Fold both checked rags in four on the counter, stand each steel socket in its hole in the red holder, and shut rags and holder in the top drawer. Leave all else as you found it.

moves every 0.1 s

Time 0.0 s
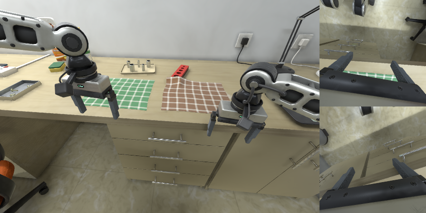C539 R557591320500600500403500524110e608545269 L451572328500600500403500524110e396499286 E514539

hold
R500497500 L500497500
R500490500e500491500 L500490500e500491500
R500482500e500482500 L500482500e500482500
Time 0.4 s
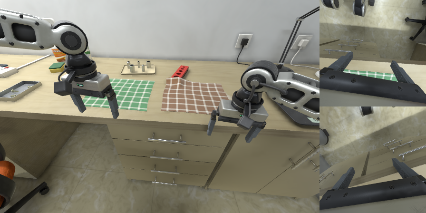C539 R557590320500600500403500524110e608546269 L451571328500600500403500524110e396500285 E514539

R500477500e500478500 L500477500e500478500
R500476500e500478500 L500476500e500478499
R500478500e500479500 L500478500e500479500
R500484500e500481500 L500484500e500480501
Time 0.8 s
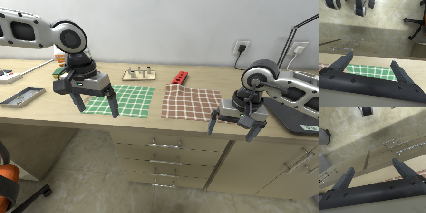C539 R557589320500600500403500524110e608545270 L451571328500600500403500524110e396499285 E514539

R500492500e500488500 L500492500e501487502
hold
R500501500
hold
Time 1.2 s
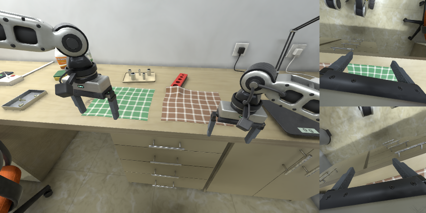C539 R557591320500600500403500524110e608545269 L451572328500600500403500524110e396498286 E514539

hold
R506490502500505500496
R513483504500510500489
R516487504500513500500 L500500500
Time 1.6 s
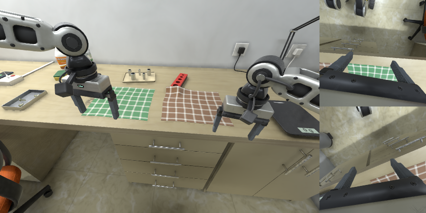C539 R561586321500600500406500533099e609543269 L451572328500600500403500524110e396498286 E514539

R516494504500516500493
R517498505500518500500
R519498505500518500493
R520498505500517500500
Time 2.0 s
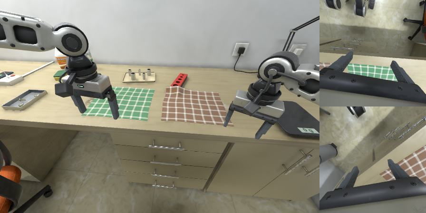C539 R569585323500600500418500557085e611542266 L451572328500600500403500524110e396498286 E514539

R519498505500517500493
R519498505500517500500
R519498506500518500493
R519498506500518500500
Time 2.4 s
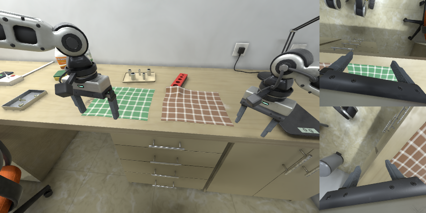C539 R577584325500600500436500577071e613542264 L451572328500600500403500523110e396499286 E514539

R519498505500517499493
R520498505500517499500
R520498505500517500494
R519499505500517500500
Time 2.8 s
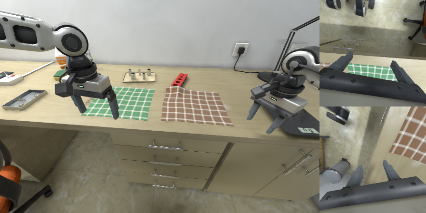C539 R585584327500600500456500590058e614541263 L451572328500600500403500523110e396499286 E514539

R518498506501517500493
R519498506501517500500
R519498505500518500493
R519498505500518500500
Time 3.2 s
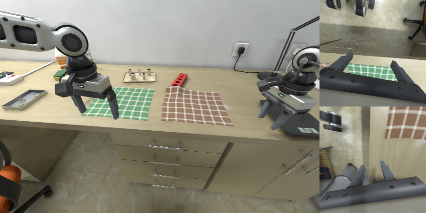C539 R594583330500600500485500599044e615540262 L451572328500600500403500523110e396499286 E514539

R519498505500517500493
R519498505500517500500
R519498506500517500493
R519499506500517499500
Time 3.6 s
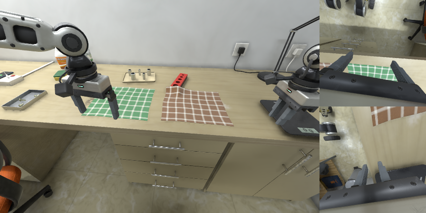C539 R603582333500600500512500599030e615540262 L451572328500600500403500524110e396498286 E514539

R518499505500516499500
R511499503500510500500
hold
hold
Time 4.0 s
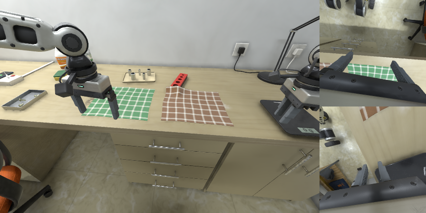C539 R607581334500600500524500597030e614539263 L451572328500600500403500524110e396498286 E514539

hold
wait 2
L499500501500499499500
L496499502500498498500
L493498504501498497500
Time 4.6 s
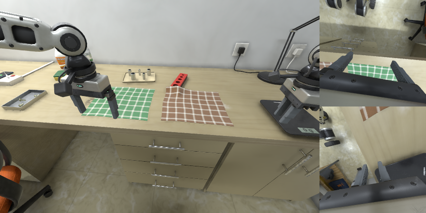C539 R607582334500600500524500597030e614539263 L450572329501600500402501522110e395499285 E514539

L491498505501497495500e490505491
L488498506501495494500e488506488
L486498507501495492500e486510487
L485499508501495490500e484515486
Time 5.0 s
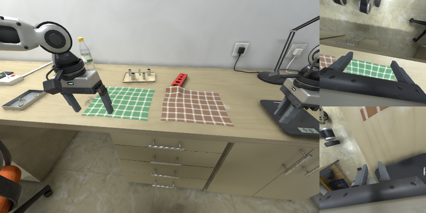C539 R607582334500600500524500597030e614539263 L445571331511599502402510516110e389503280 E514539

L485500509501494489500e483518485
L485502509501493488500e482522484
L485504509501494486500e482527484
L487506508502495484500e484529484
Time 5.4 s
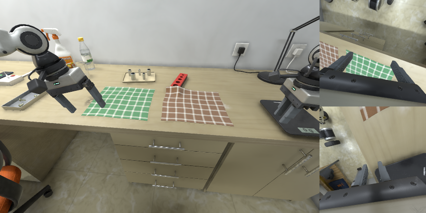C539 R607581334500600500524500597030e614539263 L438572335530595506405529507110e381513273 E514539

L491508509502495483500e485533484
L496511509502495482500e488540488
L501515509502497481500e492543492
L509516511503499480500
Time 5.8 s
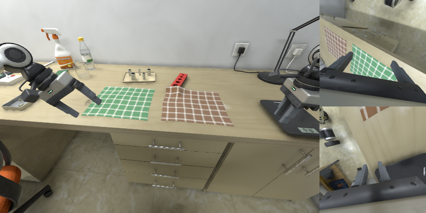C539 R607581334500600500524500597030e614539263 L436576339555583511416555503110e376530268 E514539

L517516512503500479500
L526516512504501479500
L535515513504503479500
L544513514505506479500e518497536
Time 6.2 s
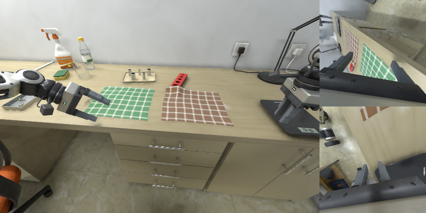C539 R607581334500600500524500597030e614539263 L447583344578561513438578508110e379525274 E514539

L554509515506508479500
L567506515508511478500
L578502514510515479500
L575506511511520483500
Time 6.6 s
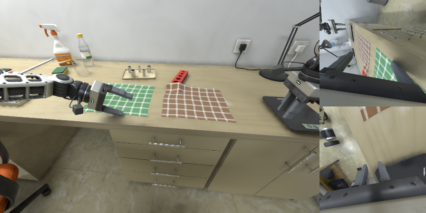C539 R607575333500600500524500597030e614536263 L472579349587547510452584524110e386527287 E514539

L566508509513524485500
L565510507513527485500
L564509505513528485500
L561507503513529487500
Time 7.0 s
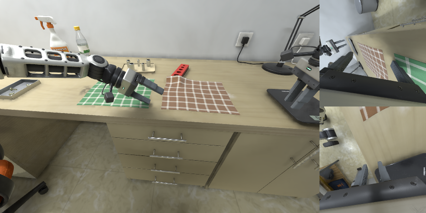C539 R607565334500600500524500597030e613531265 L499569350585553497458571557110e404518303 E514539

Re507462491 L557505501513530489500
Re508456489 L553503500512529492500
Re509455488 L548502500512527495500
Re509456488 L542503500512526497500
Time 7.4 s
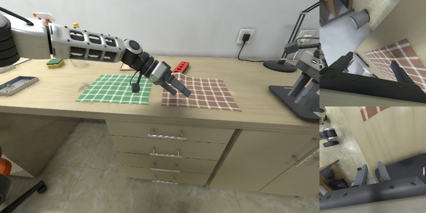C539 R606561334500600500524500597030e612530266 L522565348577562484479548585110e425512313 E514539

Re509456488 L537500501512524501500
Re509456488 L536499505512524508500
Re509456488 L539499509511525517500
Re509456488 L541500513508525520500
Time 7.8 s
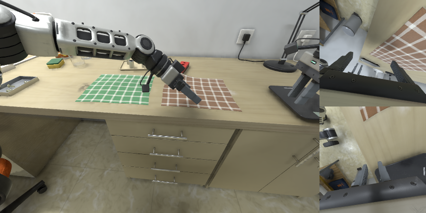C539 R607561334500600500524500597030e612530266 L529563344576565493495517598110e426511313 E514539

Re509456488 L541501517504525523500
Re509456488 L543501519501524526500
Re509456488 L546500521503525529500
Re509455488 L547501521498522531500
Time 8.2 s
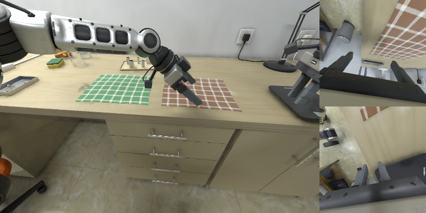C539 R607561334500600500524500597030e612530266 L531560344573569501504495600110e426511313 E514539

Re509456488 L548502523496521532500
Re509455488 L548503522491517532500
Re509455488 L548505522489516532500
Re509455488
Re509455488
Re509455488
Re509455488
Re509455488
Re509455488
Re509455488
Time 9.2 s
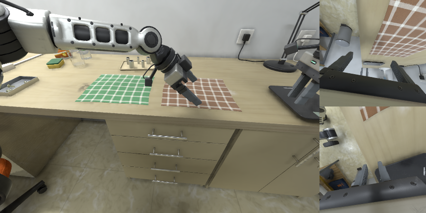C539 R607561334500600500524500597030e612530266 L531559344571570504508486599110e427511313 E514539

Re502495498
Re503493497
Re500503501 L500500500500500500500 B500500501
B500500509
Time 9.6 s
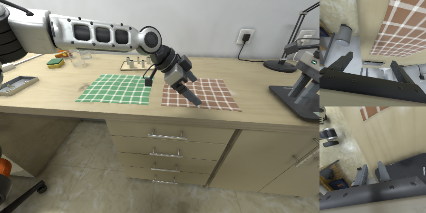C539 R607561334500600500524500597030e612529265 L531559344571570504508486599110e427511313 E514539

B501500522
R499500501 L494499498500500499500 B502500536
R499500501 B503500548
B503500558
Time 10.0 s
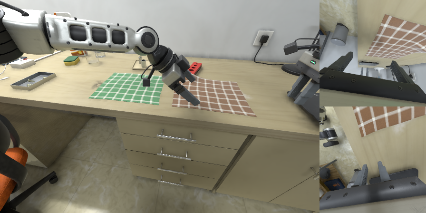C539 R606561334500600500524500597030e612530266 L529559344572569504508486599110e425511312 E514539

R499500500 L500500500 B503500565
L500500500500499500500 B503500570
R499500501 B504501571
L500500500 B504501569
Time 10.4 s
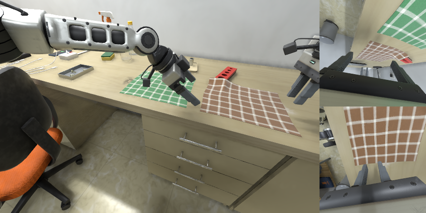C539 R606561334500600500524500597030e612530266 L530559344572569505507486599110e425511312 E514539

B503500564
B502500557
R501500499 B502500546
B502500534
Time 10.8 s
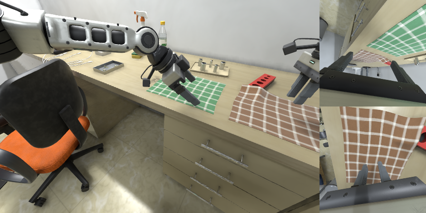C539 R606561334500600500524500597030e612530266 L530559344572569505507486599110e425511312 E514539

R501500499 B501500520
R501500499 B502500507
R501500499 L506501501500501501500 B511500500
B525500499
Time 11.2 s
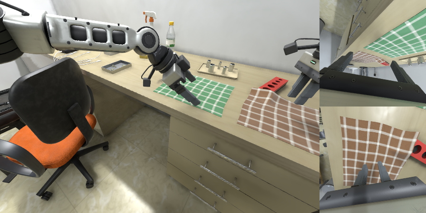C539 R606561334500600500524500597030e613530267 L530559344572569505507486599110e426511314 E514539

B540500500
B551500501
B555500501
B554500501
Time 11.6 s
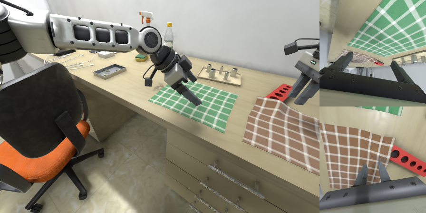C539 R606561334500600500524500597030e613530269 L531559344571570504508486599110e427511316 E514539

B548500501
B538500500
R500499499 B524500500
B509500499
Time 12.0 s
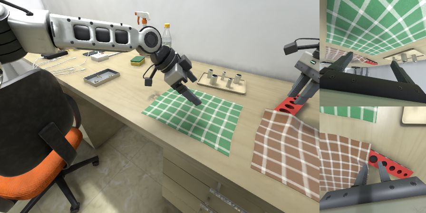C539 R606562334500600500524500597030e612530266 L531560344571570504508487599110e427511313 E514539

B500500490
B499500475
R502500499 L495499497501500499500 B502500459
L495499498 B504500446
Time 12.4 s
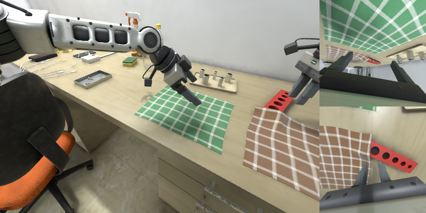C539 R607561333500600500524500597030e612530265 L530559343572569504508486599110e425511312 E514539

L499499499500500500500 B505500438
B505500434
R500501500 B505500434
B505500440
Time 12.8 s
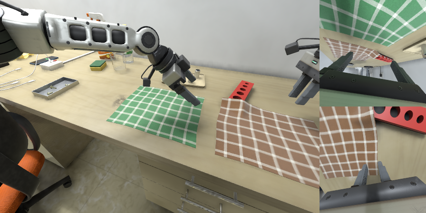C539 R607561333500600500524500597030e613530265 L530559343572569504508486599110e425511312 E514539

B504500450
B503500462
B501500478
R499500501
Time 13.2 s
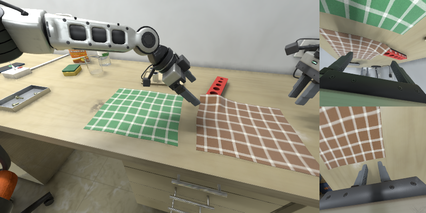C539 R607561333500600500524500597030e612530265 L530559343572569504508486599110e425511312 E514539

L504501503499500501500
hold
R500500500 L503501501500500500500
L500500500
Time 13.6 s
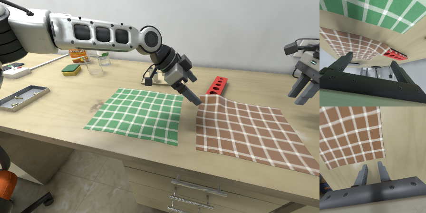C539 R607561334500600500524500597030e612530265 L531559344571570504508487599110e427511313 E514539

hold
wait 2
L498500501
L493499503501500502500
L488498506503499503500
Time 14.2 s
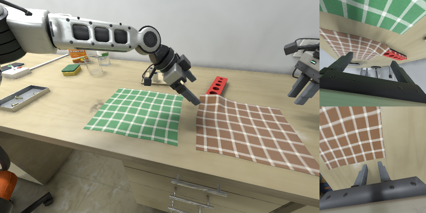C539 R606561334500600500524500597030e612530265 L530559344571570504508486599110e426510312 E514539

L482497509504498504500
L476496511505498505500e489489492
L471494513506498506500e487486489
L465493514506497507500e485486487
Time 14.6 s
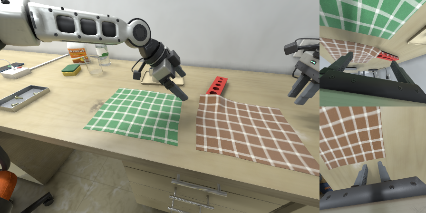C539 R606561334500600500524500597030e612530266 L520557349565575512506479598110e421506309 E514539

L459491515506497508500e482486485
L454489515507496509500e480486483
L450488514507495510500e478486480
L446488512506495510500e476488478
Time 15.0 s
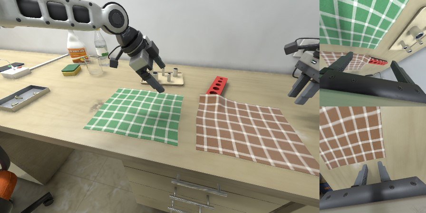C539 R606561334500600500524500597030e612530266 L499553356554581524504469595110e412500301 E514539

L442487509506494509500e474490475
L439487506505494509500e473492472
L438488503504494509500e473496471
L439490499503493508500e473500470
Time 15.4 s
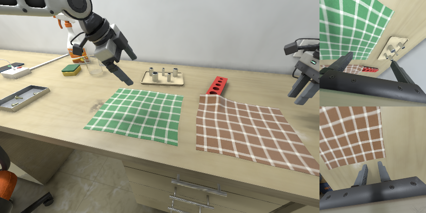C539 R606561334500600500524500597030e612530266 L473547359540585535500462593110e399497289 E514539

L440493494502494507500e473504470
L443496490501495506500e474508470
L447499487500495505500e475512471
L453503484499495503500e476518474
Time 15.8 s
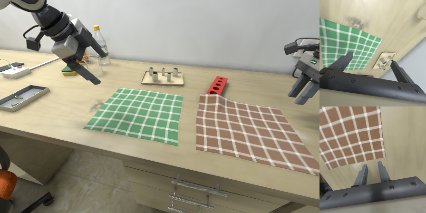C539 R606561334500600500524500597030e612530266 L447545354530587540495460591110e387501275 E514539

L459506484498496502500e478522477
L465508485498497501500e481526480
L472510485498498499500e484530484
L480512487497499497500e487532489
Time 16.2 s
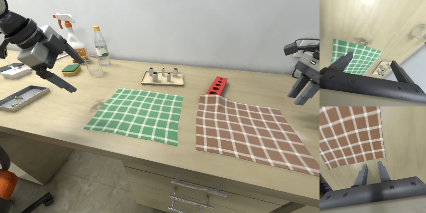C539 R606562334500600500524500597030e612530265 L432548347528588539491462592110e378513266 E514539

L488512489497500497500e491533495
L494513491497501497500e494533499
L501513493497503497500e497533504
L507511494498504497500e500531508
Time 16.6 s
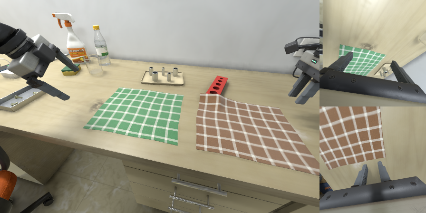C539 R606561334500600500524500597030e612529266 L429553343534587535491466594110e375528266 E514539

L512510495498505498500e503528511
Re500499500 L516508497499507498500e505525515
L519506499500508499500e508523517
L520504498499508500500e509521519
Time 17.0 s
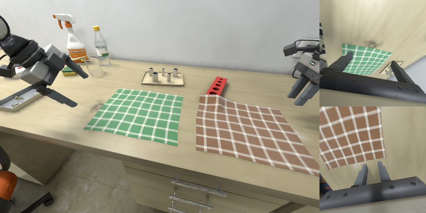C539 R606562333500600500524500597030e612530265 L436558342539587529500468595110e378541272 E514539

L521500498500508500500e510515519
L521500499501508501500e511514519
L520499499501507501500e511509518
L518498499501507502500e510507516
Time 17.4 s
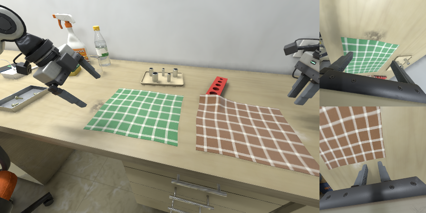C539 R606561334500600500524500597030e612530265 L445558341542587525511468594110e382546280 E514539

L515497499501506502500e510505514
L513497499501505501500e508503512
L511498499501504501500e506502510
L509498500501503501500e506502508
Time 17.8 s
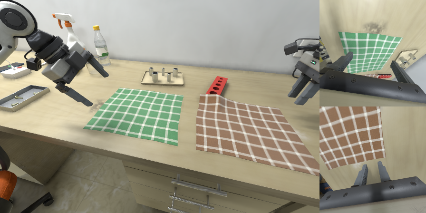C539 R606561334500600500524500597030e612529265 L451556341541588523520467592110e386547286 E514539

L506497500501502501500
L503499500
hold
hold
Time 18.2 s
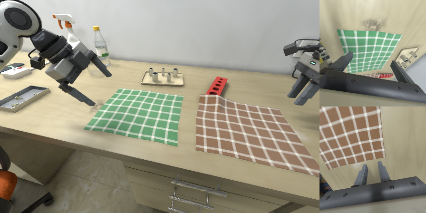C539 R606562334500600500524500597030e612530265 L453556341541588523522466591110e387549287 E514539

R499500498 L504501499500500500490
R496502491 L521504493499500503500
R492505482e512500483 L540507487497500506488
R491507478e514497479 L548508485496499507500e531499534
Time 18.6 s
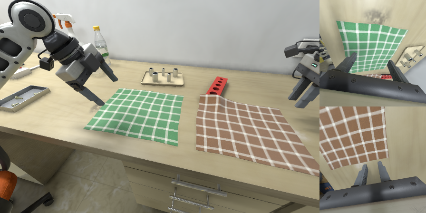C539 R605562329500600500524500597030e615529262 L462557338537591521523469592090e394550294 E514539

R490506478e513497480 L549508485496499507490e530488530
R489505478e511499482 L549507485496499506500e532482528
R490507478 L549510485495500506490e535481528
R490507478 L548509485496499507500e539481527
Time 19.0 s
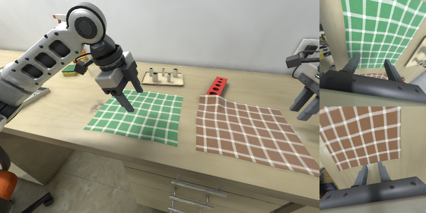C539 R600565320500600500524500597030e621530253 L484561331527595515525478594070e408544308 E514539

R490506478e508502484 L548508485496499507490e544481524
R490505478 L549507484496499506500e546479520
R490506478 L549508485496499506489e550484516
R491507479e506503485 L549509485496500506500e553485512
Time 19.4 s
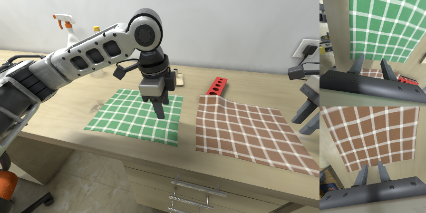C539 R596570310500600500524500597030e624532246 L506567325516598510525487596049e429538317 E514539

R491507480 L548509484496500506490e553483508
R492509483 L548509485496499506500e555489503
R494509487e503504491 L548508485496499506491
R497512492 L545510486496499506500e554498494
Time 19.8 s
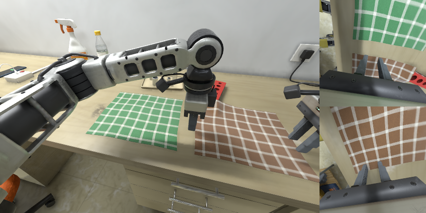C539 R592576302500600500524500597030e626537240 L527574318505600504525495597030e454536319 E514539

R499514497e501508497 L539513488496499506500
R499512499 L524518492e526505494
R500514499 L509526497
R500510501 L502519501
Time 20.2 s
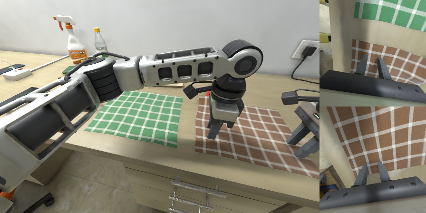C539 R592580301500600500524500597030e626538239 L538579314500600500524500597030e467536316 E514539

R500510500 L500512500
R500507500 L500506500
R500503499 L499504499
R498503494 L498504494
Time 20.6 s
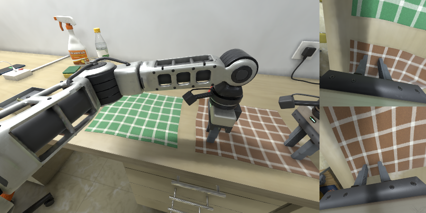C539 R592582302500600500524500597030e626538239 L539582315500600500524500597029e467538316 E514539

R497503487 L496504488
R496503484 L495504485
R496503484 L496504484
R496503484 L496504484
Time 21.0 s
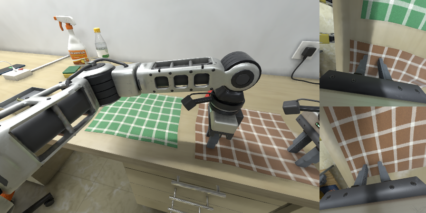C539 R591582297500600501524499597030e628538235 L537582310501600500524499597029e466538317 E514539

R497503485 L496504485
R498503491 L497504491
hold
hold
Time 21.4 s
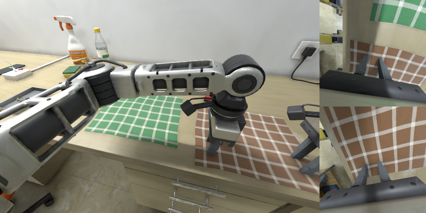C539 R590582292500600500524500597030e628538232 L536582305501600500524499597029e466539317 E514539

R501484501 L499484501
R502468505 L500468506e500472500
R506471517e497493516 L502471519500500498500e496472501
R511487529 L504487532499501496500e493489501
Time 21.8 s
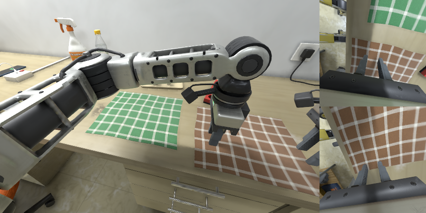C539 R591574296500600501524499597030e627536236 L537574309502600500524499597030e465532317 E514539

R515499539e492504528 L505499542498501495500e494502501
R517501544 L506501547499500494500e496503501
R518505545 L506504549499500494500
R518507546 L506506549499500494500
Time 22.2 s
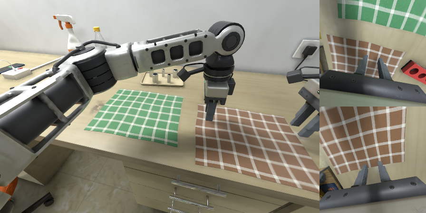C539 R598571314499600499524501597030e623535248 L539571329510600497525500597030e464530317 E514539

R518507546501501499500 L506506548499500494500
R517506542 L506505545499500495500
R511504526 L504504528500500497500
hold
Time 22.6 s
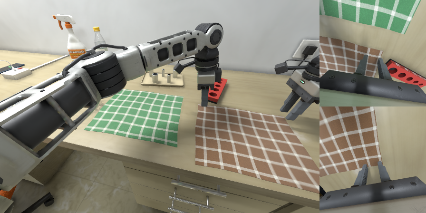C539 R604574330500600499525501597030e616534261 L541573346516599495525501597030e469532316 E514539

L500500500
R500501500
R500501500500500500500
hold
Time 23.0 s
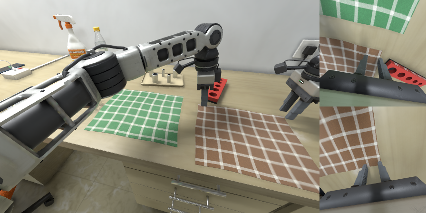C539 R604574330500600500525500597030e616534261 L541573347517599496525500597030e469532316 E514539

R501506504 L501506504
R502516511 L503516510
R502521512 L503520511
R502516506 L502516506
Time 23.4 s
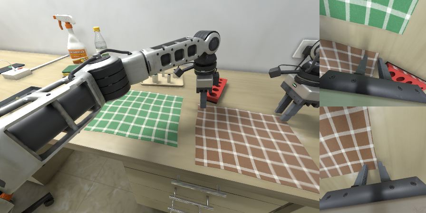C539 R605579334500600500525500597030e614536263 L542579350516599496525500597030e471534315 E514539

R501509501 L501509501500500499500
hold
R500503499500500500493 L500504499500500500493
R499503497 L499504497
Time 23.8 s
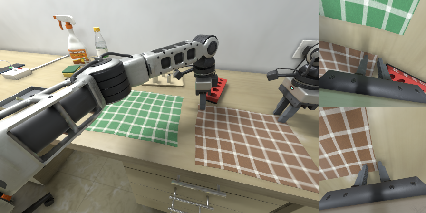C539 R605581334500600500525500597029e614537263 L542581350517598496525500597027e471535315 E514539

R499503496500500500492 L499504496500500500492
R499503495 L499504495
R499503495500500500493 L499504495500499500493
R499503493499500500493 L498504493499499501493
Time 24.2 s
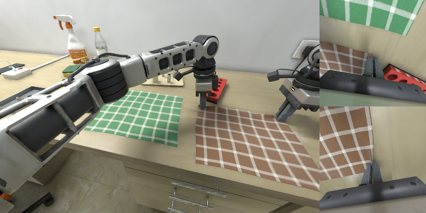C539 R605581332500600501524499597005e616537262 L542580348517598497525499597004e469536316 E514539

R499503493499500500495 L498504494499500501495
hold
hold
hold
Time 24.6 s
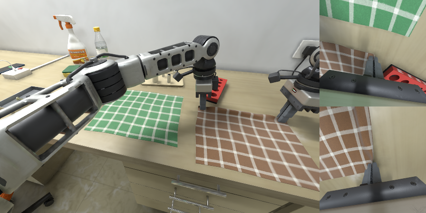C539 R604581331500600500524500597002e616537260 L541580347517598496525500597002e468536316 E514539

R498492489 L497493489500500501500
R495481479 L494482479500500502500
R494474476 L493474475501500502500
R494474477 L494474476500500503500
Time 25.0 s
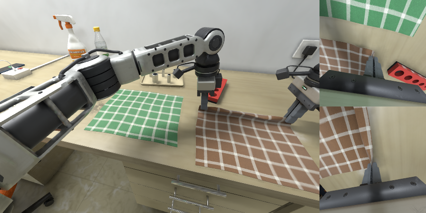C539 R603574323501600500524499597002e620535255 L539574339515599497525499597002e464534317 E514539

R494475476 L494475476500500503500e494484501
R494475476e508485483 L494475476500500502500
R494476476e507484483 L493476476500500502500
R494479477e506485483 L494479476500500503500
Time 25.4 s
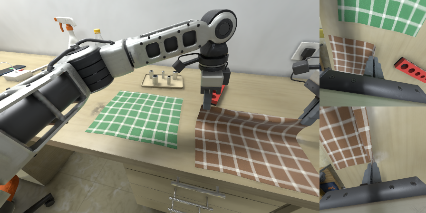C539 R600565313501600500524500597002e623531248 L536565329512599498525499597002e462529318 E514539

R494485476e505490483 L494485477
R494491476 L494491476500500502500e497494500
R494500477 L494500477500500503500e496495500
R495507478 L494508478e495495500
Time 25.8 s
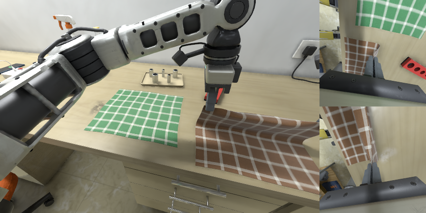C539 R597559302500600500524500597002e626527240 L534559318508600499525500597002e460525317 E514539

R495514478 L495515478500500502500e494496501
R494517478e506507480 L495517477501500502500e496500501
R494520478 L494520476500500502500e498506501
R495521478 L494521478500500503500
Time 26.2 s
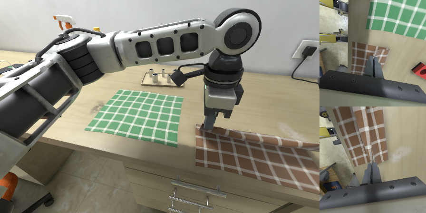C539 R595566292500600500524500597002e628530231 L531566308505600499524500597002e458525318 E514539

R494519477 L494520478
R494520477 L494520477500500502500
R494520478 L494520478500500502500
R495518479500500500515 L495518478500501502515
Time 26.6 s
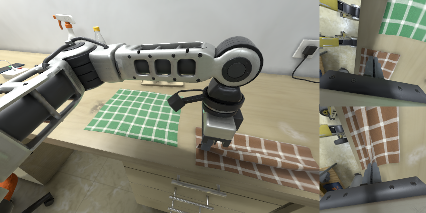C539 R592575282500600500524500597002e629533222 L529575298501600500524500597002e459529318 E514539

R496511483 L496512482
R497504488500500500533 L497504488500500501521
R498500490 L497500491
R498500490 L497500491500500500500
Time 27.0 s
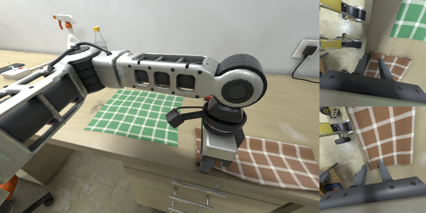C539 R591578276500600500524500597035e629533216 L527578292500600500525500597035e460530318 E514539

R497503490 L498502490
R497505489 L498505488
R497504487 L497504486
R496502485 L496502485
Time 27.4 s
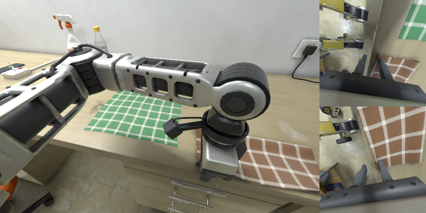C539 R590579272500600500524500597035e629533211 L526579287500600500525500597035e461531318 E514539

R496500484 L495501485
R496500485 L496500485
R498500491 L498500490
R499500497 L499500497
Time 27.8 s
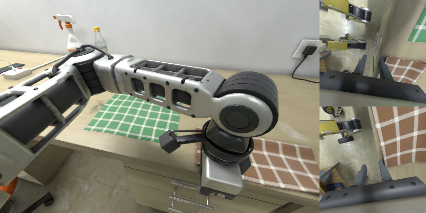C539 R588579265500600500524500597035e628533206 L524579281500600500525500597035e463531318 E514539

hold
hold
R499480502 L499480503
R496463507500500501500 L496462507
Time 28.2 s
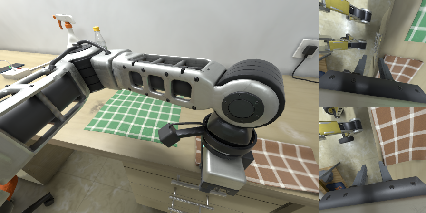C539 R587573266500600500524500597035e628533207 L524573282500600500525500597035e462529317 E514539

R487470518501500503500 L487470518
R478487531501500505500e502493542 L478487530
R472497539501499506500e499493548 L472497538500499500500
R470501542501499507500 L470502541
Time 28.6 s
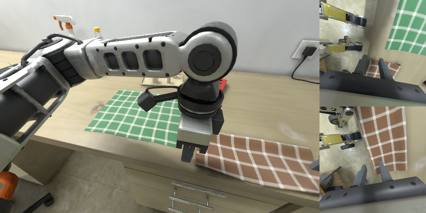C539 R579569277494600502524500597035e629531224 L516568293500600500524500597035e449527319 E514539

R469503544502500507500 L469503543
R469503544502500507497 L469503544
R469503544502499507500 L469503543
R469503544502500507500 L469503543500499500500
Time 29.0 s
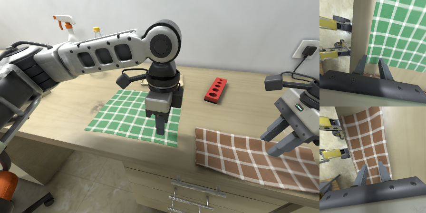C539 R564569299482598503523501597032e624531245 L500570314500600500524500597035e431530317 E514539

R469503544502500507500 L469503542e470501492
R469503544502499507500 L469503542501499501497
R470503544503499507500 L469503543
R470503545503500507500 L469503543
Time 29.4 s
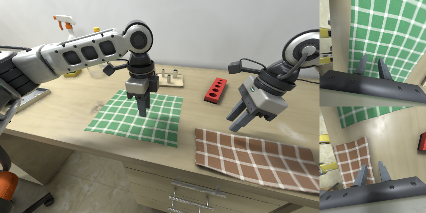C539 R550571318472596506522501598032e615533262 L486571333500600500523500597032e419532314 E514539

R469503545502500507500e474501532 L470502543
R469502544502500507500 L470503543500499500500
R470502544503500506500 L469504543
R470503545503500507500 L469504542
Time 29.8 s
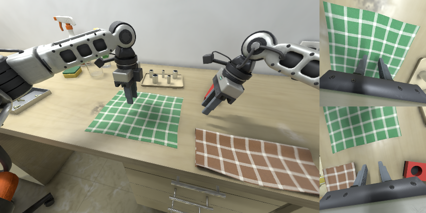C539 R536573338463592508522501598032e602535276 L472574352500600499522501598032e415533312 E514539

R469503545502500507500 L469502542
R470503544502499507500 L470502543
R470502545503499507500 L470503543501499500500
R472502542503500506500 L472503540
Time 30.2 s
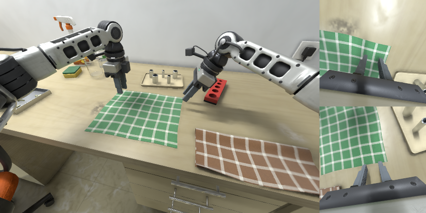C539 R524574355454588509520501598032e583536287 L460575369500600499521501598032e417533313 E514539

R483502525 L484501525
R495500509 L496500508
R502499502501501501500
hold
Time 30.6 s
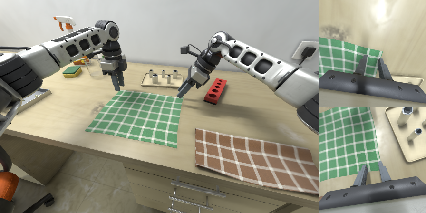C539 R520574361451587510521500598032e575536290 L455575375500600500521500598032e419532314 E514539

R501503502 L501502502
R501511508 L501511508
R501520513 L502520512
R501520510500499500500 L502519509
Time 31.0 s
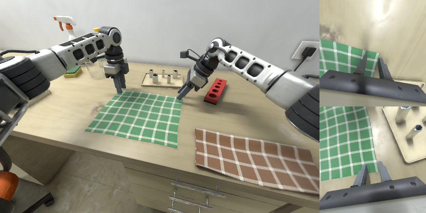C539 R520580365451586510521500598032e571538291 L456581378500600500521500598032e422534315 E514539

R501513503 L501511503
R500505500 L501505500
R500504500500500499490 L500503500500500500491
R500504498 L500503499
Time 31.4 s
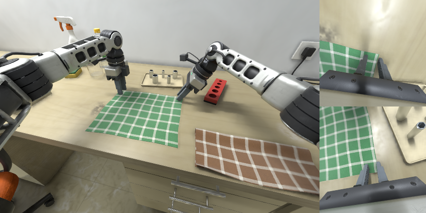C539 R520581365451586510520500598022e569539292 L456582379500600500521500598030e423535316 E514539

R500503497500501499492 L500503497500500500485
R500504496 L499503496
R499504496500500500493 L499503495500500500493
R499503494499500500493 L498503493500500500493
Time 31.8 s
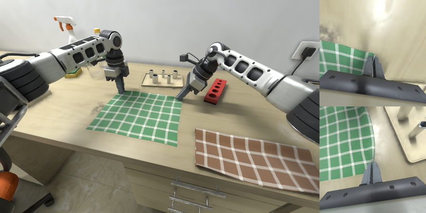C539 R520581364451586511521499598004e572539291 L456582377500600501521499598005e421536315 E514539

R499503492499500500495 L498503493500500500495
L499503494
hold
hold
hold
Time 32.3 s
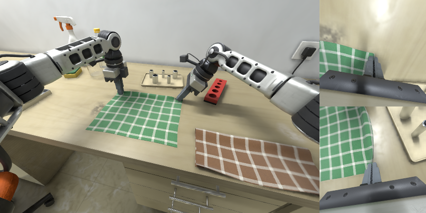C539 R519581362450586511521500598002e575540290 L455582375500600501521499598002e418536314 E514539

R498493489499500496500 L497492490
R495483478498500493500 L495481479
R495475475499500493500 L494474475
R495475476498500493500 L495474476
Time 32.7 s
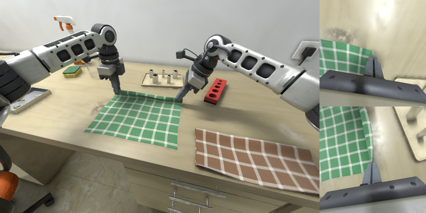C539 R518575355457590510521499598002e579536289 L454575368500600501521499598002e412534311 E514539

R495476476498500493500 L495475476
R495476476498500493500 L495474476
R496477476498500493500 L495475476e486489490
R495479476498499493500 L494478476e485486489
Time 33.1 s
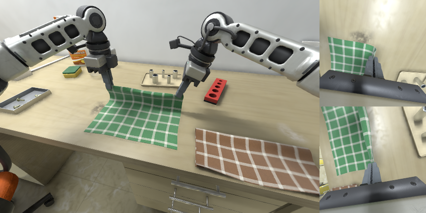C539 R516563344467594507521500598002e581527288 L452563358500600501521499598002e405530306 E514539

R495485476498499493500 L494484476e485488488
R495492476498500493500 L495491476e485493488
R495502477498500494500 L495501476e485501488
R495507478499500494500 L495507477
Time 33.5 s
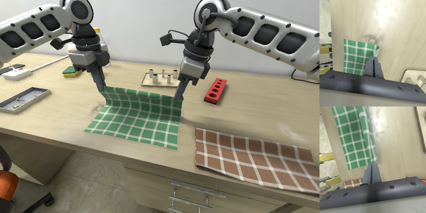C539 R513560333477597505520500598002e581523287 L449560347500600501521499598002e398527301 E514539

R495514478499500494500 L495514478
R495517477498500493500 L495518478
R495520477498500493500 L495520477
R495520477498500494500 L495520477
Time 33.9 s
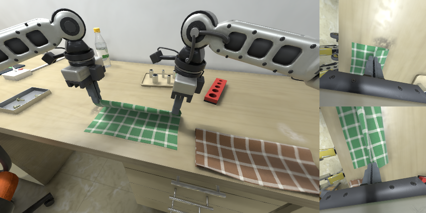C539 R511567323487599503520500598002e581524287 L447567337500600501521499598002e391531294 E514539

R495520477498500494500 L495520477
R495520477499500493500 L495520477
R496520477499500493500 L495520477
R496518479498500494515 L495519478499500500515
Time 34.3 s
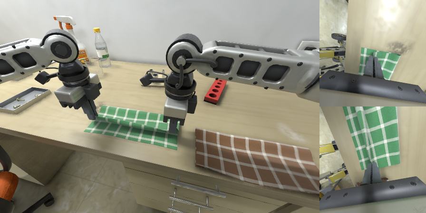C539 R509576313497600501520499598002e579526288 L445576326500600501521499598002e386533287 E514539

R497511483 L496511483
R497503488500500499518 L498504488500500500524
R498500490 L499500490
R498500491 L498500491
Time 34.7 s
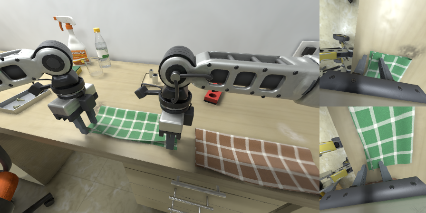C539 R508579307500600500521500598035e578526289 L444579320500600501521500598034e383534283 E514539

R498503490 L497502490
R498505489 L498505489
R497504486 L497504487
R496502485 L497502485
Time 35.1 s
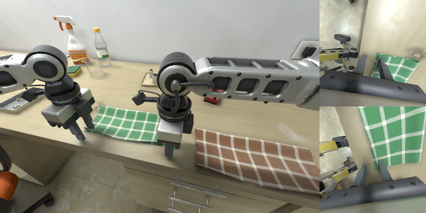C539 R507581302500600500521500598035e578527289 L443581315500600500521500598034e381534279 E514539

R496501484 L497501484
R497500485 L497500485
R498500490 L498500490
L499500497
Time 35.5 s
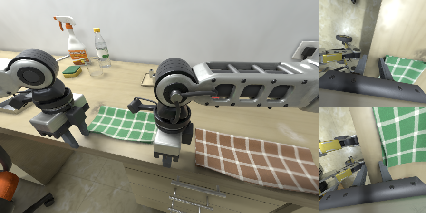C539 R506581296500600500520500598035e577526289 L442581309500600501521499598034e378534275 E514539

R500500500
hold
R501496500 L500497500
R502480500 L502480499
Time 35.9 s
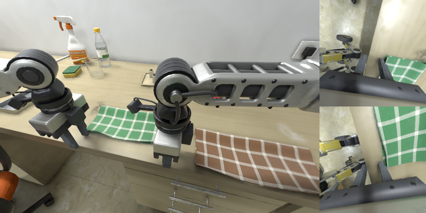C539 R506580296500600500521500598035e578526289 L441580309500600500521500598034e378534275 E514539

R505466500500501500500 L507465498500501500500
R512471501499509500500 L518470496502509501500
R518484501498517500500 L529484495505517502500e516491529
R523494501497522500500 L538495493506522502500e523491535
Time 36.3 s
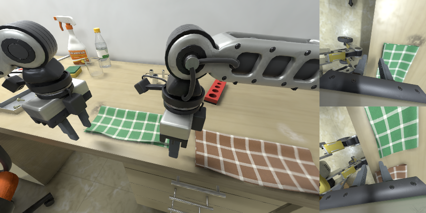C539 R511570296500600499533501594035e582521286 L449570307499600504534496594034e383532283 E514539

R526499500497523501500 L542500491506523503500e530493540
R527501501497524501500 L544501491506523503500e537494542
R528500501497524500500 L544499491506524503500e541492540
R528500501498524500500 L544500490506524502500
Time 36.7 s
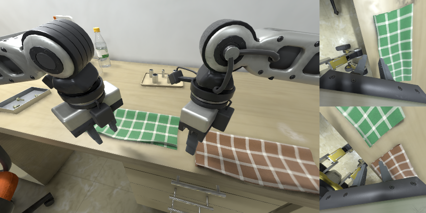C539 R522568296498600495565505576035e593521281 L468568304497599515565491575034e399527302 E514539

R528501501498523500500 L544501491506523502500
R527501501497523500500 L545500491507523502500e550486526
R527501501497524500500e522499482 L545500491507524502500e551480520
R528500501497524500500 L545500491506524502500e551484516
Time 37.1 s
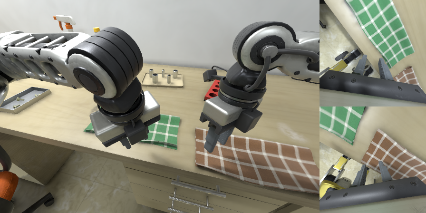C539 R535569297495600492588508547035e604522273 L488569299500597525588488546034e421522314 E514539

R527500501498523500500 L545500490506523502500e552490512
R527502501498523500500 L545501490506523502500e551494507
R528500501497524501500 L545500490507524503500
R528500502497524501500 L545500491507524502500
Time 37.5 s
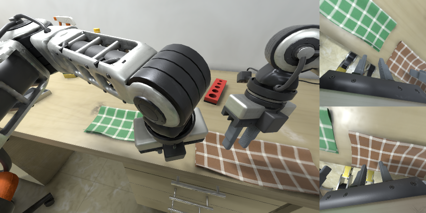C539 R547569297491599491599510512035e613523264 L508569295507594533599490510034e445518317 E514539

R528501502497524500500 L545500490506523502503
R527501502497524500500 L545500490506523502500
R527500501498523500500 L546500490507524502500
R527500501498523500500 L545500490507524502500
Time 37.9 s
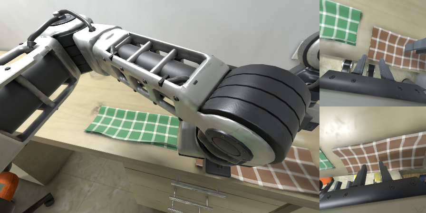C539 R558570298487599491597511479035e619524254 L526569291515591538597494478037e464517315 E514539

R528500502497524500503 L545500489506523502500
R528501502497524500500 L545500489506523502500
R527501502498523500500 L546500490506524502500
R527500502498523500500 L546499490507524502500
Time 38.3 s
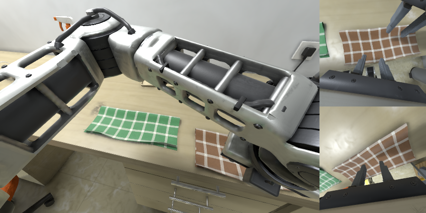C539 R570570299484598493583510445038e624526246 L546570286525588539583501444037e478516310 E514539

R525500502497522500500 L542499490506522502500
R516501501498514500500 L526500494504513501500
L508500499501504500500
hold
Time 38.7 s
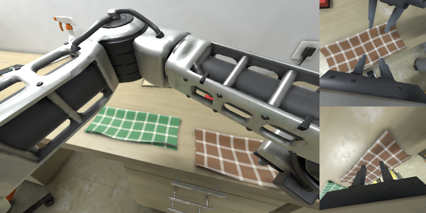C539 R579570299482598494566508425038e625527241 L561570283532586539566509425037e486516306 E514539

hold
L500500500
hold
B500500503
B500500512
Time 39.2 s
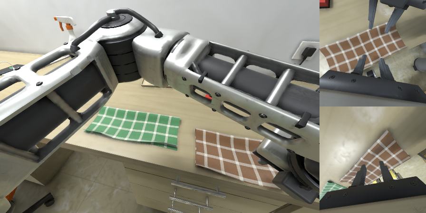C539 R579570299482598494566508425038e625527241 L560569283532586538566508425037e485516306 E514539

B500500525
B500500537
R499500501 B500500548
B500500558
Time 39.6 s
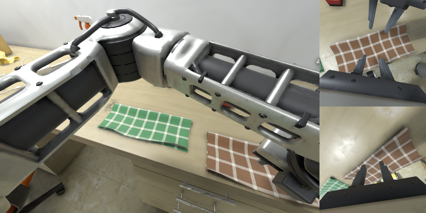C539 R578570300482598494566508426038e625527242 L560569283532586538566508426037e485516306 E514539

L499500501 B500500565
B500500570
B500500573
B500500574
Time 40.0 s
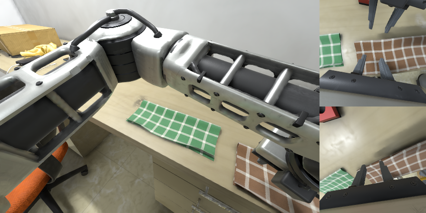C539 R578570300482598494566508426038e625527242 L560569283532586538566508426037e485516306 E514539

B500500572
B500500568
B500500561
B500500553
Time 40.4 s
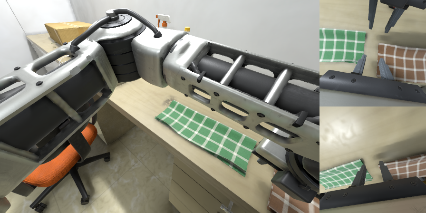C539 R578570300482598494566508426038e625527242 L560569283533586538566508425037e485516306 E514539

B500500543
B500500532
L501500499 B500500519
R501499499 B500500507
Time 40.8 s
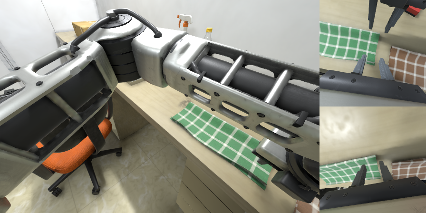C539 R578570300482598494566508425038e625527242 L560569283533586538566508425037e485516306 E514539

hold
hold
hold
R500502500 L500502500
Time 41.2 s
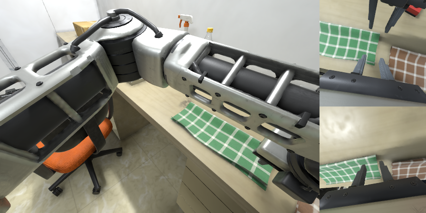C539 R579570299482598494566508426038e625527241 L560569283532586538566508426037e485516306 E514539

R499510499 L499510499
R497519498 L498519498
R496523498 L498522498
R497523498 L498522498
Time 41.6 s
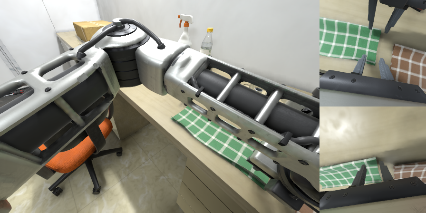C539 R577577299482598494566508426038e626529241 L560576283532586539566508426037e486519306 E514539

R498518498 L499518499
R500512499 L500512500
hold
R500502501501500500492 L499503501500500500493
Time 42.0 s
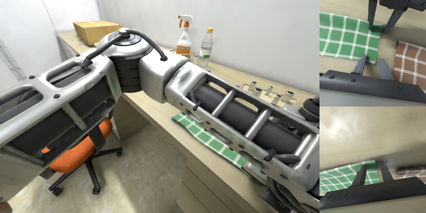C539 R577582298482598494566508426038e626531241 L560581282533586539566508426037e487522306 E514539

R499503502501500501500 L498503502501500501500
R497502503501500502493 L497503504502500502490
R496502504502500503500 L496503505502500503500
R496502505503500503490 L496503506503500504490
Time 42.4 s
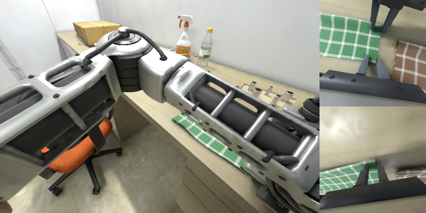C539 R577582299480598496566510426024e626531241 L559581283533586540566510425024e487521307 E514539

R495502506505500504500 L495503507504499505500
R496502505506500505493 L496503506505499505493
R496501505504500504492 L495502507504499504493
R496500504 L496501505502500503495
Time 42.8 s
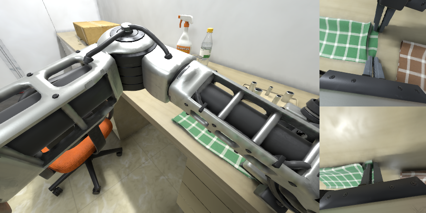C539 R575582301475597502565518426007e627532238 L558581285528585545566517427006e488520305 E514539

R497500503501500501500 L497500504
R499499501 L498499502
R499491501 L498491502
R497482503 L497482503
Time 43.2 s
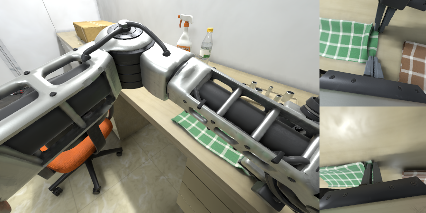C539 R574580301474597503565519426004e626531239 L557579286526585546565519427002e487518305 E514539

R497478504500499500495 L497477503
R498479503 L498478503
R498487502 L499487502
hold
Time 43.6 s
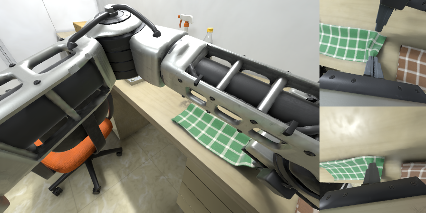C539 R573572303474597503565519427000e626529241 L556571287526585545565519427002e485515306 E514539

R500500500
hold
R501501499499500499520 L501502499
R504503496497500498500 L504509495
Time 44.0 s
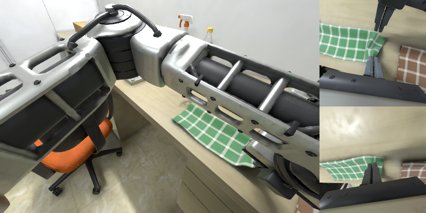C539 R573572302475597501566518427018e625529241 L556572287526585546565519427002e485515306 E514539

R507505492495500496538 L507515492
R509506490495500495500 L508518491
R508506491495500495500 L507517492
L504510495
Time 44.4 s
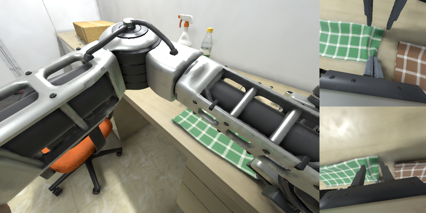C539 R577574299482598494566508426041e625529241 L559579283526585546565519427002e490518303 E514539

R501501499
hold
hold
R501512499
R501522498
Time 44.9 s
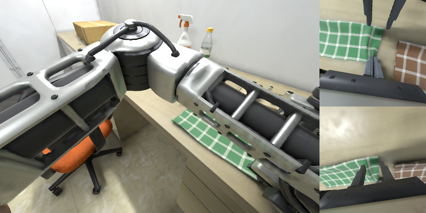C539 R577576299482598494566508426041e626530241 L559579283526585545565519427002e490518303 E514539

R501519498
R501512500
R500506500
R500502500500501500492
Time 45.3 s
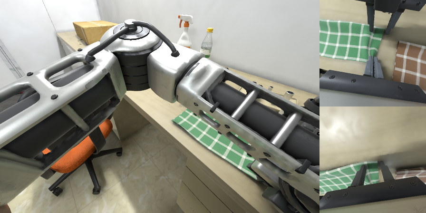C539 R577582298482598494566508426041e626532240 L559579283526585546565519427002e490519303 E514539

R499503502
R497502504502500502490
R496502505503500503500
R495502505503500503490
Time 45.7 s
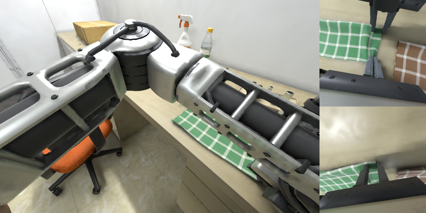C539 R577582299481598495566509425024e626532240 L559579283526585546565519427002e490519303 E514539

R495502506505500504500
R495502505506500505492
R495501505504500504492
R496500504502499502495
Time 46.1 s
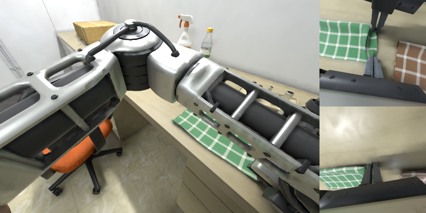C539 R575582301475597502565518426005e626532238 L559579283526585545565519427002e490519303 E514539

hold
R499498501 L499498501
R499490501 L497492504
R497481503 L494486507
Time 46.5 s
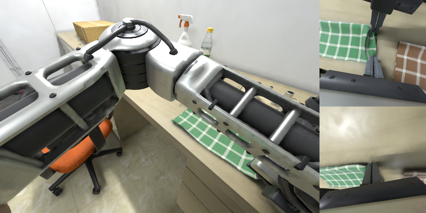C539 R574580302475597503565519427002e626532239 L559578284526585546565519427002e489518304 E514539

R497477504 L492482509
R497479503 L492483509
R498487502 L495490505
hold
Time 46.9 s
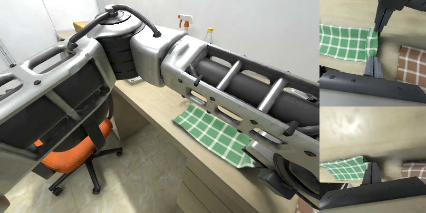C539 R573572303475597503565519427002e626530241 L556571287526585545565519427002e485515306 E514539

hold
hold
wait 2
R504508496 L503508496
R507516492 L507516492
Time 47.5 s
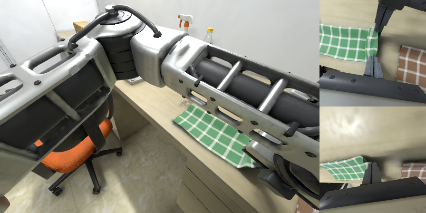C539 R573572303475597503565519427002e626530240 L556571287526585546565519427002e486515305 E514539

R509519490 L509518491
R508516491500500500523 L508517491
R508510490 L504510494
R508503490500500500528 L501503498
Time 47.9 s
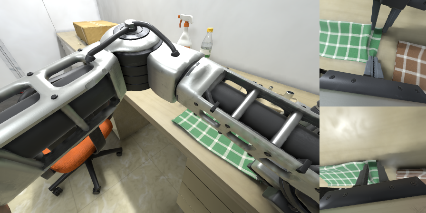C539 R577580298475597503565519427025e627532234 L559579283526585546565519427002e490519303 E514539

R506498493499500499500
R504495496497500498500
R498490502494501495500
R493487508492500493500e492488530
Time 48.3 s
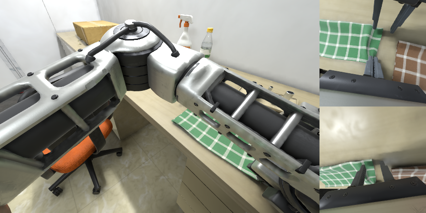C539 R579577296478598498566513426041e627532236 L559579283526585546565519427002e490519303 E514539

R494491507494500495500
hold
hold
hold
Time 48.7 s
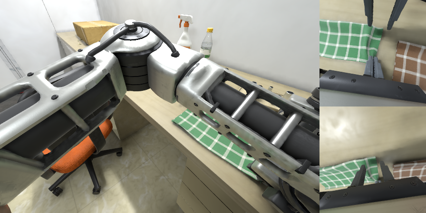C539 R577575298483598493566506425041e625529241 L559579283526585545565519427002e490519303 E514539

R498511499502500497500
R496520499503500496500
R496518500502500497500
R498512500501500499500
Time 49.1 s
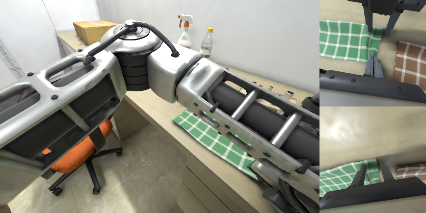C539 R576581298487599496566505425041e625531242 L559579283526585545565519427002e490519303 E514539

R500506500
R500503500500500500491
R499503501501500501500
R497502504502500502489
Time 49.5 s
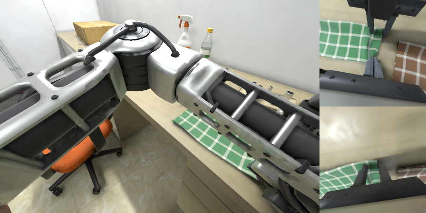C539 R576582298487599496566506425033e626531242 L559579283526585546565519427002e490519303 E514539

R496502505502500502500
R495502506503500503490
R495502506504500504500
R496502505504499504492
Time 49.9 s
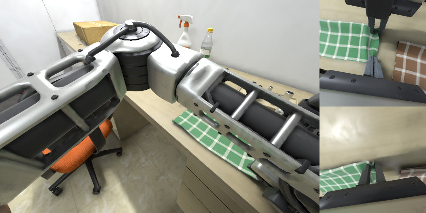C539 R575582299484599499566510425015e626531241 L559579283526585546565519427002e490519303 E514539

R495501506505499505492
R496500505506500505500
R497500503504500503495
R499499502 L499499501
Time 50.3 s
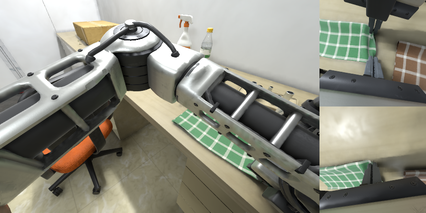C539 R573582301479598506565518427003e626532239 L559579283526585546565519427002e490519303 E514539

R498491502 L496492504
R498482503 L493485507
R497477503 L492482509
R497479503 L493484509
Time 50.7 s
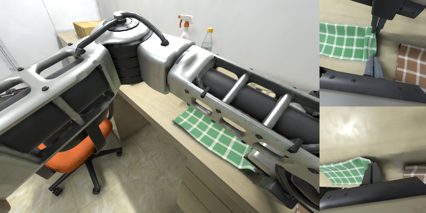C539 R572576302479597506565519427003e626530240 L557574286526585545565519427002e486516305 E514539

R498487502 L495490505
hold
hold
hold
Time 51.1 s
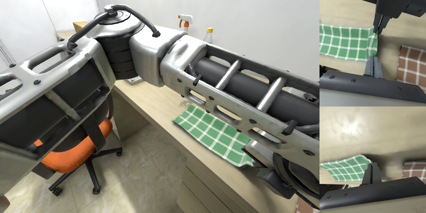C539 R572572302479598506565519427003e625529241 L555571287526585545565519427002e485515306 E514539

R493486508 L493486509
R486472516499500501500 L486473517
R482470520 L480471522
R481474522e485484528 L480474523
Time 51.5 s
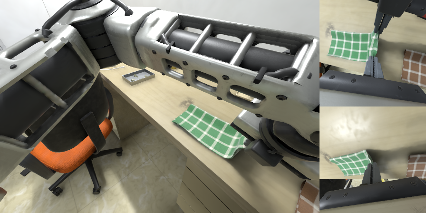C539 R566562309478597505565519426003e622526250 L549561294527585545565519427002e476511309 E514539

R479479525e482484529 L478478525
R477483527499500501500 L476483528
R475488528 L475489529500500500500
R475493527 L475494528
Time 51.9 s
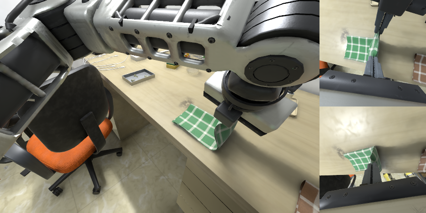C539 R556555320477597503565518426003e613520263 L540554305527585545565519426002e461509313 E514539

R476502527500500500500 L475503527
R477511527 L476511528499500499500
R477518527499500501500 L476518528
R478521526 L477521526
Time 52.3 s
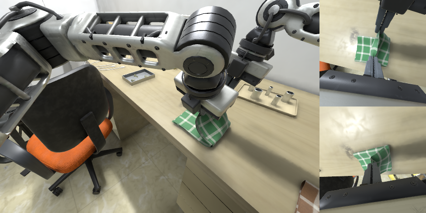C539 R545560333476597502565517426003e602521274 L527560319528585544565517426002e445515317 E514539

R480522522 L480522523
R483523519 L483523519
R486524517500500500500 L485525517
R487525515 L486526516
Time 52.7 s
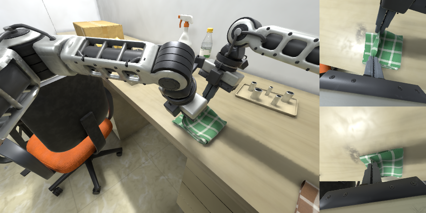C539 R538569341476597502565517426003e593525282 L521569326528585544565517426002e435522317 E514539

R487526514 L487526515
R488524514500500501513 L488524513500500500513
R491515511 L490515511
R493504508500500500529 L493504508500499500518
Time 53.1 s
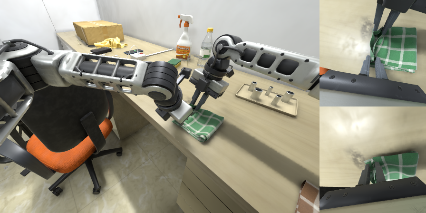C539 R533579346475597501565517426016e586530286 L516578332528585544565517426015e429528317 E514539

R494498506 L494498506
R494498507 L493498507500500500500
R492500509 L492500510e491497497
R490503511 L490502512
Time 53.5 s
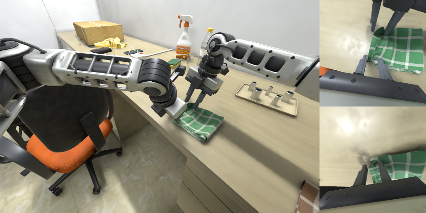C539 R529578350475597501565517426032e581529288 L512578336527585544565517426032e425527316 E514539

R489503513 L488501513
R488500514 L488498513
R491486510 L492485509
R496471504 L497471504
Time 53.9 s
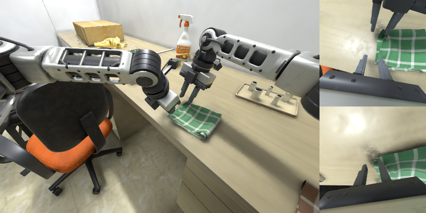C539 R525576355476597501565517426032e572529290 L508576341528585544565517426032e421526314 E514539

R500463501 L500463501
R500465500 L500465500
R500478500 L500479499
R500493500 L500493500
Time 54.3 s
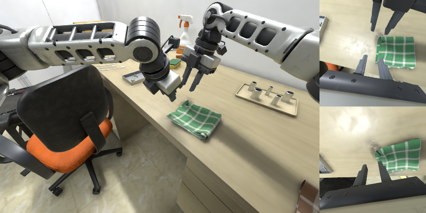C539 R525563355476597501565517426032e569522290 L508562341527585544565517426032e420521313 E514539

hold
hold
hold
B500500496
B500500488
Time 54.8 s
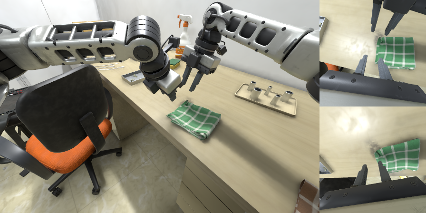C539 R525563355476597501565517426032e569522290 L508562341527585544565517426032e421520313 E514539

R500500500 B500500479
L501500500 B500500471
R501500500 B500500464
L501500500 B500500457
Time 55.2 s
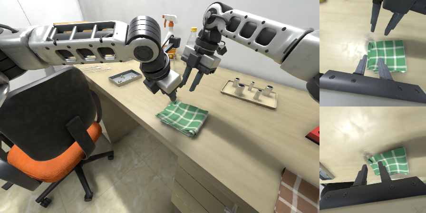C539 R525563355476597501565517426032e568522292 L508562341527585544565517426032e419520312 E514539

B500500450
B500500443
B500500437
R501500499 B500500432
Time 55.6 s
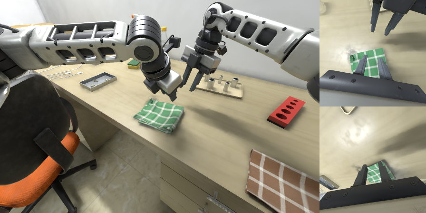C539 R525563355476597501565517426032e568522292 L508562341527585544565517426032e418520311 E514539

L501500500 B500500428
B500500425
B500500423
B500500421
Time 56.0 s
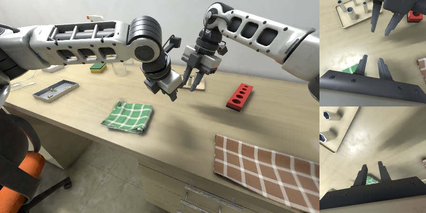C539 R526563355475597501565517426032e568522292 L508562341527585544565517426032e418520311 E514539

B500500419
L500500499 B500500419
B500500420
B500500422
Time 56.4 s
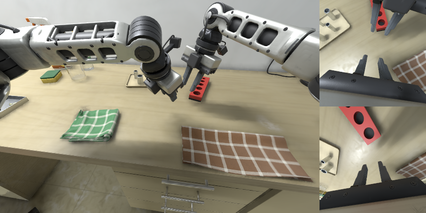C539 R526563355475597501565518426032e568522292 L508562341527585544565517426032e418520311 E514539

B500500425
B500500428
B500500432
B500500437
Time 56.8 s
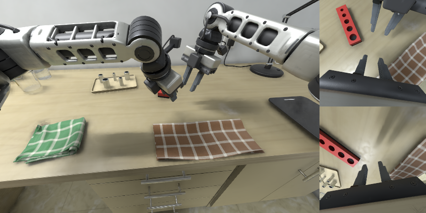C539 R525563355475597501565518426032e568522292 L508562341527585544565517426032e419520311 E514539

B500500443
L499500500 B500500450
R499500500 B500500456
B500500463
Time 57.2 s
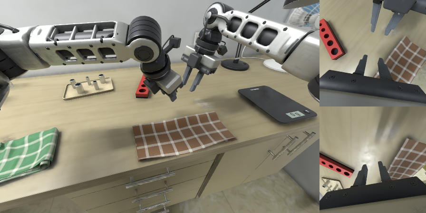C539 R525563355475597501565518426032e569522291 L508562341527585544565517426032e420520312 E514539

B500500471
B500500480
R499500501 L499500500 B500500488
hold
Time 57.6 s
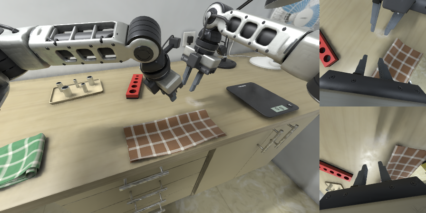C539 R525563355475597501565517426032e569522290 L508562341527585544565517426032e421520313 E514539

R499500500
hold
hold
R500500498501499500500 L498500500499499500500
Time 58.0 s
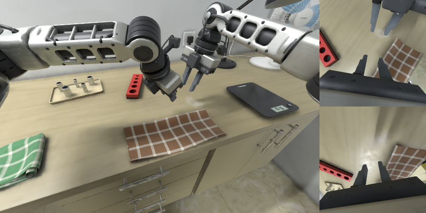C539 R525563355476597501565517426032e569522290 L508562341527585544565517426032e421520313 E514539

R499502487504494497500 L487502498496494500500
R498504474507488495500 L475504497493489499500
R498505467509485494500 L467505496490486499500
R498506462510483493500 L463506495488484500500
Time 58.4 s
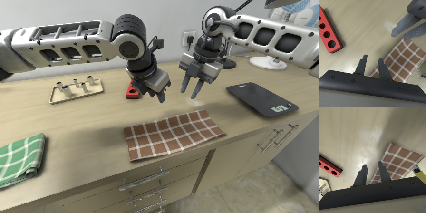C539 R524565343482598509579519442032e581521287 L496564339521590538578508438032e414522311 E514539

R495506459511481492500 L461507495488482500500
R491505458511481492500 L462507494488482499500
R486506460511481492500 L465506492487482499500
R480506464510481492500 L470506490487482500500
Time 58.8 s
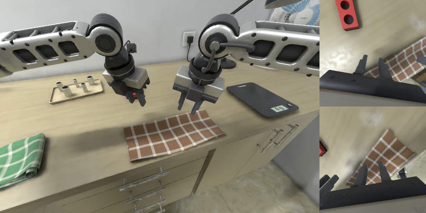C539 R519567326490597522594517471032e590519282 L480567336514596525592497461032e404524305 E514539

R475505468510482492503 L476506489487482500500
R471505471509483493500 L482506488487482500500e491499493
R468505473509484494500 L487506486487482499503
R464504475509485494500 L493505485487482499500
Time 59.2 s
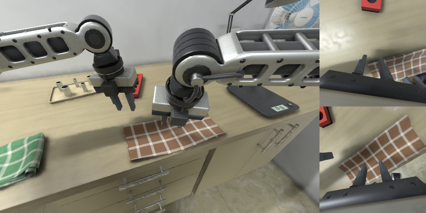C539 R506569313493594535600509498035e583515284 L473569330510599508599490489035e400524302 E514539

R460504477509485493500 L498506483487482500500
R459504478509485493500 L501506482487482500500
R458504477509484494503 L503505481487482499503
R457504477509484494500 L504505481488482499500
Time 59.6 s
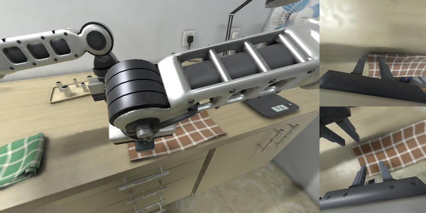C539 R488571303493588546598497522038e565511289 L473571322511599492598490519038e400525302 E514539

R464504481507487495500 L503504484490485500500
R481502490504493497500 L501502492494492500500
hold
hold
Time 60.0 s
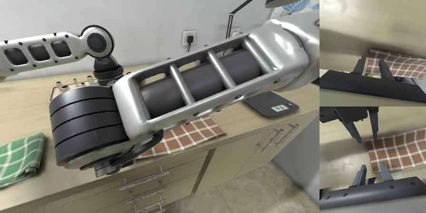C539 R480571299492586550595491530038e553509289 L474572319513598486595492530038e400526302 E514539

hold
hold
hold
R501507500 L501508499501500501500
R503515499499500501500 L502516497502500502500
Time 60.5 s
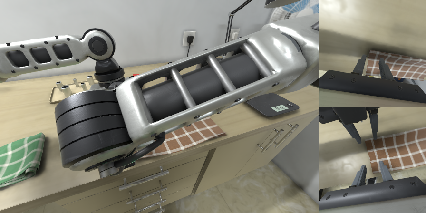C539 R481574299492586550595492530038e554510289 L474574319512598487595493530038e400527302 E514539

R503518499e501505502 L503519497503500502500
R503517500 L503517497503500502500
R502514499 L501514498
R501511499 L500511500
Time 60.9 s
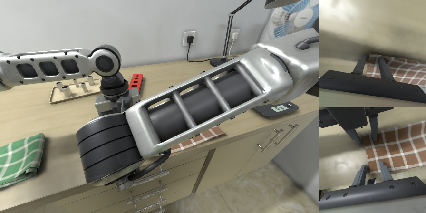C539 R482581299491587549595493530038e554513290 L475582318509599490595494530038e401529303 E514539

R500506500 L500506500
R500503500500500500494 L500503500500500500493
R502503501500500499500 L502503500500500499500
R504503502500500498490 L503503501500500498492
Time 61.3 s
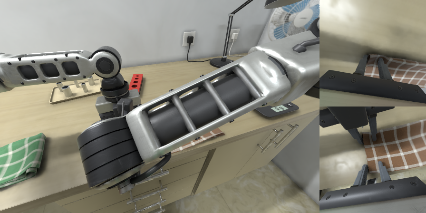C539 R482581299491586550595492531023e554514290 L475582318510599491595493530023e401529303 E514539

R506503503500501497500 L505503501500500497500
R506503503501501496492 L506503502501500497490
R507503503501500494500 L507503502501500495490
R506502502501500494492 L506502502501500494493
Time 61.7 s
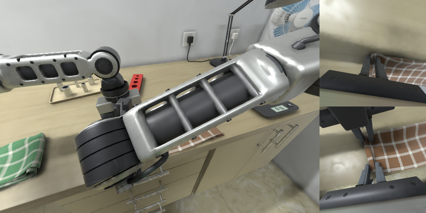C539 R483581299495586551594488530016e553513290 L477582319513599492595490530015e400530303 E514539

R508502502501501494492 L507502502502500493493
R506501502501500495495 L506502502502500493495
R504500501 L503501502501500496495e496498496
R502499501e500498500 L501500501e499496499
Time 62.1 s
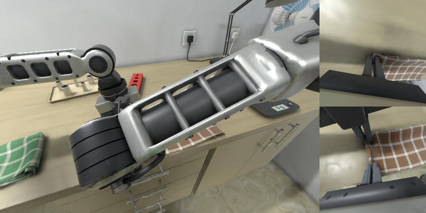C539 R486579300500585553594481530004e552510289 L479579319522597494594481529006e398528301 E514539

R503491501 L503494501
R504482501 L504487501500500500500
R505478501 L504481501
R504478501 L504478502
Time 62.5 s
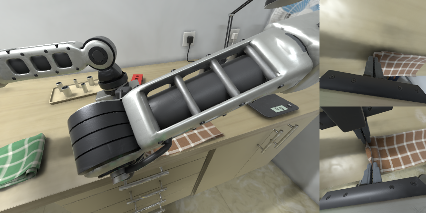C539 R487574301501585553594481530004e554508288 L480575319522597494594481529003e399528302 E514539

R502487500 L502486501
R501496500
hold
hold
R510487503 L510486504
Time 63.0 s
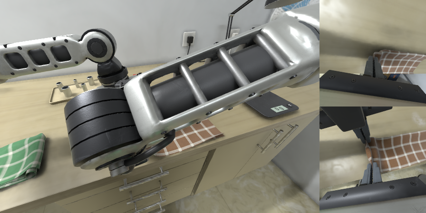C539 R488571301501585553594481530004e555507288 L481572319522597494594481530003e400527302 E514539

R521474506 L521472507499500500500
R527472508 L527469508
R528476509 L528473509499500500500e529483514
R531480510 L531478511e532484514
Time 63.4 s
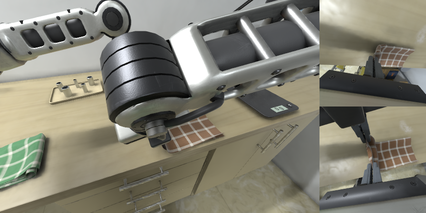C539 R498560304500585553594481530004e569502284 L491560323522597493594481530003e411520309 E514539

R534483510 L535483511e535488514
R535489511 L536488511499500500500e536491512
R535495511500500501500 L536493512e536494510
R534503511 L536502512e535498509
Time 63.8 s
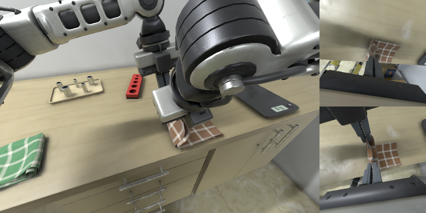C539 R514555309500585553594482530004e586503278 L507554328521597491594482530003e427516314 E514539

R533511510 L535511511500500499500e534503508
R533517510 L534518511499500499500e533507507
R532520510 L533521511e532509505
R528522508 L529522509500500500500e529510504
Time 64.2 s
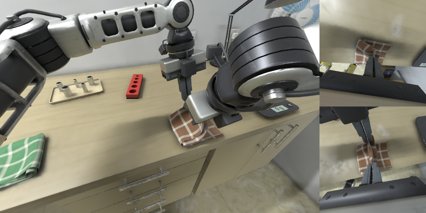C539 R527560313500585553594482530004e600510273 L521560332522597490594482530003e443518317 E514539

R524523507 L524524508e525511503
R521523506 L521525508500500499500
R519525506499500500500 L520526507
R518525506 L519526506500500500500
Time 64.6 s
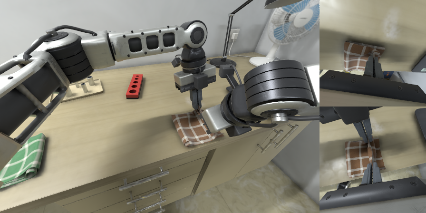C539 R538572317499585552594482530004e608518268 L533572336522597489594482530003e453524318 E514539

R518523505500500500512 L517525505500500500513
R514514504 L514515505
R510503503500500500516 L510503503500500500527
R508498503 L509498502
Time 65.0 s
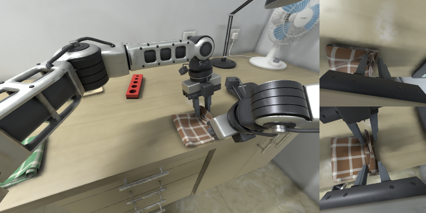C539 R544579318499585552594482530033e612522265 L539579338521597488594483530032e460528318 E514539

R509498503 L509498503
R512500504 L511501504
R514501505e508499489 L515503504
R517502505e508499488 L517503505e521499494
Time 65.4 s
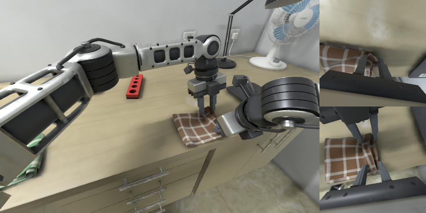C539 R549578320499585552594482530033e615522261 L544579340521597488594483530032e467529316 E514539

R517498505 L517498505
R512485504 L512484504
R505471502 L505471502
R501463500 L501464500
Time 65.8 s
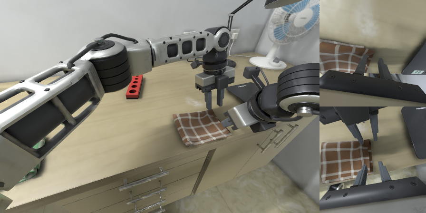C539 R555572322499585552594482530033e617520257 L549573341521597488594483530032e474525313 E514539

R500465500 L500465499
R500479500 L500478500
R499493500
hold
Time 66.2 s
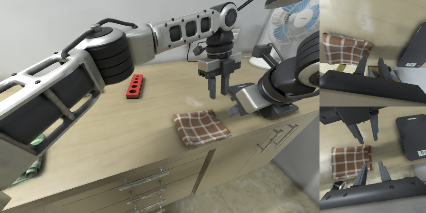C539 R555562322499585552594482530033e617516256 L549563341521597488594483530032e476521312 E514539

hold
hold
R498501501 L498500501 B500500498
R497501502 L496500502500499500500 B500500494
R497500502500499500500 L496500502 B500500490
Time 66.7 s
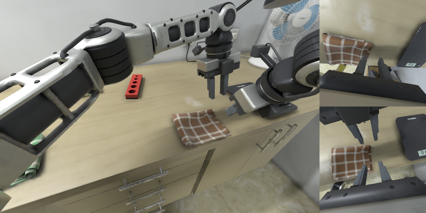C539 R554562322499585552594482530033e616516256 L549563342521597489594483530032e475521313 E514539

R496500502 L495500502500499500500 B500500487
R494500503500498501500 L492500503500498500500 B500500484
R492500505500497500500 L490500504500497500500 B500500482
R490500506500497500500e494495507 L489500504500497500500 B500500480
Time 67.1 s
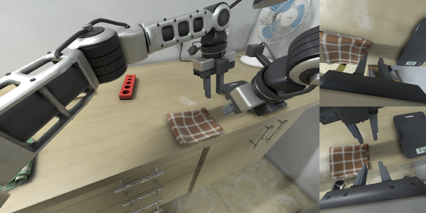C539 R551562324498585552593483533033e615516259 L545563343522597489593483533032e471521314 E514539

R488500506500497500500 L486500505500497500500e484497504 B500500479
R487499506500497500500 L484500506500497500500e483497504 B500500480
R487500506500496500500 L484500506500496500500e483499504 B500500481
R487500506500496500500 L484500505500496500500e483500504 B500500483
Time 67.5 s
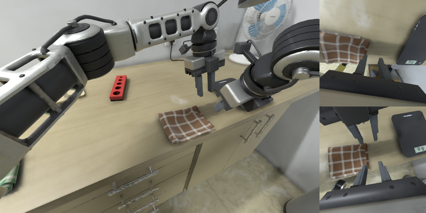C539 R546562326495585552591483537033e612514262 L539563345522597491591483537032e464520316 E514539

R487500505500497500500 L485500504500497500500e484499504 B500500485
R488500505500497500500 L486500504500497500500 B500500488
R490500504500497500500 L488501504500497500500 B500500492
R492500503 L490500503
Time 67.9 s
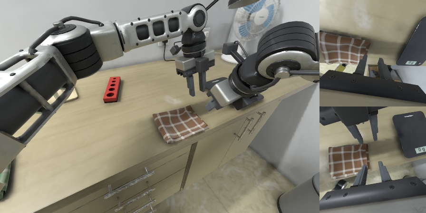C539 R540563328493586551589483542033e608514266 L532563347523597492589482542032e457520317 E514539

R493500503501498500500 L492499502500499500500
R494500502 L494500502500498500500
R497500501500499500500 L496500501
R499500501
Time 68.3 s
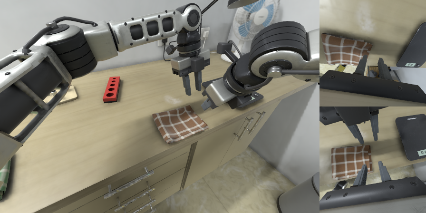C539 R538563329492585552588482544033e607514268 L530563348523597493588482544032e454521318 E514539

hold
hold
R499511500497502507500 L501512498497503506500
R497521500494505514497 L501523495495505512500
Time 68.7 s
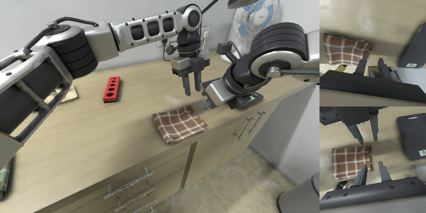C539 R538564329489586550589487543033e608516268 L530565348520598490589486543032e457521318 E514539

R497524500493506516500 L502527494494506514500
R496523500494505515500 L500525495494505513500
R497526500496504511500 L500526496496504509500
R499528500497502506500 L501527498498502505500
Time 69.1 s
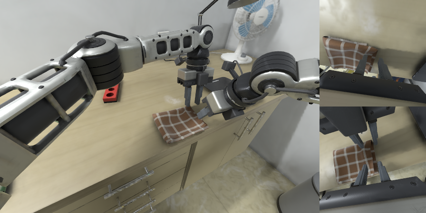C539 R536576329474586544593510536030e611526266 L530577345501598481593506536032e470526315 E514539

R499521500 L500520500
R500513500500500501500 L500512500
R500506499 L500506500
R500502499500500500493 L500503500500500500491
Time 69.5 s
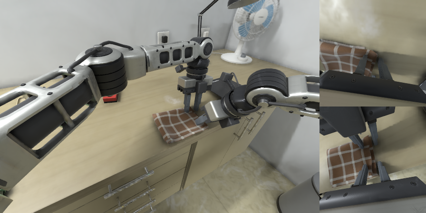C539 R536582330472586543593512536030e612529266 L530582345499598481593508536032e471530315 E514539

R499503499499500502500 L498503499499500501500
R497502499498500503493 L496503498499500503492
R496502498497500504500 L495503498498500505500
R494502498498500504492 L495502498498500505492
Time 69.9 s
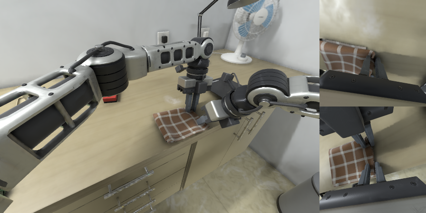C539 R536582329469585542592516535016e612530266 L529582345496598480593511536015e472530315 E514539

R494501498499500503492 L494502498498500506492
R495499498499500501495 L494501499498500506495
L496500499
R498498499 L497499500
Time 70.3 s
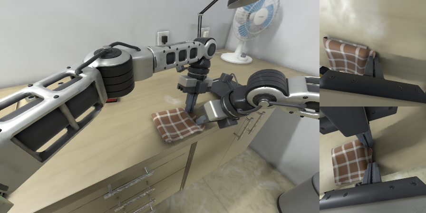C539 R533581328467585541592519535003e612530266 L527582344489597477592519535002e475530313 E514539

R497492499e499492501 L497493500
R496485498 L495486499
R495481498 L494482498
R495483498 L495484498
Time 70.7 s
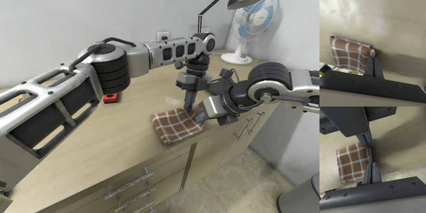C539 R532577328467585541592519535003e611528267 L525578343489597477592519535002e472527314 E514539

R497490499 L497490499
R499497499
R500499500
hold
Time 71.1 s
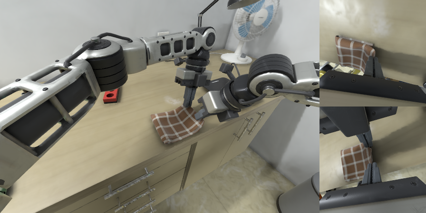C539 R531574327467585541592519535003e611526267 L525575343489597477592519535002e471526314 E514539

L500500500
hold
hold
R491488496501499497500 L491487497501499498500e480489504
R482476492503498494500 L481475492502498495500e459482508
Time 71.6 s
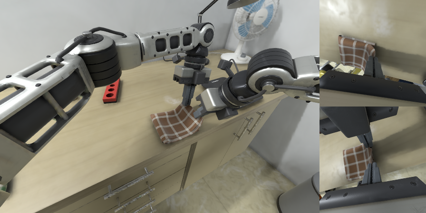C539 R528570326468585542592516536003e609525268 L522571342491597479592516536002e468524315 E514539

R476473489503497493500 L475472490502498494500
R476477489502498493500e479476513 L475475489502498494500
R474481489502498494500e477476514 L474479489502498494500
R472486488502498495500e475480514 L471483488502498495500
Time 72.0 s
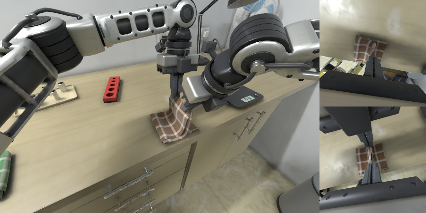C539 R517560321475586544592506540003e601515274 L511561337501598482592506539002e448518317 E514539

R471489487502498495500 L470487487502498495500
R473492488502498495500 L471491488502498495500
R488497495502498495500 L484495494502498495500
R506504504502498495500 L500502501502498495500
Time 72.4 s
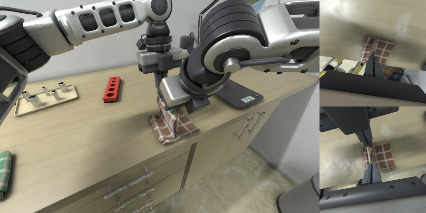C539 R510558318481587546591497542003e591508278 L502558333509599486591498542002e432517316 E514539

R520511510502498496500 L516509508502498496500
R525515513502499496500 L524514513502499496500
R524519512501499497500 L525519513501499497500
R520522510501499498500 L521523510501499498500
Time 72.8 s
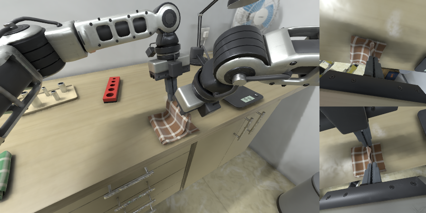C539 R519565323484586548589492544003e596512276 L511565338514598487590493544002e437521317 E514539

R517524508 L517526508501499498500
R516526507501500499500 L515527508501499498500e510511502
R515527507 L514528508501500498500e510510502
R514525507500500499511 L514525507501500498512
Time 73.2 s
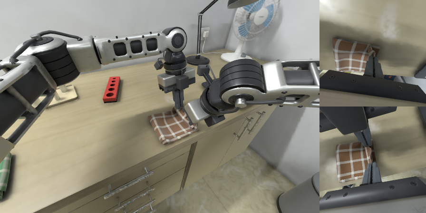C539 R526577327485586549589491544005e601520275 L518577342516598488589490544002e443526319 E514539

R511515506 L511516506
R509505504500500499514 L508506504501500500515
R507500503 L507501503
R508500504 L508500503
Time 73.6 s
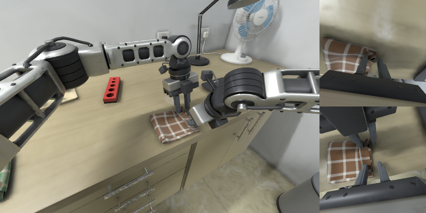C539 R530580328486586549589490544028e603522274 L522580343517598489589490544028e447528319 E514539

R511499506 L512499506
R514496507 L515496507
R512485506 L512486506
R507474504e504486492 L507475504
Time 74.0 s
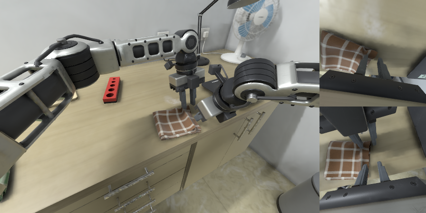C539 R535575331486586549589490544028e606521271 L527576346517598489589490544028e454527319 E514539

R503465501e501481493 L503466501
R501464500e499482494 L500464500
R500477500 L500476500
R499493500
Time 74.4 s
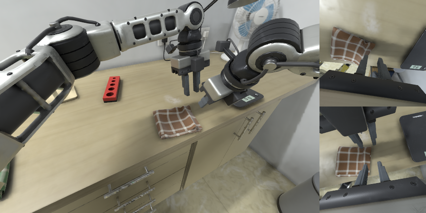C539 R536562331486586549589490544028e606513268 L528563346517598490589489544028e456521317 E514539

hold
hold
R508501497500503501500 L478500503502500501500e478496502
R515502494500507501503 L455501507504501502500e458495502
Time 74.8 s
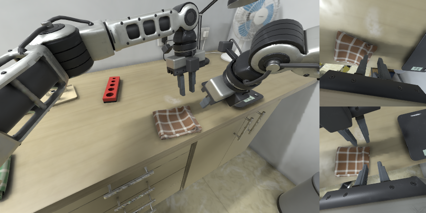C539 R537563331486586549590490542028e607514268 L524563347516598491589490544028e452520318 E514539

R517502493500508501500 L447501508505502503500e452497500
R518502493500508501500 L448501507505502503500e455500497
R518502493500508501500 L449500507505502503500e457499493
R517502493500508500500 L448501507505502503500e459501491
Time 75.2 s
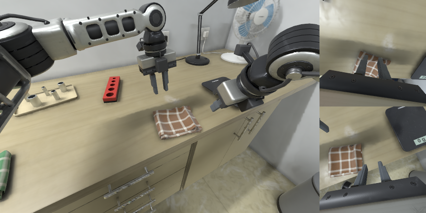C539 R546563327492586550595492530031e611514263 L498563350511599499591490540028e432519316 E514539

R517500493500508500500 L448500508505502503500e460500489
R517501493500508501503 L448501507505502504500
R517502493500508501500 L449501507505502504500
R517502493500508501503 L449500507505502503500
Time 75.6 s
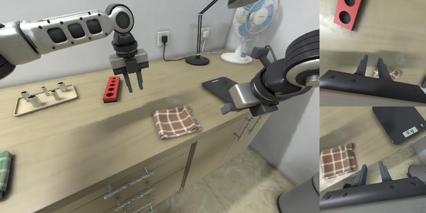C539 R553564324497586551598493518035e615515258 L475564353507600507593491536028e414521310 E514539

R518501493500508501500 L449500508505502503500
R518501493500508501500 L449500508505502503500e469502480
R517502493500508501500 L449501507505502503500e471502479
R517502493499508501500 L449501507505501503503e473504479
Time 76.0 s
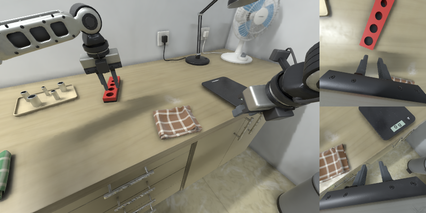C539 R561565321502586551600495505035e619517252 L452564357503599515594492533028e400522301 E514539

R517501493499508501500 L449500508505501503500
R518501493500508501504 L449500508505502503500
R518502493500509500500 L449501507505502504500
R517502493500508500500 L449500507505502504500
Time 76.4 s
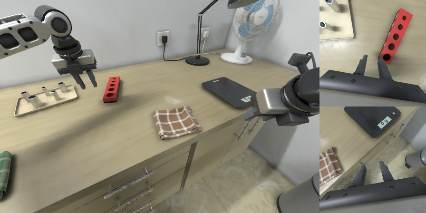C539 R569566318508586551600496492039e622518247 L429565360499597522595495529031e390526292 E514539

R517501493500508501500 L449500508505502503500
R517502492500508501500 L449500508505502503500
R517502492500508501500 L449500507506501503500
R517502493500508501503 L449500507506501503500
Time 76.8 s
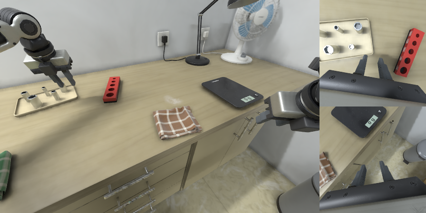C539 R577566314512586550598498480039e624520241 L406565363495595530596496527031e383529283 E514539

R517501493500508501500 L449500507505502503500
R518501493499508501500 L449500508505502503500
R518501492500508501500 L449500508506502503500
R517502492500508501503 L451502508505502503500
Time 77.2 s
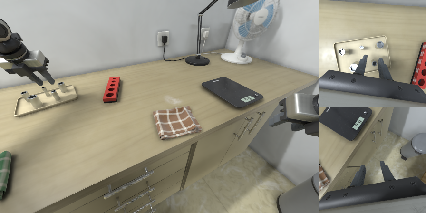C539 R584567311516586548595499468045e626522235 L384565367493592538597498523031e379531277 E514539

R517502492500508501500 L460508510504501503500
R516502494500508500500 L472513512503500502500
R510501496500505500500 L486510508
L496504503
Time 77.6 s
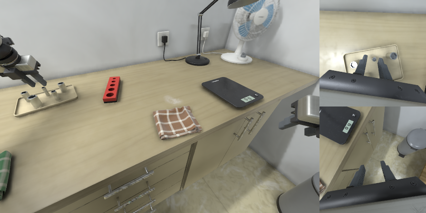C539 R590568309520586546592500460045e628524231 L373569370491591541597500522031e379532277 E514539

hold
hold
L503507502
L504514503
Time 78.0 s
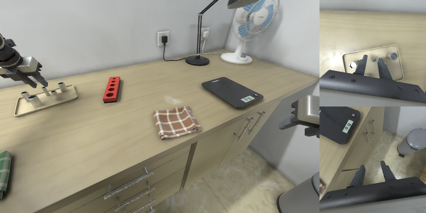C539 R590568309520586546592500460045e628524231 L374571371491591541597500523031e380532277 E514539

L504517503
L502515501
L501510501
L500505500
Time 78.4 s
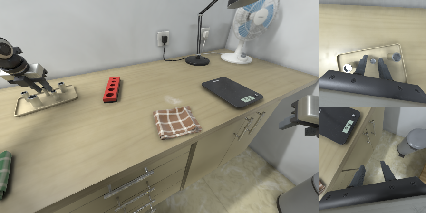C539 R590567309520586546592500460045e628524231 L375576371491591541597500523031e380533277 E514539

hold
hold
L500500500500500500469
hold
hold
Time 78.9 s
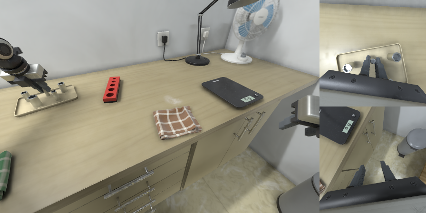C539 R590567309520586546592500460045e628524231 L375577371491591541597500523013e380533277 E514539

hold
L500497500
L500481500e501493501
L502465501
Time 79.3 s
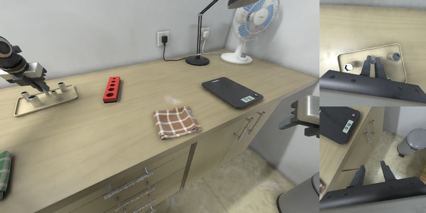C539 R590568309520586546592500460045e628524231 L375575371491591541597500523013e380532277 E514539

L510465505501500501500
L520475510502500501500
L533485517503500501500
L543494521504500501500e511493518
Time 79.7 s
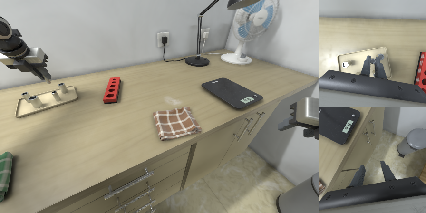C539 R590569309520586546592500460045e628524231 L383562376490589544597500523013e382530282 E514539

L547499524504500501500e513493519
L547499524505500501500e516495521
Re499500500 L547499524505500501500e518496522
L547497524505500500500e520495524
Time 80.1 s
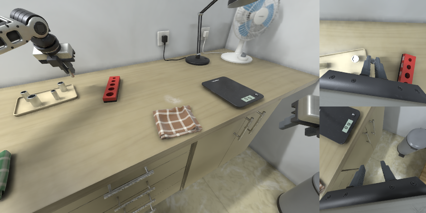C539 R590567309520587546592500460045e627523230 L404560386488586550597501523013e389526291 E514539

L548499523504501500500
L547500523504501501500
L547499524505500501500
L546499523505500501500
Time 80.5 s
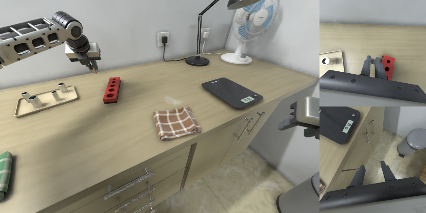C539 R590568309520586546592500460045e627523230 L423561396488583554598500522013e401525303 E514539

L539504519504500501500
L529510515503500501500
L516519508
L506525503
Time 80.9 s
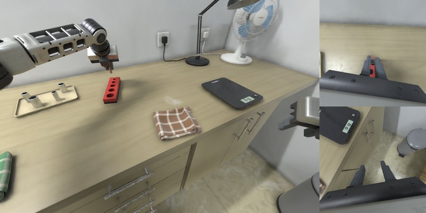C539 R590568309520586546592500460045e627523230 L438564404486580558597500522013e410527309 E514539

L501517500e499503500
Re500502501
hold
hold
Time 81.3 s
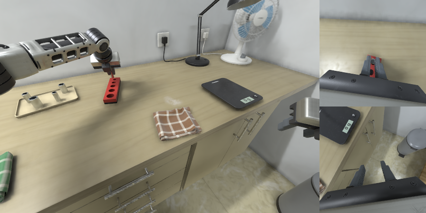C539 R590569309520586546592500460045e628524231 L439571404486580559597500522013e410528309 E514539

hold
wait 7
L501501500
L503502498
L504503497
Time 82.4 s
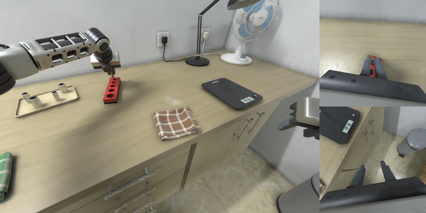C539 R590569309520586546592500460045e628524231 L439571403486580559598500522013e410529309 E514539

L504503497
L503504498
L501505500
L500504499
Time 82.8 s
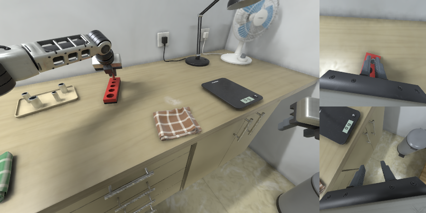C539 R590569309520586546592500460045e628524231 L440572403486580559597500522013e410529309 E514539

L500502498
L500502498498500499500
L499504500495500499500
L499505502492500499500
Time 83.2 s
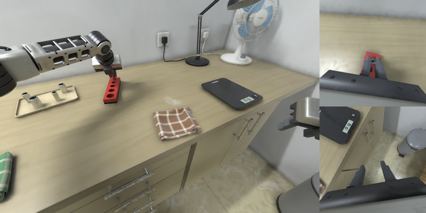C539 R590569309520586546592500460045e628524231 L440574402487582556598500522013e410529310 E514539

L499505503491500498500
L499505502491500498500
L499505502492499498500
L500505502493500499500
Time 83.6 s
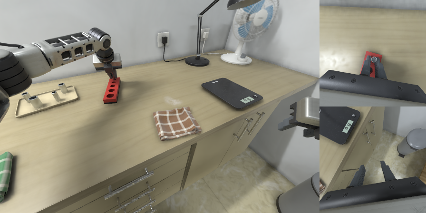C539 R590569309520586546592500460045e628524230 L440576403490589544597500522013e417530313 E514539

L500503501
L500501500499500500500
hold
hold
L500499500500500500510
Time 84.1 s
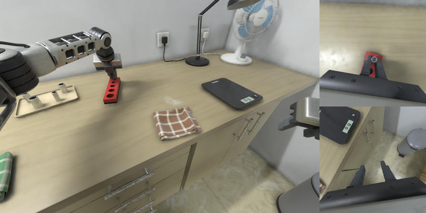C539 R590569309520586546592500460045e628524231 L440577403490591541598500522013e419530314 E514539

L500496500
L498482498
L494470495
L481475484
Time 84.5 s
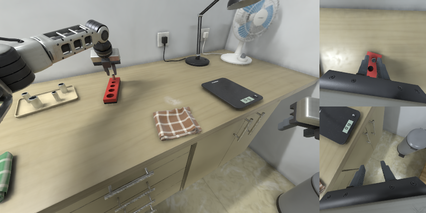C539 R590569309520586546592500460045e628524231 L439569402490591541598500522023e418527313 E514539

L468489473500500500505
L460497467e452499470
L459499465
L458500464
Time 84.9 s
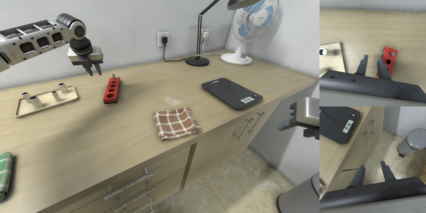C539 R590569309520586546592500460045e628524231 L423566389490590542598500522028e399526301 E514539

L458500464500500500505
L458500464
L458500464
L458500464
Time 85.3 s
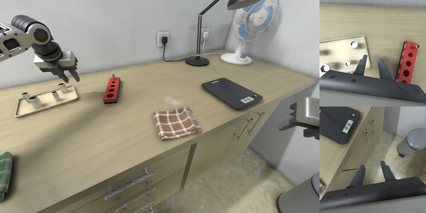C539 R590569309520586546592500460045e628524230 L405566373490590542598500522033e383530284 E514539

L460501467499500500503
L467507478
L476513490
L488511497
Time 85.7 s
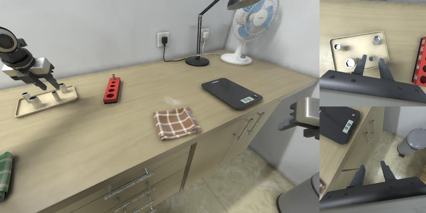C539 R590569309520586546592500460045e628524231 L390569363490590542598500522036e377532271 E514539

L496504499
hold
hold
L503507502
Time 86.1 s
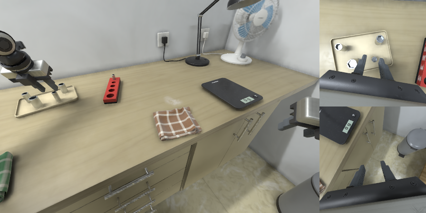C539 R590569309520586546592500460045e628524231 L389570363490590541598500522036e377533271 E514539

L505514504
L504517503
L501515501
L500510500
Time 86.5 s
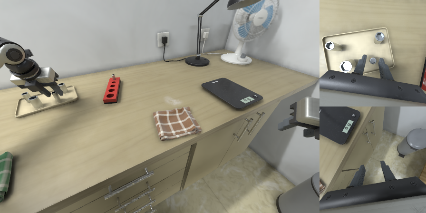C539 R590569309520586546592500460045e628524231 L390577364490591541598500522036e377533271 E514539

L500505500
hold
L500501500
L500500500500500500464
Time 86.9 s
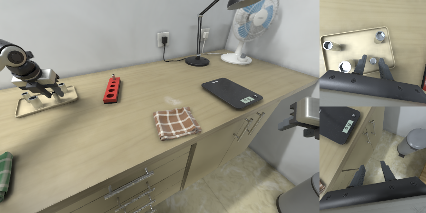C539 R590569309520586546592500460045e628524231 L390578364490591541598500522036e377533271 E514539

hold
hold
hold
L500497500
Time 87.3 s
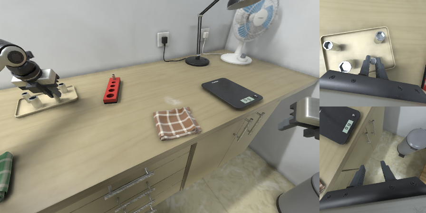C539 R590569309520586546592500460045e628524231 L390578364490591541598500522017e377533271 E514539

L500481500
L502465501
L510465506501500500500
L519474512502500500500
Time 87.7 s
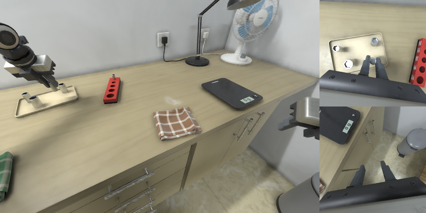C539 R590569309520586546592500460045e628524231 L393565365490590542598500522017e378532274 E514539

L531485519503500501500e511491522
L541494525504500501500e515490527
L545498528505500501500
L545499528505500501500
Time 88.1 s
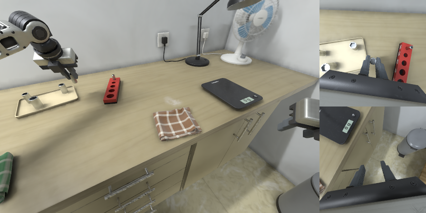C539 R590569309520586546592500460045e628524231 L411562376489587548598500522017e384529285 E514539

L545498527505500501500
L545498527505500501500
L545499528505500501500
L544499527505500501500e531494527
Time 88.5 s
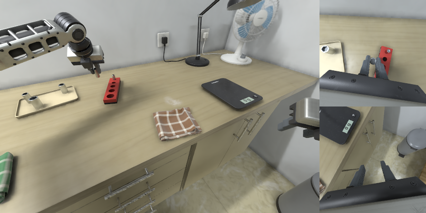C539 R590569309520586546592500460045e628524231 L431562389488583554597500522017e396527299 E514539

L538504522504500501500
L528509517504500500500
L515519509
L505525503
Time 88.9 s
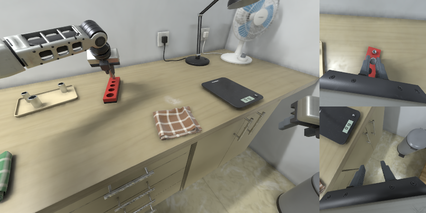C539 R590568309520586546592500460045e628524231 L441567395487581557597500522017e405526306 E514539

L501517500
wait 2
L499500500
hold
L501502500
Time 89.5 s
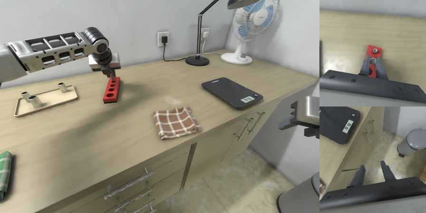C539 R590568309520586546592500460045e628524231 L441570395487581557597500522017e405528306 E514539

L502504500
L501505500
L500505499
L500503498
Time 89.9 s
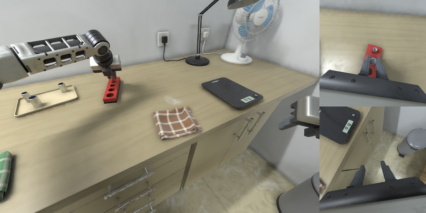C539 R590568309520586546592500460045e628524231 L442572395487581557597500522017e405529306 E514539

L501502497
L501503498497500500500
L500504501495500499500
L500506501493500498500
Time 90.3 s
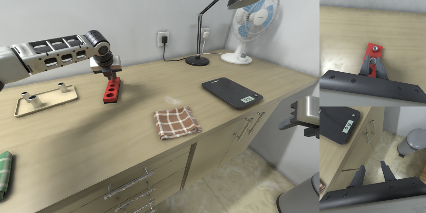C539 R590568309520586546592500460045e628524231 L442573395488583554597500522017e406529307 E514539

L500505501492500498500
L500505502491500499500
L499506502492500499500
L500504502495500499500
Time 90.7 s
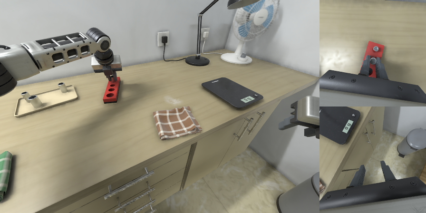C539 R590568309520586546592500460045e628524230 L442576395490590543597500523017e410529310 E514539

L500501501497500499500
hold
hold
L500499500501500500510
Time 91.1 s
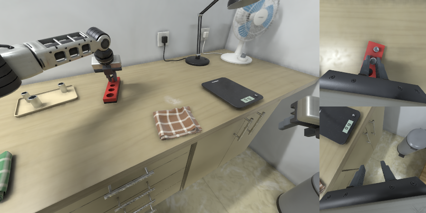C539 R590568309520586546592500460045e628524231 L442576396491591541597500523017e412529310 E514539

L500496500501500500509
L498483499
L493471497
L478476490e484488489
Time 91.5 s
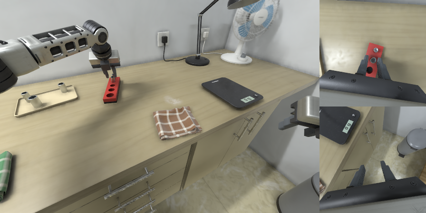C539 R590568309520586546592500460045e628524230 L441571395491590542597500522026e411527309 E514539

Re500498501 L463488483499499500504e471494481
L455496478499498500500e465501476
L452499478500498500504
L452501477
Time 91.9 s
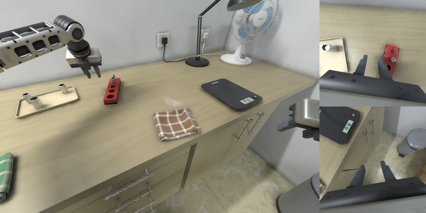C539 R590570309520586546592500460045e628525231 L422567386490591541597500525031e396528299 E514539

L452500477500499500500
L452499477500498500500
L452500478500498500504
L452500478
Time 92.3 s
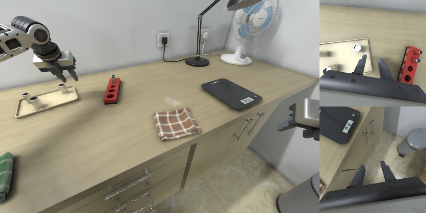C539 R590569309520586546592500460045e628525231 L401567376489590541596500527035e385530286 E514539

L452500477499499500500
L452499477499498500500
L452499478500498500504
L452500478500498500500
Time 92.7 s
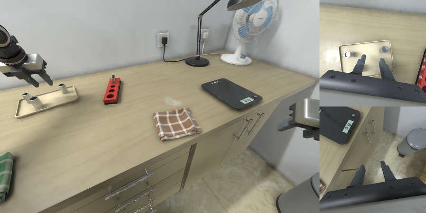C539 R590569309520586546592500460045e628525231 L379567366488591541596500529039e378532273 E514539

L453501479
L461507488500499501500
L472513497
L486511500
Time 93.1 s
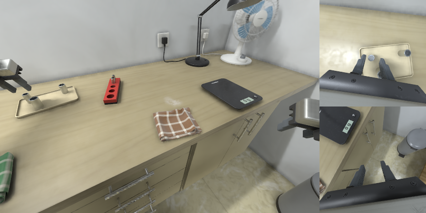C539 R590569309520586546592500460045e628525231 L362570360487591540595500530039e376533267 E514539

L496503500500499500500
hold
hold
L500500500
hold
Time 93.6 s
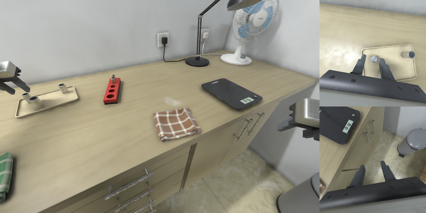C539 R590569309520586546592500460045e628525231 L361570360487591540595500531039e376533267 E514539

L501504501
L503511503
L504516504
L503517503
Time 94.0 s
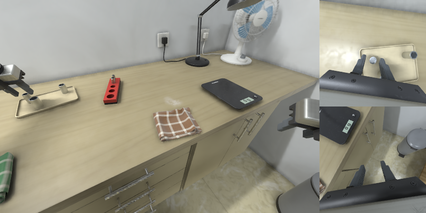C539 R590569309520586546592500460045e628525231 L362575361487591540595500531039e376533268 E514539

L501513501
L500507500
L500503499
L500501500
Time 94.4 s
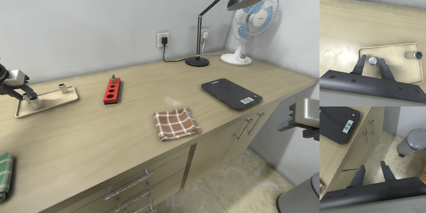C539 R590569309520586546592500460045e628525231 L362578361487591540595500531039e376534267 E514539

hold
L500500500500500500461
hold
hold
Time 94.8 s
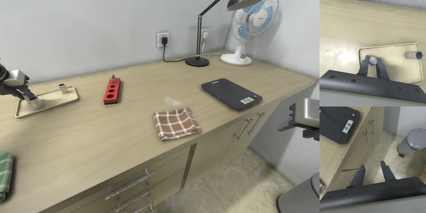C539 R590569309520586546592500460045e628525231 L362578361487591540595500531021e376534267 E514539

hold
L500497500
L500481500
L502464501
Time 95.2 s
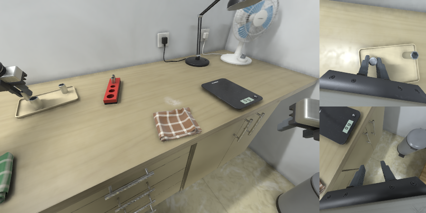C539 R590569309520586546592500460045e628525231 L363573361487591540595500531021e376533268 E514539

L511464503
L522474507501501500500
L536486512502502501500
L546495514503502501500
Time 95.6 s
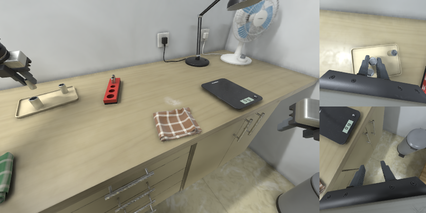C539 R590569309520586546592500460045e628525231 L375563365487590543596500529021e377532271 E514539

L551499516
L551499516502501500500
L552499516503502501500e509494518
Re500500500 L551498515503502501500e511492520
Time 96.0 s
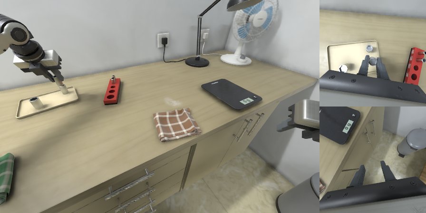C539 R590570309520586546592500460045e628526231 L397564372487588546596500527021e381532279 E514539

L551499515503502500500e514493522
L551499516503502500500
L551498516503502501500
L551499515503502501500
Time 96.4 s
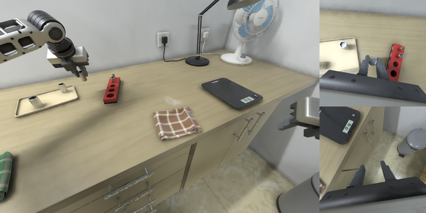C539 R590568309520586546592500460045e628525231 L420562379487585550597500524021e388528290 E514539

L551498516503501500500
L550499515503501500500
L542505513502502501500
L532511510502502501500
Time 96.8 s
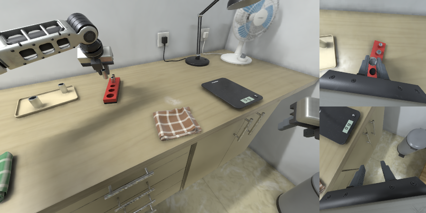C539 R590569309520586546592500460045e628525231 L440563386487583554597500522021e399527301 E514539

L518519505
L507524501e502505502
L501517500
hold
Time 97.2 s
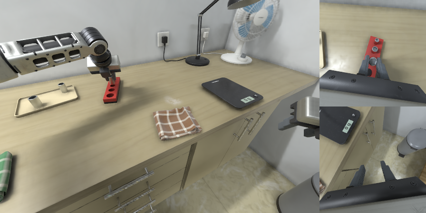C539 R590568309520586546592500460045e628525231 L443570387488583555598500522021e401528304 E514539

hold
hold
L499501500
L499503500
L500505500
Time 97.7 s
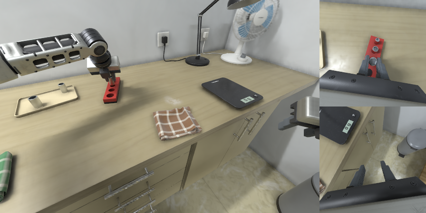C539 R590568309520586546592500460045e628525231 L443571387488583554598500522021e401528303 E514539

L500505500
L500504499
L501502498
L501502498499500500500
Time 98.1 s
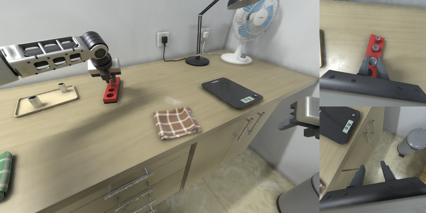C539 R590568309520586546592500460045e628525231 L443573386488583554598500522021e401529303 E514539

L500503499497500499500
L500504501495500499500
L499505502493500499500
L500505502493500498500
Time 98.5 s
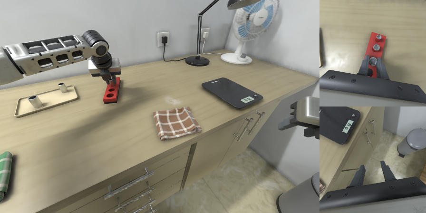C539 R590568309520586546592500460045e628525231 L443575387489588547598500522021e403529305 E514539

L500505502494500498500
L500505501495500499500
L500502501497500499500
L500500500
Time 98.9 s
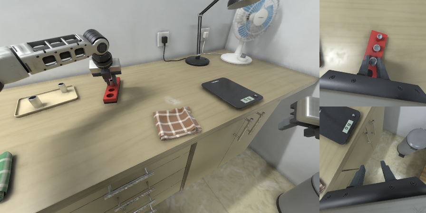C539 R590568309520586546592500460045e628525231 L443576387491591541598500522021e405529306 E514539

hold
hold
L500500500500500500510
L500499500500500500507
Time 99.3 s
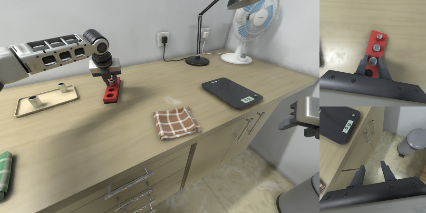C539 R590568309520586546592500460045e628525231 L443576387491591541598500522031e405530306 E514539

hold
hold
L500498501
L499485500
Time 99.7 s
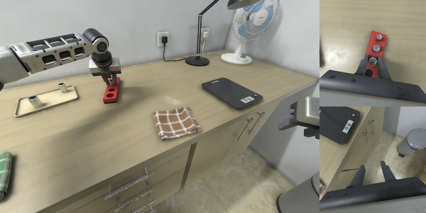C539 R590568309520586546592500460045e628525231 L443575387491591541598500522028e405529306 E514539

L495473499500500500505
L482476497
L468487495500500500505
L458494493500500500500
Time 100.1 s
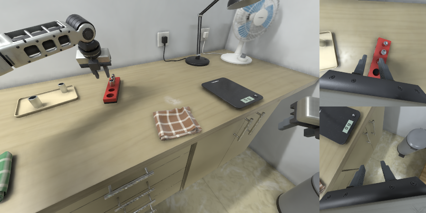C539 R590568309520586546592500460045e628525231 L435567386491591542598500522034e401527303 E514539

L454497492500500500503e477499480
Re500496500 L452499492e478500479
L452500492500500500503e480503480
L451500492e482503481
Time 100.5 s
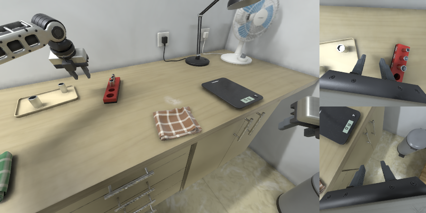C539 R590568309520586546592500460045e628524231 L412566382491591542598500522040e391527294 E514539

L452499492e484504482
L452499492
L453502493500500501504
L463508499
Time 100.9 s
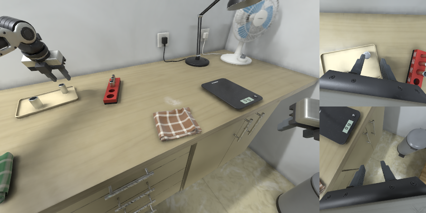C539 R590569309520586546592500460045e628525231 L391567379491590542598500522044e385530286 E514539

L474513504
L487509505
L496503502
hold
hold
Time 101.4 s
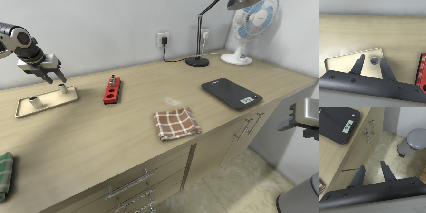C539 R590569309520586546592500460045e628525231 L386570380491590542598500522044e385531286 E514539

L504507501
L506514501
L505517501
L502515501
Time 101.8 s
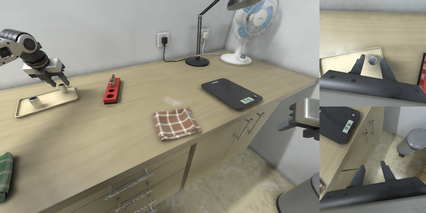C539 R590569309520586546592500460045e628525231 L388575380490590542598500522044e385532286 E514539

L501511500
L500506500
hold
L500500500
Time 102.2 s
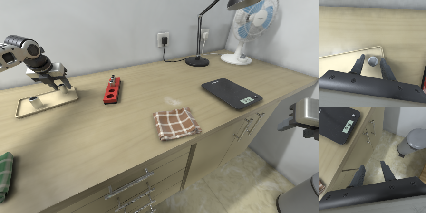C539 R590569309520586546592500460045e628525231 L388578380490590542598500522044e385533286 E514539

L500500500500500500460
L500500500500500500460
L500500500500500500473
hold
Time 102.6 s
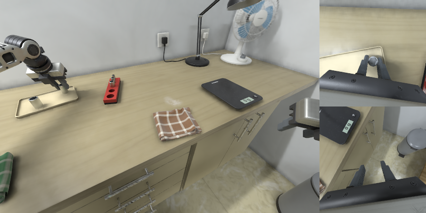C539 R590569309520586546592500460045e628525231 L388578380490590542598500522025e385533286 E514539

L500497500
L500481500
L502465500
L510464500
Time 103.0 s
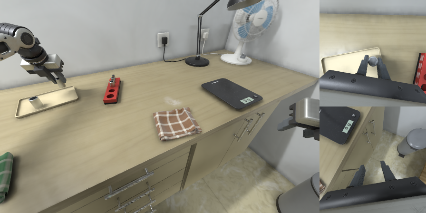C539 R590569309520586546592500460045e628524231 L389568380491590542598500522025e385531287 E514539

L520473499501500500500
L534484498502500500500e502493502
L546493497503500501500e503494503
L551498497503500501500
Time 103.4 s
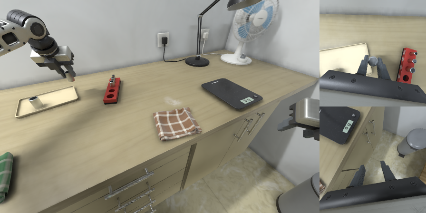C539 R590569309520586546592500460045e628524231 L405562379489589545598501522025e386528288 E514539

L551499496503500500500
L551498496503500500500
L551498496503500501500
L551499497503500501500
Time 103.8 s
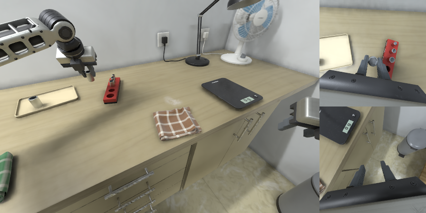C539 R590569309520586546592500460045e628524231 L428561378488586549597501522025e391527293 E514539

L549500497503500500500
L541504497503500500500e515496514
L530510498e512498510
Re500499501 L517519499501500500500e506504506
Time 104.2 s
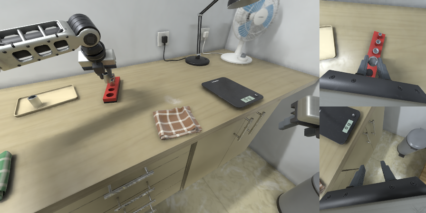C539 R590568309520587546592500460045e628524231 L444564377488585552597500523025e397525300 E514539

L506524500e500507502
L500517500
hold
hold
hold
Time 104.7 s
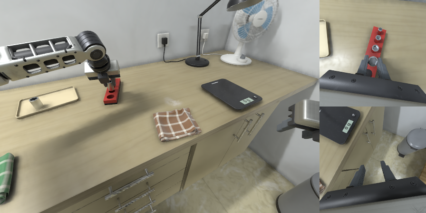C539 R590570309520586546592500460045e628525231 L445572377488584552597500523025e397530300 E514539

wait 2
L500501500
L500503500
L500505499
L500505499
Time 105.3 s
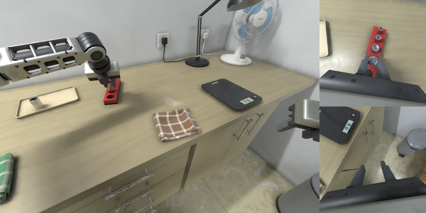C539 R590570309520586546592500460045e628525231 L445573377488584552597500523025e397530300 E514539

L500504499
L501502498
L501502498499500500500
L500503499498500499500
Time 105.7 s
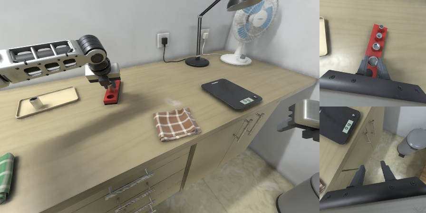C539 R590570309520586546592500460045e628525231 L445574376488585552597500523025e397531300 E514539

L500504501496500499500
L499505502494500499500
L500505502494500499500
L500505501495500499500
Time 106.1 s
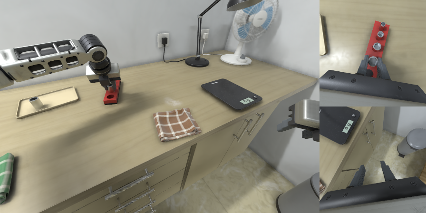C539 R590570309520586546592500460045e628525231 L445577377489589545597500523025e399531302 E514539

L500504501496500499500
hold
hold
L500499500500500500510
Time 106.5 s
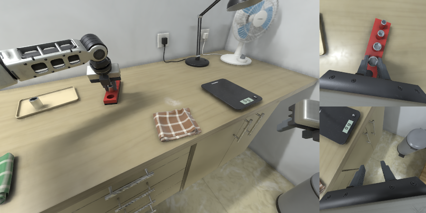C539 R590570309520586546592500460045e628525231 L445578377490590542597500523025e400531302 E514539

L499497500499500500509
L498483499
L494471498
L480476492
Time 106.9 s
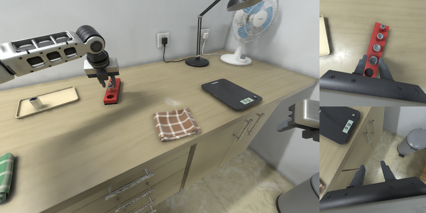C539 R590570309520586546592500460045e628525231 L443571377490591541597500522034e399529302 E514539

L464488486500500500504
L455496483
L453499482500500500507
L452500481
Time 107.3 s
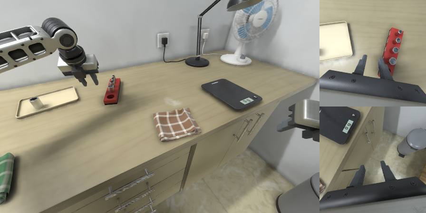C539 R590570309520586546592500460045e628525231 L425568370490591541597500523034e388530290 E514539

L451499481500500500509
L451500481
L452500482
L452499482
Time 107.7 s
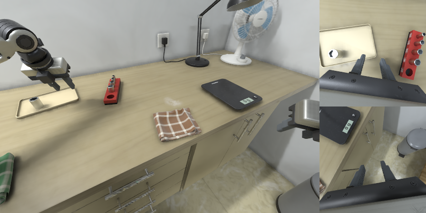C539 R590570309520586546592500460045e628525231 L404567361491591541597500522043e378532275 E514539

L452499481500500500504
L451500481
L453501483
L462507491
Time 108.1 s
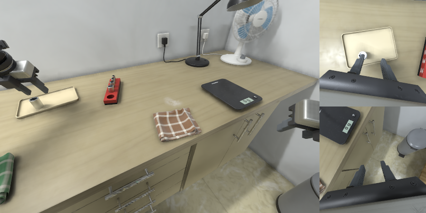C539 R590570309520586546592500460045e628525231 L382567353491590542598500522047e374534261 E514539

L473513499
L486510502
L495503501
hold
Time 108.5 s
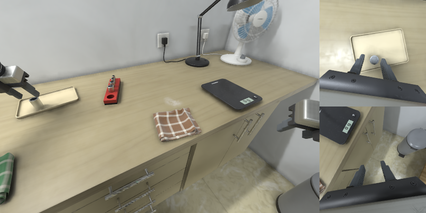C539 R590570309520586546592500460045e628525231 L375571353491591541597500522047e374534259 E514539

hold
L503508501
L506515503
L505517503
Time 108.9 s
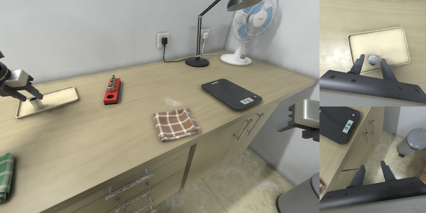C539 R590570309520586546592500460045e628525231 L376575354491591541597500522047e374534259 E514539

L502515501
L501510500
L500505500
hold
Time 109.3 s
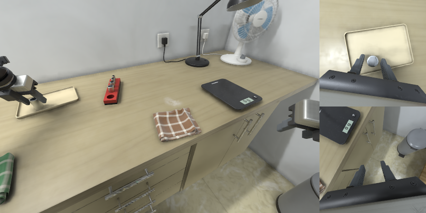C539 R590570309520586546592500460045e628525231 L377579354490591541597500522047e374534259 E514539

hold
L500500500500500500460
L500500500500500500460
L500500500500500500468
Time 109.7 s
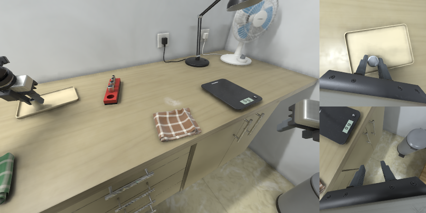C539 R590570309520586546592500460045e628525231 L377579354491591541597500522029e374534259 E514539

hold
L500497500
L500481500
L502465501
L511464502
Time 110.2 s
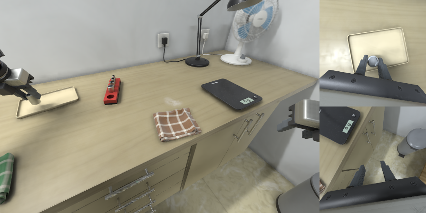C539 R590570309520586546592500460045e628525231 L377571354491591541597500522029e374534260 E514539

L522473504501500500500
L536484506502500501500
L547494508502500501500
L551499509502500501500
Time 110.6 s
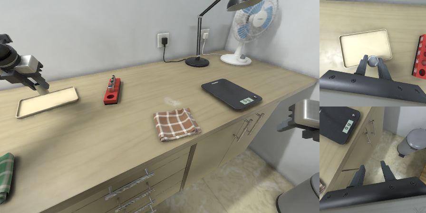C539 R590570309520586546592500460045e628525231 L392564356490590543597501522029e375533266 E514539

L552499509503500500500
L552498509503500500500e510494524
L552498509503500500500e512492527
Re500502500 L552498509503501500500e515493529
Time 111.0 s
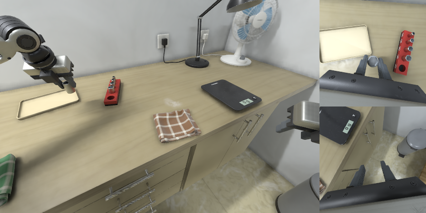C539 R590571309520586546592500460045e628526231 L415564361489587547597500523029e380532277 E514539

L551500509502501500500e518494531
L551497509502500500500e522494533
L550499508502500501500e524494532
L543504507503500501500e522496526
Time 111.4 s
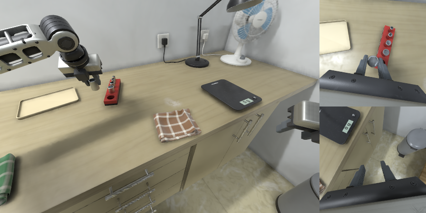C539 R590571309520586546592500460045e628526231 L437563364488586550597500522029e389529292 E514539

L532510506
L517519503
L506525501
L501517500
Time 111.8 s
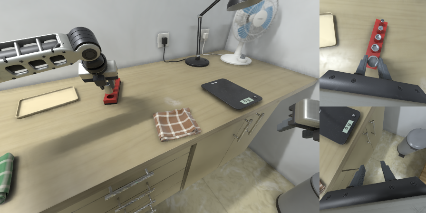C539 R590570309520586546592500460045e628526231 L446569366488585551597500523029e394529297 E514539

hold
hold
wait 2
L500501499
L500503499
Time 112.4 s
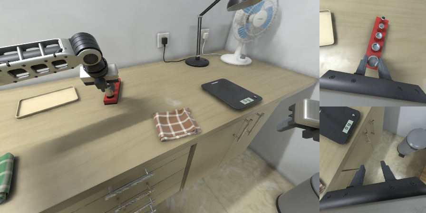C539 R590570309520586546592500460045e628526231 L447572366488585551597500522029e394530297 E514539

L500505499
L500505499
L500504499
L501502498
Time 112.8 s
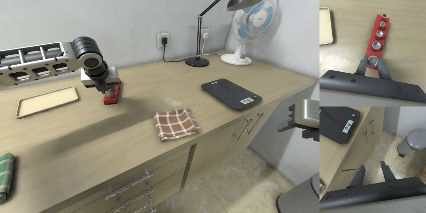C539 R590570309520586546592500460045e628526231 L446574366488585551597500522029e393531297 E514539

L501502498
L500503499498500500500
L500505500495500499500
L500505501494500498500
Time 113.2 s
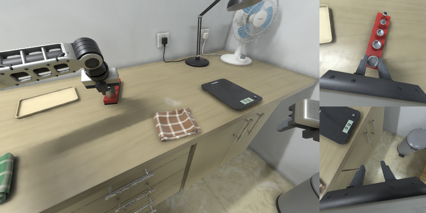C539 R590570309520586546592500460045e628526231 L447575365489587549597500523029e394531297 E514539

L500505501494500498500
L500505501494500499500
L500505501496500500500
hold
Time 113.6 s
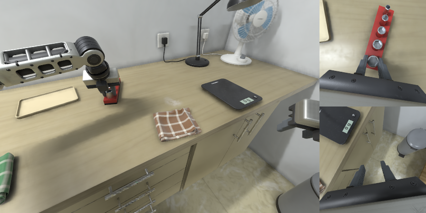C539 R590570309520586546592500460045e628526231 L447578366490590542597500523029e395531298 E514539

hold
hold
L500499500500500499510
L500499500500500500503
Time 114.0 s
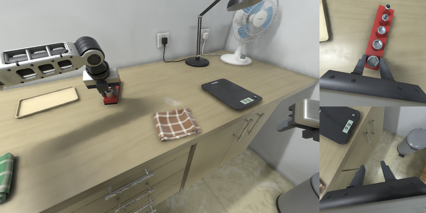C539 R590570309520586546592500460045e628526231 L447578366491591541597500523038e395531298 E514539

L499495500
L500483500500500500506
L499476505498501499523
L498480515495502499500
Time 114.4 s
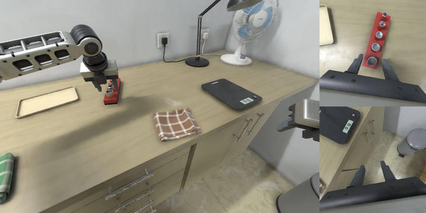C539 R590570309520586546592500460045e628526231 L446570368491591540598500521055e396529299 E514539

L496488526491503499525
L496496534489505498500
L496500531490505498500
L497502517494502499500
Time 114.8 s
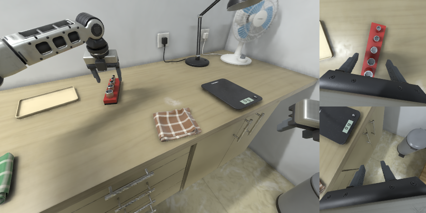C539 R590570309520586546592500460045e628526231 L444568380496597526599500515080e406528307 E514539

hold
L500500500
L500500500501500500500
R499502503499496499500 L500504500
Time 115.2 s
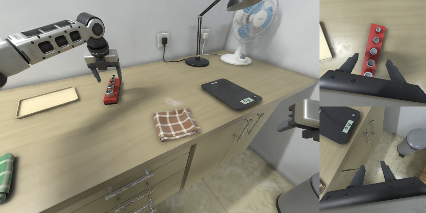C539 R590570309520586546592500461045e628526231 L444569381496597526599500516080e407528308 E514539

R497509511499485498500 L499514500e498502499
R496515518500476497500e500503500 L499522501
R498517520501474496500 L500523501
R499517519502474495500 L500522500
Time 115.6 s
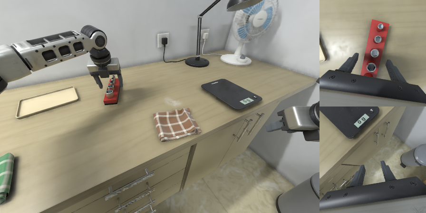C539 R588576317508586551600494494045e628527231 L444578381496597526599500516080e406529307 E514539

R500518517503474495500 L500520500
R501518515505474495500 L500515500
R502520514506474494500 L500509500
R502521513507474494500 L500504500500500500460
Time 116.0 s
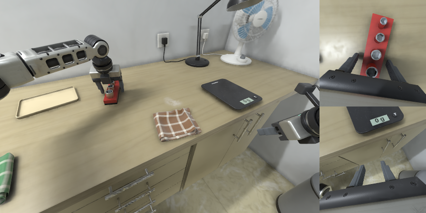C539 R589585323493582557593485533045e628531230 L444584381496597526599500516080e406532307 E514539

R502522511509475494500 L500501500500500500460
R502523508510476494500 L500495500500500500460
R501524506511477493500 L500480500500500500490
R500524505513477492500 L502467500500500500490
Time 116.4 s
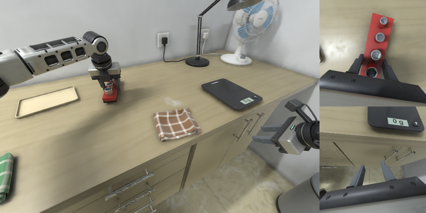C539 R589596327479574564574469560045e629535228 L444579381496597525599500516052e406531307 E514539

R499523503514478492500e500505499 L505461499501500500490
R498522502515480491500e500504501 L511468499501501500500
R496521501517481489500 L522477499500504500500
R495519501518482489500 L534487498500506500500
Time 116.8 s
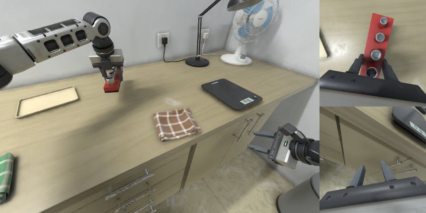C539 R588605328468561572547444568045e629538228 L451568380497597525599500512052e410527309 E514539

R494516501518484488500 L545493498501508500500
R492514501518486488500 L548499497500508500500
R491512500516488489500 L545501497500508500500
R492508501515490489500 L541500497501507500500e523497508
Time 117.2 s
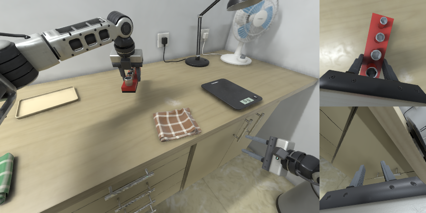C539 R584611328461548579521421558045e628545228 L471568379500597526600500500052e420526314 E514539

R490506502515491489500 L541499497501507500500e525496508
R489507502516492488500 L544500497500507500500e529498508
R487507502518492487500e493530492 L538500497500506499500e526499506
R487507501519493485500e491532492 L520499498e514499502
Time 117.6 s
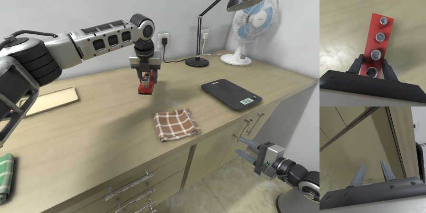C539 R579614329459534585498407537045e625556226 L488569378502597525600500490052e432525317 E514539

R489505500517495486500 L504497500501501500500
R494502500510498492500 L499497500
R499501500
hold
hold
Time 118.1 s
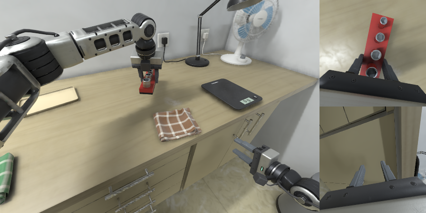C539 R577615329459527587488404524045e623564224 L489569379502597526599500490052e433525317 E514539

B498500501
B489500504
B475500509
B461500514
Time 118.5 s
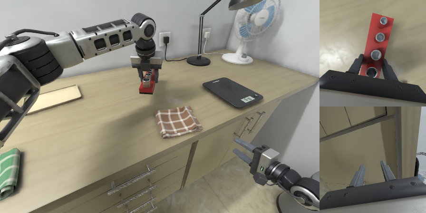C539 R577616329459528587488404525045e622563222 L488569378502597526600500490052e432525315 E514539

B450499518
B444499520
B442499521
R499500500 B443499521
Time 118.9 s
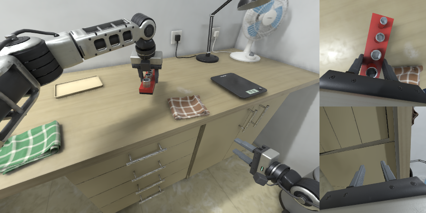C539 R577615329459528587488404525045e623563224 L488569378503597526600500490052e433525317 E514539

B449499519
R500500500 B458499515
R501500500 B470499511
B484500506
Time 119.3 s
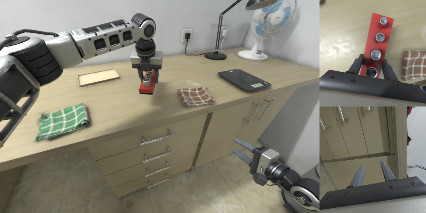C539 R577615330459527587488404525045e623564224 L488569379503596526600500490052e433526318 E514539

B496500505
B498500514
B493500529
R499499500 L498496499 B487500544
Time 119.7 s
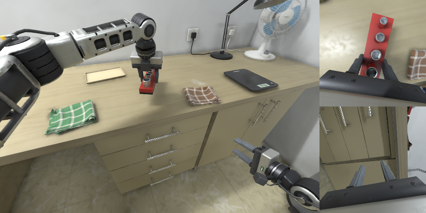C539 R577615329459528587488404525045e623563224 L488569378502597526600500490052e433525317 E514539

L498497499 B483499556
R499500500 B481499564
L499497499 B480499568
B480499569
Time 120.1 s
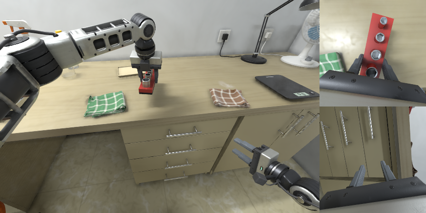C539 R577615330459527587488404525045e623564224 L488569378502597526600500490052e433525317 E514539

R500500500500499500500 B481499567
L501498499 B483499560
B486499550
B489499538
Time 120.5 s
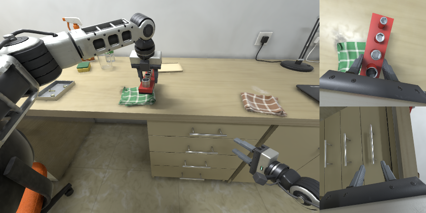C539 R577615330459528587488404525045e623563225 L488569378503597526600500490052e433526317 E514539

R501500499 L501498500 B493500524
L502498500
R501499499500501500500 L503498500
hold
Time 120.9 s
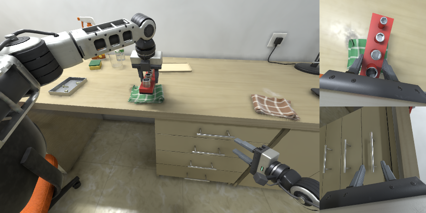C539 R577615329459528587488404525045e623563224 L489569378503597526599500490052e433525317 E514539

hold
R500500500
hold
hold
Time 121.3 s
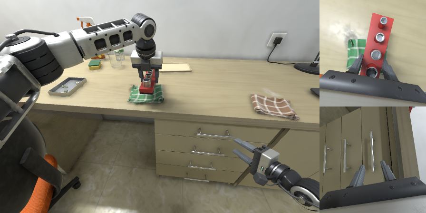C539 R577615329459528587488404525045e623564224 L489569379502597526600500490052e433525317 E514539

hold
E500509
E500530
E500550
E501557
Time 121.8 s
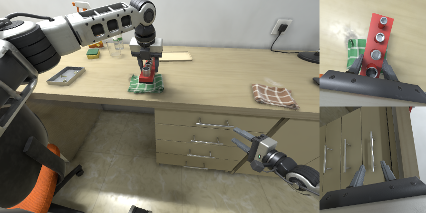C545 R577613330459528587488404525045e623561225 L489567379502597526600500490052e433523318 E514545

E501542
hold
hold
hold
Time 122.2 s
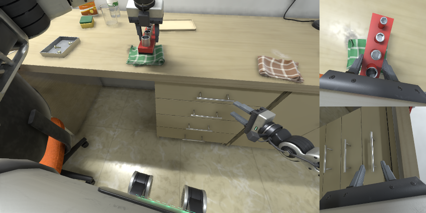C553 R577611332460528587488404525045e623559226 L489564381503597526599500490052e433521320 E514553

hold
hold
hold
R494504512
R488508525
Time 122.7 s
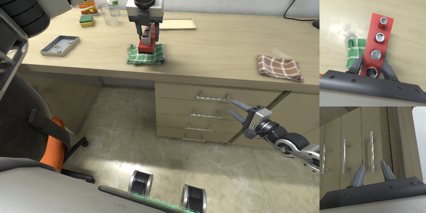C553 R575612335460528587488404525045e622560228 L489564381503597526599500490052e433521320 E514553

R486508528500501500500
R488507525
R491506520
R493505518
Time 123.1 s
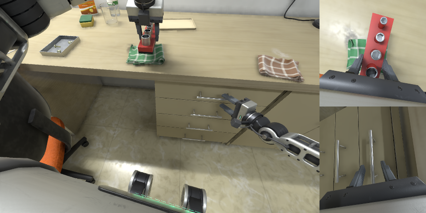C553 R570615346460528588488404525045e617567237 L489564381503597526599500490052e434521320 E514553

R493505516
R493504515
R496503509
hold
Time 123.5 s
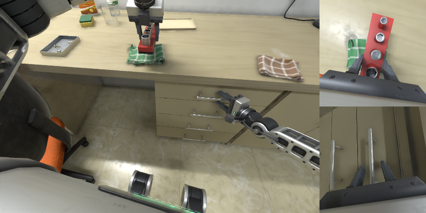C553 R568617351460528588488404525045e614569243 L489564381503597526599500490052e434521320 E514553

hold
R500500500500500500460
R500500500500500500460
R500499500500500500472
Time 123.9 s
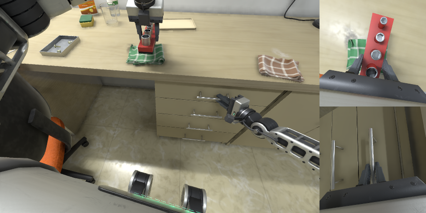C553 R568617351461528588489404525015e613569243 L489564381503597526599500490052e433521320 E514553

R500498500
hold
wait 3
R499498496 L501498497
R499498488 L503498492
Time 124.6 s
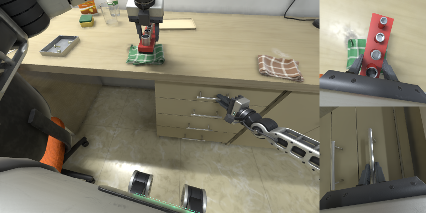C553 R568617351461527588490404525015e613570242 L489564381503597526599500490052e433521320 E514553

R497498478 L505497485
R496498468 L508496477
R494498459 L511496469
R494498453 L513496465
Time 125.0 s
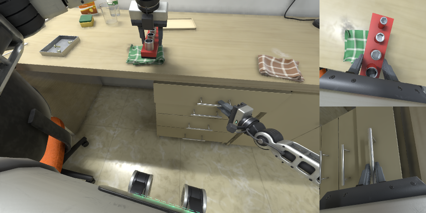C553 R567617339461527588490404526015e613574228 L493564371503596526599500490052e431521319 E514553

R494498450 L514497463
R494498449 L515497461
R493498450 L515498461
R493498450 L515498462
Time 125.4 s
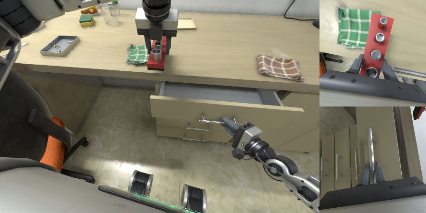C553 R564617317461527588491404526015e612575207 L500564355502596526599500490052e430520319 E514553

R493499451 L515498462500501500500
R493499451 L514497462
R493499450 L514497462
R493499450 L515498461
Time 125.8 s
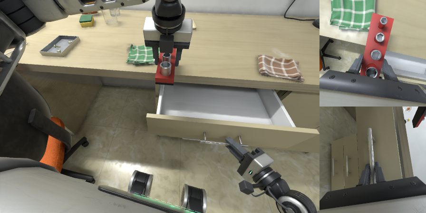C553 R562617295461527588491404525014e614564193 L506564339503596526599500489052e433520320 E514553

R493499451 L515498461
R493499452 L515498462
R493499458 L514497463
R495499469 L514498462
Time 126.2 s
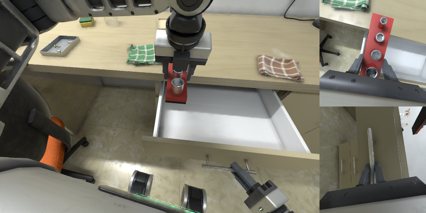C553 R560617274461527588491404525014e617552188 L513564322503596526599500489052e441519321 E514553

R496499481 L511498471
L505498487
hold
hold
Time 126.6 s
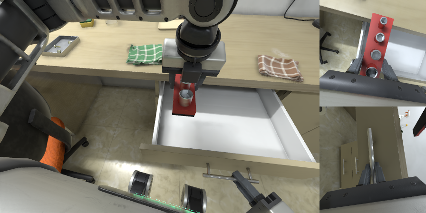C553 R559617269461527588491404525014e618550187 L516564314503596526599500489052e446518321 E514553

L500520500499501499500
L499541500
L498549500
L499547499
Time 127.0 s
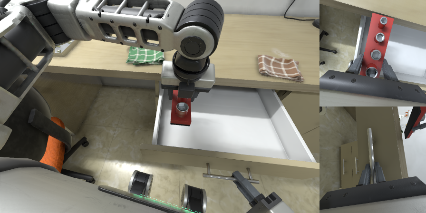C553 R559617269461527588491404525014e618550187 L516579314504597525599499488052e445527322 E514553

L500546499
L500546500e502522499
L499546500e502522498
L499545499e503524497
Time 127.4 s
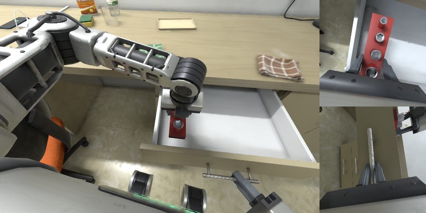C553 R559617269461527588491404525014e618550187 L516600315503597525599500488052e445538321 E514553

L500541499e503522497
L500535499e503519496
L499528499e503515496
L499522499e502512497
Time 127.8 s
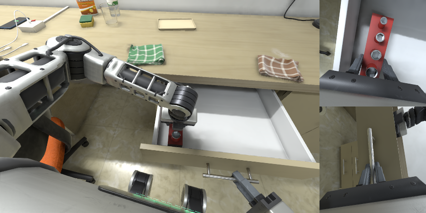C553 R559617269461527588491404525014e618551187 L516618314503597525599500488052e447547320 E514553

L500512500e502507499
Le501501500
hold
hold
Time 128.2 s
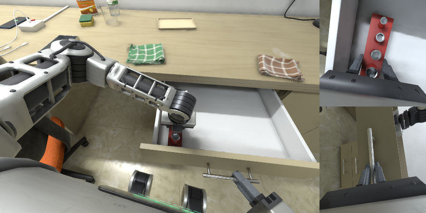C553 R559617269461527588491404525014e618550187 L516621315504597525599499488052e447548319 E514553

hold
L499500499
L499502499
L500503500
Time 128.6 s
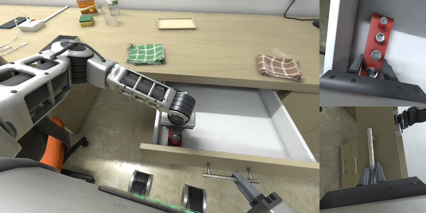C553 R559617269461527588491404525014e618550187 L516622314504597525599499488052e447549319 E514553

L500503500
L500503500
R500500500500500500500 L500498500
hold
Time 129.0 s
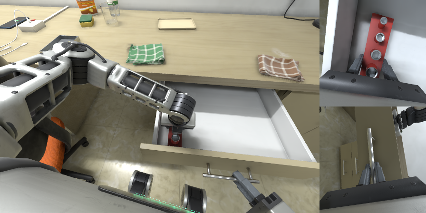C553 R559617269461526588493403525014e618550187 L516622314503597525599500488052e447549319 E514553

hold
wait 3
R500500500500499498526 L500500500500500500516
hold
hold
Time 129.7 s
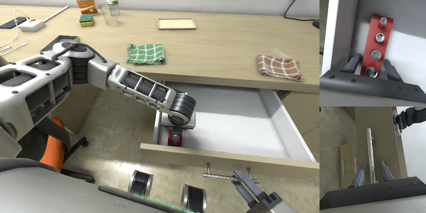C553 R559616270461526588492403525040e618550188 L516622315503597526599500488068e448549319 E514553

R500501499
hold
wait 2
R500501500 L500499500
Re497500498 L500495500e500495500
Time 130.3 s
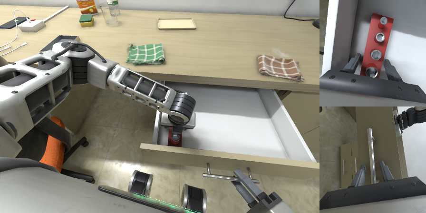C553 R559617270461526588491404525040e618550188 L516622315503597526599500488068e447549319 E514553

Re495499497 L500490500e500490500
Re494498496 L500487500e500487500
Re493498497 L500485500e500485500
Re493496498 L500483500e500482500
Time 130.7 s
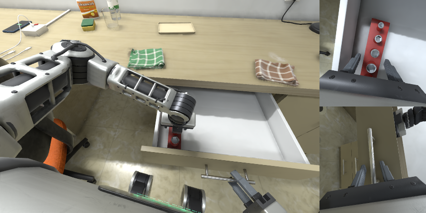C553 R559623270461526588491404525040e616556186 L516622315503597526599500488068e447550319 E514553

Re493496499 L500483500e500482500
Re494496500 L500484500e500484500
Re495496501 L500486500e500486500
R500499500e497496501 L500489500e500489500
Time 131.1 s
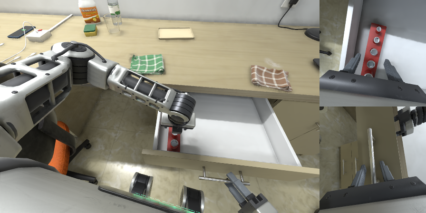C553 R559630270461526588491404525040e613561186 L516622315504597526599499488068e447550319 E514553

Re498497500 L500493500e500493500
hold
hold
hold
hold
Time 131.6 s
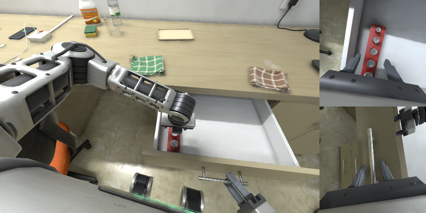C553 R559631270461526588491404525040e612562186 L516622315503597526599500488068e447549319 E514553

R507495485 L500490500
R513490471 L500480500
R512485473501502502500 L500476500
R508480484503504506500 L499477500
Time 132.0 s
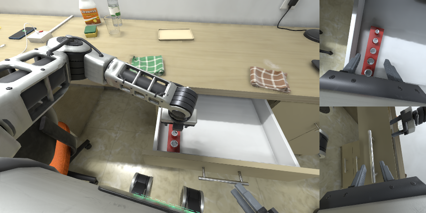C553 R563627261461526588492403525040e616553186 L516615315504597526599499488068e447546320 E514553

R502470500506506512500 L499477500
R498460515508509518500 L500477500
R503454522510510519500 L500477500
R510451522511510517500 L500477500
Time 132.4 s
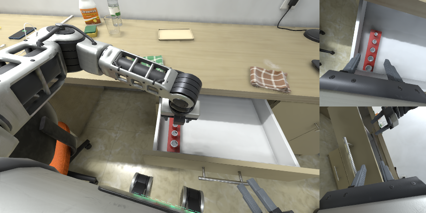C553 R564611265469507595518402513040e618550187 L516605315504597526599499488068e446540321 E514553

R517452522512508514500 L501477500
R522454522512506512500 L500477500
R525457522511505509500 L500478501
R527460523510505506500e515478528 L499480503
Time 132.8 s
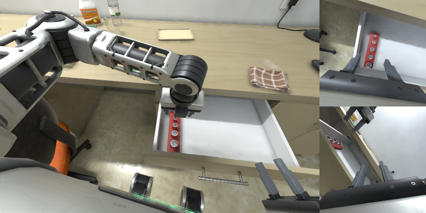C553 R573590275479486597536407495040e623543194 L516595315504597526599499488068e445535322 E514553

R530464526510504504500 L499481505
R533468529509504503503 L499483507
R535472530507505503500 L499486509
R536476531505506504500 L498488511499499501497
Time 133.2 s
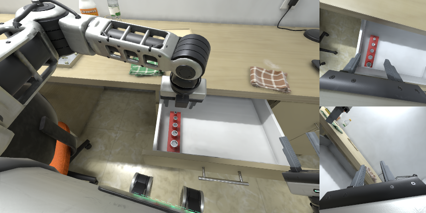C553 R588576287486473595540411480043e627533205 L516587318503597526599500488068e444531322 E514553

R537479533504506505500 L497490513
R538481533503507506500 L496492515499499501500
R538483533502507508500 L496494519
R538485534501507510500 L496495520499499500497
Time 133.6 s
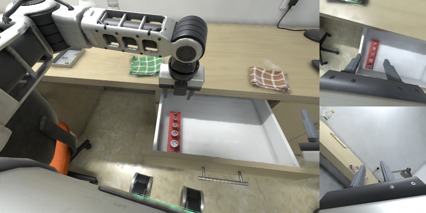C553 R604567302498467594546416472043e628532207 L514584324502597524599501490065e442529322 E514553

R539487535500507511500 L495497521499499501500
R539489536499507513500 L495498522500499501500
R538493538498507515500 L495499523500498501500
R536496539497506517500 L495498523499498501497
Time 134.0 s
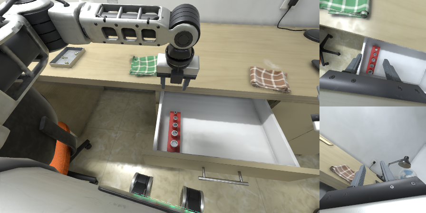C553 R621562318514469594559426467043e625547203 L512583334500597523600502492062e440529322 E514553

R532499541495505519500 L496498522
R529502544494505521500 L496498522
R522506547493503522500e496520518 L495498522500499500500e499496500
R515509548491501523500e500508542 L495498522499498501496
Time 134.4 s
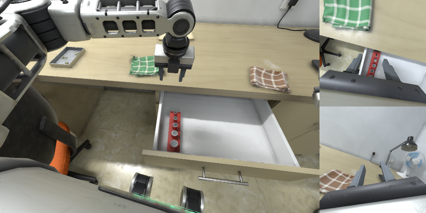C553 R634561337528482594576445467043e621562214 L510582344499598522600502493059e439528322 E514553

R506512547489501523500 L495498522
R499515545487500522500 L496499522
R495517543486500521500 L496498522500499501500
R490519542485499521500 L495498522499499501497
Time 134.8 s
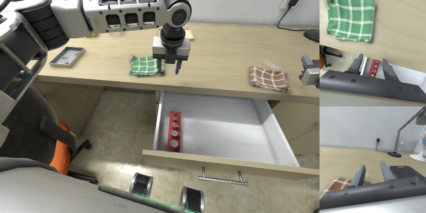C553 R636567357531509595591468473043e623558233 L508581354497598521600504495055e440528322 E514553

R483520536483499519500 L495498522499499501500
R477520530481499517500 L495498522
R473521526480499517500 L495498522500499500500
R472519523480500516500 L495498522500498500497
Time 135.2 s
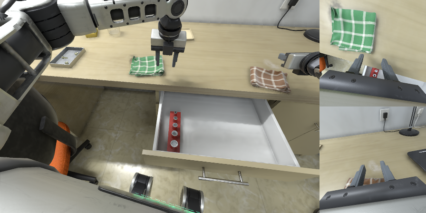C553 R627576371524542588597488479043e620548251 L505580364496598519600505496052e442527322 E514553

R472517514478501514500 L496498522500498501500
R472515505477501511500 L496498523499499501500
R472514500476502510500 L495498522499499501500
R472513498476503509500 L495499522500499501496
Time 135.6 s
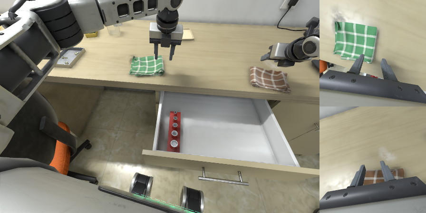C553 R617582375516569571598498480043e613542266 L503579373495598517600506498049e448527322 E514553

R476507491476505507500 L496499521500499501500
R481500483476507504500 L497500518
R484497480476507502500 L497504513500499500500
R485497480477507502500 L498508508
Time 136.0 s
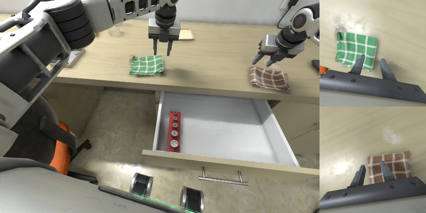C553 R606583369514592536596496471043e603536277 L501580381493598516600507500045e454528322 E514553

R490497487485505501500 L499507504
R496498495494502500500
hold
hold
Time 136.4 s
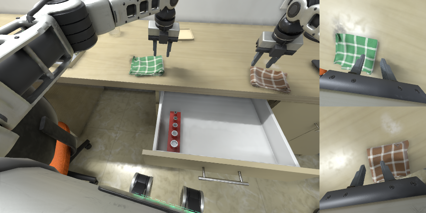C553 R603583365514597522594493468043e598534281 L501582382493598517600507500045e454529322 E514553

R498510497500500500494 L499511498500500500496
R496519494 L498521496
R497522496 L498524497e496508501
R498519499 L500521498
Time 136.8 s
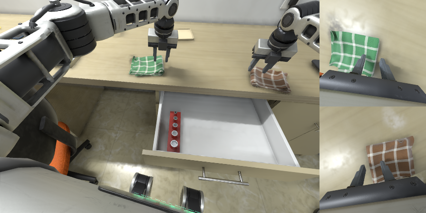C553 R602589363514597522594493468043e600537279 L501589381493598517600507500041e453532322 E514553

R499514499 L500515499
R500508500500500500491 L499509500500500500491
R502504500500500499500 L498504500500500501500
R503501499500500498493 L497502500500500502490
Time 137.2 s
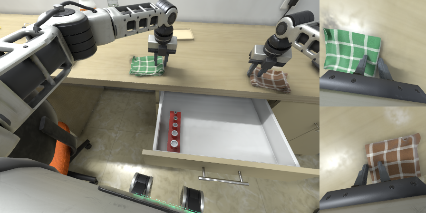C553 R602593363515596522594493468029e600539279 L500593381493598517600508500032e453534322 E514553

R504500498499500497500 L496500500500500503500
R504500498499500497492 L495499500500500503493
R504499499 L495499500500500502500
R504499499499500499493 L495500500500500502493
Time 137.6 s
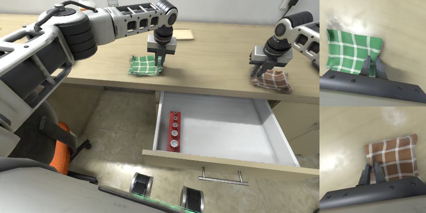C553 R604593363518596521594489468014e600539279 L498593381489598517599511500015e453533322 E514553

R504499499500500499493 L495500500500500501493
R505502498 L496500500500500500494
R504502498500500500495 L497499500500500500494
R501500499 L499498500500500500495
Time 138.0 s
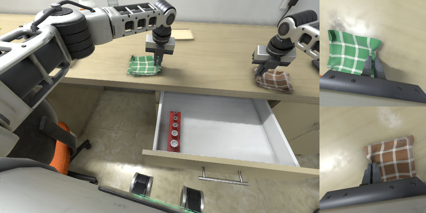C553 R606592362520596521594488468003e601539279 L497593381488598517599512500009e451533322 E514553

R499497500 L500494500500500500495
R499490500 L500487500
R500484500 L500483500
R500483500 L500484500
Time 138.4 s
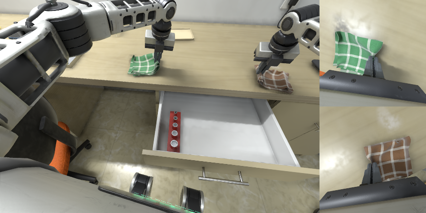C553 R606588362519596521594488468003e601537278 L496588381488598517599512500003e451531322 E514553

R500489501 L501490500
hold
L500500500500500500490
hold
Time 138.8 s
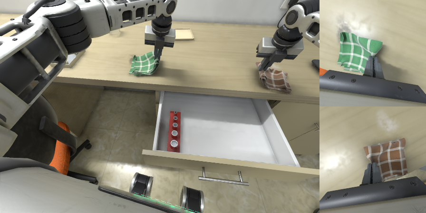C553 R606585362519596521594488468003e601536279 L496586381488598517599512500003e451530322 E514553

hold
hold
R500513500
R499523500500500500522
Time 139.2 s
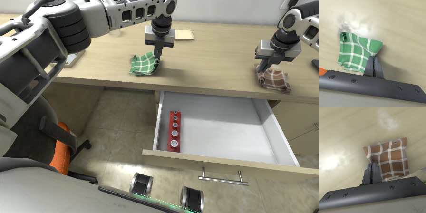C553 R606589362519596521594488468006e601537279 L496586381488598517599512500003e451530322 E514553

R496518501
R492505502500500500521
R492497502500500501500 L500500500
R494492503
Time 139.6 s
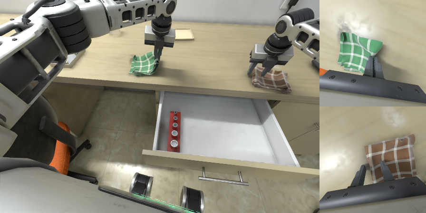C553 R603591363518596521594489468041e600539279 L496586381488598517599512500003e451530322 E514553

R497485503501500503500
R499481502501500504500
R501486500501500503500
hold
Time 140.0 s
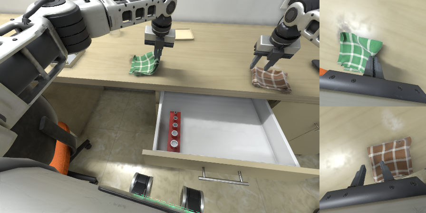C553 R603585364514596522594493468041e600536280 L496586381488598517599512500003e451530322 E514553

hold
hold
R504515500
R507527499
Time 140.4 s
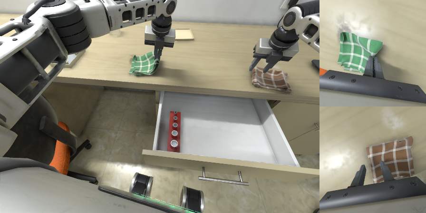C553 R604589363514597522594493468041e600537279 L496586381488598517599512500003e451530322 E514553

R505524499
R502513500
R500505500
R500502500500500500491
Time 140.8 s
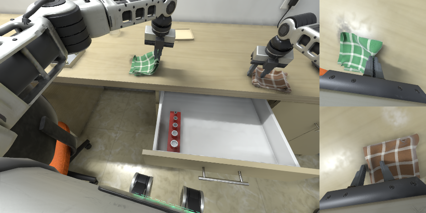C553 R605594363514596522594493468041e600541279 L496586381488598517599512500003e451530322 E514553

R502502499
R504502499500500500484
R505503498
R505503498500500500490
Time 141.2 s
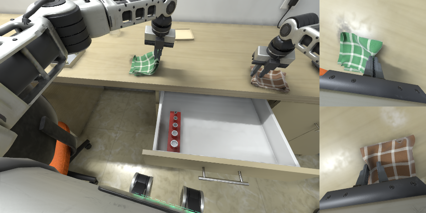C553 R606594363514596523594493468015e600541279 L496586381488598517599512500003e451530322 E514553

R506503497
R507503497499500500493
R508503497499500500493
R508504497
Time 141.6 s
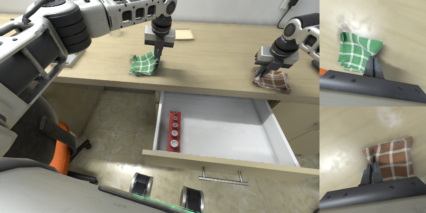C553 R608594362514596522595493468007e601540278 L496586381488598517599512500003e451530322 E514553

hold
R503502498
R502497499e501494501
R502490499
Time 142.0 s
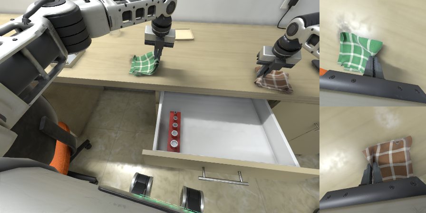C553 R609593362514597522595493468006e602540277 L496586381488598517599512500003e451530322 E514553

R501485500
R500485500500500500495
R499491500
hold
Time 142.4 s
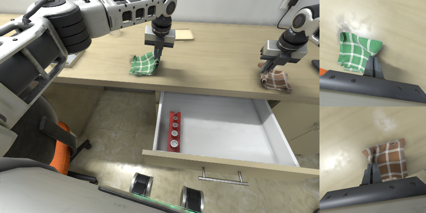C553 R609588362514597522594493468003e603537277 L496586381488598517599512500003e451530322 E514553

hold
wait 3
R505487500 L506484499500500499500
R509474499500499499500 L513468498500501497500
R513468496500498499500 L519462495501501495500
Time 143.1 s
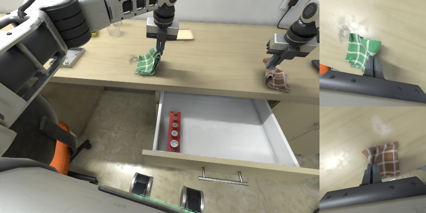C553 R612580361515596522595492469003e603534277 L500577380491598517600509499003e452527322 E514553

R515470495500498499500 L522465492501501494500
R518471493500498499500 L526467489501502494500
R520473490499497499500 L528469485501502494500e507484498
R519475487499497499500 L531475479501501494500e504486497
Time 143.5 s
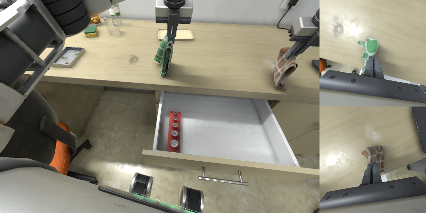C553 R620568357515596522596491473003e606529275 L512562375501598519600500497003e454520321 E514553

R515478483500497498500 L532483474500501494500
R508483478500497498500 L533492469500501495500
R502489474499498499500 L534498465500501496500
R495495469499498499500 L534502463500501496500
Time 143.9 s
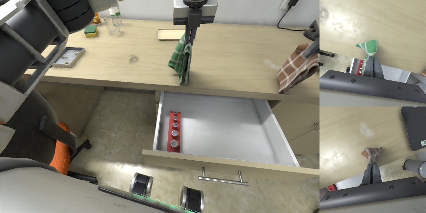C553 R623561347517596523596489476003e613527267 L527559360508598520600493496003e457518320 E514553

R490500465499497499500e522503466 L534504462500501496500
R486502462e521502466 L534504461500501496500e513498497
R485503461499498500500 L534503461500501496500e515497496
R485503461499497499500 L534503462501501496500
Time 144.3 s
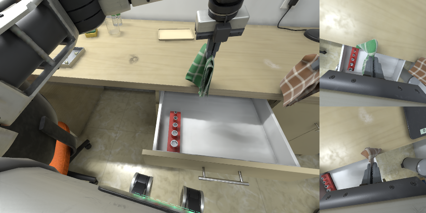C553 R617561330518596523597487480003e622528252 L542561343514597520599487494003e463518319 E514553

R485505462499497499500 L534503462501501496500
R486508465 L535503461500501496500
R488511468499498500500 L534504461500501496500
R491515473499497499500 L532507464500501496500
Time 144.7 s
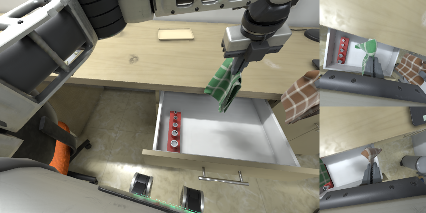C553 R612564317518596523597486483003e627530239 L556562328519596521598482493003e474519316 E514553

R493518479 L529510467500501496500
R495522484499499500500 L525516472500501496500
R498524487500498500500 L520522477501501497500
R500526490 L514527483501501497500
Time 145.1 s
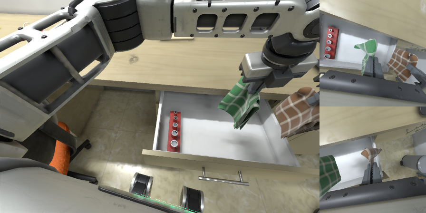C553 R610575308518595523598485486003e628532231 L568570314524595522597477491003e482523313 E514553

R501529492500499500500 L510530487500501497500e506512498
R502531494499499499500 L507534491500501497500
R502532495 L506537494500501497500
R502532496500499499500 L504539494500500497500
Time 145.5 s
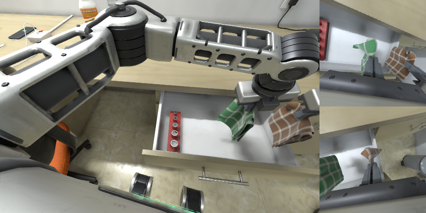C553 R610589306519596523598484487003e629534227 L571586311529593521596473490003e484530312 E514553

R503532496 L504539494501500497500
R503532495500499500500 L504539494501501497500
R503531496500498500500 L503537495500501497500
R501519498 L502522497
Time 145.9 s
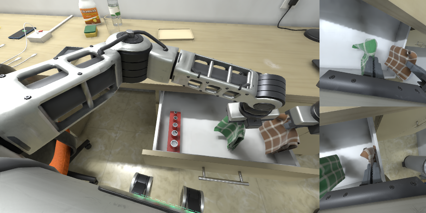C553 R612602304519595523598483489003e629537225 L572601308532592522595470490003e485540311 E514553

L501507499
hold
hold
hold
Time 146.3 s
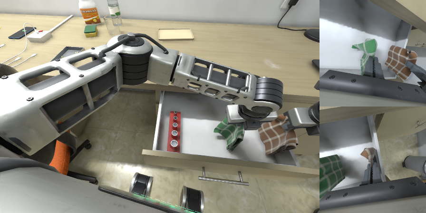C553 R612603304519595523598483489003e629538225 L572603308533592522595469489003e485541311 E514553

hold
hold
hold
hold
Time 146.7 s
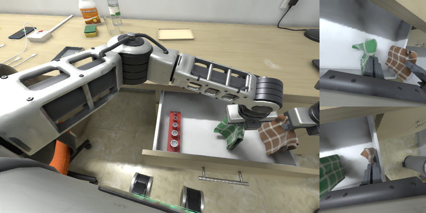C553 R612603304519595523598483489003e629538225 L572603308533592522595469489003e485541311 E514553

hold
hold
hold
hold
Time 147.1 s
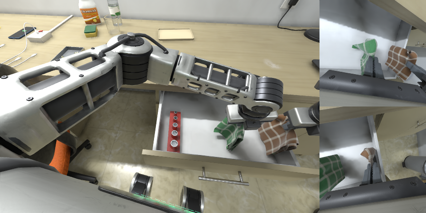C553 R612603304519595523598483489003e629538225 L572603308532592522595469489003e485541311 E514553

hold
R491511501e499502507 L491511501
R482522502500500499500e498506514 L481521503
R475522503500500496500 L474522503500500498500
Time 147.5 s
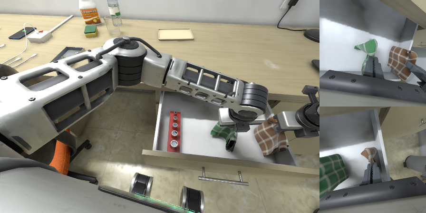C553 R606609304520595523598482489003e628539228 L567609309533592522594469489003e481543312 E514553

R470518503499500494500 L471518503500500497500
R468516503499500493500 L469516503499500496500
R468517503499500494500 L468517504499500497500
R471518503499500494500 L471518504499500497500
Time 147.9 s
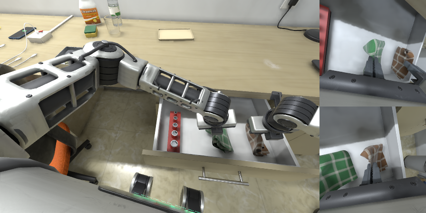C553 R592617306529593522596472489003e624546241 L553617310538590521593464490003e467548317 E514553

R475520503499500493500 L474520503500500496500
R478522503500500493500 L478523502500500496500
R480524502499500493500 L481524502499500497500
R482525502499500493500 L482525502499500497500e482512498
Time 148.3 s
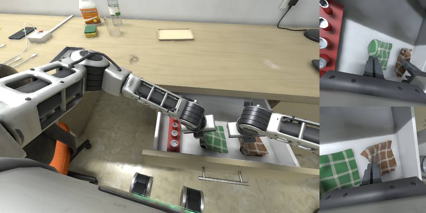C553 R584625307538590521592463490003e617555252 L545625311542588521591459490003e456553317 E514553

R483524502500500494511 L483524502500500497511
R487516501 L487516502
R491507501500500499514 L490507501500500499514
R492503501 L492503501
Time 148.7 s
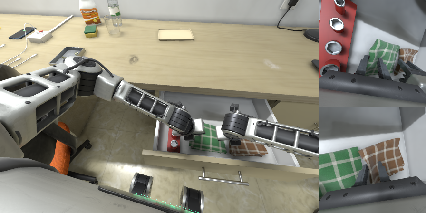C553 R578633308543588521590458489029e611561258 L538633312545587521589456490028e449557317 E514553

R492503501 L492503501
R490501501500499501500 L490502501
R490496501500500503500 L489497501500500501500
R495480501501500510500 L495481500500500504500
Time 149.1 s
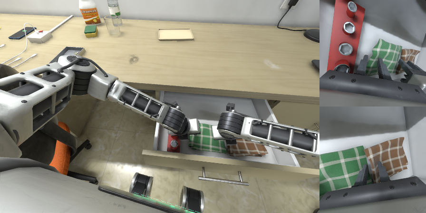C553 R573632308540589521592462490029e609562259 L534632312544588520590458490028e445556317 E514553

R502465500502500516500 L502464501501500508500
R505458499502500519500 L506457499501500509500
R505459499502500518500 L506459499501500508500
R503474500502500511500 L503475500501500505500
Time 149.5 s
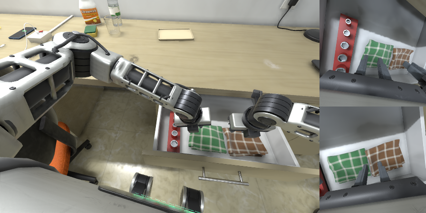C553 R575614308516596524598487489029e620552249 L536614312533592522594468489028e451544320 E514553

hold
L500500500
hold
hold
hold
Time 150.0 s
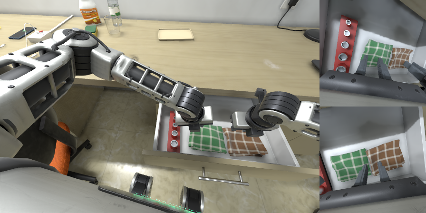C553 R575614308514596525599488489029e621550247 L536614312533592522595469489028e452543321 E514553

R514497508507505494500 L500494501
R528493516515509488497 L500487501
R532490517518511486500 L500485500
R531488517519511485500 L500486499
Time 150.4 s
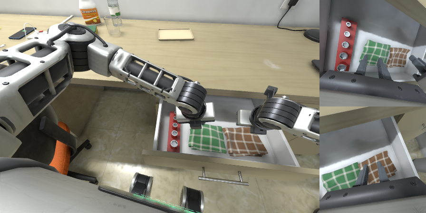C553 R585611313531587538594478475026e622551246 L536610312533592522594469489028e452540321 E514553

R529485515520511486500 L500485500
R527482512521510488500 L500485501
R525479510521509488500 L498485500
R523478508522508488497 L496485500
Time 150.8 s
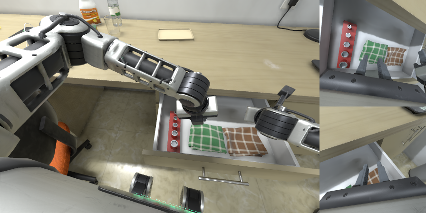C553 R597604319553564556583472453026e622552243 L536603312533592522594469489028e451536322 E514553

R520476505523506489500 L494486500
R518475501523505489500 L493486500
R515474498523503489500e502500493 L492488500500500502500
R512474496523501489497 L492490500501500503503e499488500
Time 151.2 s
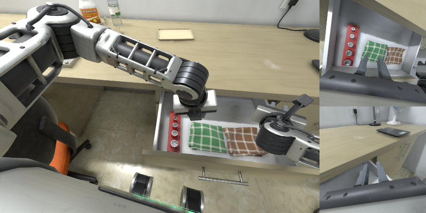C553 R605593320566532568575478438023e623553240 L533597312532592522595470490028e448533322 E514553

R509474492524499490500 L492491500501500503500
R506475488524497490500 L491492500501500504500
R501478484523493490500 L491492500502500504500
R497481479521490490496 L490492500502500504504
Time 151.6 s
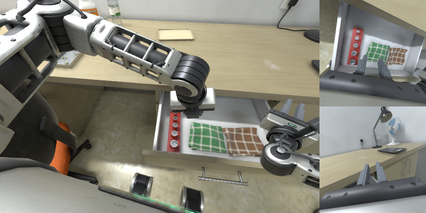C553 R607581313562491578577492437016e624553233 L528593312526593525596476489035e447528322 E514553

R491487472518485491500 L489492500501500504500
R486494466515481492500 L489492500501500503500
R481504460509478494500 L488492500501500503500
R478512457502476495496 L487492500501499504504
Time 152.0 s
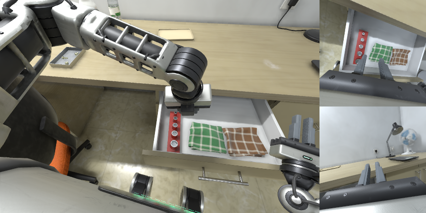C553 R601580297535472589592493462012e626549221 L523589312521594526598481489039e445525322 E514553

R477519456497476497500 L487493500502499504500
R477524457493477499488 L487492500502500504500
R476527459488479500500 L487492500501500504500
R475530460485480501500 L487492500501500504505
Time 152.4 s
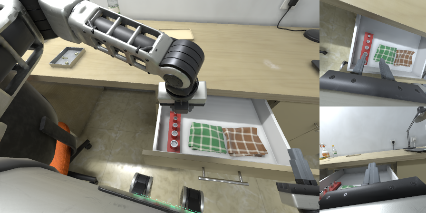C553 R590591278503484599599490495000e627542209 L517586312515595529599487489044e442522322 E514553

R473533463484480501500 L487492500502500504500
R473535467482481501500 L487492500502500504500
R472537472481481500500 L487492501501500503500
R472538476482481498500 L487492500501500503504
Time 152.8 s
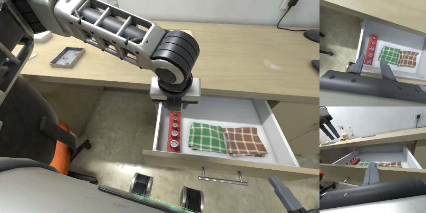C553 R578607264474511596596494527000e627538205 L511582312511595531599493488048e439518321 E514553

R473540480482481497500 L487492500501499504500
R474541484482482496500 L487491500501499504500
R475543488482482495500 L486492500502500504500
R478542493484483495500 L488493500502500504500
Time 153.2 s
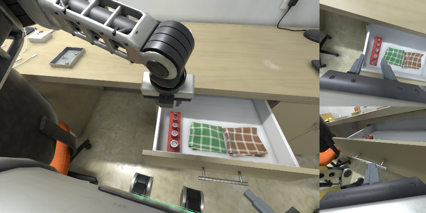C553 R568623258453534582586498550000e627541207 L506579312506594533599498489048e437515320 E514553

R489526506490489496500 L493496500
R499508520
R503500527 L499500500
R504499530
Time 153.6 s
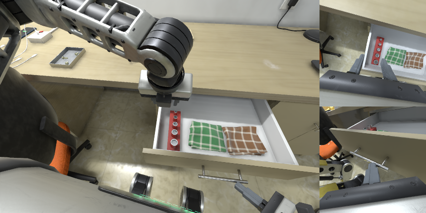C553 R565630265447543573581500559000e627543210 L504578312504594534599500489048e436514320 E514553

R505500541
R506500546e501507518
R506500549e501507522
R506500552
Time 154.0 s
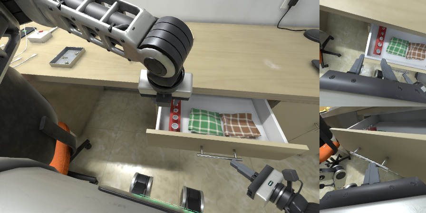C553 R567629285447543573581500559000e627545217 L504577312504594534599500489048e436514320 E514553

R506500553
R506500553
R506500552
R506500552
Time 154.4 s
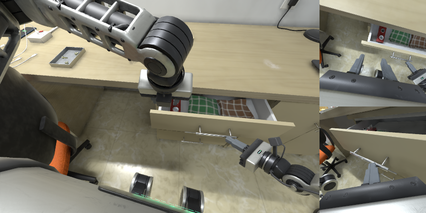C553 R570629308447543573581500559000e626550228 L504577312504594534599500489048e436514320 E514553

R506500551
R506500551
R506500551
R506500550
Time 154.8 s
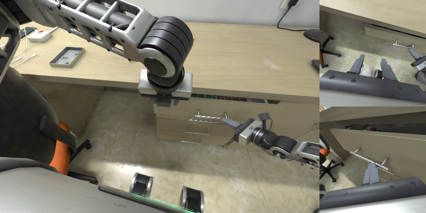C553 R572629330447543573581500559000e622551244 L504577312504594534599500489048e436514320 E514553

R505500541
R504500531
R503501522
R502500516
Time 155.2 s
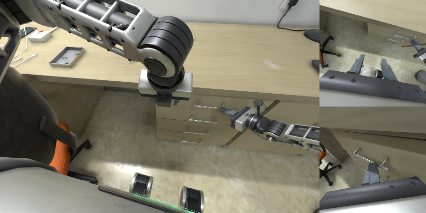C553 R574629343447543573581500559000e616551256 L504577312504594534599500489048e436514320 E514553

R501501507
hold
hold
hold
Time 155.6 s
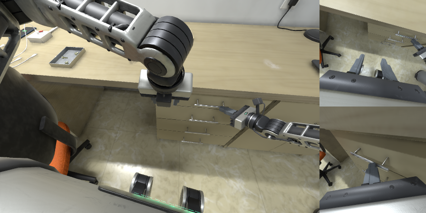C553 R574629344447542573581500559000e616551258 L504577312504594534599500489048e436514320 E514553

R509494489500500500513
R517487478500500500525
R520484474
R519485474500500500513
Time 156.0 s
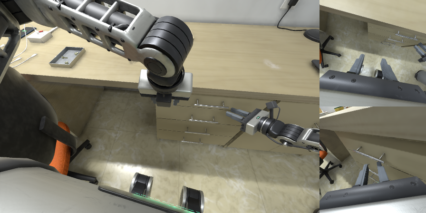C553 R580625336447543574581500558025e621546250 L504577312504594534599500489048e436514320 E514553

R518484474
R518484474500499500512
R519485474
R518487476
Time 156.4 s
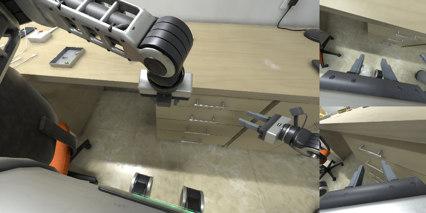C553 R590617323447543573581500559050e626539238 L504577312504594534599500489048e436514320 E514553

R511492485500500501500
R503497496
hold
hold
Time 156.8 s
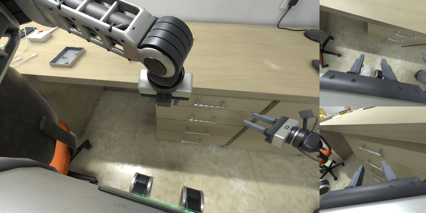C553 R591615321447542573581500559050e628537234 L504577312504594534599500489048e436514320 E514553

hold
hold
hold
hold
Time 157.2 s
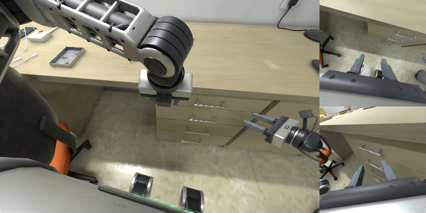C553 R591615321447542573581500559050e628537235 L504577312504594534599500489048e436514320 E514553

hold
hold
hold
hold
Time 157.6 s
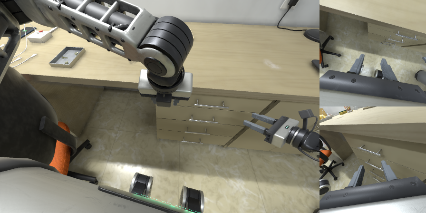C553 R591615321447542573581500559050e628537235 L504577312504594534599500489048e436514320 E514553

done
